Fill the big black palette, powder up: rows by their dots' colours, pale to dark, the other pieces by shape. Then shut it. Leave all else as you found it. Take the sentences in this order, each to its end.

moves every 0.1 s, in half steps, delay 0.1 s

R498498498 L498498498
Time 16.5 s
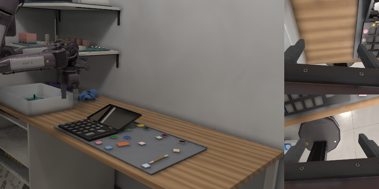C513 R424594603500600500561500421110e357548547 L408596699500600500561500421110e331549653

B501498504
B503493513
B506486526
R502502498 B508479539
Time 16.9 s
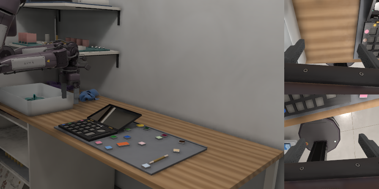C513 R426593606500600500564500423110e361548546 L405596700500600500564500423110e331549651

B511473551
B514468559
B516465566
B517463571
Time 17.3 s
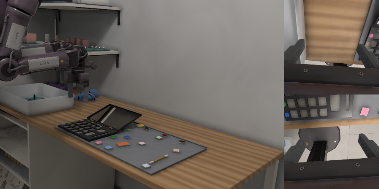C513 R434594614500600500575500434110e375548545 L399596704500600500575500434110e332549645

L498500500 B518462574
B518462573
B517464570
R498498498 B515466566
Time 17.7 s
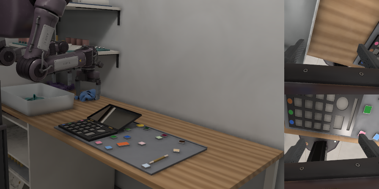C513 R442594628500600500588500452110e401548548 L389596708500600500588500452110e336549636

B513470559
B511474549
B509480538
B506486526
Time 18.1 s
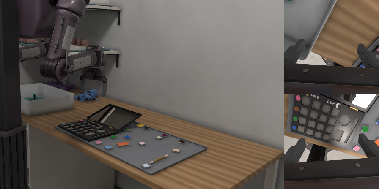C513 R447594640500600500595500468110e420548555 L380596710500600500595500468110e341549629

B503493513
hold
hold
hold
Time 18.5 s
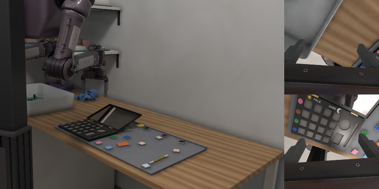C513 R447594643500600500596500471110e425548557 L378596710500600500596500471110e342549628

hold
hold
hold
hold
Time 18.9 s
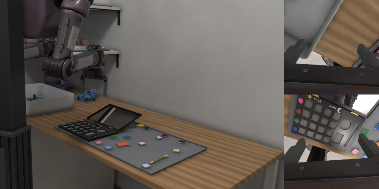C513 R447594643500600500596500471110e425548557 L378596710500600500596500471110e342549628

hold
hold
R498498500
R498498508504496500500
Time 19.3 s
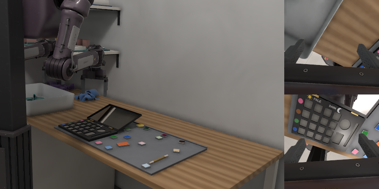C513 R447594643500600500596500471110e425548557 L378596710500600500596500471110e342549628

R497500520508490498500
R492498534512484497500e528506503
R488496547518478497500e538506504
R485496557522470495500e542506506
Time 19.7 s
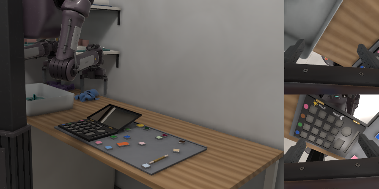C513 R445593650501600509599501483110e431549558 L378596710500600500596500471110e342549628

R481496565526464493500e550506508
R477494571530458491500e560506509
R475496573533452487500e566502509
R473496571533444481500e574498511
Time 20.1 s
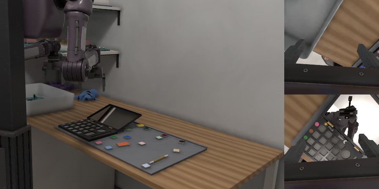C513 R441593664502596528599496510110e440550559 L378596710500600500596500471110e342549628

R473498567535440478500e581494516
R475502561535436472500e587488518
R480506551534432465500e589480520
R488510540534428459500e591472520
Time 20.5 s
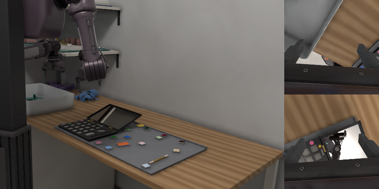C513 R436593678500586552582470549110e458549562 L378596710500600500596500471110e342549628

R501518526532428453500
R517524513530428449500
R534526502531430445500e591446516
R552528490529432441500e587436514
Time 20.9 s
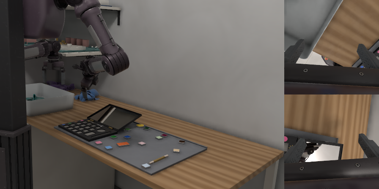C513 R437598684495572569529435570110e478541566 L378596710500600500596500471110e342549628

R571526479527434437500e582430510
R586520468527438437500e574426505
R598514456525440437500e566422501
R608506449523444435500e556420497
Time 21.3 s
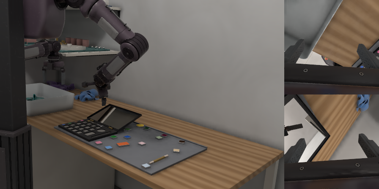C513 R458604677489558580455425548110e500521568 L378596710500600500596500471110e342549628

R613498443521448437500e546422492
R613490437519452441500e539424488
R609482433517456443500e531428485
R603474429514460447500e523430481
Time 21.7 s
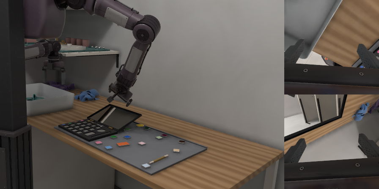C513 R480603666484553583416448517110e508507566 L378596710500600500596500471110e342549628

R593470428512464453500e515438481
R581470432512470456500e511446484
R569470437510474462500
R557470445507478468500
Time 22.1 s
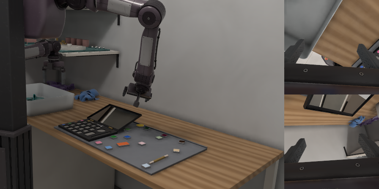C513 R501597650481551584402481490110e512492562 L378596710500600500596500471110e342549628

R544474452505482476500
R532480461505486482500
R519486475503490488500
R507492486500496494500
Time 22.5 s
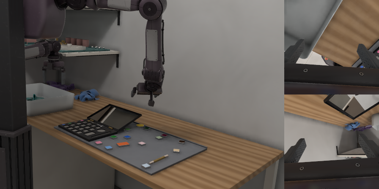C513 R510592641479551583403498476110e512485558 L378596710500600500596500471110e342549628

R500496496
hold
hold
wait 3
R494498498
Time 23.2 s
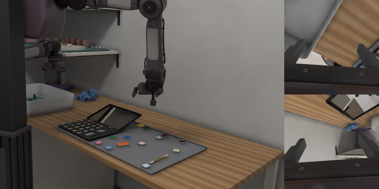C513 R511591640479552583403500476110e512484557 L378596710500600500596500471110e342549628

hold
hold
hold
R500518504502500498460
R504542508502500498460
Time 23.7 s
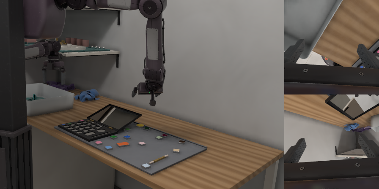C513 R511591640479552583403499476110e512484557 L378596710500600500596500471110e342549628

R507558512500500500460
R509566516
R509568516500502498460e488570538
R507568516500500498460
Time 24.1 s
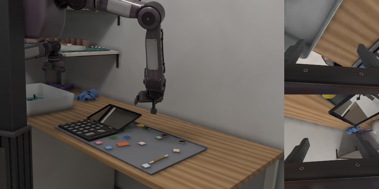C513 R513606643479551583403500475080e510500565 L378596710500600500596500471110e342549628

R509566518500500500460
R507568516500500500461
R505564522
R501560532
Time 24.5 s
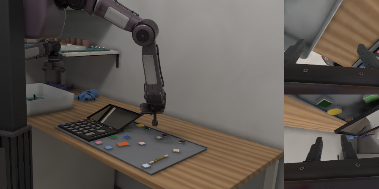C513 R515619647478551583403500475030e505513570 L378596710500600500596500471110e342549628

R492548546
R485534555
R483522555
R484514547
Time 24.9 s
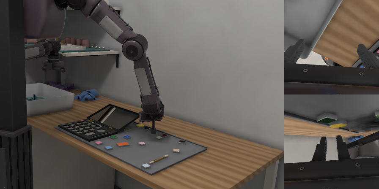C513 R513631658478551583403500475020e494529581 L378596710500600500596500471110e342549628

R486508533
R491502520
R492488506
R492474496
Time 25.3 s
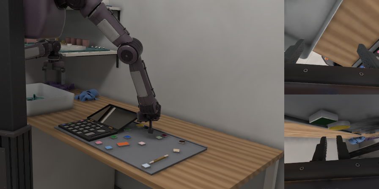C513 R511633665479551583403500475019e493529583 L378596710500600500596500471110e342549628

R486460489
R483450485
R475444479
R469440473
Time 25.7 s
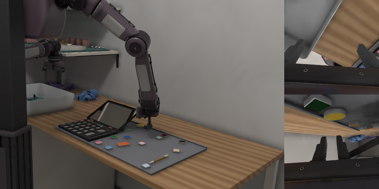C513 R509626663479551583403501475020e501521579 L378596710500600500596500471110e342549628

R465442468
R461446466
R458452462
R456456462
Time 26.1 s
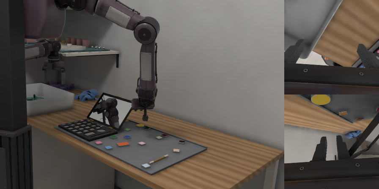C513 R502612655479551583403501476019e509504570 L378596710500600500596500471110e342549628

R458464462
R461474466
R469484473
R479490481
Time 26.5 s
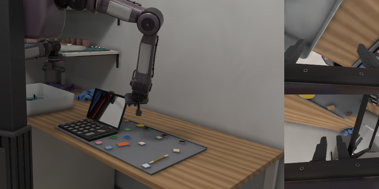C513 R495606648479551583403501475019e511499566 L378596710500600500596500471110e342549628

R488494491
hold
hold
R490496494
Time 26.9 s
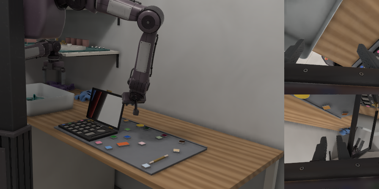C513 R492605646479551583403500475020e511497564 L378596710500600500596500471110e342549628

R485494485
R479492479
R475492477
R479494481
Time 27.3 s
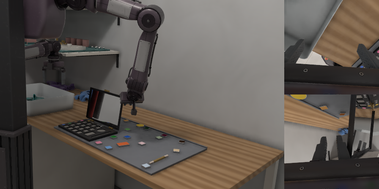C513 R489604643479551583403500475020e511496563 L378596710500600500596500471110e342549628

R485496487
hold
hold
R496498498
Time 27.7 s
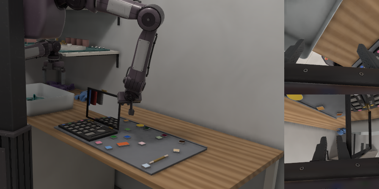C513 R487603641479551583403500475020e511496563 L378596710500600500596500471110e342549628

hold
R500498498
R512496495
R529494487
R541496470
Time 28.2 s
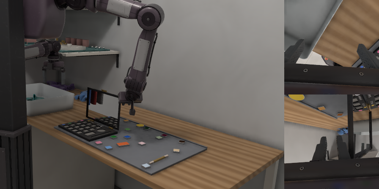C513 R489603640479551583403500475020e511495562 L378596710500600500596500471110e342549628

R546498456498500500518
R532498463496506500500
R511498476494516498500
R501498480490524498500
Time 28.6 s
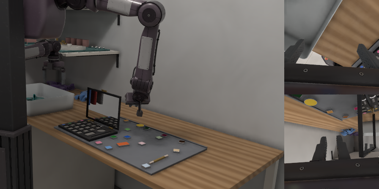C513 R497603633482553583402500479020e511492560 L378596710500600500596500471110e342549628

R503496478486530497500
R505498476484532499500
R507500474484534499500
R507500472486534501500
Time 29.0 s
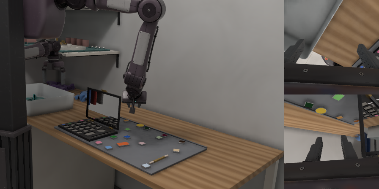C513 R499603628501562579400500501038e512488558 L378596710500600500596500471110e342549628

R507498472486534501500
R507498474484534503500
R505498474484536503500
R505498474486536503500
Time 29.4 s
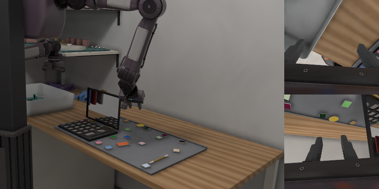C513 R501603622519571568404500528038e512485557 L378596710500600500596500471110e342549628

R505498472486534505500
R507498472486534507500
R507498474486534507500
R505500474488534509500
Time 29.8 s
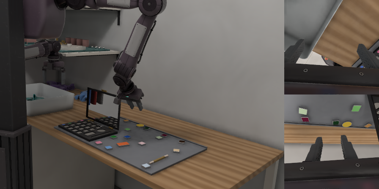C513 R503603616532579552415500552038e512483556 L378596710500600500596500471110e342549628

R505502474488534509500
R507502472488534509500
R507504474489534512500
R505506474489534514500
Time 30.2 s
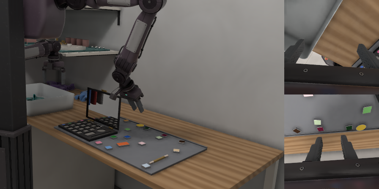C513 R505604610538586533434500575038e512479555 L378596710500600500596500471110e342549628

R505508474489536514500
R505510476491536514500
R505514478493534514500
R505516478493534514500
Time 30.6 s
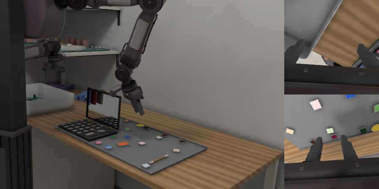C513 R506606606536591519453500588038e512478555 L378596710500600500596500471110e342549628

R503518480493534516500
R501520482495536516500
R501522484495536516500
R501522486497534516500
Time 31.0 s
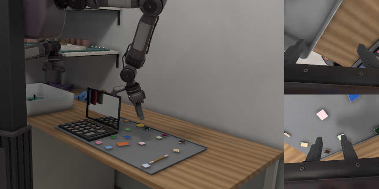C513 R507611602528596507478500598038e512481557 L378596710500600500596500471110e342549628

R501522488497534516500
R500524490499534516500
R500524492501534516500
R498524492501534514500
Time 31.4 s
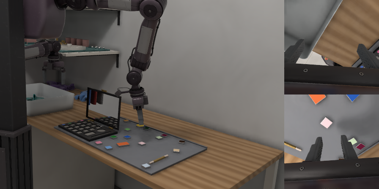C513 R508617600515599499507500600038e512485560 L378596710500600500596500471110e342549628

R498524492501534514500
R498524494503534516500
R500524494505534516500
R500524494505534514500
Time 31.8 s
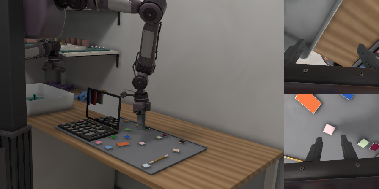C513 R509622599505600498530500595038e512487561 L378596710500600500596500471110e342549628

R498524494507534514500e501508512
R500524494509534512500e500512508
R502522496509534512500e498514502
R496524490507532512500e498514504
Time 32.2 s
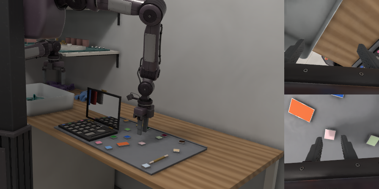C513 R509628598494600504554500584038e512490562 L378596710500600500596500471110e342549628

R498520496510528510500
R500514496508522508500
R498510496504516504500
R498504498502508502500
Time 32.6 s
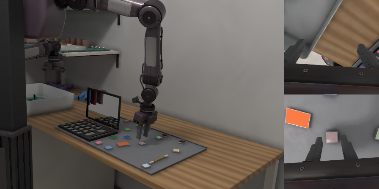C513 R509632597488599511570500572038e512492562 L378596710500600500596500471110e342549628

R498500498502502500500
R498498498
hold
R498500498
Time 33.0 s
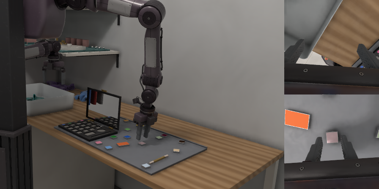C513 R509633597488598513572500570038e512493562 L378596710500600500596500471110e342549628

R498514498
R498526498
R500528500
R500522500
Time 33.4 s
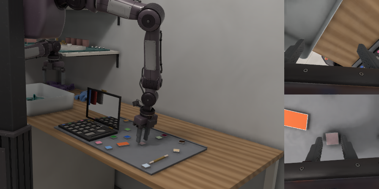C513 R510638597488598512571500570038e511497564 L378596710500600500596500471110e342549628

R498512500
hold
hold
R498498498500502500486
R498498498
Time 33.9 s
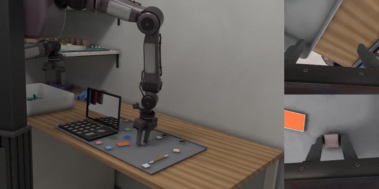C513 R510639597488598513572500570038e511498565 L378596710500600500596500471110e342549628

hold
hold
hold
hold
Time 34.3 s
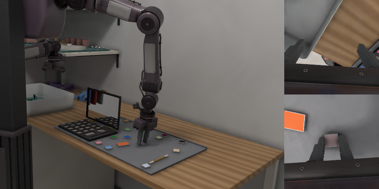C513 R510639597488598513572500569027e511498565 L378596710500600500596500471110e342549628

R498498498500500500496
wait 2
R490480502500506500500
R476460503500516500500
R454454506500526498500
R429456511500534500500
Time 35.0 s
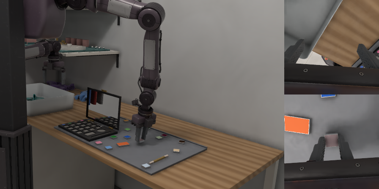C513 R506634597489599513578500563027e511495563 L378596710500600500596500471110e342549628

R413470514500536500500
R405486518500536500500
R407494530502538500500
R412498540502538500500
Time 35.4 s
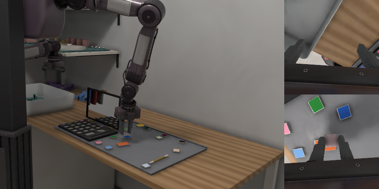C513 R485629602494599516593500535027e511493561 L378596710500600500596500471110e342549628

R416500552500538500500
R421500558500538500500e492548536
R427498567500536500500
R433498571500536500500
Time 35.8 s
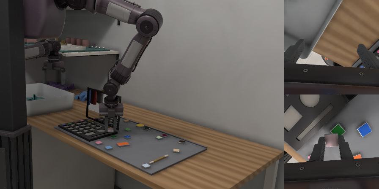C513 R470629613498598517599500511027e510501566 L378596710500600500596500471110e342549628

R437498573500538500500
R440498577500538500500
R442498577500538500500
R442498577500538500500
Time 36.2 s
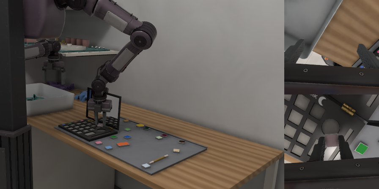C513 R455629632504598517598500478027e503517578 L378596710500600500596500471110e342549628

R442500577500538500500
R442500577500538500500
R440502577500538500500e433558561
R443506575500538500500e427552561
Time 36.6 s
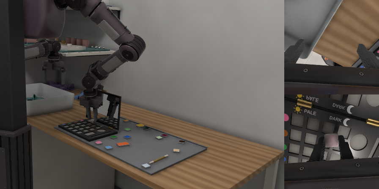C513 R442629650508599515587500451027e490531590 L378596710500600500596500471110e342549628

R449510570500536500500e427544555
R455514558500530500500
R468514541502522498500
R481514523502514500500
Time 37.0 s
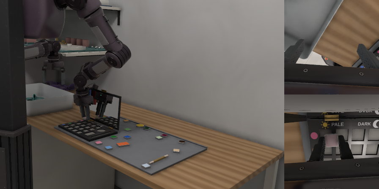C513 R433632662511599512575500434027e479538598 L378596710500600500596500471110e342549628

R492508510
R498502502500502500500
hold
hold
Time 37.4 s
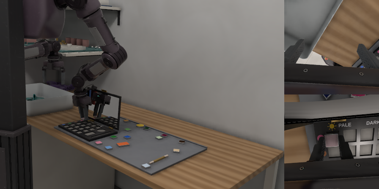C513 R431634664512599512572500430027e474539601 L378596710500600500596500471110e342549628

hold
hold
R500498498
R502498498
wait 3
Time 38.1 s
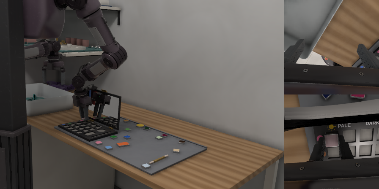C513 R432634664512599512572500430027e475539601 L378596710500600500596500471110e342549628

R500508498
R502516498
R502512498
R500506498
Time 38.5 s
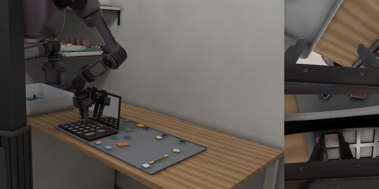C513 R432636664512599512572499430027e474539601 L378596710500600500596500471110e342549628

R500504500
hold
R500504500
R500508500502498500500
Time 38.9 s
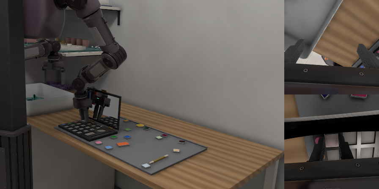C513 R432637664512599512572500430027e474539601 L378596710500600500596500471110e342549628

hold
hold
hold
R502506500500500500510
R502506500500500500504
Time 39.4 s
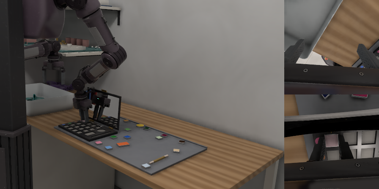C513 R432637664512598512572500431027e474539601 L378596710500600500596500471110e342549628

hold
hold
hold
R500506500
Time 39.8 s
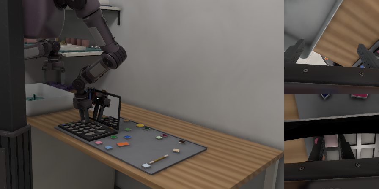C513 R432637664512599512572500431031e474539601 L378596710500600500596500471110e342549628

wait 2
R500492500
R500478498500500500507
R505468482500502500500
R512466462500504498500
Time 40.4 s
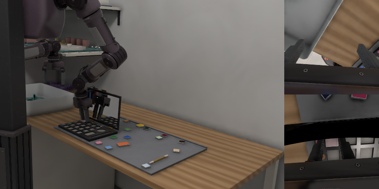C513 R432635665512599512572500431031e475539600 L378596711500600500596500471110e342549628

R523472437500506498500e538488458
R532480415502508500500e551480444
R536490404500508500500e553476436
R536496402500508500500e549470436
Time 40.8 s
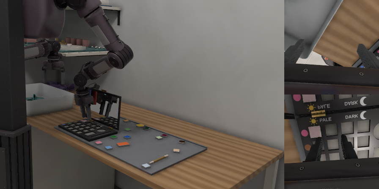C513 R438629649513598512568500427038e486535587 L378596710500600500596500471110e342549628

R536500402500510500500e549462440
R536500402500510500500
R534500401500508500500
R534500401500508500500
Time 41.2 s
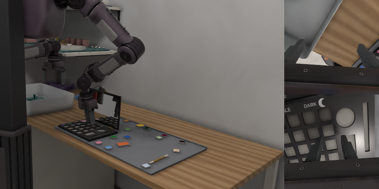C513 R446629630513598511563500423038e495528576 L378596710500600500596500471110e342549628

R537500400500510500500
R536502402500510500500
R534506407500508500500
R530512417500506500500e517464479
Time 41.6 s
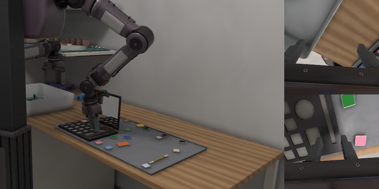C513 R454629608514599510558500418038e503516566 L378596710500600500596500471110e342549628

R521514437500506500500e511478488
R514512459
R505508476500502498500
hold
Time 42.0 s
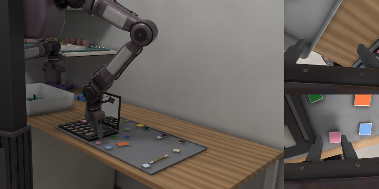C513 R460632594514599509554500416038e505511562 L378596710500600500596500471110e342549628

hold
hold
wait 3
R496500500
hold
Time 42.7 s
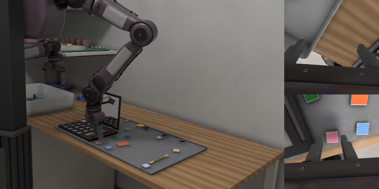C513 R460632593515598509554500416038e505511562 L378596710500600500596500471110e342549628

hold
hold
R500514498
R500526496
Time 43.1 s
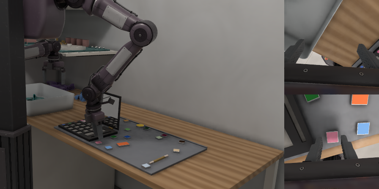C513 R460634593515598509554499416038e505512562 L378596710500600500596500471110e342549628

R498528496
R498524498
hold
R498502498
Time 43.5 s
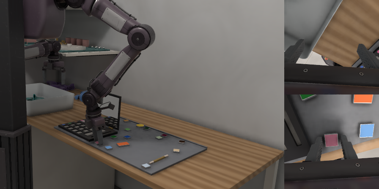C513 R460639593515598509554500416038e503515562 L378596710500600500596500471110e342549628

R498500498500500500486
hold
R498498500
hold
hold
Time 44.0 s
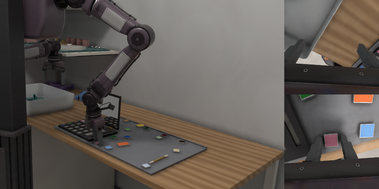C513 R460639593515598509554499416038e503515562 L378596710500600500596500471110e342549628

hold
hold
hold
R496480510500498500500
R491462524500496500500
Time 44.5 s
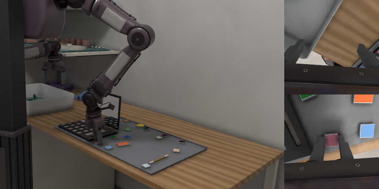C513 R460638593515599509554499416027e503515562 L378596710500600500596500471110e342549628

R484456545500494500500
R475460567500492500500
R470474583500492500500
R468488591500492500500e482540541
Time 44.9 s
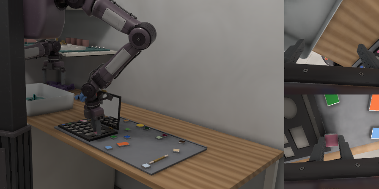C513 R456630605514599510558500419027e504514564 L378596710500600500596500471110e342549628

R468494593500490500500
R468498595500490498500
R468500593500492500500
R468498593500492500500
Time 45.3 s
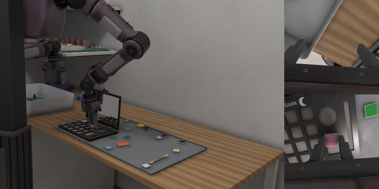C513 R449629627513598511564500423027e498524573 L378596710500600500596500471110e342549628

R468500593500492500500e457542562
R468504591500492500500
R472510585500492500500
R475516571500492500500
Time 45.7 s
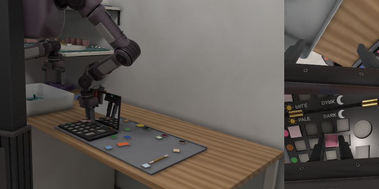C513 R442631649512599511569500428027e486535589 L378596710500600500596500471110e342549628

R482516549502494500500
R489512530502496500500
R495508512
R498502502
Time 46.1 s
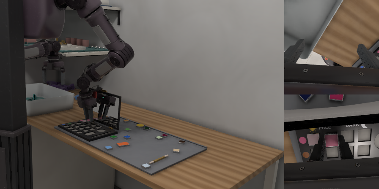C513 R439634657512599512572500430027e482537594 L378596710500600500596500471110e342549628

hold
hold
hold
hold
R498506498
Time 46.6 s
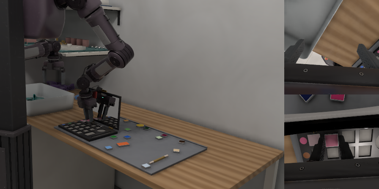C513 R439634657512599512572500430027e482537594 L378596710500600500596500471110e342549628

R498514498
R498516500
R498514500
R498508500
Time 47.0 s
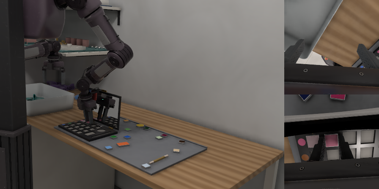C513 R439637657512598512571500430028e481537595 L378596710500600500596500471110e342549628

hold
hold
R500500500500500500510
R500500500500500500504
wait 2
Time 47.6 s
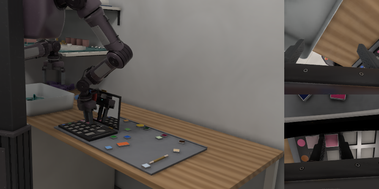C513 R439637657512599512571500430027e481537595 L378596710500600500596500471110e342549628

R498500500
hold
hold
R498486498
R498474498500498500507
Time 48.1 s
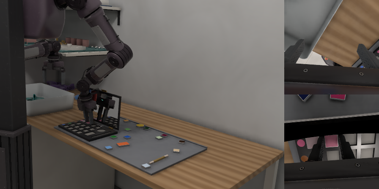C513 R439636657512599512572500430031e481537595 L378596710500600500596500471110e342549628

R504472490500492500500e516488497
R515476479500486498500e528480491
R526482463502476498500e541472480
R532484451502468500500e551464470
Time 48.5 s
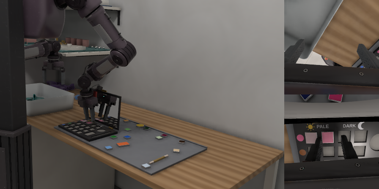C513 R441631655512598514577500436038e485535593 L378596710500600500596500471110e342549628

R538488446500464500500e553458468
R541492444500464498500e552454466
R539494444502464498500e546452464
R539496444502464500500e542450464
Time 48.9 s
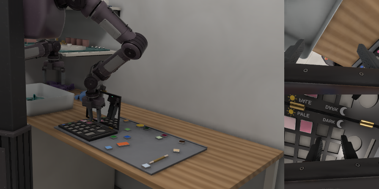C513 R450629643508598517591500459038e496526586 L378596710500600500596500471110e342549628

R539498442502464500500
R539498442502462500500
R539498442502462500500
R541500444502464500500
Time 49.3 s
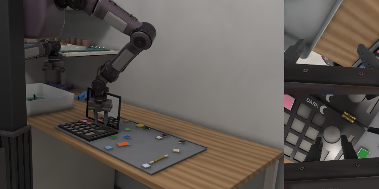C513 R459629630502598520599500487038e505514577 L378596710500600500596500471110e342549628

R542500446502464498500
R544498450502462498500
R548498456500462500500
R556500462500464500500
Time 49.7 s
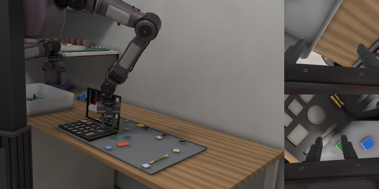C513 R471629618496598521598500519038e510502568 L378596710500600500596500471110e342549628

R561498477502464500500
R565498489502464500500
R564498505502464500500
R561498519502464500500
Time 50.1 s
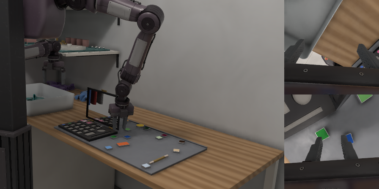C513 R483629615491597520591500542038e511497566 L378596710500600500596500471110e342549628

R559498531500464500500
R554498540500462500500
R548498546502462502500
R544498550502464502500
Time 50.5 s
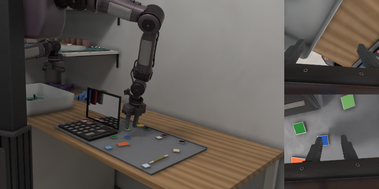C513 R496629623484597518575500566038e512497568 L378596710500600500596500471110e342549628

R540498554500464500500e498516552
R529498557500464500500e495520560
R517496563500464500500
R501498564500464500500
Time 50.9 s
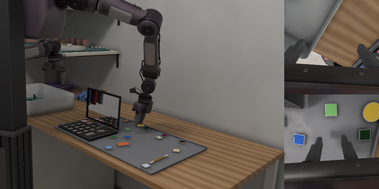C513 R505629637478597512550500586038e510502581 L378596710500600500596500471110e342549628

R481498563502464500500
R463498554502464500500
R452498546500464500500
R444498542500464500500
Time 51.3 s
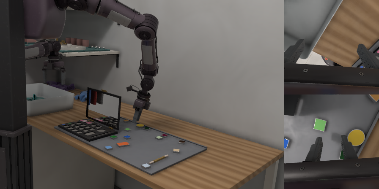C513 R500629649475597507528500596038e508506591 L378596710500600500596500471110e342549628

R440498535500464502500
R437498531500462502500
R437498529500462500500
R435498527500464500500
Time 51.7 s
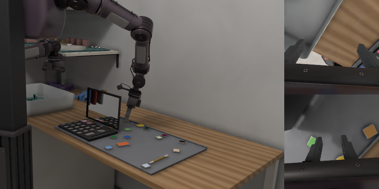C513 R485629657473596499496500600038e502509605 L378596710500600500596500471110e342549628

R435498527500464502500
R437500529500464502500
R437500529500464500500
R437502527500464500500e451504562
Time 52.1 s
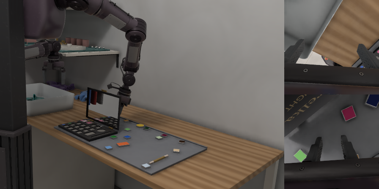C513 R471629664473596491468500595038e495511616 L378596710500600500596500471110e342549628

R439504527500466502500
R445506524500468502500
R457510516500476500500
R471510511500484500500
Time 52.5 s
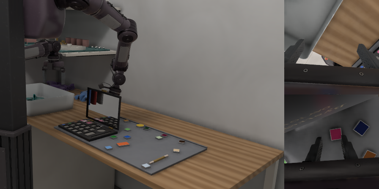C513 R460631669475596485448500586038e486511625 L378596710500600500596500471110e342549627

R486506501500492500500
hold
hold
R498498498500500500500
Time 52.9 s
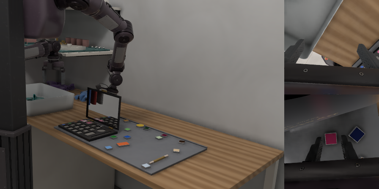C513 R458632670476596484444500583038e482513628 L378596710500600500596500471110e342549627

hold
hold
hold
hold
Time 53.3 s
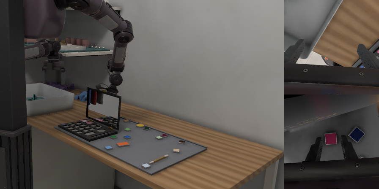C513 R458632670476596484444500583038e481513628 L378596710500600500596500471110e342549627

R500496496
hold
hold
hold
R498512496
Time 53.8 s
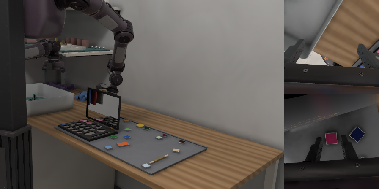C513 R458632670476596484444500583038e482513628 L378596710500600500596500471110e342549627

R498526494
R498528494
R500522498
R498512498
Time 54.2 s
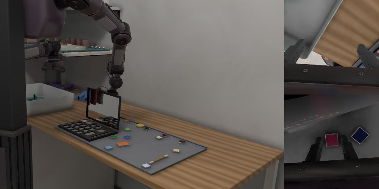C513 R458637670476596483444500583038e478516628 L378596710500600500596500471110e342549627

hold
hold
R500498498500500500486
hold
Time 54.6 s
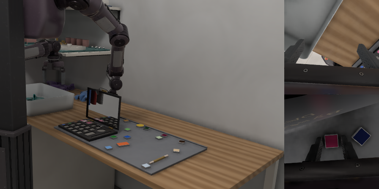C513 R458639670476596484444500583038e476517629 L378596710500600500596500471110e342549627

hold
hold
hold
hold
R504486492500508500496
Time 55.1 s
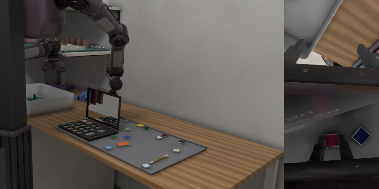C513 R458639670475596484444500583027e476517629 L378596710500600500596500471110e342549627

R513474489500518500500
R529466483500526500500
R541466478500532500500
R551470474500536500500
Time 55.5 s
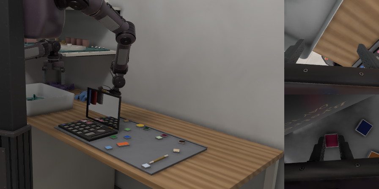C513 R463633667474596487457500590027e485514624 L378596710500600500596500471110e342549627

R553478470500536500500
R555486470500536500500
R555490470500536500500
R557494471500538500500
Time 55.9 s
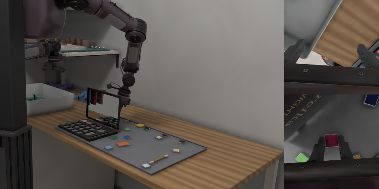C513 R477629661471596496487500599027e499510609 L378596710500600500596500471110e342549627

R557496469500538500500
R557496469502536500500
R557498471502536500500
R555498468500536500500
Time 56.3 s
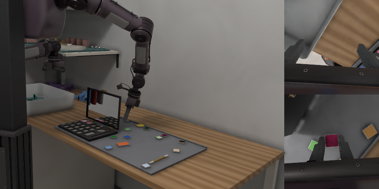C513 R489629655471596504512500599027e503509600 L378596710500600500596500471110e342549628

R556498464500538500500
R550498460500538500500
R544498452500536500500e514484455
R533498445500536500500e514480453
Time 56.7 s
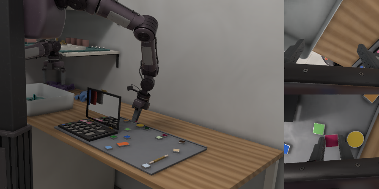C513 R501629647473596512540500592027e507507590 L378596710500600500596500471110e342549628

R519498439500536500500
R501498436500536500500
R485496437502536500500
R471498441500538500500
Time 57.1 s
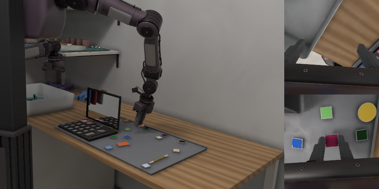C513 R504629634477596519564500577027e510502577 L378596710500600500596500471110e342549628

R462498444500538500500
R454498448500536500500
R450500452500536500500
R446500458500536500500
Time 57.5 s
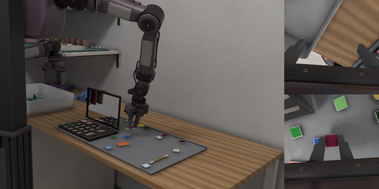C513 R494629621484596525585500552027e511497566 L378596710500600500596500471110e342549628

R444498461500536500500
R439498471500536500500
R437498483500536500500
R434500499500536500500
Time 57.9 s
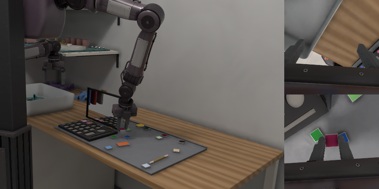C513 R482629614492596528596500526027e511497563 L378596710500600500596500471110e342549628

R433500513500538498500
R439498525500538498500
R444498536500536500500e489540526
R450498546500536500500
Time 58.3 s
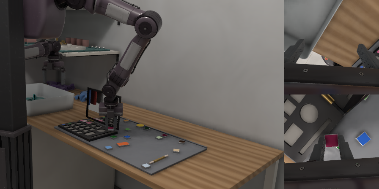C513 R470629618500596529600500501027e509503564 L378596710500600500596500471110e342549628

R456498550500536500500
R460500552500536500500
R462500552500536500500
R462500552500536500500
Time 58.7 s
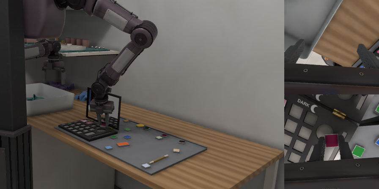C513 R460629632509596528595500470027e504515572 L378596710500600500596500471110e342549628

R462502552500538500500
R462504552500538500500
R462506552500536500500
R464508548500532498500
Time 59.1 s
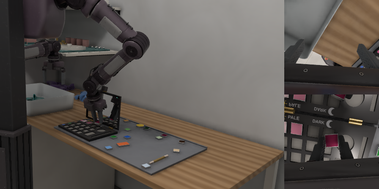C513 R452630642515596525585500447027e498524577 L378596710500600500596500471110e342549628

R470510541500528498500
R479512527500522500500
R485512515502516500500e479518517
hold
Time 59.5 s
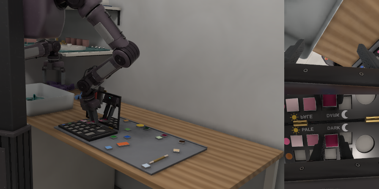C513 R447633650520596521573499431027e488534582 L378596710500600500596500471110e342549628

hold
hold
hold
hold
hold
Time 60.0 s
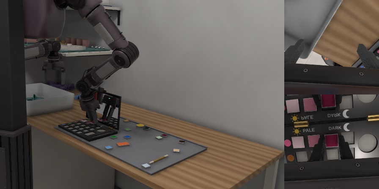C513 R446633650521595521572500430027e487535583 L378596710500600500596500471110e342549628

R498500500
R500500502
hold
hold
hold
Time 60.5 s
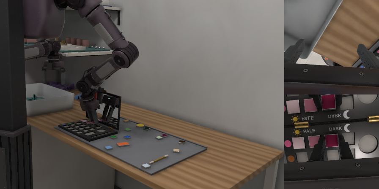C513 R446633651521596521572500430027e487535583 L378596710500600500596500471110e342549628

R496506498
R496514496
R496516498
R498514500
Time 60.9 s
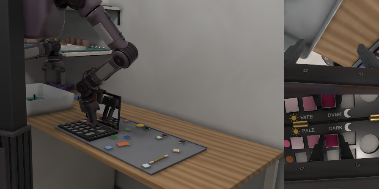C513 R446635651521596521572500430027e487535584 L378596710500600500596500471110e342549628

R498508500
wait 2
R500500498500500500510
R500500498500500500504
hold
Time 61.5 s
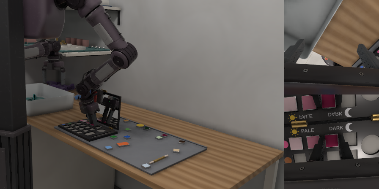C513 R446637651521596521572500430027e486536584 L378596710500600500596500471110e342549628

hold
R494500502
hold
hold
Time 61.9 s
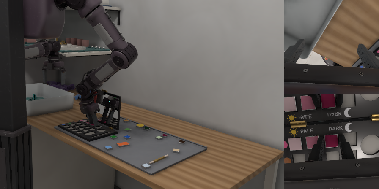C513 R446637651521596521572500430031e486536584 L378596710500600500596500471110e342549628

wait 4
R496500498
hold
hold
R496486498
R498472496500500500507
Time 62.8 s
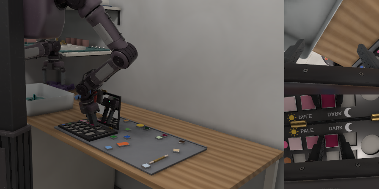C513 R446637651521596521571500430031e486536584 L378596710500600500596500471110e342549628

R509468482500500502500
R524474463
R537480440498498502500
R548484420e550450458
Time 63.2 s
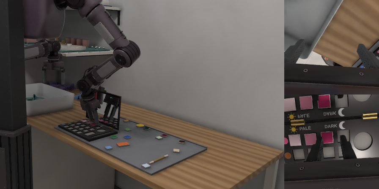C513 R448631647520596521572500430038e490533580 L378596710500600500596500471110e342549628

R554490410498498502500e552438458
R558494409498498502500
R560498409498498502500
R564500413498498502500
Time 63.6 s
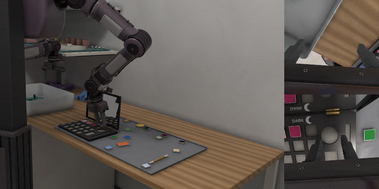C513 R462629625518596519573500431038e503516567 L378596710500600500596500471110e342549628

R575500425498498502500
R585500440498498502500
R596498460496498502500
R603498483496498502500
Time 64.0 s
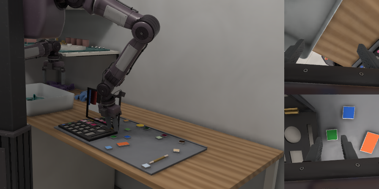C513 R477629612516597518574500432038e508505561 L378596710500600500596500471110e342549628

R606498505498498502500
R603498521498498502500
R601498531498498502500
R600498537498498502500
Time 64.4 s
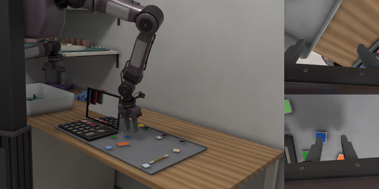C513 R500629612514598516575500434038e510498561 L378596710500600500596500471110e342549628

R598500538498498502500
R596500536496498500500e499520528
R592504536496498500500e498524540
R583508534498498502500e494532540
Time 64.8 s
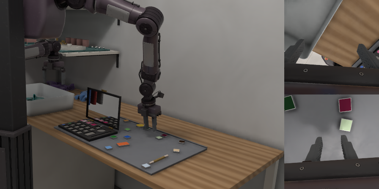C513 R523629620512598514576500435038e510500565 L378596710500600500596500471110e342549628

R563510525
R539512514500498500500
R518506505
R502500500
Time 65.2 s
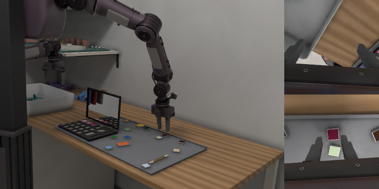C513 R538633627511598514577501436038e509507572 L378596710500600500596500471110e342549628

R498498498
hold
R498500498
R498512498
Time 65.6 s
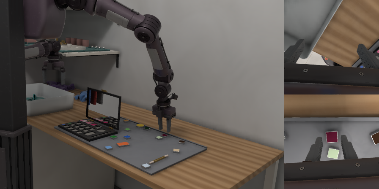C513 R538633627511598514577500436038e509507572 L378596710500600500596500471110e342549628

R498526498
R498528498
R498522498
hold
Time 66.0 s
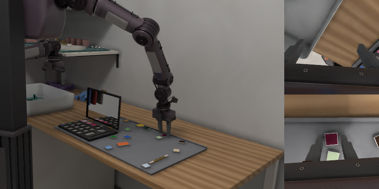C513 R539637627511598514577500436038e507511575 L378596710500600500596500471110e342549628

hold
R498498498
R498498498500500500486
hold
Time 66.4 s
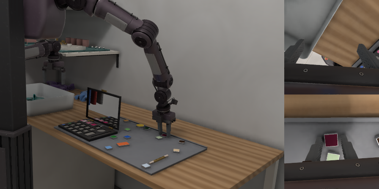C513 R539639626511598514577500436038e506512575 L378596710500600500596500471110e342549628

hold
hold
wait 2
R498498500500500500496
R496494500
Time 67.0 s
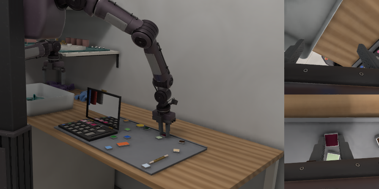C513 R539639626511598514577500436027e506512575 L378596710500600500596500471110e342549628

R484478495
R470462491
R441458483500502500500
R415462476
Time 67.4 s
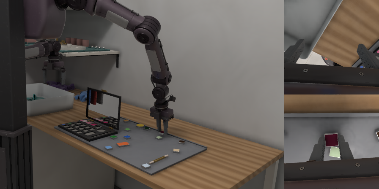C513 R534634626511598513577500436027e508508572 L378596710500600500596500471110e342549628

R401474475500502500500
R395484475500502500500
R391492473500502500500
R391496475500504500500
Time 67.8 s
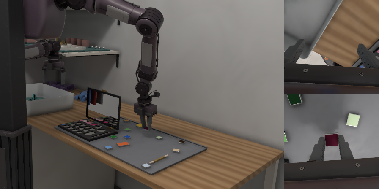C513 R512629620512598513576500435027e510500565 L378596710500600500596500471110e342549628

R393500479
R391500485500502500500
R390500499500502500500e491530512
R391498515500502500500
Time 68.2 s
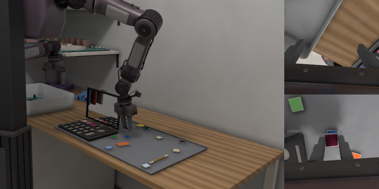C513 R486629616512598513574500433027e509504564 L378596710500600500596500471110e342549628

R398498537500502500500
R407500554500502500500
R419500570500504500500
R430502579
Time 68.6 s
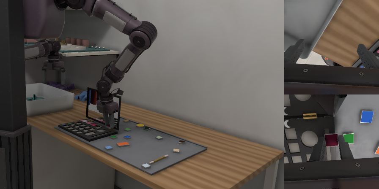C513 R467629625512598513573500432027e505514568 L378596710500600500596500471110e342549628

R439508575500502500500e459558558
R447512566
R462516546500502500500
R477518527
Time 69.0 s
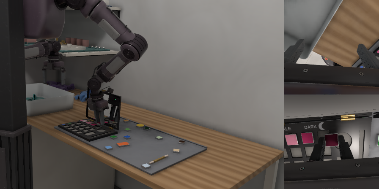C513 R455631641512599512572500430027e496527580 L378596710500600500596500471110e342549628

R490510510
R496502500
hold
hold
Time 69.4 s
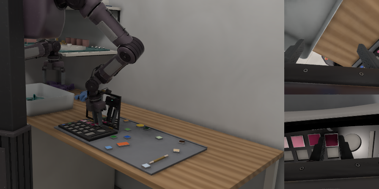C513 R453633644512599512571500430027e493530583 L378596710500600500596500471110e342549628

hold
hold
R500508498
R500516498
R498518498
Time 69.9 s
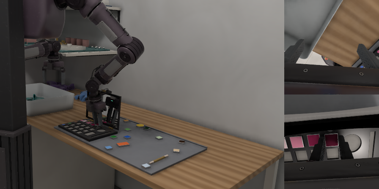C513 R453635644512599512571499430027e493530583 L378596710500600500596500471110e342549628

R496514500
R498510500
hold
hold
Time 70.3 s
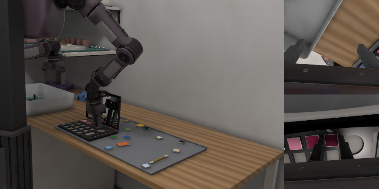C513 R453637644512599512571500430027e492531583 L378596710500600500596500471110e342549628

R498502500500500500510
R498502500500500500504
hold
R498502500
hold
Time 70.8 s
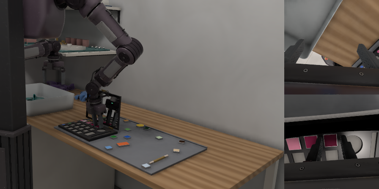C513 R453637643512599512571500430037e492531583 L378596710500600500596500471110e342549628

hold
hold
hold
hold
R498488500
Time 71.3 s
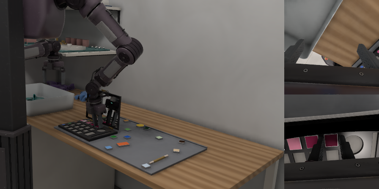C513 R453637643512599512572500430031e492531583 L378596710500600500596500471110e342549628

R498474498502500498507
R504460490502494498500
R515454479500484498500
R530450459500476498500
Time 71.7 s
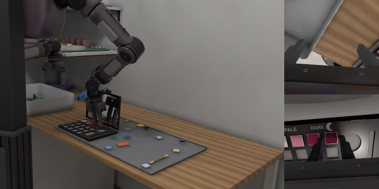C513 R453632643512598513573500432031e494529581 L378596710500600500596500471110e342549628

R545450438502470500500
R557456425502466500500
R562464421502464498500
R560468419502464498500
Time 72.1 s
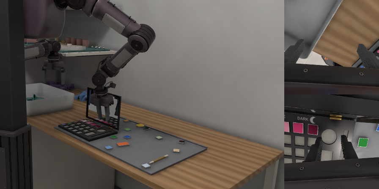C513 R463622631510598516586500449038e505514571 L378596710500600500596500471110e342549628

R560468419502464500500
R560468419502464500500
R562468419502464498500
R562468419502464498500
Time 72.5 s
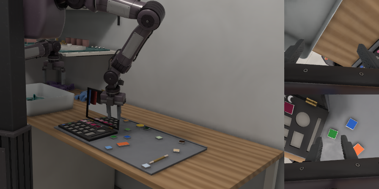C513 R477615613505598520597500475038e511491560 L378596710500600500596500471110e342549628

R562468417502464500500
R562468417502464500500
R562470419502464500500
R560470419502464500500e488438491
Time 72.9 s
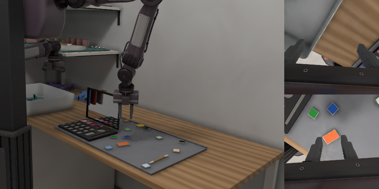C513 R491608595500598522600500502038e511471555 L378596710500600500596500471110e342549628

R560468419502464500500e486446491
R560466419504464500500
R562468417502466500500
R562468417500478500500
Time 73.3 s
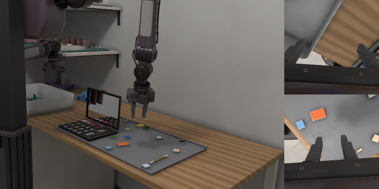C513 R506601577493597523596500530038e509458554 L378596710500600500596500471110e342549628

R562468417
R562468417
R562468417502500500500
R562466417
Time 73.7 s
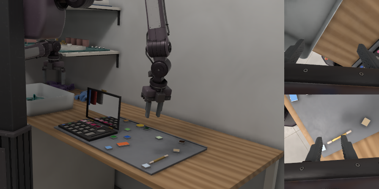C513 R520594559491597522592500539038e507453554 L378596710500600500596500471110e342549628

R560468419
R551472430
R538478446
R519488471
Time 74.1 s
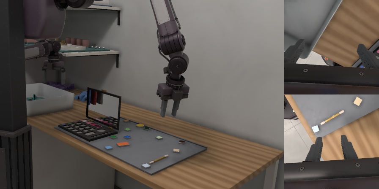C513 R534587542490597523592500539038e507454553 L378596710500600500596500471110e342549628

hold
hold
hold
R501514512496506498500
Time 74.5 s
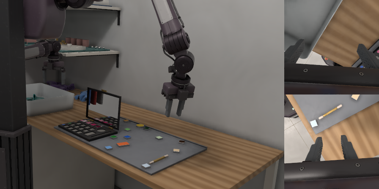C513 R536586538490597523592500539038e507455552 L378596710500600500596500471110e342549628

R507530528494512498500
R512546547494518498500
R515558561492522498500
R517566567488524497500
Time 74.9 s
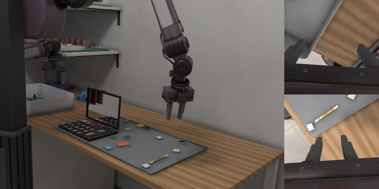C513 R538592544493598520595500531038e508458553 L378596710500600500596500471110e342549628

R517568569488526497500
R519566569488526497500
R519566569488526497500
R519568569488526497500
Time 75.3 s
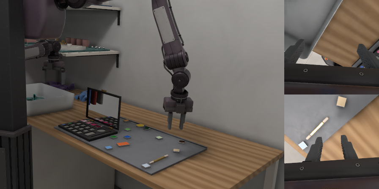C513 R543608560498599513599501512038e511469554 L378596710500600500596500471110e342549628

R517568567490526500500
R515568559490526500500
R512566547490522500500
R507554532492518500500
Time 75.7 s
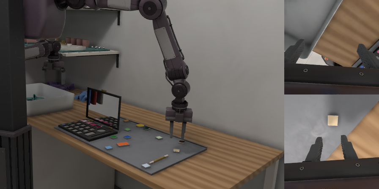C513 R547624575500600505600500492038e512487558 L378596710500600500596500471110e342549628

R503538518494512500500
R500520506
R498504502500502498500
hold
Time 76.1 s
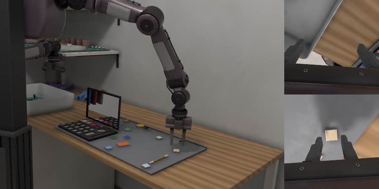C513 R548633580499600500599501483038e510499563 L378596710500600500596500471110e342549628

hold
hold
hold
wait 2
R498496498
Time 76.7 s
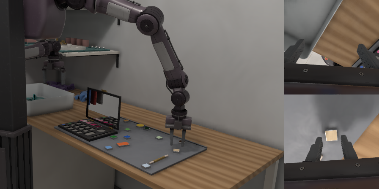C513 R548633580500600500598500482038e510499563 L378596710500600500596500471110e342549628

hold
hold
hold
R498512500500498500500
R498526500
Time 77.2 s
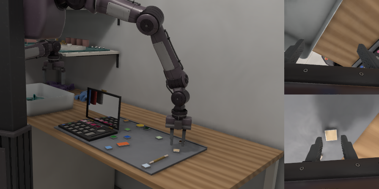C513 R549633580500600500598500482038e510499563 L378596710500600500596500471110e342549628

R496530500
R496524498
R496512498
hold
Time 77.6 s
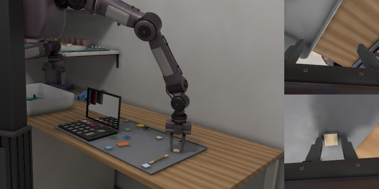C513 R548639580500600500599500483038e508506565 L378596710500600500596500471110e342549628

hold
R498496500500500500486
R498498500
hold
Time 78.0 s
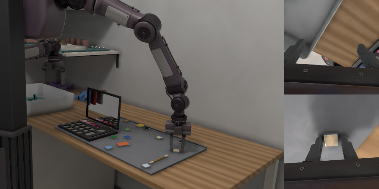C513 R549639580500600500599500483038e508506565 L378596710500600500596500471110e342549628

R496498498
hold
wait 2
R498498500500500500496
hold
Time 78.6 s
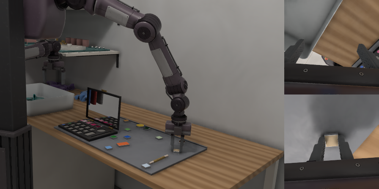C513 R548639580500600500599500483027e508506565 L378596710500600500596500471110e342549628

hold
hold
R496496498
R496494498
R488478503500502500500
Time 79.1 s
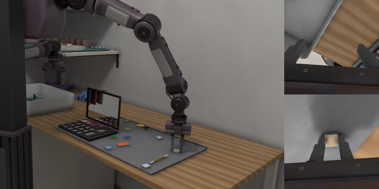C513 R548639580500600500599500483027e508506565 L378596710500600500596500471110e342549628

R473462511500506500500
R447456522500508500500
R420460532500510500500
R406470540500512500500
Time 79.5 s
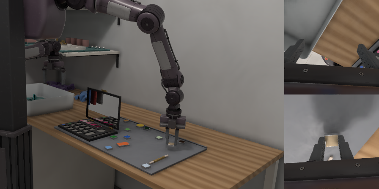C513 R538631585500600500597500477027e511494561 L378596710500600500596500471110e342549628

R400482542500512500500
R398492543500512500500
R400498544500512500500
R398500543500512502500
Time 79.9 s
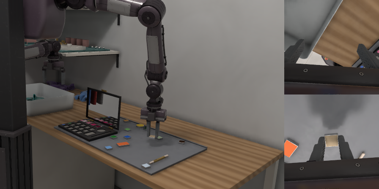C513 R516629594501600499595499468027e511492560 L378596710500600500596500471110e342549628

R398498545502512502500
R400498548502512500500e497526520
R400498546500514500500
R402498552500514500500
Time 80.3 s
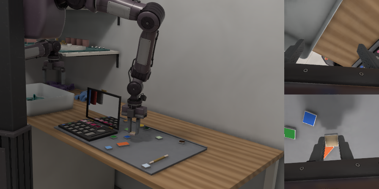C513 R497629603500600500592500460027e511495562 L378596710500600500596500471110e342549628

R402500552500512500500
R405500556500512500500
R407498558500512500500
R409498562500512500500
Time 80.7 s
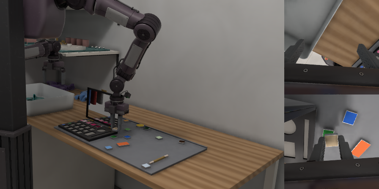C513 R473629617500600500587500450027e507509570 L378596710500600500596500471110e342549628

R413498564500512500500
R415500566500512500500e463560560
R415498568500512500500e457558566
R415498568500512500500e449558566
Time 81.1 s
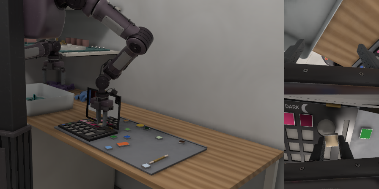C513 R454629632500600500582500442027e499522582 L378596710500600500596500471110e342549628

R417500570500512500500e443554565
R417502570500512500500e437548569
R417504568500512500500
R425508563500512500500
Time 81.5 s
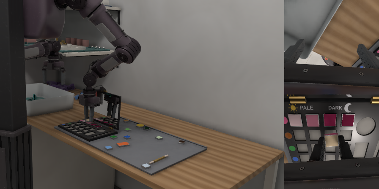C513 R438629646500600500577500436027e489531593 L378596710500600500596500471110e342549628

R436514553500510500500
R454518536502508500500
R473516521
R488510507502502500500
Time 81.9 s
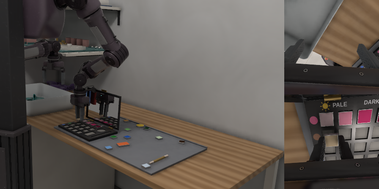C513 R425633657500600500572500431027e475538604 L378596710500600500596500471110e342549628

hold
hold
hold
R502508500
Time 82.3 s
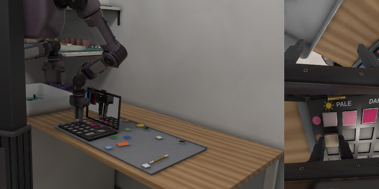C513 R425634657500600500572500430027e474538604 L378596710500600500596500471110e342549628

R502516500
R500516500
R500514498
R500508498
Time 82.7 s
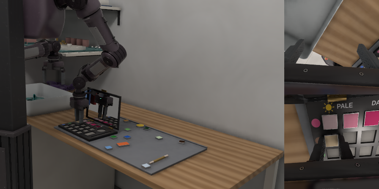C513 R425637657500600500572500430028e473538604 L378596710500600500596500471110e342549628

hold
hold
R500500498500502500510
R500500498500502500504
hold
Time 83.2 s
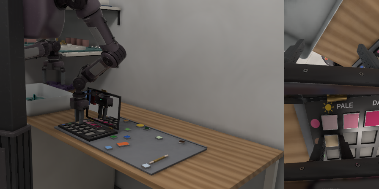C513 R425638657500600500571500430027e473538604 L378596710500600500596500471110e342549628

hold
hold
hold
hold
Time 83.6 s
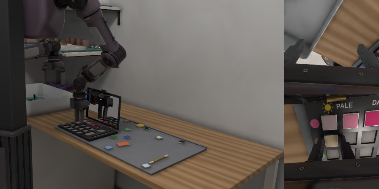C513 R425638657500600500571500430031e473538604 L378596710500600500596500471110e342549628

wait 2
R498486500
R500472496500498500507
R513468485500494498500e522488497
R527472469500490498500
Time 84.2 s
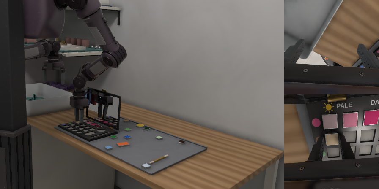C513 R426634657500600500572500431031e476537604 L378596710500600500596500471110e342549628

R548476450502484498500 L500498498
R565480433502480498500
R574488423502478498500
R574494421502476498500
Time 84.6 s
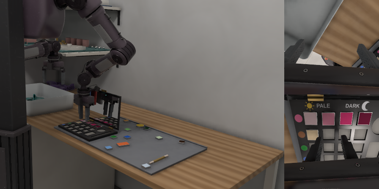C513 R435630647501600501579499439038e486533596 L378596710500600500596500471110e342549628

R574498421502476498500e565444439
R576498423504476498500e559438441
R576500423504478498500e551436440
R576500423502478500500
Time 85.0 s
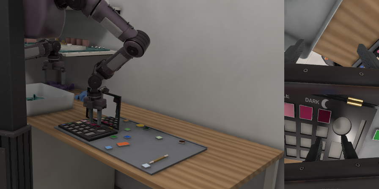C513 R455629628502600504590500456038e503517578 L378596710500600500596500471110e342549628

R583498434502476500500
R591498446504476498500
R597500470504476498500
R602498497504476498500
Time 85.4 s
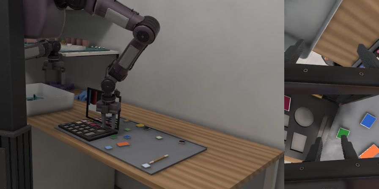C513 R474629615502600507596500473038e509504568 L378596710500600500596500471110e342549628

R599498527502478498500
R592498548502478500500
R583498564504476500500
R577498574504476498500
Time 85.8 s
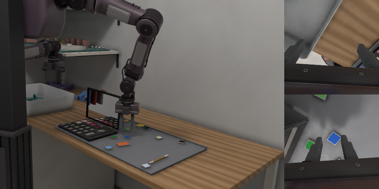C513 R496629622501600509600500490038e510502570 L378596710500600500596500471110e342549628

R566498581504478498500
R558498585502478500500e491524560
R540496594502478500500
R517496603504478498500
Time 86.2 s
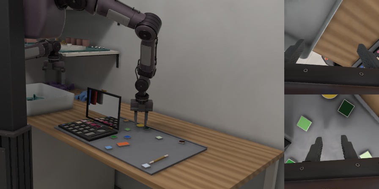C513 R509629638499599512600501506038e509506578 L378596710500600500596500471110e342549628

R483498599504476498500
R458496594504476500500
R436498585504478500500
R424500577504478500500
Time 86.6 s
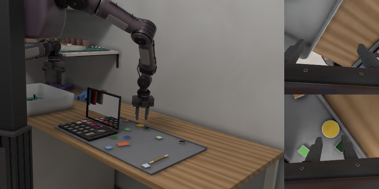C513 R507629660496599514597500524038e504512593 L378596710500600500596500471110e342549628

R425504569502478500500
R435508561502480500500
R450510548502486500500
R465512530502490500500
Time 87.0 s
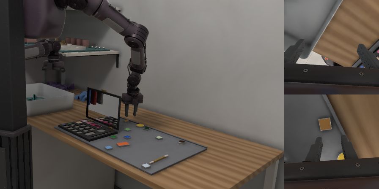C513 R492630676493599515592500540038e497516606 L378596710500600500596500471110e342549628

R481508513
hold
hold
hold
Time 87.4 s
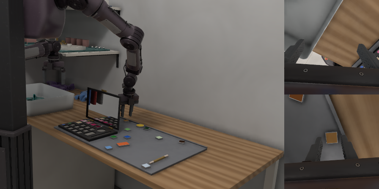C513 R487632681492599515590500544038e493518610 L378596710500600500596500471110e342549628

R498512498
R498526498
R498528498
R498522498
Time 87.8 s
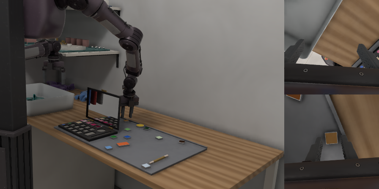C513 R488636681492599515590500544038e490521612 L378596710500600500596500471110e342549628

R498512496
hold
R498498496502500500486
hold
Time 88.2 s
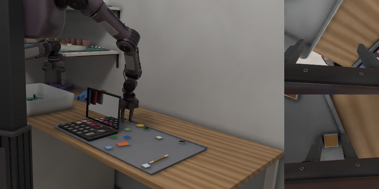C513 R488639681492598515590500544038e488522612 L378596710500600500596500471110e342549628

hold
hold
hold
hold
R504478490500498500496e516486499
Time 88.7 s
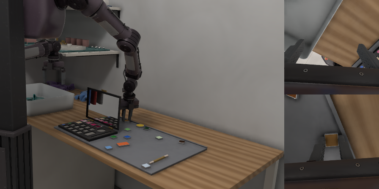C513 R488639680492598516590500544027e489522612 L378596710500600500596500471110e342549628

R517460481
R538456462500496500500
R555460440500494500500
R567472429500494500500
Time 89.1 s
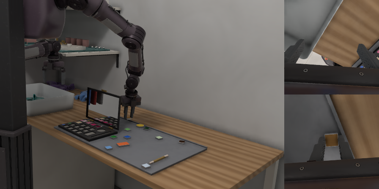C513 R492633676492598516589500546027e496517606 L378596710500600500596500471110e342549628

R569486425500494500500
R564494421500494500500
R552496414500492500500
R526498405500492500500
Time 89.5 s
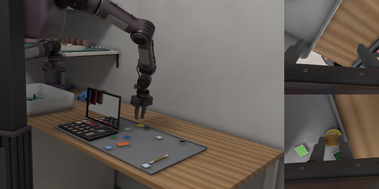C513 R508629660491598515587500550027e505511593 L378596710500600500596500471110e342549628

R501498398500494500500
R472498401500494500500e519466441
R452498408500494500500
R436498415500494500500
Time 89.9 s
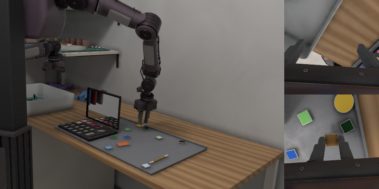C513 R509629638490598515584500554027e510504578 L378596710500600500596500471110e342549628

R428498421500494500500
R421498428500494500500
R415500436500492500500
R406500454500492500500
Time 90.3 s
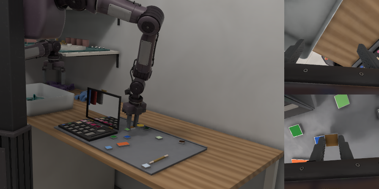C513 R494629621490598514581500558027e511498569 L378596710500600500596500471110e342549628

R401498473500494500500
R398498501500494500500
R401500528500494500500
R408500548498492500500e486548547
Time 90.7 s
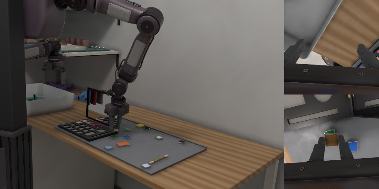C513 R473629615489598514578500562027e510501568 L378596710500600500596500471110e342549628

R415498564500492500500e481548557
R423498573500494500500e475550561
R423500573500494500500e469554563
R425500573500494500500e465552566
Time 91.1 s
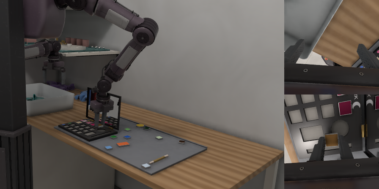C513 R452629630488598513574500567027e504515582 L378596710500600500596500471110e342549628

R425504571500494500500e459548568
R433508567500494500500
R441512557500494500500
R458514540
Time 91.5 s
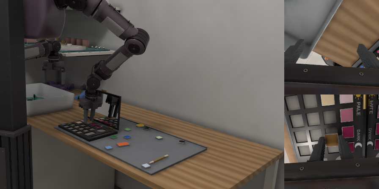C513 R438630644488598512571500570027e497522593 L378596710500600500596500471110e342549628

R473516523
R488510507
R496502500
hold
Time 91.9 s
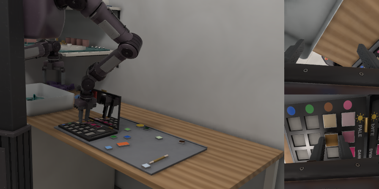C513 R432633650487598512570500571027e492527599 L378596710500600500596500471110e342549628

R500498498500498500500
hold
hold
R498508498
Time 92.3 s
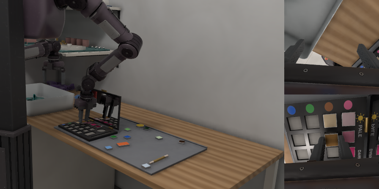C513 R432633650487598512570500572027e492527599 L378596710500600500596500471110e342549628

R496514496
R498516498
R500514500
R498508498
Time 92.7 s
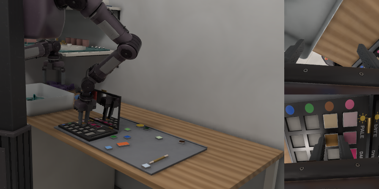C513 R432637650487598512570500572027e490528599 L378596710500600500596500471110e342549628

R498502498
hold
hold
R498500498500502500510
R498500498500502500504
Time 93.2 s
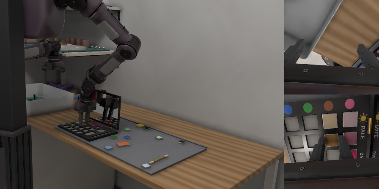C513 R432637650487598512570500572027e490528599 L378596710500600500596500471110e342549628

hold
hold
hold
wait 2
R498486500
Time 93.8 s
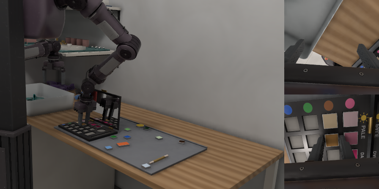C513 R432637650487598512570500571031e490528599 L378596710500600500596500471110e342549628

R498470500502500500507
R500458498
R500450498
R498430500e520474505
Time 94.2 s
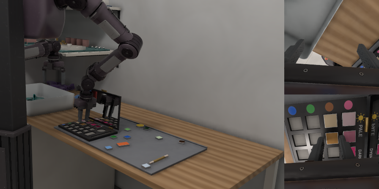C513 R432632650487598513570500571031e492526598 L378596710500600500596500471110e342549628

R500410498
R500400500
R498398500498504500500
R504400508498514500500
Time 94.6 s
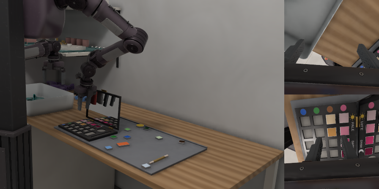C513 R432613650487598513570500571038e498520598 L378596710500600500596500471110e342549628

R513404519500524498500
R524416537500528498500
R536432556498528500500e508462538
R545454570498530502500e506458542
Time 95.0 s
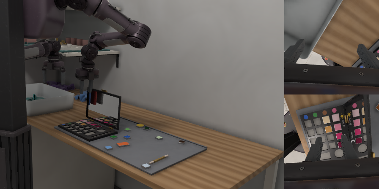C513 R435593655490598515580499559038e500514600 L378596710500600500596500471110e342549628

R552474580500530500500e502462540
R552488580500528500500e496470538
R554496583500528500500e488482538
R554506581500528500500
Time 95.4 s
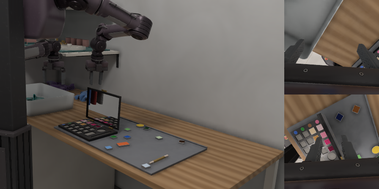C513 R448586675493598516593500538038e501505610 L378596710500600500596500471110e342549628

R553516578500528500500
R547538570500528498500
R539560560502528498500
R526580541502528498500
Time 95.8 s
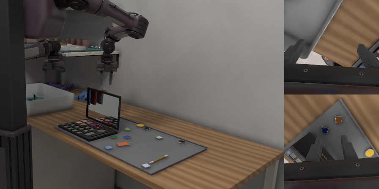C513 R458591690496599516598500519038e497506616 L378596710500600500596500471110e342549628

R515592523502526500500
R506600506502516500500
R500600498
R498596496
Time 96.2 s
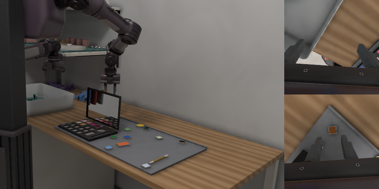C513 R463610697499599517600501502038e489514620 L378596710500600500596500471110e342549627

R498588496
R496568496
R496546496
R498522496
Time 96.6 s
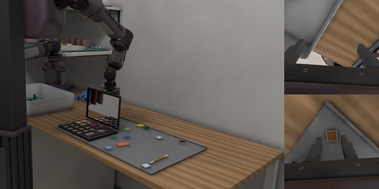C513 R462631697499598517600500501038e478522623 L378596710500600500596500471110e342549628

hold
R498498498
hold
hold
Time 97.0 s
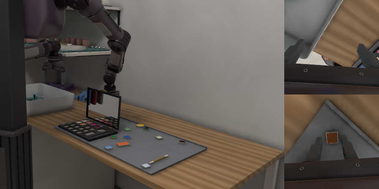C513 R462633697500598518600500502038e478523623 L378596710500600500596500471110e342549628

hold
hold
R500512496
R502524496
R500528496
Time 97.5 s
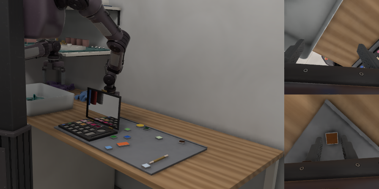C513 R463635697499598518600500502038e477523623 L378596710500600500596500471110e342549628

R500522496
R498512496
hold
hold
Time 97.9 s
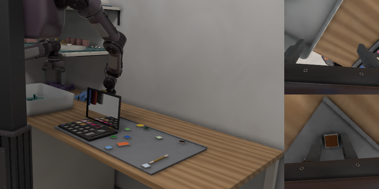C513 R463639697499598518600500502038e473525624 L378596710500600500596500471110e342549628

R500496496500500498486
hold
hold
hold
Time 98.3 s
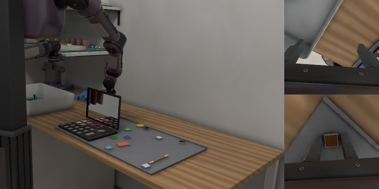C513 R463639696500598518600500502038e473525624 L378596710500600500596500471110e342549628

hold
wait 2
R498498498500500500496
hold
hold
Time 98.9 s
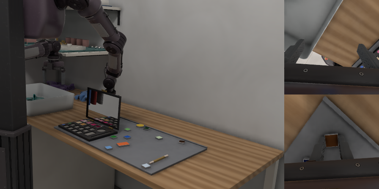C513 R463639696500598517600500502027e472525624 L378596710500600500596500471110e342549628

R498476498500492500500
R498450498500484500500
R500424498500478500500
R498406496500474502500e554454494
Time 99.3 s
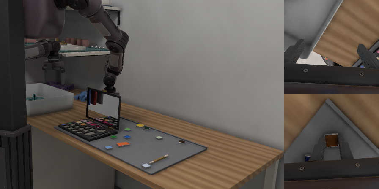C513 R463632697499598517600499510027e480521622 L378596710500600500596500471110e342549628

R498394498500470502500
R498394496498468500500
R498392496498468500500
R496392494500468500500
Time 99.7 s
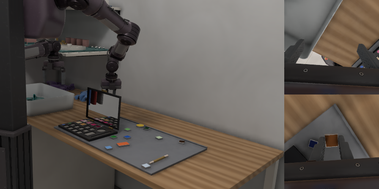C513 R463612696495598517596500529027e489513620 L378596710500600500596500471110e342549628

R489398479500468500500
R480406461498468500500e533458483
R471424439498468500500e533464475
R462446420498468500500
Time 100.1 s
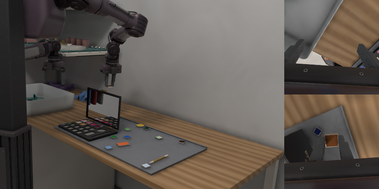C513 R461590692491598515586500552027e498503616 L378596710500600500596500471110e342549628

R456470408500468500500
R454488402500472500500
R452498400498484502500
R452504402
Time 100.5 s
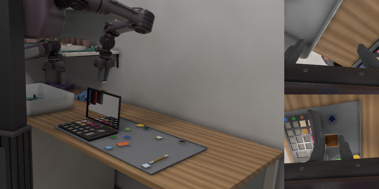C513 R452582673489598513571499570027e505500607 L378596710500600500596500471110e342549628

R454518406500500500500
R456534410e505512470
R463558424
R473580443
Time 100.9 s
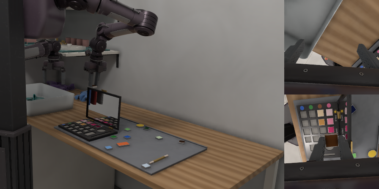C513 R443586652488598513570499571027e507502598 L378596710500600500596500471110e342549628

R483594467
R491602486
R496606494
R498604498e475538511
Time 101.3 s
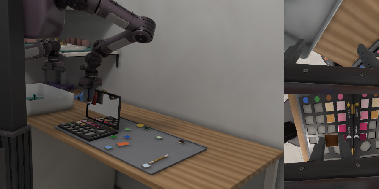C513 R439607644488599512570500571027e505510595 L378596710500600500596500471110e342549628

R498594498e475534515
R498580500
R498560498
R500540498
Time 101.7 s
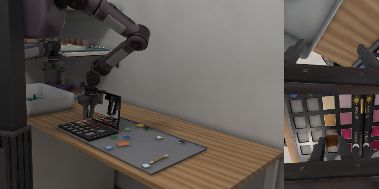C513 R439628644488598512570500571027e499518597 L378596710500600500596500471110e342549628

R500518500
hold
hold
R498498498
hold
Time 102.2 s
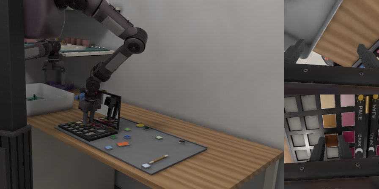C513 R439634644488598512570500571027e497521597 L378596710500600500596500471110e342549628

R496502498
R496510498
R496516498
R498516498
R500512498
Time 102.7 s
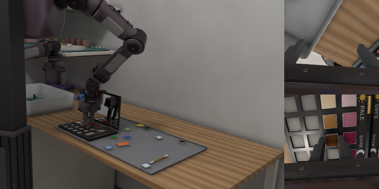C513 R438636644487598512570500571027e496522598 L378596710500600500596500471110e342549628

hold
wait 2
R498500500500500500510
R498500500500500500504
hold
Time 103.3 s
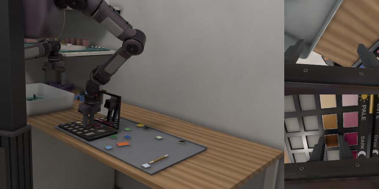C513 R439637644488598512570500571027e496522598 L378596710500600500596500471110e342549628

hold
hold
hold
hold
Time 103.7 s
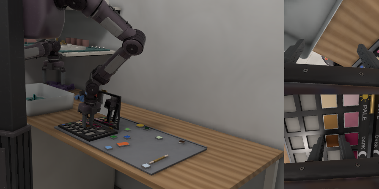C513 R438637644487598512570500571031e496522598 L378596710500600500596500471110e342549628

hold
hold
R500486500
R502472496500500500507
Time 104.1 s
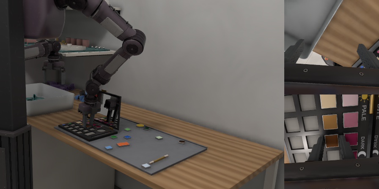C513 R438637644487598512570500571031e496522598 L378596710500600500596500471110e342549628

R511470484500498498500
R523474469500496498500
R542478450498492498500
R557482433498490498500
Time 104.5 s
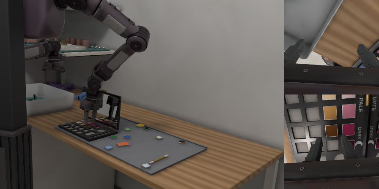C513 R443631639488599512568500573038e500519594 L378596710500600500596500471110e342549628

R566488423498488498500e536452452
R568494419496488498500
R569496425496488498500
R571498427498490496500
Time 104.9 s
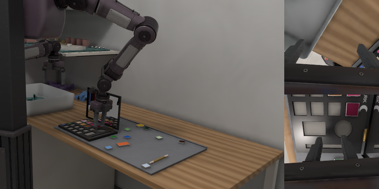C513 R460629621489599508561500579038e509506580 L378596710500600500596500471110e342549628

R579500434498490496500
R585500440498488496500
R590498452498488496500
R594498460498488498500
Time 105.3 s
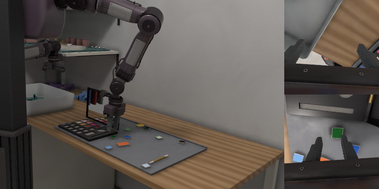C513 R476629609491599506555500584038e511499572 L378596710500600500596500471110e342549628

R597500472498488498500
R601500483498490496500
R602498493498490496500
R602498499498488496500
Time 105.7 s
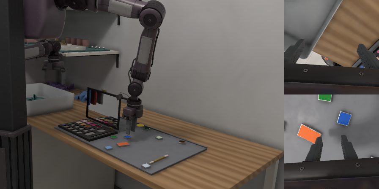C513 R502629604493600504546500589038e512493566 L378596710500600500596500471110e342549628

R602498503498488496500
R602498505498490496500e501504522
R602498505498490494500
R602498507498488494500
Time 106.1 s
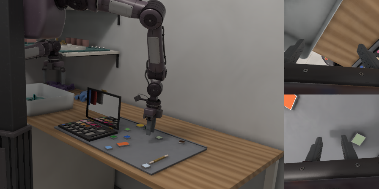C513 R522629605495600502539500592038e513493569 L378595710500600500596500471110e342549628

R600500503498488496500
R602500503498488496500
R596504502498490496500
R586510504498492496500
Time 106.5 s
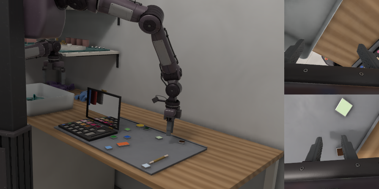C513 R548630606498600500530500595038e511500578 L378596710500600500596500471110e342549628

R564514501500492496500
R542514500500494496500
R520506499
hold
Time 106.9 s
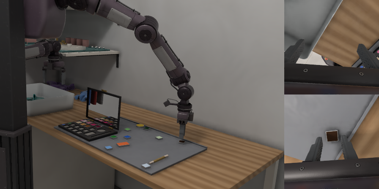C513 R558633607499600500526500597038e508508585 L378596710500600500596500471110e342549628

R498496496
hold
R498498498
hold
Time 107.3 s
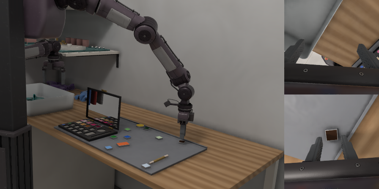C513 R558633607500600500526500597038e507508586 L378596710500600500596500471110e342549628

R496504500
R496518500500498500500
R496526500
R496524500e471544525
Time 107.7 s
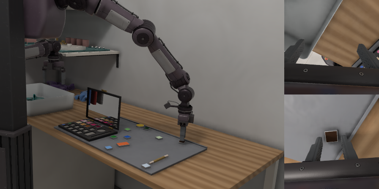C513 R558637607499600500525500597038e503514589 L378596710500600500596500471110e342549628

R496516498e477532517
Re486518509
hold
hold
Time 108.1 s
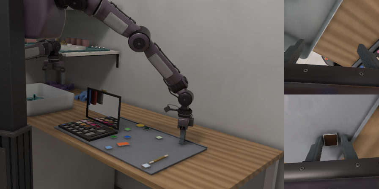C513 R559640607500600500525500597038e501518591 L378596710500600500596500471110e342549628

R494496498500500498486
hold
R496496500500500500500
hold
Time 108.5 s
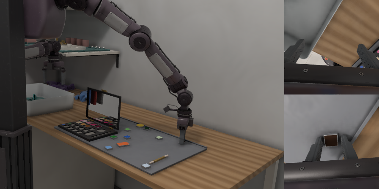C513 R558640607500600500525500597038e501518591 L378596710500600500596500471110e342549628

R496496498
hold
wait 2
R496496498500500500496
hold
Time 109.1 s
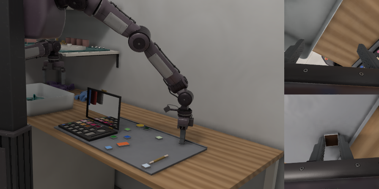C513 R558640607500600500525500597028e501518591 L378596710500600500596500471110e342549628

hold
R494496498
hold
R490488496500502500500
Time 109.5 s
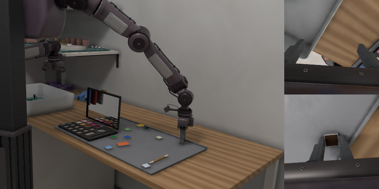C513 R558640607500600500525500597027e501518591 L378596710500600500596500471110e342549628

R480470495500504500500
R460458494500506500500
R436458495500508500500e537434436
R416464498502510500500
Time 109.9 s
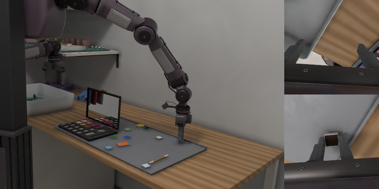C513 R554635607500600500528500596027e508507584 L378596710500600500596500471110e342549628

R404474498502510500500
R396484495500510502500
R394492495500512502500
R394496495500512502500
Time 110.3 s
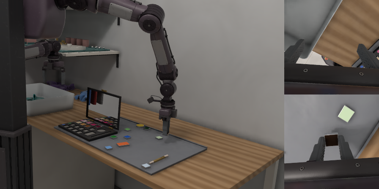C513 R535629606501600500535500594027e512496571 L378596710500600500596500471110e342549628

R394498495500512502500
R396500493500512500500
R396500491500510500500
R396498495500510500500
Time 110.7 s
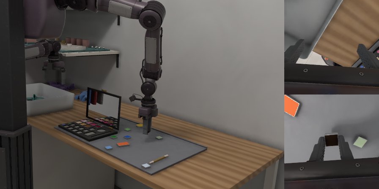C513 R509629604500600500545500589027e512494567 L378596710500600500596500471110e342549628

R398498501500512500500
R398500505500512502500
R397500515500512502500
R401498526500512500500e493536532
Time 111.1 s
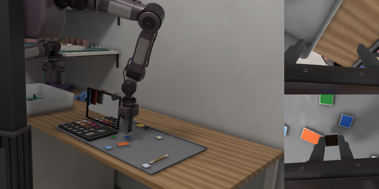C513 R487629605500600500553500585027e511498568 L378596710500600500596500471110e342549628

R404498538500512500500e490540542
R412498548500512500500e486546547
R417498558500510500500
R423500567500510500500
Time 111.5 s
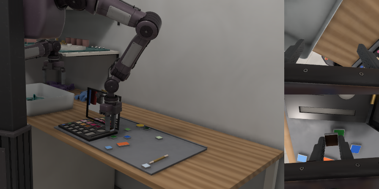C513 R469629613500600500560500580027e509505575 L378596710500600500596500471110e342549628

R429502571500512500500
R435506571500512500500
R441512565500510498500
R452516552500508498500
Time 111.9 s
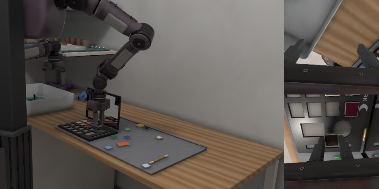C513 R454630628500600500566500575027e503517588 L378596710500600500596500471110e342549628

R466518533500506500500
R481516517
R492508506502502500500
hold
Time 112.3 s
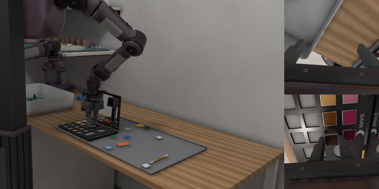C513 R446634637500600500570500572027e496524595 L378596710500600500596500471110e342549628

hold
hold
R500508496
R502516494
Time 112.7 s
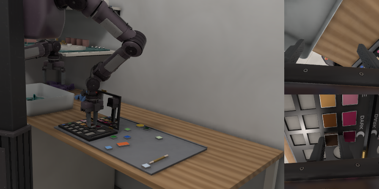C513 R446634637500600500570500571027e496524595 L378596710500600500596500471110e342549628

R500516496
R500514500e493502512
hold
hold
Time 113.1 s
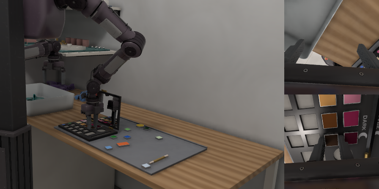C513 R446638636500600500570500571027e495524596 L378596710500600500596500471110e342549628

hold
R498500498
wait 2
R498500498500500500510
R498500498500500500504
hold
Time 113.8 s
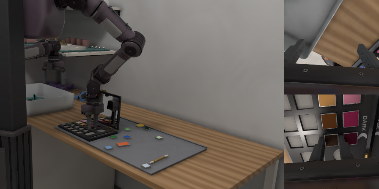C513 R446638636500600500570500571031e495524596 L378596710500600500596500471110e342549628

hold
hold
hold
hold
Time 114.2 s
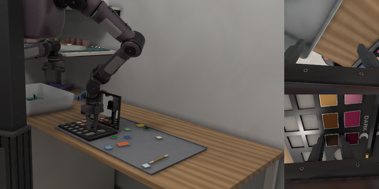C513 R446638636500600500570500571031e495524596 L378596710500600500596500471110e342549628

hold
hold
R500486500
R502474498500500500506
R509468488500502500500
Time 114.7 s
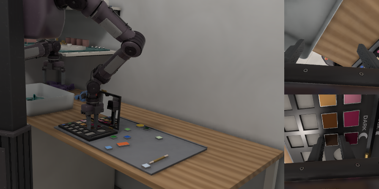C513 R446636636500600500570500571031e496523596 L378596710500600500596500471110e342549628

R521470471
R540474450500504500500
R555480432500506500500
R564488423
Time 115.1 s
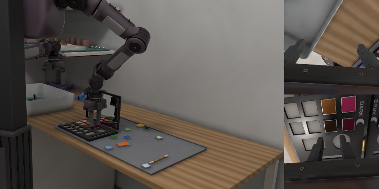C513 R451630631500600500571500570038e501519590 L378596710500600500596500471110e342549628

R568494423500504500500
R573498429500506500500
R581498442500506500500
R588498456500506500500
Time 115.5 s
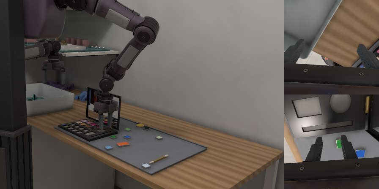C513 R467629614500600500574500567038e508507576 L378596710500600500596500471110e342549628

R595500470500506500500
R599500486500506500500
R602498501500506498500
R599498515500506498500
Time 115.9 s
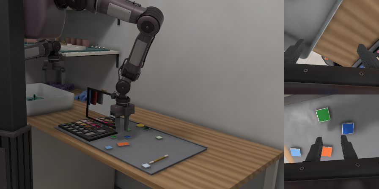C513 R491629608500600500578500563038e511498568 L378596710500600500596500471110e342549628

R597498520500506500500e503494514
R597500524500504500500
R597502526500504500500
R589506524500506500500
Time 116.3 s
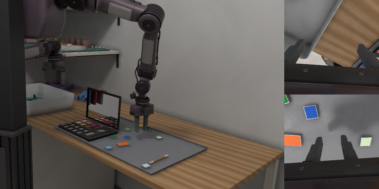C513 R514629613500600500580500560038e512498571 L378596710500600500596500471110e342549628

R581508524
R561512515500504498500
R538514510
R516508505
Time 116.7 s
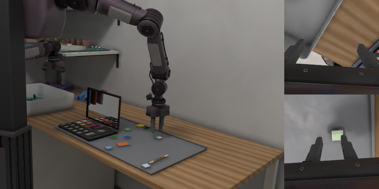C513 R530632617500600500582501557038e510503577 L378596710500600500596500471110e342549628

hold
R498498498
hold
R498500498
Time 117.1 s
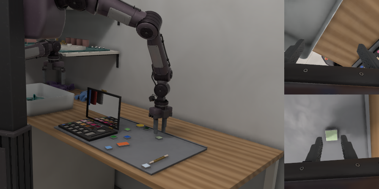C513 R531633618500600500582500557038e510503577 L378596710500600500596500471110e342549628

R498512498
R498526500500502500500
R498528500
R498522500
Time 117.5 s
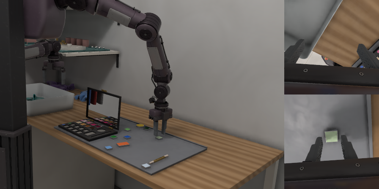C513 R531636618500600500582500557038e509506579 L378596710500600500596500471110e342549628

R498512498
hold
hold
R496496498500500500487
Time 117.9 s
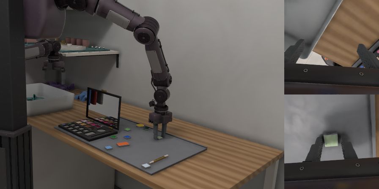C513 R531640618500600500583500557038e508509581 L378596710500600500596500471110e342549628

hold
hold
hold
hold
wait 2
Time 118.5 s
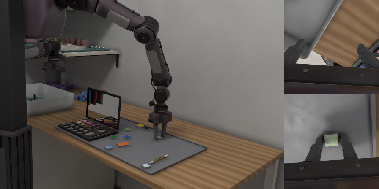C513 R531640618500600500583500557038e508509580 L378596710500600500596500471110e342549628

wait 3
R498498500500500500496
hold
hold
R488480495502492498500
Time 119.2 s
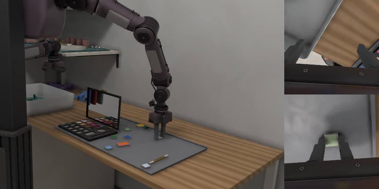C513 R531640618500600500583501556027e508509581 L378596710500600500596500471110e342549628

R474464493502484498500
R453458484500476500500
R431460479500468500500
R415468476500464500500
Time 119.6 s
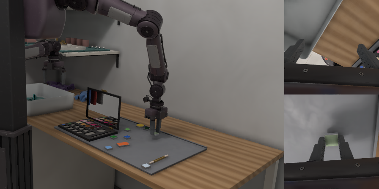C513 R522632615501600500571499570027e511500573 L378596710500600500596500471110e342549628

R407480474500464500500
R407490474500464500500
R407496474500464502500
R405498480500464502500
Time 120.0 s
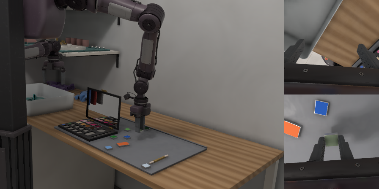C513 R504629610500600500552499586027e512496569 L378596710500600500596500471110e342549628

R405498486500464500500e500506510
R402498494500464500500
R402500504500464500500
R403500514500464500500
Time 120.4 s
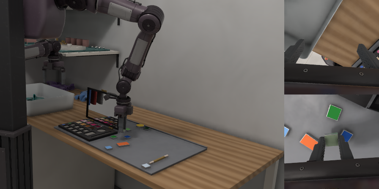C513 R481629608500600500523500597027e511500571 L378596710500600500596500471110e342549628

R407498526500464500500
R412498536500464500500
R416500544500464500500
R418498550500464500500
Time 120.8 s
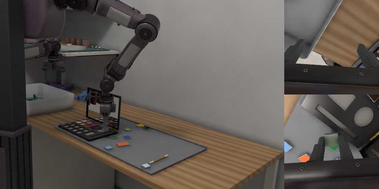C513 R461629616499600500495500600027e508509580 L378596710500600500596500471110e342549628

R421498556500464500500e469542573
R425498559500464500500
R425498561500464498500
R425500561500464498500
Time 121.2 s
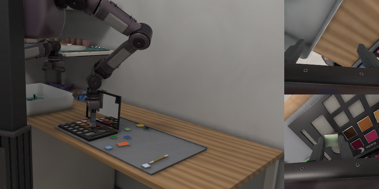C513 R446629627500600500470500596027e502515592 L378596710500600500596500471110e342549628

R423500561500464500500
R425502561500464500500
R427506557500464500500
R434510553500468500500
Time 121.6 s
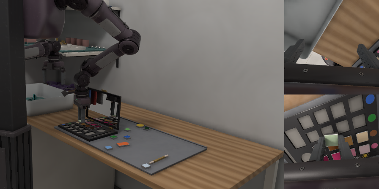C513 R430630641500600500445500583027e490523607 L378596710500600500596500471110e342549628

R442514543500472500500
R461516530502478500500
R477514519502486500500
R490508508
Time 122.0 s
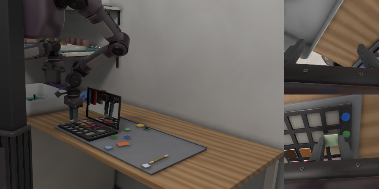C513 R418633650500600500429500570027e477527619 L378596710500600500596500471110e342549628

R498502500
hold
hold
hold
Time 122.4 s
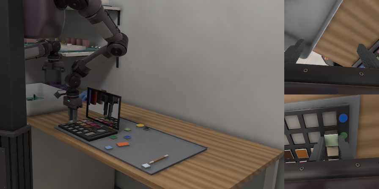C513 R418634650500600500429500570027e476527619 L378596710500600500596500471110e342549628

hold
R500508498
R500516498500498500500
R500518498
R500514498
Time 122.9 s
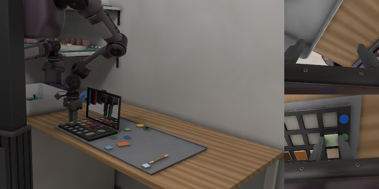C513 R418636650500600500428500570027e476528619 L378596710500600500596500471110e342549628

R500508496
hold
hold
R498500498500500500510
R498500498500500500504
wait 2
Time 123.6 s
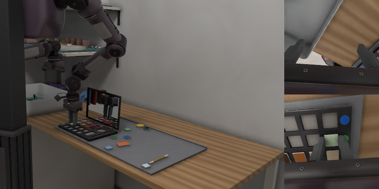C513 R418638650500600500428500570027e475528619 L378596710500600500596500471110e342549628

hold
R500500498
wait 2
R500486498e504492506
R502474496500502500507e512486507
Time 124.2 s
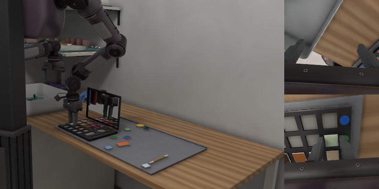C513 R418637650500600500428500570031e475528619 L378596710500600500596500471110e342549628

R513468485
R527470469
R548476452
R565482435
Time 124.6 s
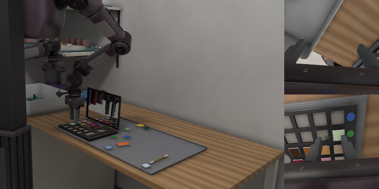C513 R424631644500600500429500570038e484524615 L378596710500600500596500471110e342549628

R573488425
R576494423
R576498423
R574500423
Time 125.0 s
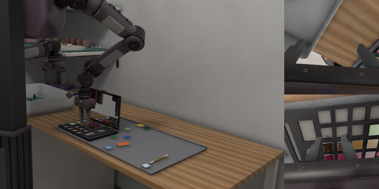C513 R439629630500600500429500570038e496519605 L378596710500600500596500471110e342549628

R574500423500498502500
R574500423498496502500
R575498425496496502500
R575498429496496504500e529450443
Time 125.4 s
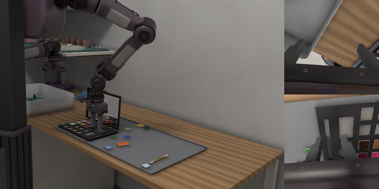C513 R456629613499600499428500569038e506509589 L378596710500600500596500471110e342549628

R581500438e522450447
R588500452498496504500
R595498472496496504500
R600498497496496502500
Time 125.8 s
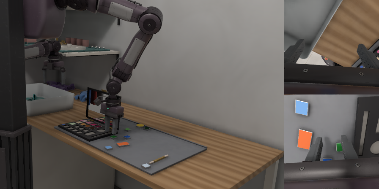C513 R475629601496600496426499567038e512498576 L378596710500600500596500471110e342549628

R597498526496496502500
R590498550496496504500
R577498566496496504500
R569498575496498502500
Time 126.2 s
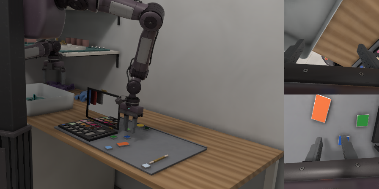C513 R496629608493600493424499565038e513495575 L378596710500600500596500471110e342549628

R558498583496496502500
R542498590496496502500e485526575
R502498588496496502500e480522581
R462498582496496502500
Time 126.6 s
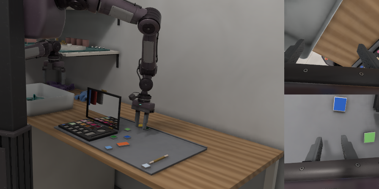C513 R507629630491599489422499562038e509500592 L378596710500600500596500471110e342549628

R437502567496496502500
R430506551498498502500
R442514533498498502500
R461518520
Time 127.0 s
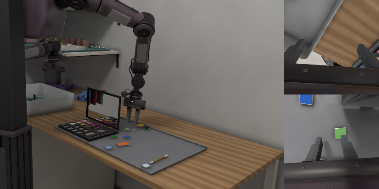C513 R495631642489599487420500561038e505504601 L378596710500600500596500471110e342549628

R478510509
R492502502
hold
hold
R498512494
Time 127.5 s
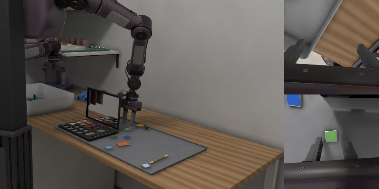C513 R491633644489598486420500560038e503507605 L378596710500600500596500471110e342549628

R496526494
R496528496
R498522500
R498512496
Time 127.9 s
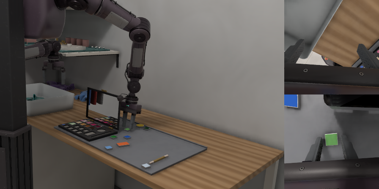C513 R491637643489598486420499560038e501510606 L378596710500600500596500471110e342549628

hold
hold
R498496500500502500486
hold
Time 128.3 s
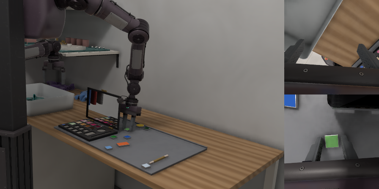C513 R491639643489598486420500560038e500511606 L378596710500600500596500471110e342549628

R498498500
hold
hold
hold
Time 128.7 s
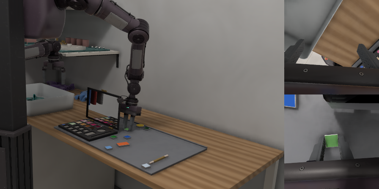C513 R491639643489598486421499561027e500511606 L378596710500600500596500471110e342549628

R498498498500500500496
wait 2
R506478494500506498500
R519460487500516498500
R539452472500524500500
R560458457500530502500
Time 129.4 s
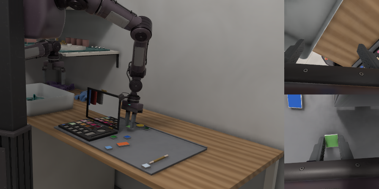C513 R494634641489599487426500567027e503508603 L378596710500600500596500471110e342549628

R569472443500534502500
R559488431500534500500
R520496417500534500500
R480498409500534500500
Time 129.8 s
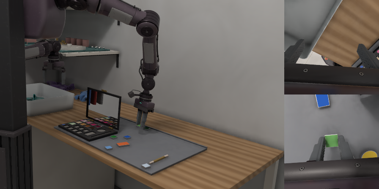C513 R508629628485598491445500584027e509502590 L378596710500600500596500471110e342549628

R450498412500534498500
R434498417500536500500
R425498427500536500500
R419498438500534500500
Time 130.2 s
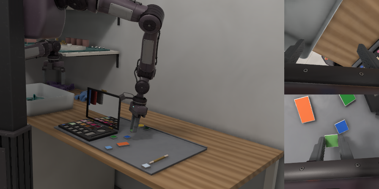C513 R497629609483598495470500595027e512497574 L378596710500600500596500471110e342549628

R410500456500534500500
R401500473500534502500e498506498
R400498499500534500500
R403498526500534500500
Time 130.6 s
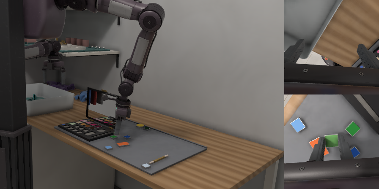C513 R477629600482598499496500600027e512496569 L378596710500600500596500471110e342549628

R408498546500534500500
R415498560500534500500
R421498568500536500500
R423500569500536500500
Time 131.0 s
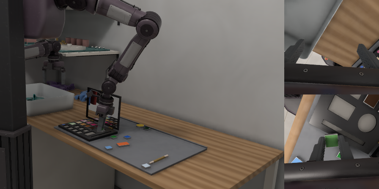C513 R457629612483598504523500597027e510503575 L378596710500600500596500471110e342549628

R425500571500534500500e475548555
R425500573500534500500e469548559
R427500573500534500500e463550556
R427504569500534500500e456550554
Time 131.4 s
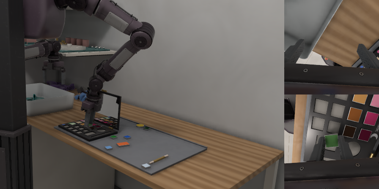C513 R439629630484598509550500586027e502517589 L378596710500600500596500471110e342549628

R433510563500532498500
R442512553500528498500
R458514538502522500500
R475516523502514500500
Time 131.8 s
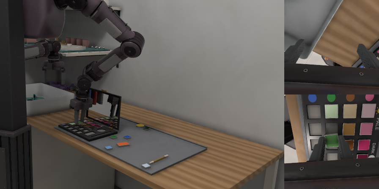C513 R426632642487599512568500574027e492526597 L378596710500600500596500471110e342549628

R488510509500506500500
hold
hold
hold
hold
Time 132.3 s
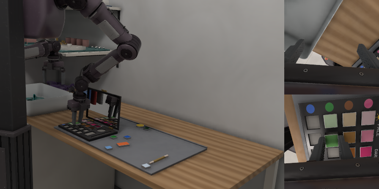C513 R425634643488599512570500572027e490528598 L378596710500600500596500471110e342549628

R498506498
R498514498500502500500
R500518498
R500516500
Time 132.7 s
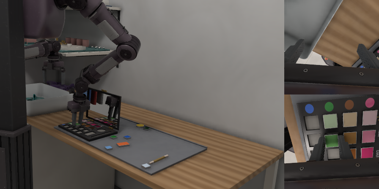C513 R425636643488599512570500571027e490528598 L378596710500600500596500471110e342549628

R500508500502500500500
hold
hold
R500500498500500500510
R500500498500500500504
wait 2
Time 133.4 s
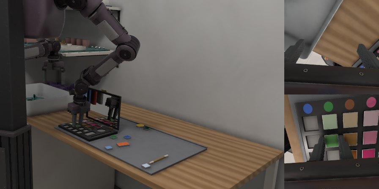C513 R425637644487598512570500571027e489529598 L378596710500600500596500471110e342549628

hold
R500500500
hold
hold
R500486500
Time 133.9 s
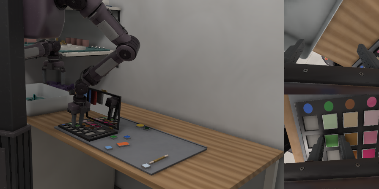C513 R425637643487598512570500571031e489529598 L378596710500600500596500471110e342549628

R500474498500500500507
R509468488
R521470475
R540476456500498500500e539468472
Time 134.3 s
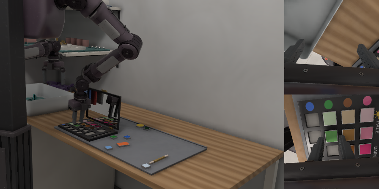C513 R427632642487598512570500571031e492527597 L378596710500600500596500471110e342549628

R557482441e546458458
R567490437500498500500e544454448
R571498435e538454446
R577500441500498500500e534454448
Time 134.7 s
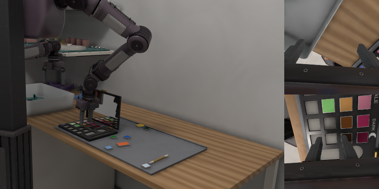C513 R442629628487598512569500572038e503516584 L378596710500600500596500471110e342549628

R582498450e530452453
R586500458500498500500
R586500466
R583504470500498500500
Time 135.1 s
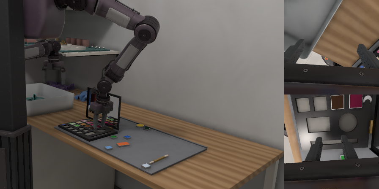C513 R459629619487598512568500573038e508508576 L378596710500600500596500471110e342549628

R575510473
R557514479
R537516486
R516510493
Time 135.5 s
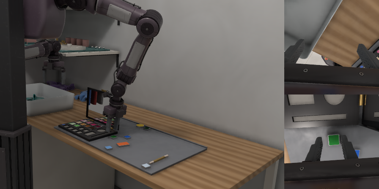C513 R475632614486598512568501574038e510502571 L378596710500600500596500471110e342549628

R502502498
hold
hold
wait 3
R496500500
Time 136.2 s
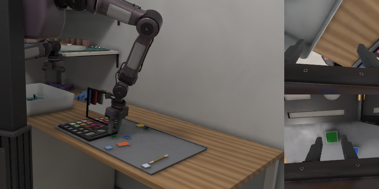C513 R475633614487598512568500574038e510502571 L378596710500600500596500471110e342549628

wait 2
R498498498
R498500498
R500512498
R500524498
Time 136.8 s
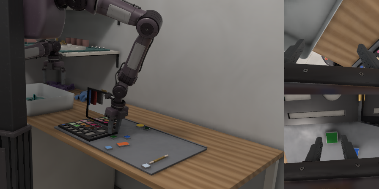C513 R475633614487598512568500574038e510502571 L378596710500600500596500471110e342549628

R498528498
R496524498
R498512498
hold
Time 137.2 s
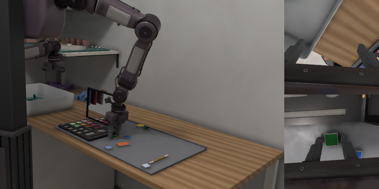C513 R475639614486598512568501574038e509507573 L378596710500600500596500471110e342549628

hold
R498498500500498498486
hold
hold
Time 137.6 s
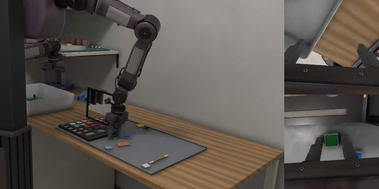C513 R475639614487599512567500574038e509507573 L378596710500600500596500471110e342549628

hold
hold
hold
hold
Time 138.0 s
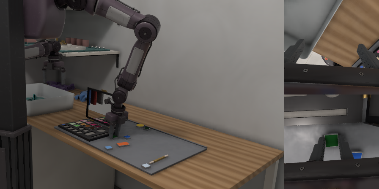C513 R475639614487599512567500574028e509507573 L378596710500600500596500471110e342549628

hold
R490482500500502500496
R480464503
R460454508
R437456515
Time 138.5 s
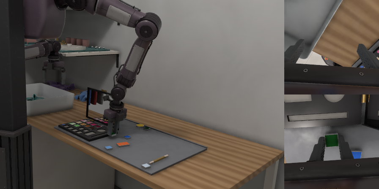C513 R471633615487598512568500574027e510504571 L378596710500600500596500471110e342549628

R421470518500502500500e495514520
R411488522e488530534
R411496530
R414498538500502500500
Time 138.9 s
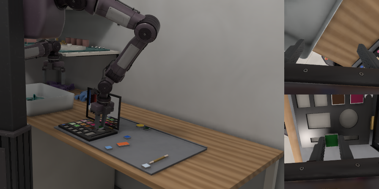C513 R455629619487598512568500573027e509507575 L378596710500600500596500471110e342549628

R422500547
R428502553
R438506553500502500500
R450514546
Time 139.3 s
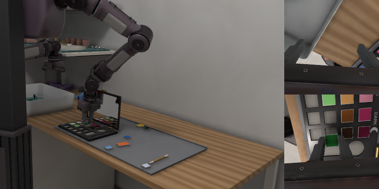C513 R437630632487599512569500572027e500520587 L378596710500600500596500471110e342549628

R464518532e472526537
R479518517e481516527
R492512508
hold
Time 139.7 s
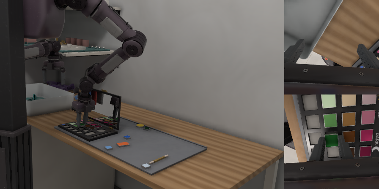C513 R432633637488599512570500572027e496524592 L378596710500600500596500471110e342549628

hold
hold
R498498498
hold
R498502498
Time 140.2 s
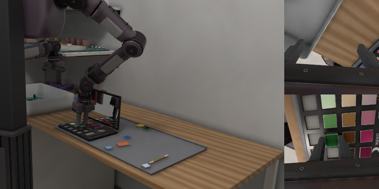C513 R432634637487598512570500572027e496524593 L378596710500600500596500471110e342549628

R498510498
R498516496
R498516498502502500500
R500510500
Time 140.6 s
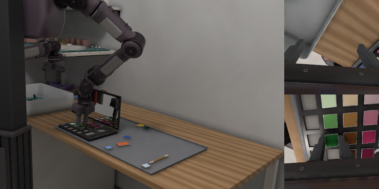C513 R432636636487598512570500572027e495525593 L378596710500600500596500471110e342549628

R500504498500500500500
hold
R498500498
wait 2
R498500498500500500510
R498500498500500500504
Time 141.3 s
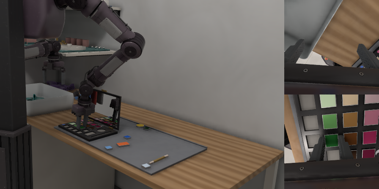C513 R432637637487598513570500571027e495525593 L378596710500600500596500471110e342549628

hold
hold
hold
hold
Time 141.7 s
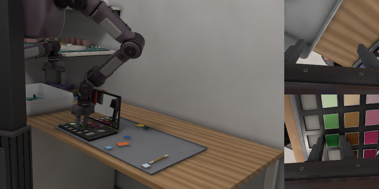C513 R432637636487598512570500571031e495526593 L378596710500600500596500471110e342549628

hold
hold
hold
R498486500
R502472498500500500507
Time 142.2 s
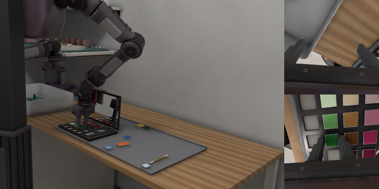C513 R432637636487598512570500571032e495526593 L378596710500600500596500471110e342549628

R513470489
R527474475500498500500
R550478458500496500500
R567482445500496500500
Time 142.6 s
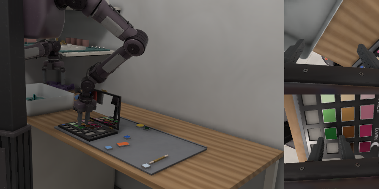C513 R435632634487598512570500572037e499522590 L378596710500600500596500471110e342549628

R575490437500494500500
R579494436500494500500
R581496438500494500500
R583498444
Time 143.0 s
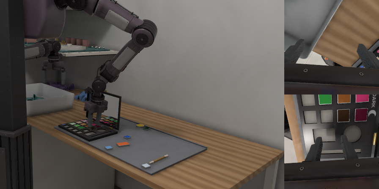C513 R452629621487598511567500574039e507510578 L378596710500600500596500471110e342549628

R588500458500496500500
R593500474500494500500
R596498500500494498500e510468494
R595498522500494498500
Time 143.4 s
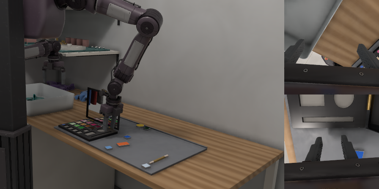C513 R472629612486598511564500577039e511500569 L378596710500600500596500471110e342549628

R586498546500496500500
R577498560500496500500
R569498571500494500500
R563498575500494500500
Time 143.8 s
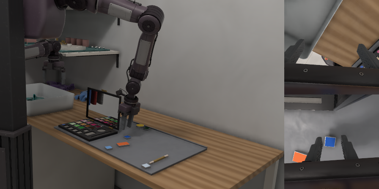C513 R493629623486598511560500580039e511499574 L378596710500600500596500471110e342549628

R562500579500496498500
R563502577500496498500
R559504573500496500500
R551508564500496500500
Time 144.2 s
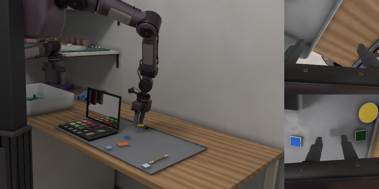C513 R508630641485598510557500582039e509505586 L378596710500600500596500471110e342549628

R538512550500496498500
R525512531
R511506513
hold
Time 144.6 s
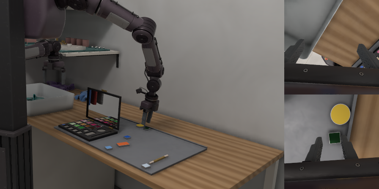C513 R516633651485598509555500583039e505510595 L378596710500600500596500471110e342549628

hold
R498498498
R498500498
R500512498500498500500
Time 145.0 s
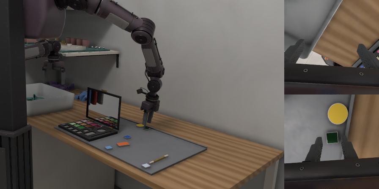C513 R516633651486598510555500583039e505510595 L378596710500600500596500471110e342549628

R502524498500496500500
R498526500
R498522498
hold
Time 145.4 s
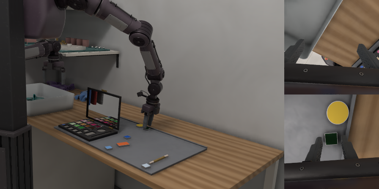C513 R516637651485598509554500584039e502513598 L378596710500600500596500471110e342549628

R496502498
hold
R496498498500500500486
hold
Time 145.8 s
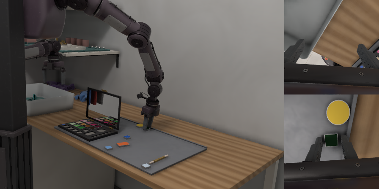C513 R516639651485598510554500584039e501515599 L378596710500600500596500471110e342549628

hold
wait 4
R498498498500500500496
hold
hold
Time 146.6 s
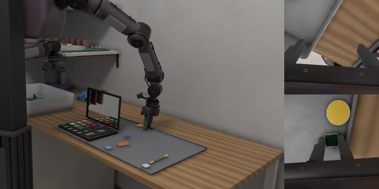C513 R516639651485598509554500584027e501515599 L378596710500600500596500471110e342549628

R490482490500502500500
R481464477e530466463
R464458458502504500500e539456444
R449462440500506500500
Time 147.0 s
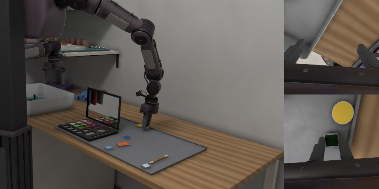C513 R512633646485598510556500583027e507508591 L378596710500600500596500471110e342549628

R439472427500506500500
R433482425500504500500
R433490425500504500500
R433494425500506502500
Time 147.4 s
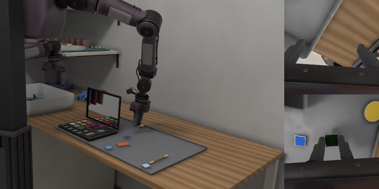C513 R501629632486599510559500581027e510502579 L378596710500600500596500471110e342549628

R431498427500506502500
R427500431500504500500
R421500438500504500500
R414498450500506500500
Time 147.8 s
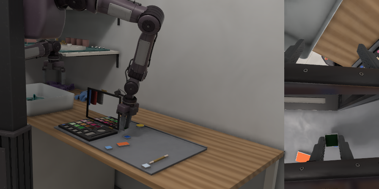C513 R483629615486598511562500578027e511498569 L378596710500600500596500471110e342549628

R407498474500506500500
R402498498500506500500
R405500522500506500500e491538532
R410500542500504500500e486544543
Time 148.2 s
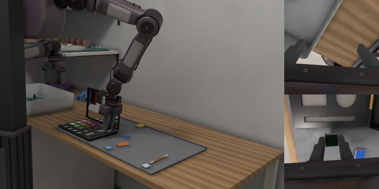C513 R465629612487598511566500575027e510501569 L378596710500600500596500471110e342549628

R415502554500504500500e480550549
R421504554500506500500e476552551
R428508553
R436512543500504500500
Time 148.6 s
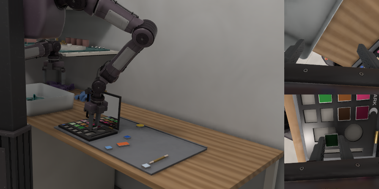C513 R446630625487598512568500573027e505515582 L378596710500600500596500471110e342549628

R455516530500504500500
R473516517
R488510507
hold
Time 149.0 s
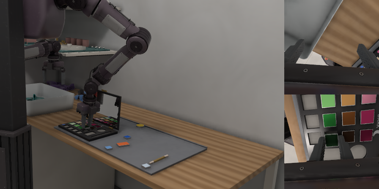C513 R439633630487598512570500572027e501520586 L378596710500600500596500471110e342549628

hold
hold
hold
R496506498
R496512496
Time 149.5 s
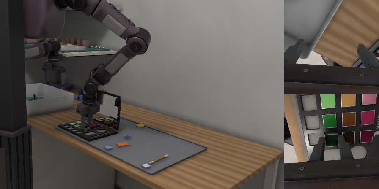C513 R439634630487598512570500572027e500520586 L378596710500600500596500471110e342549628

R498516496500502500500
R498514498
R498508500
hold
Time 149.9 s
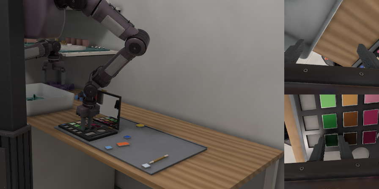C513 R439637630487598512570500571028e499522587 L378596710500600500596500471110e342549628

hold
R498500498500500500510
R498500498500500500504
hold
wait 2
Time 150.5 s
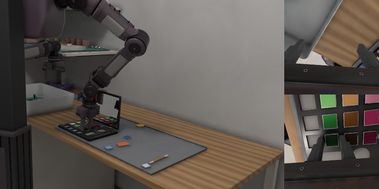C513 R438637629487598512570501571037e499522587 L378596710500600500596500471110e342549628

R502500502
hold
hold
hold
R498486498
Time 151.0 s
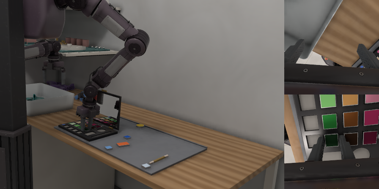C513 R439637630487598512570500571031e499522587 L378596710500600500596500471110e342549628

R500472496500498498507
R509470484500492498500
R518474467500486498500
R533480445498478498500
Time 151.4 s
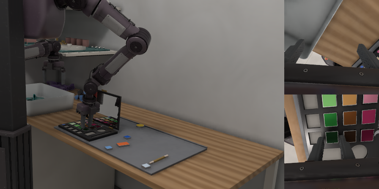C513 R440633628488599512568500573031e501519585 L378596710500600500596500471110e342549628

R545484428498470498500
R552488418498466498500
R552494414498466496500
R552496414498466496500
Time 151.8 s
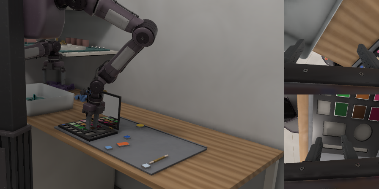C513 R449629614487599508552500586038e507510577 L378596710500600500596500471110e342549628

R554498414498466496500
R554500414498466496500
R556500416498466496500
R558498417498464496500
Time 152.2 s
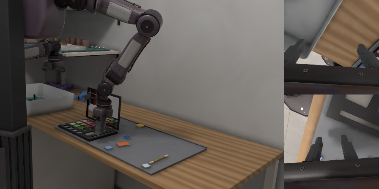C513 R462629595489599503528500596038e511500567 L378596710500600500596500471110e342549628

R560498419500464496500
R562500421500466496500
R562500421500466494500
R566498423500466494500
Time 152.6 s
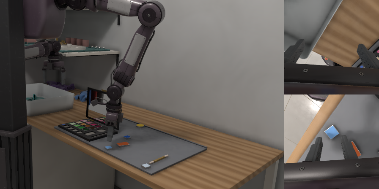C513 R477629575492600500498500600038e512490559 L378596710500600500596500471110e342549628

R565498425500466496500
R567500427502464496500
R569500425502464496500
R569500427502466496500
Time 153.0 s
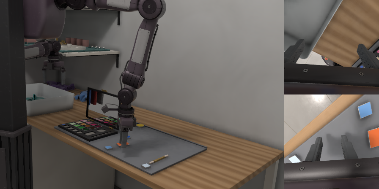C513 R491629561495600499474500597038e512486557 L378596710500600500596500471110e342549628

R569502427500466494500
R565506433502468494500
R557510441502470496500
R542514452500476498500
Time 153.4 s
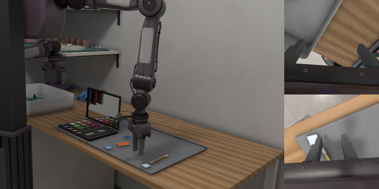C513 R507630545498600500450500587038e511485555 L378596710500600500596500471110e342549628

R527516469500484498500
R513510485
hold
hold
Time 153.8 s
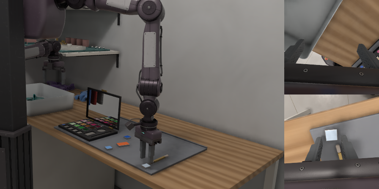C513 R514633538499600500439500580038e511490556 L378596710500600500596500471110e342549628

hold
R498512500
R496526500
R496528500
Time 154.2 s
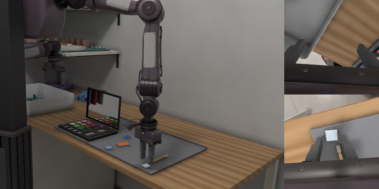C513 R514634538500600500440500580038e511491556 L378596710500600500596500471110e342549628

R498522500
R498512500
R496504498
hold
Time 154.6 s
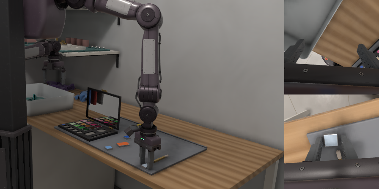C513 R513639538499600500440500580038e510497557 L378596710500600500596500471110e342549628

R498498498502500500486
hold
hold
hold
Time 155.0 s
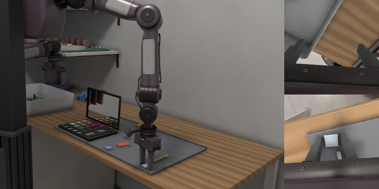C513 R513640538499600500440499580038e509497557 L378596710500600500596500471110e342549628

hold
hold
R498498500500500498496
hold
hold
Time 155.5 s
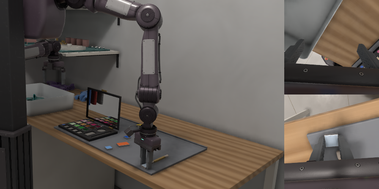C513 R513640538500600500440500580027e509497557 L378596710500600500596500471110e342549628

hold
hold
hold
R500498498
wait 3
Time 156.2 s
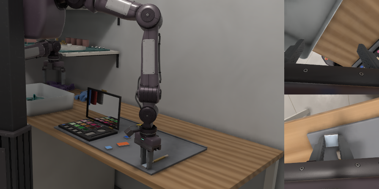C513 R514639538500600500440500580027e509497557 L378596710500600500596500471110e342549628

R490478506
R479458517500498500500
R460452538
R441458557500498500500
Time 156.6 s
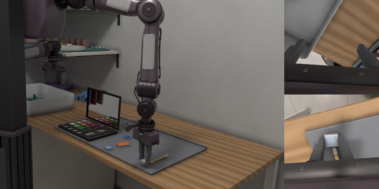C513 R509633543500600500439500579027e511488556 L378596710500600500596500471110e342549628

R429472571500496500500
R424488577
R424496579500498502500
R422500577500496502500
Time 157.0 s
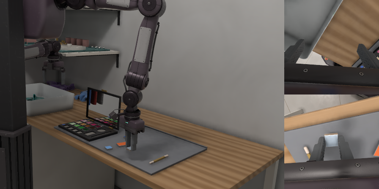C513 R496629557500600500437500578027e511485556 L378596710500600500596500471110e342549628

R422500577
R420498576500498500500
R422498579500498500500
R422500579500496500500
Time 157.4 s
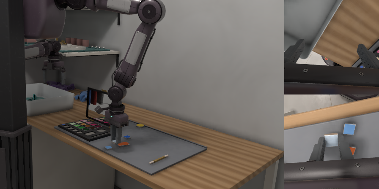C513 R477629576500600500435500576027e511492560 L378596710500600500596500471110e342549628

R422500577e496548538
R422498577500498500500e492554550
R420498578500498500500e488558551
R422500577500496500500
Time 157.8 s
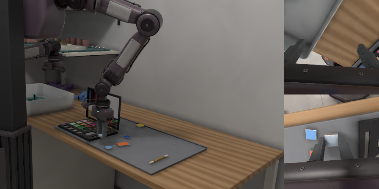C513 R462629592499600500434500575027e510501567 L378596710500600500596500471110e342549628

R422500577
R422498577500498498500
R422498577500496498500
R422498579
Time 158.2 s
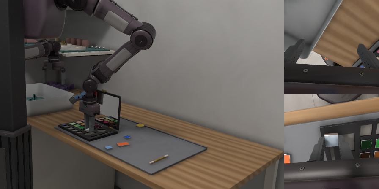C513 R443629611500600500432500573027e503518582 L378596710500600500596500471110e342549628

R422498579500498500500
R422500577500498500500
R422502577500496500500
R425504575
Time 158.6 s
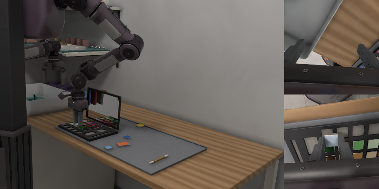C513 R426629629500600500430500571027e489530597 L378596710500600500596500471110e342549628

R431510569500498500500e433528563
R441516557e437518555
R458518542502498500500
R473516525
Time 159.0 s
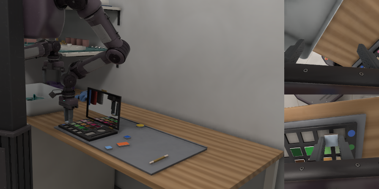C513 R414632641500600500429500571027e478534607 L378596710500600500596500471110e342549628

R490510510
R498502500
hold
hold
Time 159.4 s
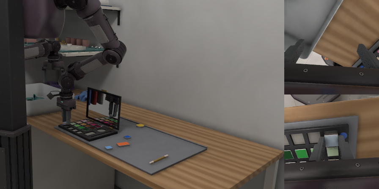C513 R411634643500600500429500570027e474535609 L378596710500600500596500471110e342549628

hold
hold
R500508498
R500514498500498500500
R500516498
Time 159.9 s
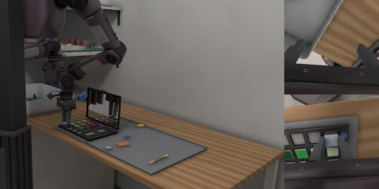C513 R411635643500600500429500570027e473536609 L378596710500600500596500471110e342549628

R500514498
R498508498
hold
hold
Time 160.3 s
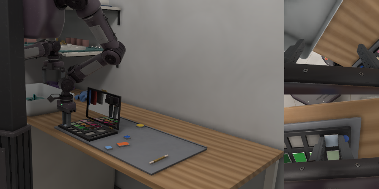C513 R411638643500600500428500570027e473536609 L378596710500600500596500471110e342549628

R500500498500500500510
R500500498500500500504
hold
hold
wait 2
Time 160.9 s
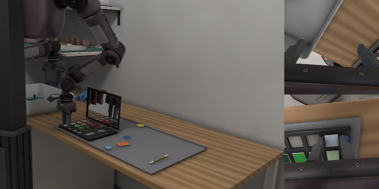C513 R411638643500600500428500570031e473536609 L378596710500600500596500471110e342549628

hold
R498486498
R500472496500500500507
R513466487500502500500
R527470471500504500500
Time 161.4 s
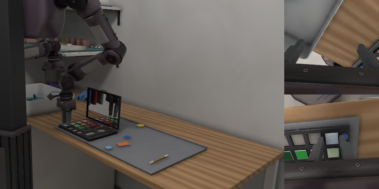C513 R412634643500600500428500570031e474535609 L378596710500600500596500471110e342549628

R544476450500506500500
R561482435500508500500
R569490425500510500500
R572496423500510500500
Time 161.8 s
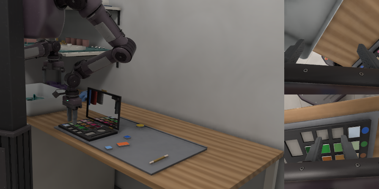C513 R423629631500600500432500574038e485532601 L378596710500600500596500471110e342549628

R572500421500508500500
R572500423500508500500
R572500423500508500500
R572498423500508500500
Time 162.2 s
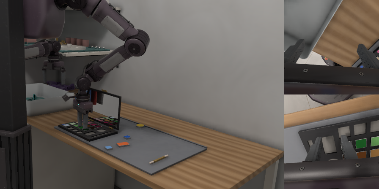C513 R441629612500600500438500579038e502519582 L378596710500600500596500471110e342549628

R572498423500510500500
R572500423500510500500
R572502421500508500500
R570502423500508500500
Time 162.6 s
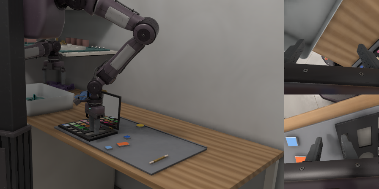C513 R456629598500600500443500582038e507509572 L378596710500600500596500471110e342549628

R565506427500508500500
R559512435500508498500
R544516452500506498500
R530516467500504500500
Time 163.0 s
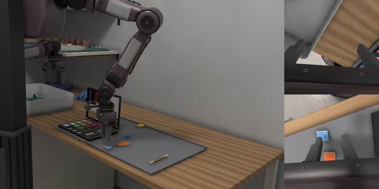C513 R471632582500600500449500586038e510498562 L378596710500600500596500471110e342549628

R515510483
hold
hold
hold
hold
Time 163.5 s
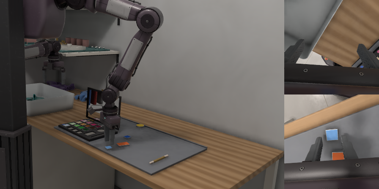C513 R473633580500600500449500586038e510498562 L378596710500600500596500471110e342549628

hold
R496498500
hold
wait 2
R498514500
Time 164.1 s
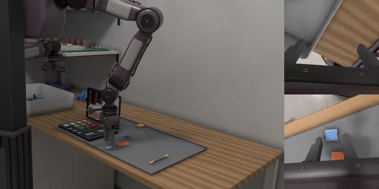C513 R473633580500600500449500586038e510498562 L378596710500600500596500471110e342549628

R496528500
R496530498
R496522498
R496512498
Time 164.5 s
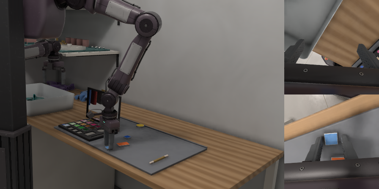C513 R473639580500600500449500586038e509502563 L378596710500600500596500471110e342549628

hold
hold
R498498498500500500486
hold
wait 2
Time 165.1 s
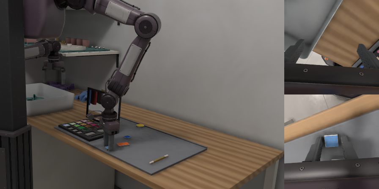C513 R472640580499600500449500586038e509504564 L378596710500600500596500471110e342549628

hold
hold
hold
R498500500500500498496
hold
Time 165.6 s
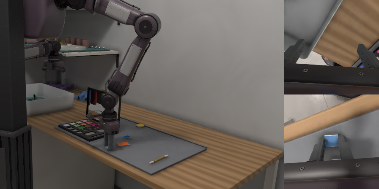C513 R472640580500600500449500586027e509504564 L378596710500600500596500471110e342549628

hold
R492480508502498500500
R481462517502496500500
R464454532500494500500
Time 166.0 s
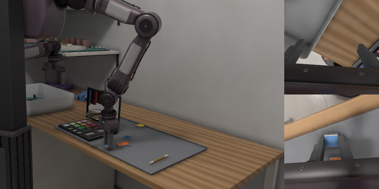C513 R471636582500600500448500585027e509501563 L378596710500600500596500471110e342549628

R448456550500492500500e505498520
R437470563500492500500e498522534
R433486571500492500500
R431496571498490500500
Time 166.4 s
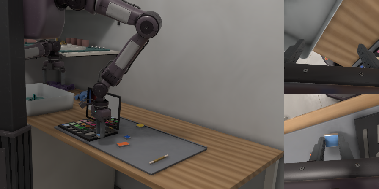C513 R460629593500600501444499583027e510503567 L378596710500600500596500471110e342549628

R429498571500490500500
R429500571500492500500
R429500571500492500500
R429498571500490500500
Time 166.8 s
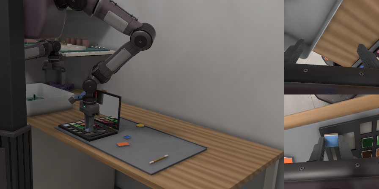C513 R445629609500600500438500578027e505515578 L378596710500600500596500471110e342549628

R429498571500490500500
R429502571500492500500
R431506569500492500500
R437510563500492500500
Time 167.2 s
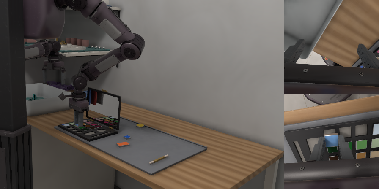C513 R427630627499600500432500573027e491529595 L378596710500600500596500471110e342549628

R446516554500492500500
R462518536
R477516521500498500500
R490508510502498500500
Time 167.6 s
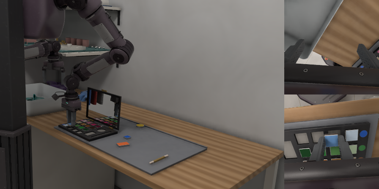C513 R419633636500600499429500571027e483534602 L378596710500600500596500471110e342549628

hold
R500500498
hold
hold
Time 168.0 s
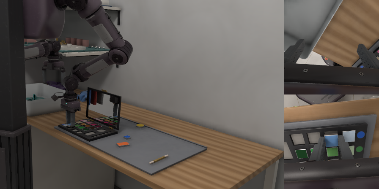C513 R418634636500600500428500570027e481534603 L378596710500600500596500471110e342549628

R500506498
R500514496
R500518496
R498516498
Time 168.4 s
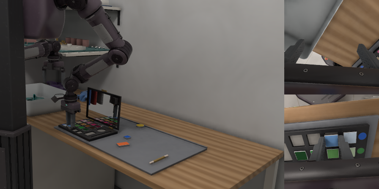C513 R418636636500600500429500570027e481534603 L378596710500600500596500471110e342549628

hold
hold
R500502498500500500510
R500502498500500500504
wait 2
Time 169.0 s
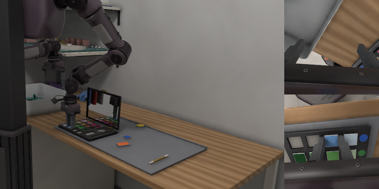C513 R418638636500600500428500570027e480535603 L378596710500600500596500471110e342549628

hold
hold
hold
R500488498
R502474496500500500508
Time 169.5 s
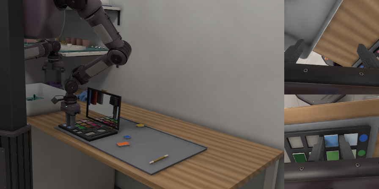C513 R418638636500600500428500570031e480535603 L378596710500600500596500471110e342549628

R515468489e522484497
R529470473500502500500
R552476454
R571482439500502500500
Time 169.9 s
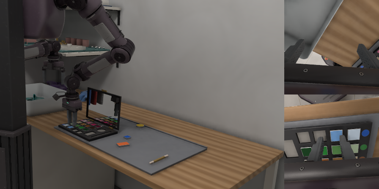C513 R423631632500600500429500570038e488530599 L378596710500600500596500471110e342549628

R581488432500504500500
R583494430
R585498430500502500500
R583500430500502500500
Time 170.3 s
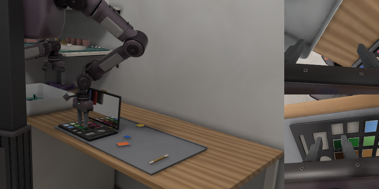C513 R441629618500600500431500572038e502519584 L378596710500600500596500471110e342549628

R585500432500504500500
R587498436
R594498448500502500500
R598500464500504500500
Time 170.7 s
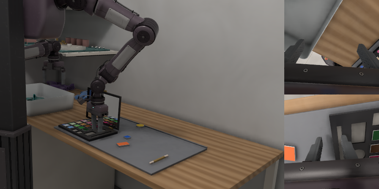C513 R458629605500600500432500573038e508508574 L378596710500600500596500471110e342549628

R598500498
R593500532500502498500
R580504556500504498500
R565508561
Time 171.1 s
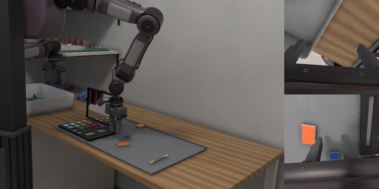C513 R480629604500600500434500575038e511499568 L378596710500600500596500471110e342549628

R546514548500502500500
R529518531e497514528
R511512515
hold
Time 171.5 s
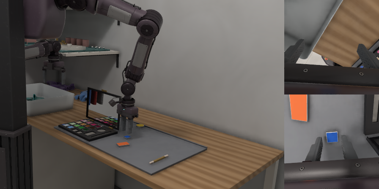C513 R491633615499600500435500576038e510502574 L378596710500600500596500471110e342549628

hold
hold
hold
hold
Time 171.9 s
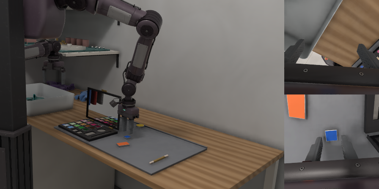C513 R492633616500600500435500576038e510502574 L378596710500600500596500471110e342549628

R498512498
R498526498
R496530498
R498524500
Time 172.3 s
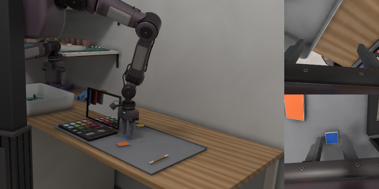C513 R492637615500600500435500576038e510505575 L378596710500600500596500471110e342549628

R498512500
hold
hold
R498498498500500500486
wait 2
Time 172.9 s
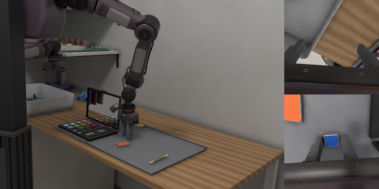C513 R492640615500600500435500576038e509507577 L378596710500600500596500471110e342549628

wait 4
R498498500500500500496
hold
hold
hold
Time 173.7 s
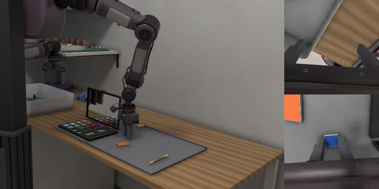C513 R492640616499600500435500576027e509507577 L378596710500600500596500471110e342549628

R490478492
R481458481502498498500
R466452462
R447456444500498500500
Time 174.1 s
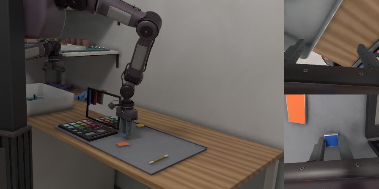C513 R488633612500600500434500575027e511502572 L378596710500600500596500471110e342549628

R429472437500496500500
R416488444
R405496474500498500500
R400498505500496502500
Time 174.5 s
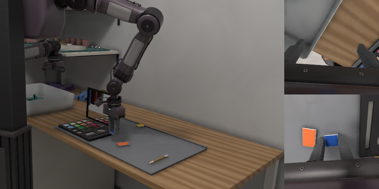C513 R473629601500600500433500574027e511499568 L378596710500600500596500471110e342549628

R400500532
R406500548498498500500e475560557
R411500558498496500500
R413500562500496500500
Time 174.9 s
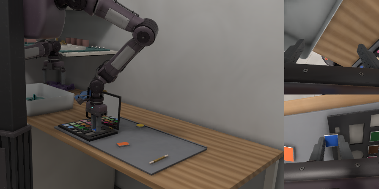C513 R452629609499600500431500572027e507510576 L378596710500600500596500471110e342549628

R415502562
R417504562500498498500
R425510559500496500500
R436514551
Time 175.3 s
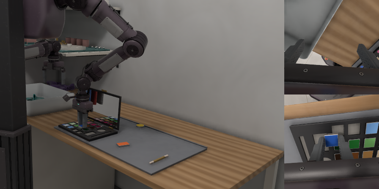C513 R432631624500600500429500571027e494526592 L378596710500600500596500471110e342549628

R454516534
R471516519
R488510507
R496504500
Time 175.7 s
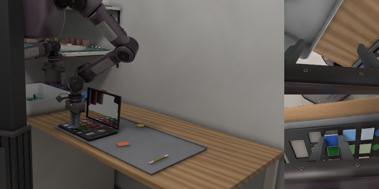C513 R425634630500600500429500570027e488531597 L378596710500600500596500471110e342549628

R500500498500498500500
hold
hold
hold
hold
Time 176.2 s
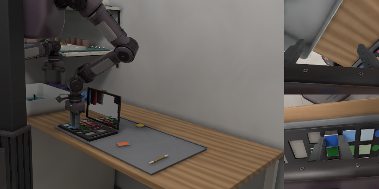C513 R425634630500600500428500570027e488531598 L378596710500600500596500471110e342549628

hold
R500500496
hold
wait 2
R500506498
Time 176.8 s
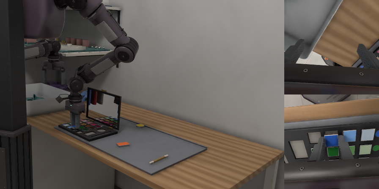C513 R425634629500600500428500570027e488531597 L378596710500600500596500471110e342549628

R500514498
R498516498
R498514500
R498508500
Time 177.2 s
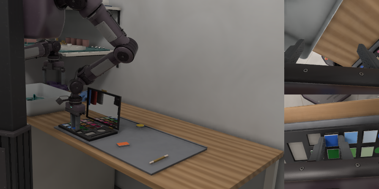C513 R425637629500600500428500570027e487532598 L378596710500600500596500471110e342549628

hold
hold
R498500498502500500510
R498500498500500500504
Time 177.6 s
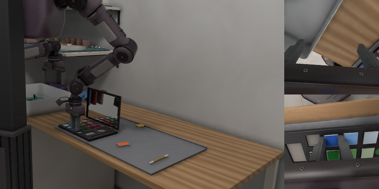C513 R425638630500600500428500570027e486532598 L378596710500600500596500471110e342549628

hold
R498502500
hold
hold
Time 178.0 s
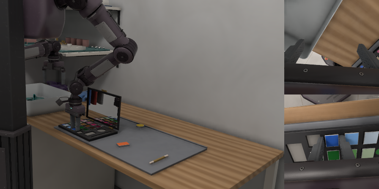C513 R425638629500600500428500570031e486532598 L378596710500600500596500471110e342549628

hold
hold
R498488500
R500474498500500500507
R513468487
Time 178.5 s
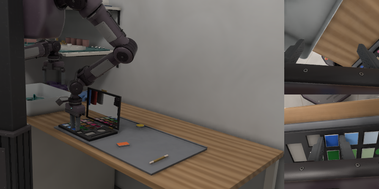C513 R425637629500600500428500570031e487532598 L378596710500600500596500471110e342549628

R527470471
R546476450
R563482435
R571488425
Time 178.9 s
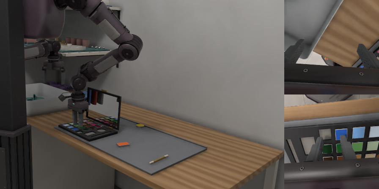C513 R431631624500600500428500570038e494527592 L378596710500600500596500471110e342549628

R574494423e551440442
R576498423e545438444
R575498427e537438444
R577498429e529438445
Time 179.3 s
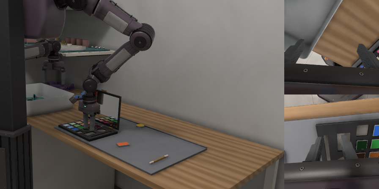C513 R450629605500600500428500570038e507510576 L378596710500600500596500471110e342549628

R585498438
R592500458
R599500480
R600498511
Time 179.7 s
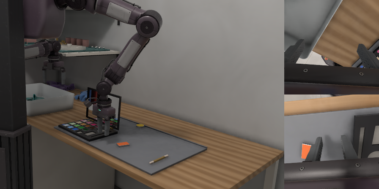C513 R470629594500600500428500570038e511498566 L378596710500600500596500471110e342549628

R597498534
R588498554
R577498566
R573496575
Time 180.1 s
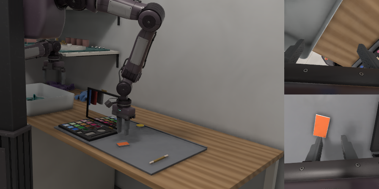C513 R489629601499600500428500570038e512495567 L378596710500600500596500471110e342549628

R568492579
R554482585
R538468586
R506450580
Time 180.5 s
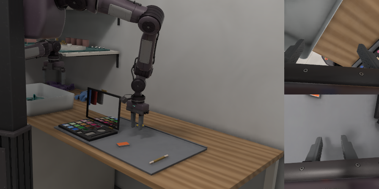C513 R504627619499600500428500570038e512498573 L378596710500600500596500471110e342549628

R475436571e503490530
R449430556502500498500
R432430543
R424430535
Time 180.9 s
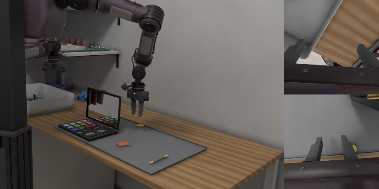C513 R499613636500600500428500570038e512496579 L378596710500600500596500471110e342549628

R424432533
R431446529
R443458525
R465476514
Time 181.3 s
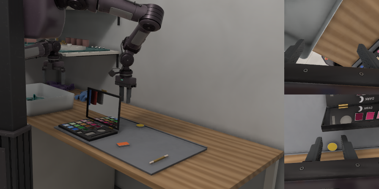C513 R485601642500600501428500570038e512496582 L378596710500600500596500471110e342549628

R488492503
hold
hold
R488498489
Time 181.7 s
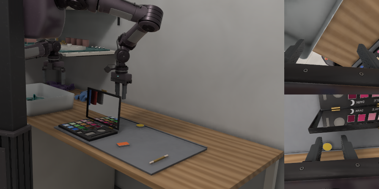C513 R481598645500600500428500570038e512497585 L378596710500600500596500471110e342549628

R477498479
R475496477
R479496479
R483498483
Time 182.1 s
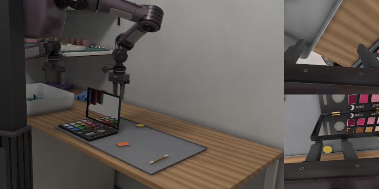C513 R477597641500600501428500570038e512496583 L378596710500600500596500471110e342549628

R487498487
R492498492
hold
hold
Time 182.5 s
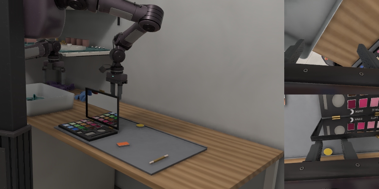C513 R475597639500600501429500570038e512496582 L378596710500600500596500471110e342549628

hold
hold
hold
R494498498
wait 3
R510498510
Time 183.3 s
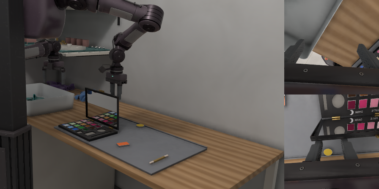C513 R475597639500600501428500570038e512496582 L378596710500600500596500471110e342549628

R519498523500502500500
R505496532498508502500
R480498537496514504500
R462498548496522504500
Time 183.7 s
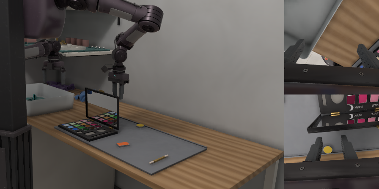C513 R477597643499600500430500572038e511497585 L378596710500600500596500471110e342549628

R451498560496528506500e479522569
R447498568496530508500
R447498568494532508500
R445498570496532508500
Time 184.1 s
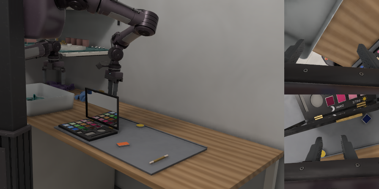C513 R468597656494600497446500584038e507502599 L378596710500600500596500471110e342549628

R445504568496532508500e461514568
R447516564498532510500e459508568
R453532560498532510500
R464554546500532508500
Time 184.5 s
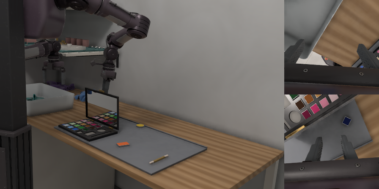C513 R456599671486599495468500595038e498506614 L378596710500600500596500471110e342549628

R472570533500532510500
R481580519500532510500
R487582511500532510500
R492580508502530508500
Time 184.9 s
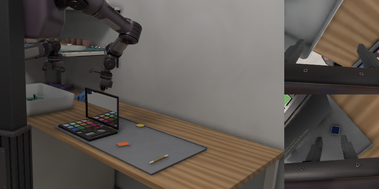C513 R449614680478598498493501600038e490514619 L378596710500600500596500471110e342549628

R494572508504528506500
R494556504502522506500
R494538502502514504500
R496518502502508502500
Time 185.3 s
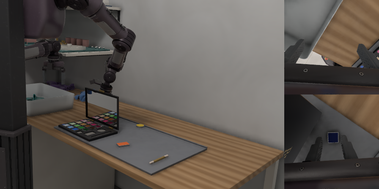C513 R448631682472596504514500599038e482523619 L378596710500600500596500471110e342549628

hold
hold
hold
hold
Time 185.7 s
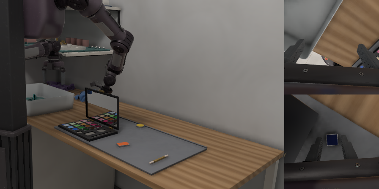C513 R448632682471596505517500599038e481523619 L378596710500600500596500471110e342549628

hold
R500498498
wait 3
R500512498
R500526500
R498528498
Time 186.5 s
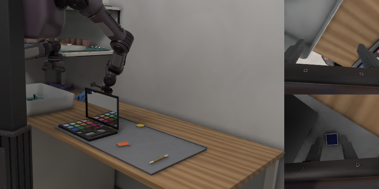C513 R448634682471596505517500599038e481524619 L378596710500600500596500471110e342549628

R498522498
R498512496
hold
hold
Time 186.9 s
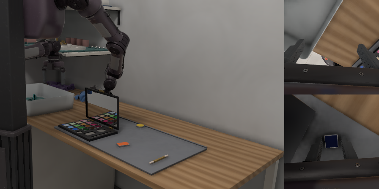C513 R448639683471596505517500599038e476526621 L378596710500600500596500471110e342549628

R500498498500500500486
hold
hold
hold
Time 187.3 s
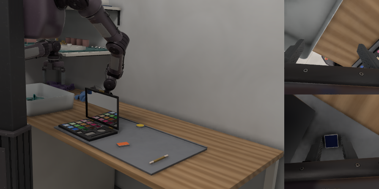C513 R448639683471596505517500599038e476526621 L378596710500600500596500471110e342549628

hold
hold
hold
hold
R500476498500500500496
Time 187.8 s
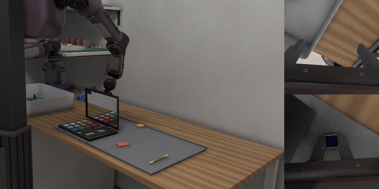C513 R448639683471596505517500599027e476526621 L378596710500600500596500471110e342549628

R502450502
R506424504
R506406504
R508396506
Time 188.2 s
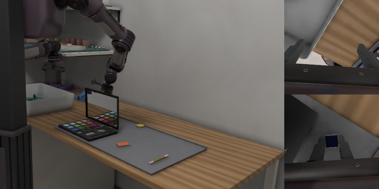C513 R449626684471596505517500599027e483522618 L378596710500600500596500471110e342549628

R506394506
R504392504
R502394498
R497398480
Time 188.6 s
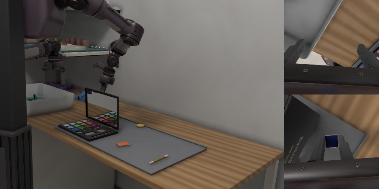C513 R451603685472596505517500599027e493514615 L378596710500600500596500471110e342549628

R488408457
R477430433
R468454412
R462478402
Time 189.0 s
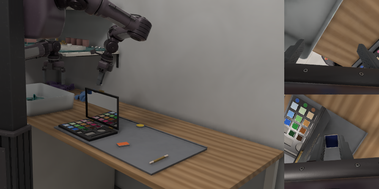C513 R448585674472596505517500599027e501508608 L378596710500600500596500471110e342549628

R461494398
R461500398500506500500
R460500400500514500500
R460500400500520502500
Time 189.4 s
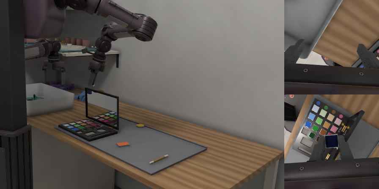C513 R440584652472596506520499598027e506507594 L378596710500600500596500471110e342549628

R460502402500522502500e512486447
R462514404500522500500
R466530408500522500500
R473556425498522500500
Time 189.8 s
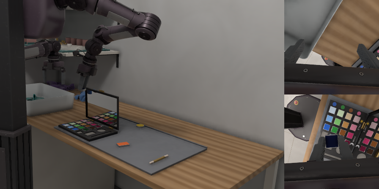C513 R432586631473596511536499593027e509505581 L378596710500600500596500471110e342549628

R482578447500522500500
R493594472500524500500
R502602490500524500500
R506604502502522500500
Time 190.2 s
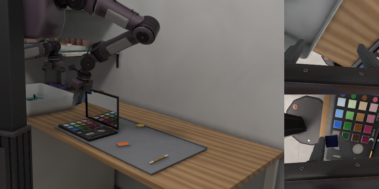C513 R429607621476596515554501584027e507510572 L378596710500600500596500471110e342549628

R508602508502522500500e478542507
R508592508500520500500
R506578508500518500500
R502558504502514500500
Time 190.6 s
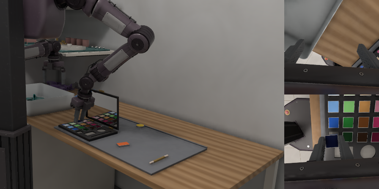C513 R431626623478596518565501576027e503517573 L378596710500600500596500471110e342549628

R502538502502510500500
R500518500
hold
hold
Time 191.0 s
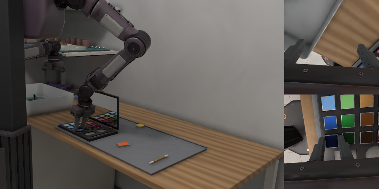C513 R432633623479596521570500571027e500522573 L378596710500600500596500471110e342549628

R498506498
R498514498
R498516498
R498514498
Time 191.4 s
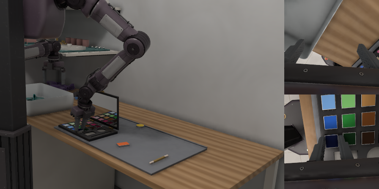C513 R432635623479596520570500572027e499523574 L378596710500600500596500471110e342549628

R498508498
hold
hold
R498500500500502498510
R498500500500502498504
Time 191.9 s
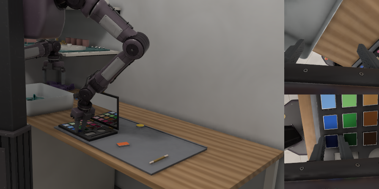C513 R432637623479596521570500572027e498524574 L378596710500600500596500471110e342549628

R498500500500500500500
hold
hold
hold
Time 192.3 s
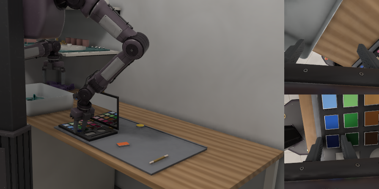C513 R431637623479596520570500571037e498524574 L378596710500600500596500471110e342549628

hold
hold
hold
R498486498
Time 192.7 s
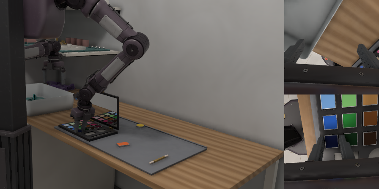C513 R432637623479596520570500571031e498524574 L378596710500600500596500471110e342549628

R500472496500502500523
R513470487500508500500
R525474471500514500500
R544478452500522500500
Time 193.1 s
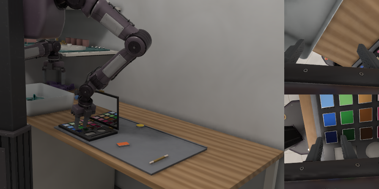C513 R434632621480596521573500568044e500521572 L378596710500600500596500471110e342549628

R559482437500530500500
R567490429502534500500
R571496429502534500500
R579498438500534500500
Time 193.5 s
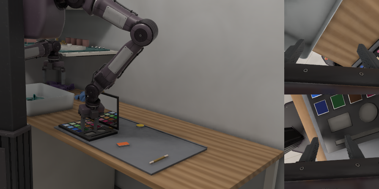C513 R448629608485596525587500550054e506510563 L378596710500600500596500471110e342549628

R586498454500534500500
R593500482500534498500
R596500508500534498500
R593498534500534500500
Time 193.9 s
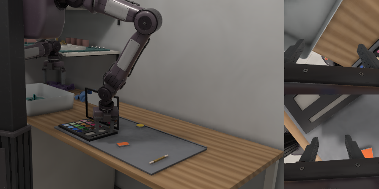C513 R468629601493596528597500525054e509500558 L378596710500600500596500471110e342549628

R586498552500534500500
R577498564500534500500
R573498569500534500500
R571498571500534500500e501514524
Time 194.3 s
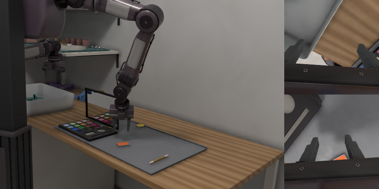C513 R487629613500596529600500499054e510497559 L378596710500600500596500471110e342549628

R571498573500534498500e501518528
R569498573500534498500
R569498571500534500500
R567498573500534500500
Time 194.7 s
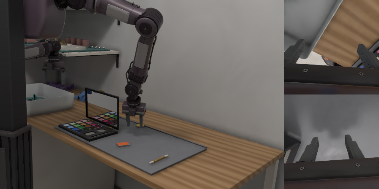C513 R505629631509596528595500470054e510502566 L378596710500600500596500471110e342549628

R563498577500534500500
R550496584500534500500
R532498590500534500500
R492502580498532498500
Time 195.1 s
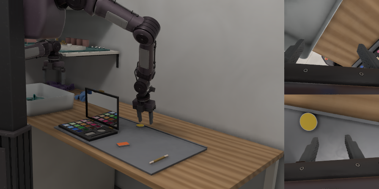C513 R516629648514596525586501449054e508509572 L378596710500600500596500471110e342549628

R459504566498530498500
R456510546500524498500e476534547
R469516529502516498500
R483510511500508500500
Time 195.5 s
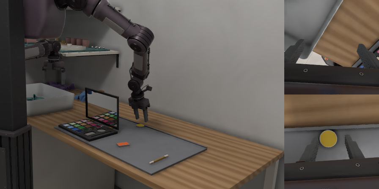C513 R509631661520596521573500432054e502518584 L378596710500600500596500471110e342549628

hold
hold
R498500498
hold
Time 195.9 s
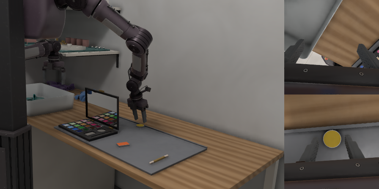C513 R508632662520596520572500431054e501520586 L378596710500600500596500471110e342549628

R496500498
R498512498
R500526498
R500528498
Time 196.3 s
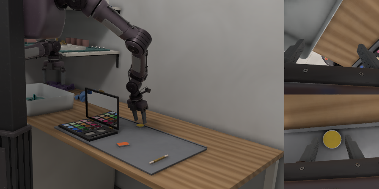C513 R508635662520596520572500431054e500521586 L378596710500600500596500471110e342549628

R498522498502500498500
R498510498
hold
hold
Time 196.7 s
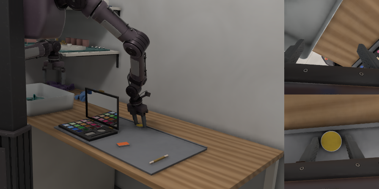C513 R508639662521596521572500431054e498523588 L378596710500600500596500471110e342549628

R498498500500500500486
R498498500
hold
hold
hold
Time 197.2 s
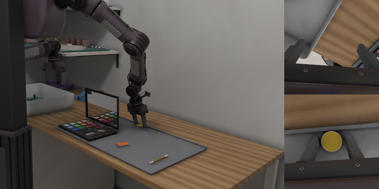C513 R508639662521596521572500431053e498523588 L378596710500600500596500471110e342549628

hold
hold
hold
R502478492500496500497
R511458484500490500497
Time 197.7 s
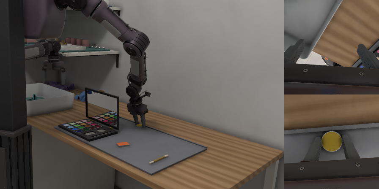C513 R508639662521596521572500431043e498523588 L378596710500600500596500471110e342549628

R532452467500486500497
R542456448500484500497
R523472425500482500497
R494490412500480500497
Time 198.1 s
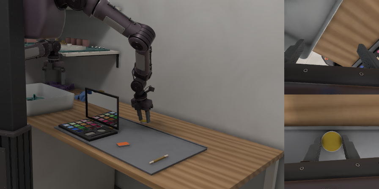C513 R516629653518596523579500439043e506512576 L378596710500600500596500471110e342549628

R464498410500480500497
R444498417500480500497
R431500423500480500497
R427500427500480500497
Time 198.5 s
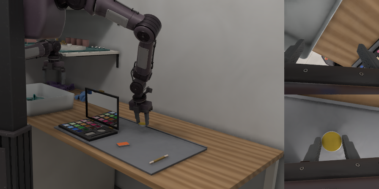C513 R509629636515596525587500451043e509506567 L378596710500600500596500471110e342549628

R425500427500480500497e505476480
R425498429500480500497
R419498438500480500497
R412500448500482500497
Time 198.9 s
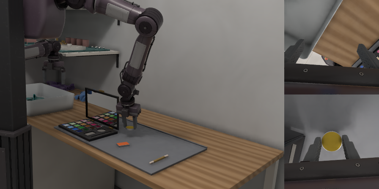C513 R493629620511596527594500465043e510500562 L378596710500600500596500471110e342549628

R407500476502486500497
R406500508500492500497
R416500544500496500497
R433502571
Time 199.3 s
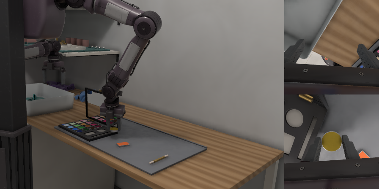C513 R473629615508596528597500475043e508504561 L378596710500600500596500471110e342549628

R445506574500500500497
R455512566500500500497e478550541
R468516547
R481516527
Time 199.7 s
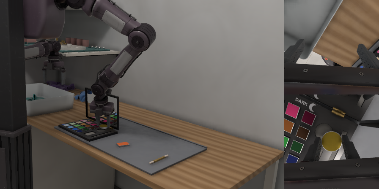C513 R461631630507596529597500475043e503516568 L378596710500600500596500471110e342549628

R490510510
hold
hold
hold
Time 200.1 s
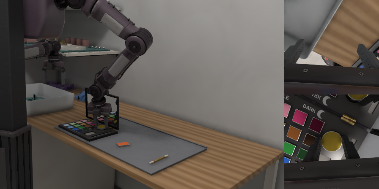C513 R458633634507596529597500475043e501520570 L378596710500600500596500471110e342549628

R498508498
R500516498
R498516498
R498514498
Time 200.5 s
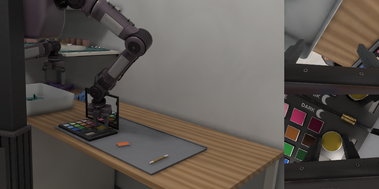C513 R458636634507596529597500475043e500521571 L378596710500600500596500471110e342549628

hold
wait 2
R498500498500500500504
hold
hold
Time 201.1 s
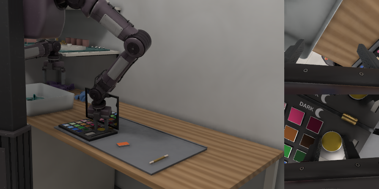C513 R458637633507596529597500475043e500522571 L378596710500600500596500471110e342549628

hold
hold
hold
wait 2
R496488498
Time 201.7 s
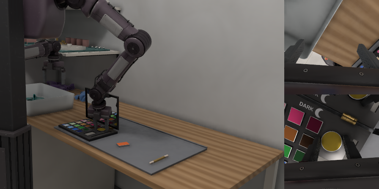C513 R458637633507596529597500475047e500522571 L378596710500600500596500471110e342549628

R498474496498500500517
R503468488496494500500
R509470472494486500500
R518476453492478502500
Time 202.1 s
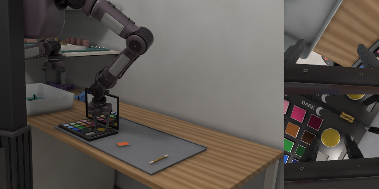C513 R459632631506596527598500479060e502519570 L378596710500600500596500471110e342549628

R525482433490472502500
R528490423488468501500
R532496421486468501500
R539498424486468499500
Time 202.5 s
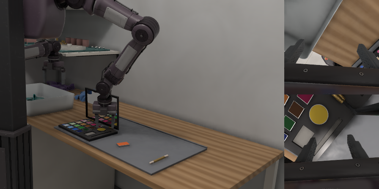C513 R465629617500598519600500501064e507509565 L378596710500600500596500471110e342549628

R545500428486468497500
R553500432486468497500
R559500439486468497500
R558506447488470497500
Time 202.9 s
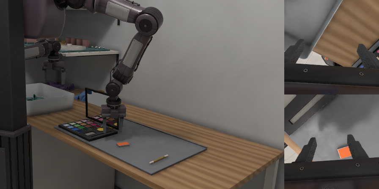C513 R478629600498600507596500528064e510498561 L378596710500600500596500471110e342549628

R554512454490472496500
R540516466492478496500
R523518479494486498500
R508510490496492498500
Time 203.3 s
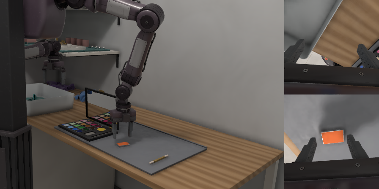C513 R488633592499600501590500544064e510497561 L378596710500600500596500471110e342549628

R500502496
hold
hold
R498498500
hold
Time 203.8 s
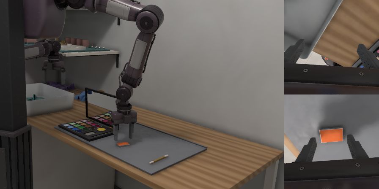C513 R488633592500600500589500545064e510497561 L378596710500600500596500471110e342549628

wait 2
R498500500
hold
R498498500
hold
R498506500
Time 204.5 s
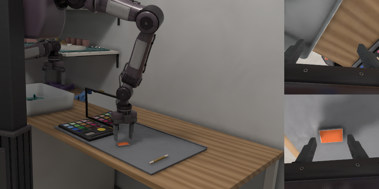C513 R488633592500600500589500545064e510498561 L378596710500600500596500471110e342549628

R498520498
R498528496
R498526498
R496518498
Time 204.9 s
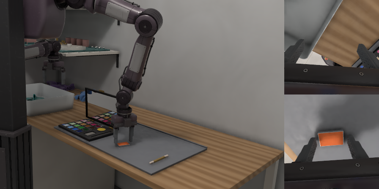C513 R488638592500600500589500545064e509501562 L378596710500600500596500471110e342549628

hold
hold
R500498500500500500486
hold
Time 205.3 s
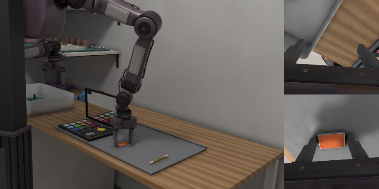C513 R488640592500600500589500545064e509503562 L378596710500600500596500471110e342549628

R498498500
hold
R498498498
hold
R498498498500500500496
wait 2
R492482504500496498500
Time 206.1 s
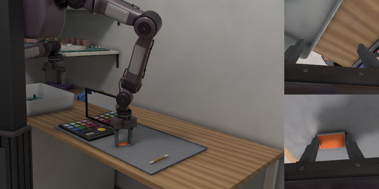C513 R488640592500600500589500545053e509503562 L378596710500600500596500471110e342549628

R481464511500494498500
R461456522500490500500
R444456534500486500500
R432468543500486500500e501512520
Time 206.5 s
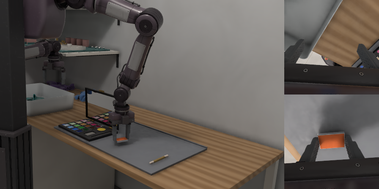C513 R482632596500600500586500551053e510500562 L378596710500600500596500471110e342549628

R426482549500486500500
R424492551500484500500
R422498549500484500500
R422502551500484500500
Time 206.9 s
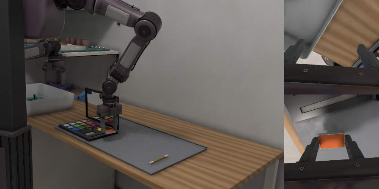C513 R466629607500600500580500560053e507509569 L378596710500600500596500471110e342549628

R424506551500486500500
R430512543500488500500
R440518537500488500500
R457518526500490500500
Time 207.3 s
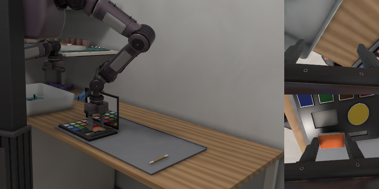C513 R450631617500600500573500568053e501521577 L378596710500600500596500471110e342549628

R473514515500494500500
R486508505
hold
hold
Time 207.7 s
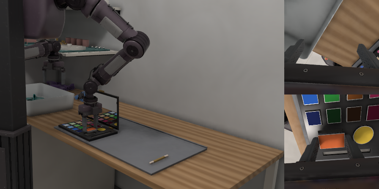C513 R446634620500600500570500571053e498524580 L378596710500600500596500471110e342549628

hold
hold
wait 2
R500500496
hold
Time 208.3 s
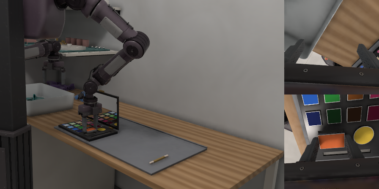C513 R446634620500600500570500571053e498524580 L378596710500600500596500471110e342549628

hold
hold
R496504500
R496510500
R498514500
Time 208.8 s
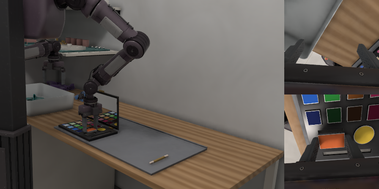C513 R446634620500600500570500571053e498524580 L378596710500600500596500471110e342549628

R498514500
R498508498
R498502498
hold
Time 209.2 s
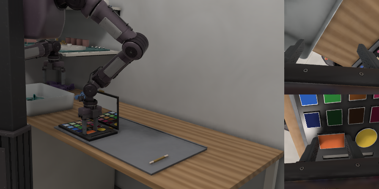C513 R446637620500600500570500571053e497525580 L378596710500600500596500471110e342549628

hold
R498498500500500500510
R498498500500500500504
hold
R498500498
hold
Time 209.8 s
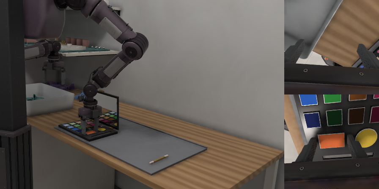C513 R445637620500600500570500571063e497525580 L378596710500600500596500471110e342549628

hold
hold
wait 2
R500484498
R500472496502500500463
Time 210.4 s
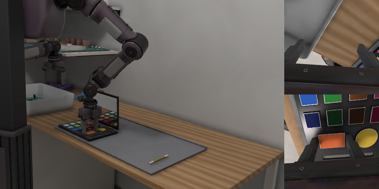C513 R446636620500600500570500571057e498525580 L378596710500600500596500471110e342549628

R509470488502508500500
R521474477500516500500e521472485
R538476460500524500500
R550480446500532500500
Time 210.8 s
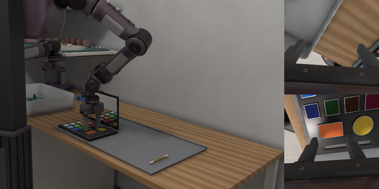C513 R449631617500600501576500565052e501521577 L378596710500600500596500471110e342549628

R557488437500536500500
R561494437500538500500
R563496437500538500500
R561498437500536500500
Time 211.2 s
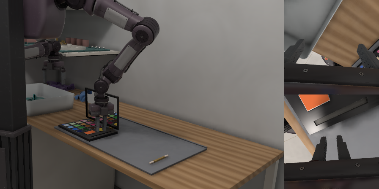C513 R464629602500600500592500538020e508506565 L378596710500600500596500471110e342549628

R561498437500536500500
R565498439500538498500
R567498439500538498500
R567500441500536500500
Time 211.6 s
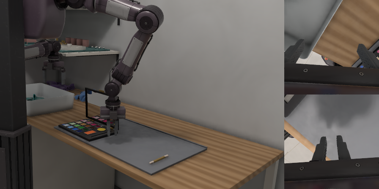C513 R477629590500600500599500514020e510498560 L378596710500600500596500471110e342549628

R569500443500536500500
R569498443500538500500
R569498445500538500500
R570498447500536500500
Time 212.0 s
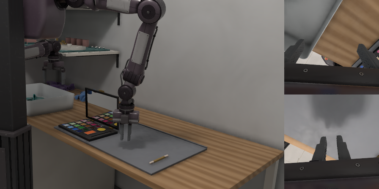C513 R493629577500600500599500485020e511489557 L378596710500600500596500471110e342549628

R572498449500536500500
R572500451500538500500
R572502449500538498500
R572502451500536498500
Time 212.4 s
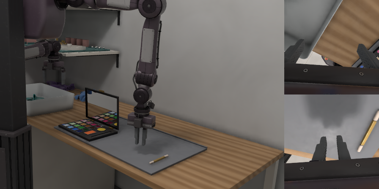C513 R509629567500600500591500457020e511484556 L378596710500600500596500471110e342549628

R568506453500534500500
R560512459500532500500
R543516470500524500500
R529514479500516500500
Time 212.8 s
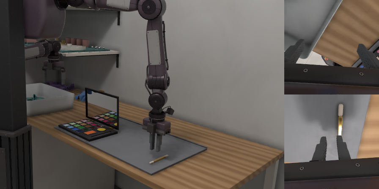C513 R524631557500600500577500436020e511486555 L378596710500600500596500471110e342549628

R512508491500510498500
hold
hold
hold
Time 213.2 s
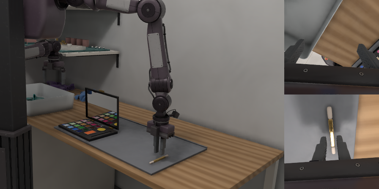C513 R527633556500600500573500431020e511489555 L378596710500600500596500471110e342549628

R498512496500498500500
R498528496
R498530498
R498522498
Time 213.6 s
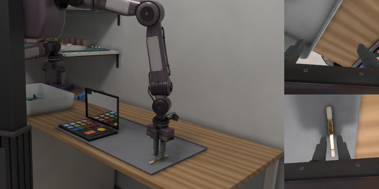C513 R527637555500600500573500432020e510492555 L378596710500600500596500471110e342549628

R496512498
hold
R498498500
R498498500500500500488
hold
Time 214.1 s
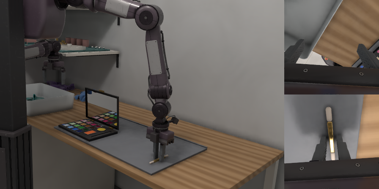C513 R527640555500600500573500432020e509496555 L378596710500600500596500471110e342549628

hold
hold
hold
hold
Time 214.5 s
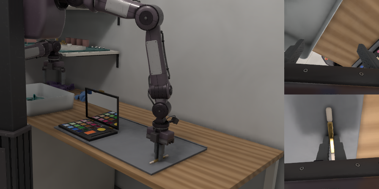C513 R527640555500600500573500432010e509496555 L378596710500600500596500471110e342549628

hold
R498498498500500500497
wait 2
R490480508
R479460517
R462454534
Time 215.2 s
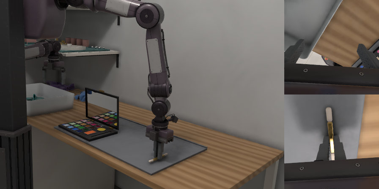C513 R525636557500600500573500432009e510491555 L378596710500600500596500471110e342549628

R442460551
R431470565502502500500
R425480567
R423490569
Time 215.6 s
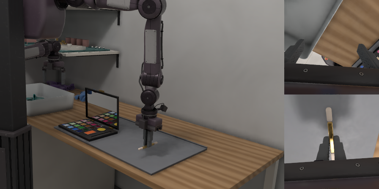C513 R513629568500600500573500432009e511485556 L378596710500600500596500471110e342549628

R425496569500500500500
R425500569
R423500571
R421498570500502500500
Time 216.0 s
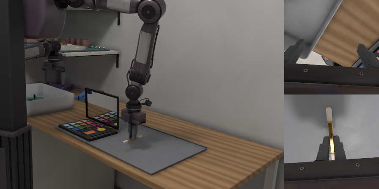C513 R494629586500600500573500431009e511490557 L378596710500600500596500471110e342549628

R423498569e497542524
R425498569e495546526
R425498571e489556530
R423500567
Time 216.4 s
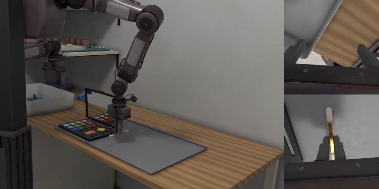C513 R480628599500600500572500431009e510498561 L378596710500600500596500471110e342549628

R423500569
R429508559500502500500
R440516549
R460520534
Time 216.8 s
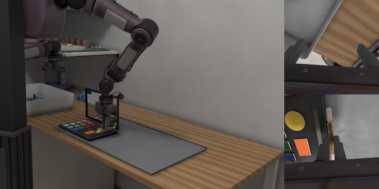C513 R463631615500600500572500430009e505514570 L378596710500600500596500471110e342549628

R477520519
R488514505
hold
hold
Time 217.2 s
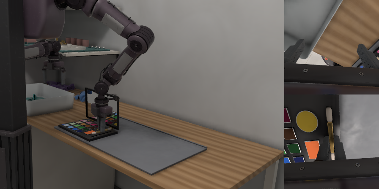C513 R460634617500600500572500430009e502518572 L378596710500600500596500471110e342549628

hold
R498508500
R498518500
R498520498
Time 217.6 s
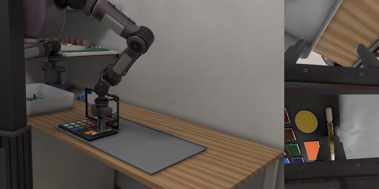C513 R460636618500600500572500430009e502519573 L378596710500600500596500471110e342549628

R496516498
hold
R498502500
hold
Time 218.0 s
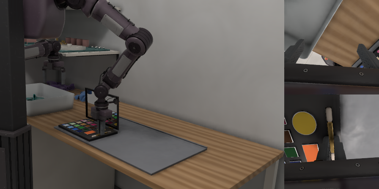C513 R460638617500600500572500430009e501520573 L378596710500600500596500471110e342549628

hold
R498502500500500500504
hold
hold
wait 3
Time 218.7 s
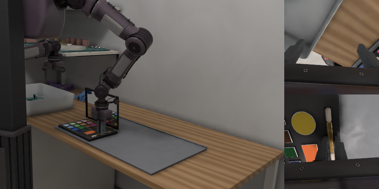C513 R460638617500600500572500430013e501520573 L378596710500600500596500471110e342549628

hold
R496488502
R498474500
R512464495500496498500
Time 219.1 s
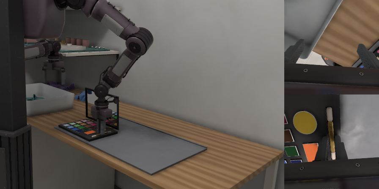C513 R460636618500600500572500430013e501520573 L378596710500600500596500471110e342549628

R525456487500492500500
R547446480500490500500
R565438473500486500500
R575432471500484500500
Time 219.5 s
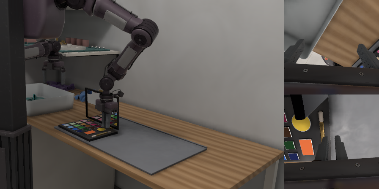C513 R470624614500600500577500436013e508507567 L378596710500600500596500471110e342549628

R577432473500484500500
R577430483500484500500
R578430498500484500500
R575436523500484500500
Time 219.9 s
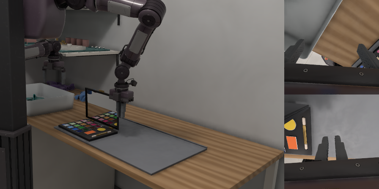C513 R488608611500600500584500446013e512487561 L378596710500600500596500471110e342549628

R566442547500484500500
R537452572500486498500
R502462584500486498500
R460478584500484500500e498562554
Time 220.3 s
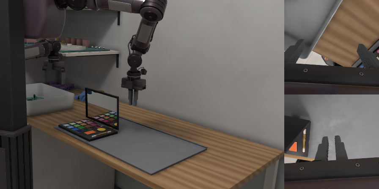C513 R496598625500600501590500457013e513489564 L378596710500600500596500471110e342549628

R431490575498484500500e495566566
R425496563500486498500
R438498547500490498500
R463500524500494500500
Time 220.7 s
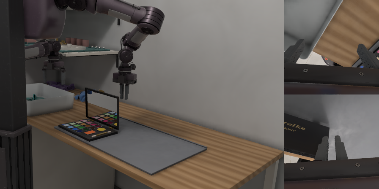C513 R484597638500600500594500466013e512499574 L378596710500600500596500471110e342549628

hold
R498500498
hold
R496498498
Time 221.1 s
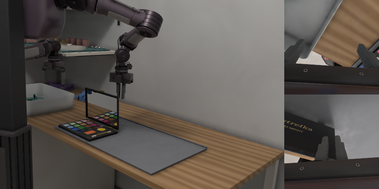C513 R481597640500600500595500467013e511502577 L378596710500600500596500471110e342549628

R486498489
R477500479
R469502467
R458504460
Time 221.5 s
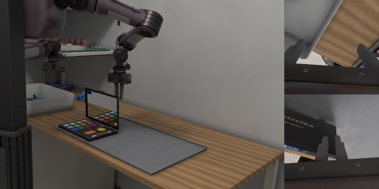C513 R478597637500600500594500467013e511502577 L378596710500600500596500471110e342549628

R436512455
R418522458
R407536466
R407546474
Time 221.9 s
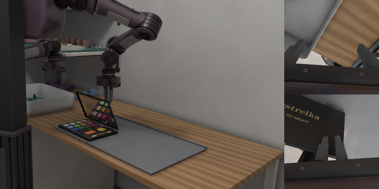C513 R464601628500600500595500467013e510505575 L378596710500600500596500471110e342549628

R413554480
R421562484
R426572491
R434578495
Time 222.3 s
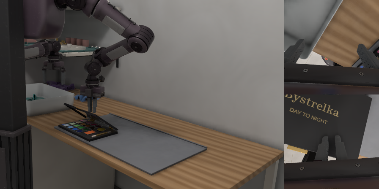C513 R443617624500600500594500467013e500521581 L378596710500600500596500471110e342549628

R450578496e463542520
R466574496e471530519
R482558499
R492542498
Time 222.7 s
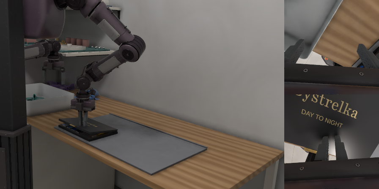C513 R436631624500600500594500467013e494528584 L378596710500600500596500471110e342549628

R498528496
R498522496
R498518498
hold
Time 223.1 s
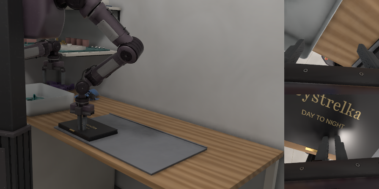C513 R435635624500600500595500467013e493530584 L378596710500600500596500471110e342549628

hold
R500494496
R502468492500500500540
R507434488500500500540
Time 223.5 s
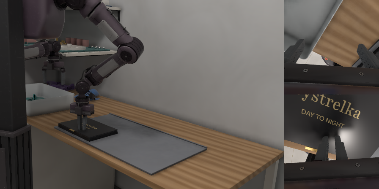C513 R436632623500600500595500467013e494529583 L378596711500600500596500471110e342549628

R509416478500500500540
R515416469502500500540e531460483
R518424465500500500540
R517442471500500500540
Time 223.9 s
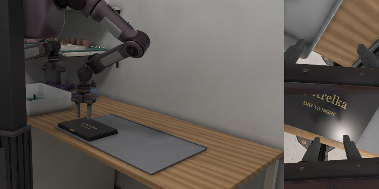C513 R438617619500600501595500468053e499523580 L378596710500600500596500471110e342549628

R513460479500500498540
R507480486500500498540
R500494494500500500540
R498498498498500500533
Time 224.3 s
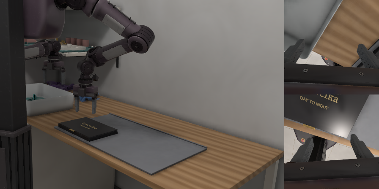C513 R441610615500600501595500467084e503518576 L378596710500600500596500471110e342549628

hold
R498500500500500500500
R498500498
hold
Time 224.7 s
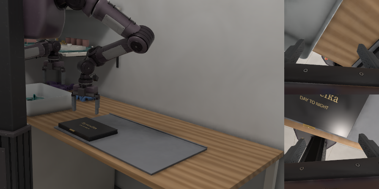C513 R441610615500600500595500467110e503518577 L378596710500600500596500471110e342549628

hold
hold
hold
hold
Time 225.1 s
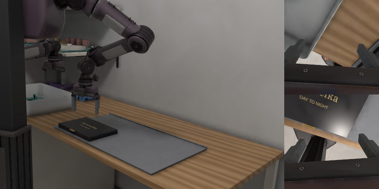C513 R441610615500600500595500467110e503518576 L378596710500600500596500471110e342549628

hold
hold
hold
hold
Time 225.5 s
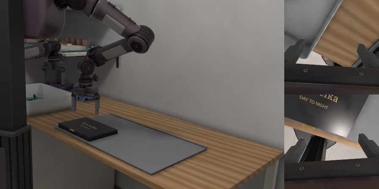C513 R441610615500600500595500467110e503518576 L378596710500600500596500471110e342549628

done
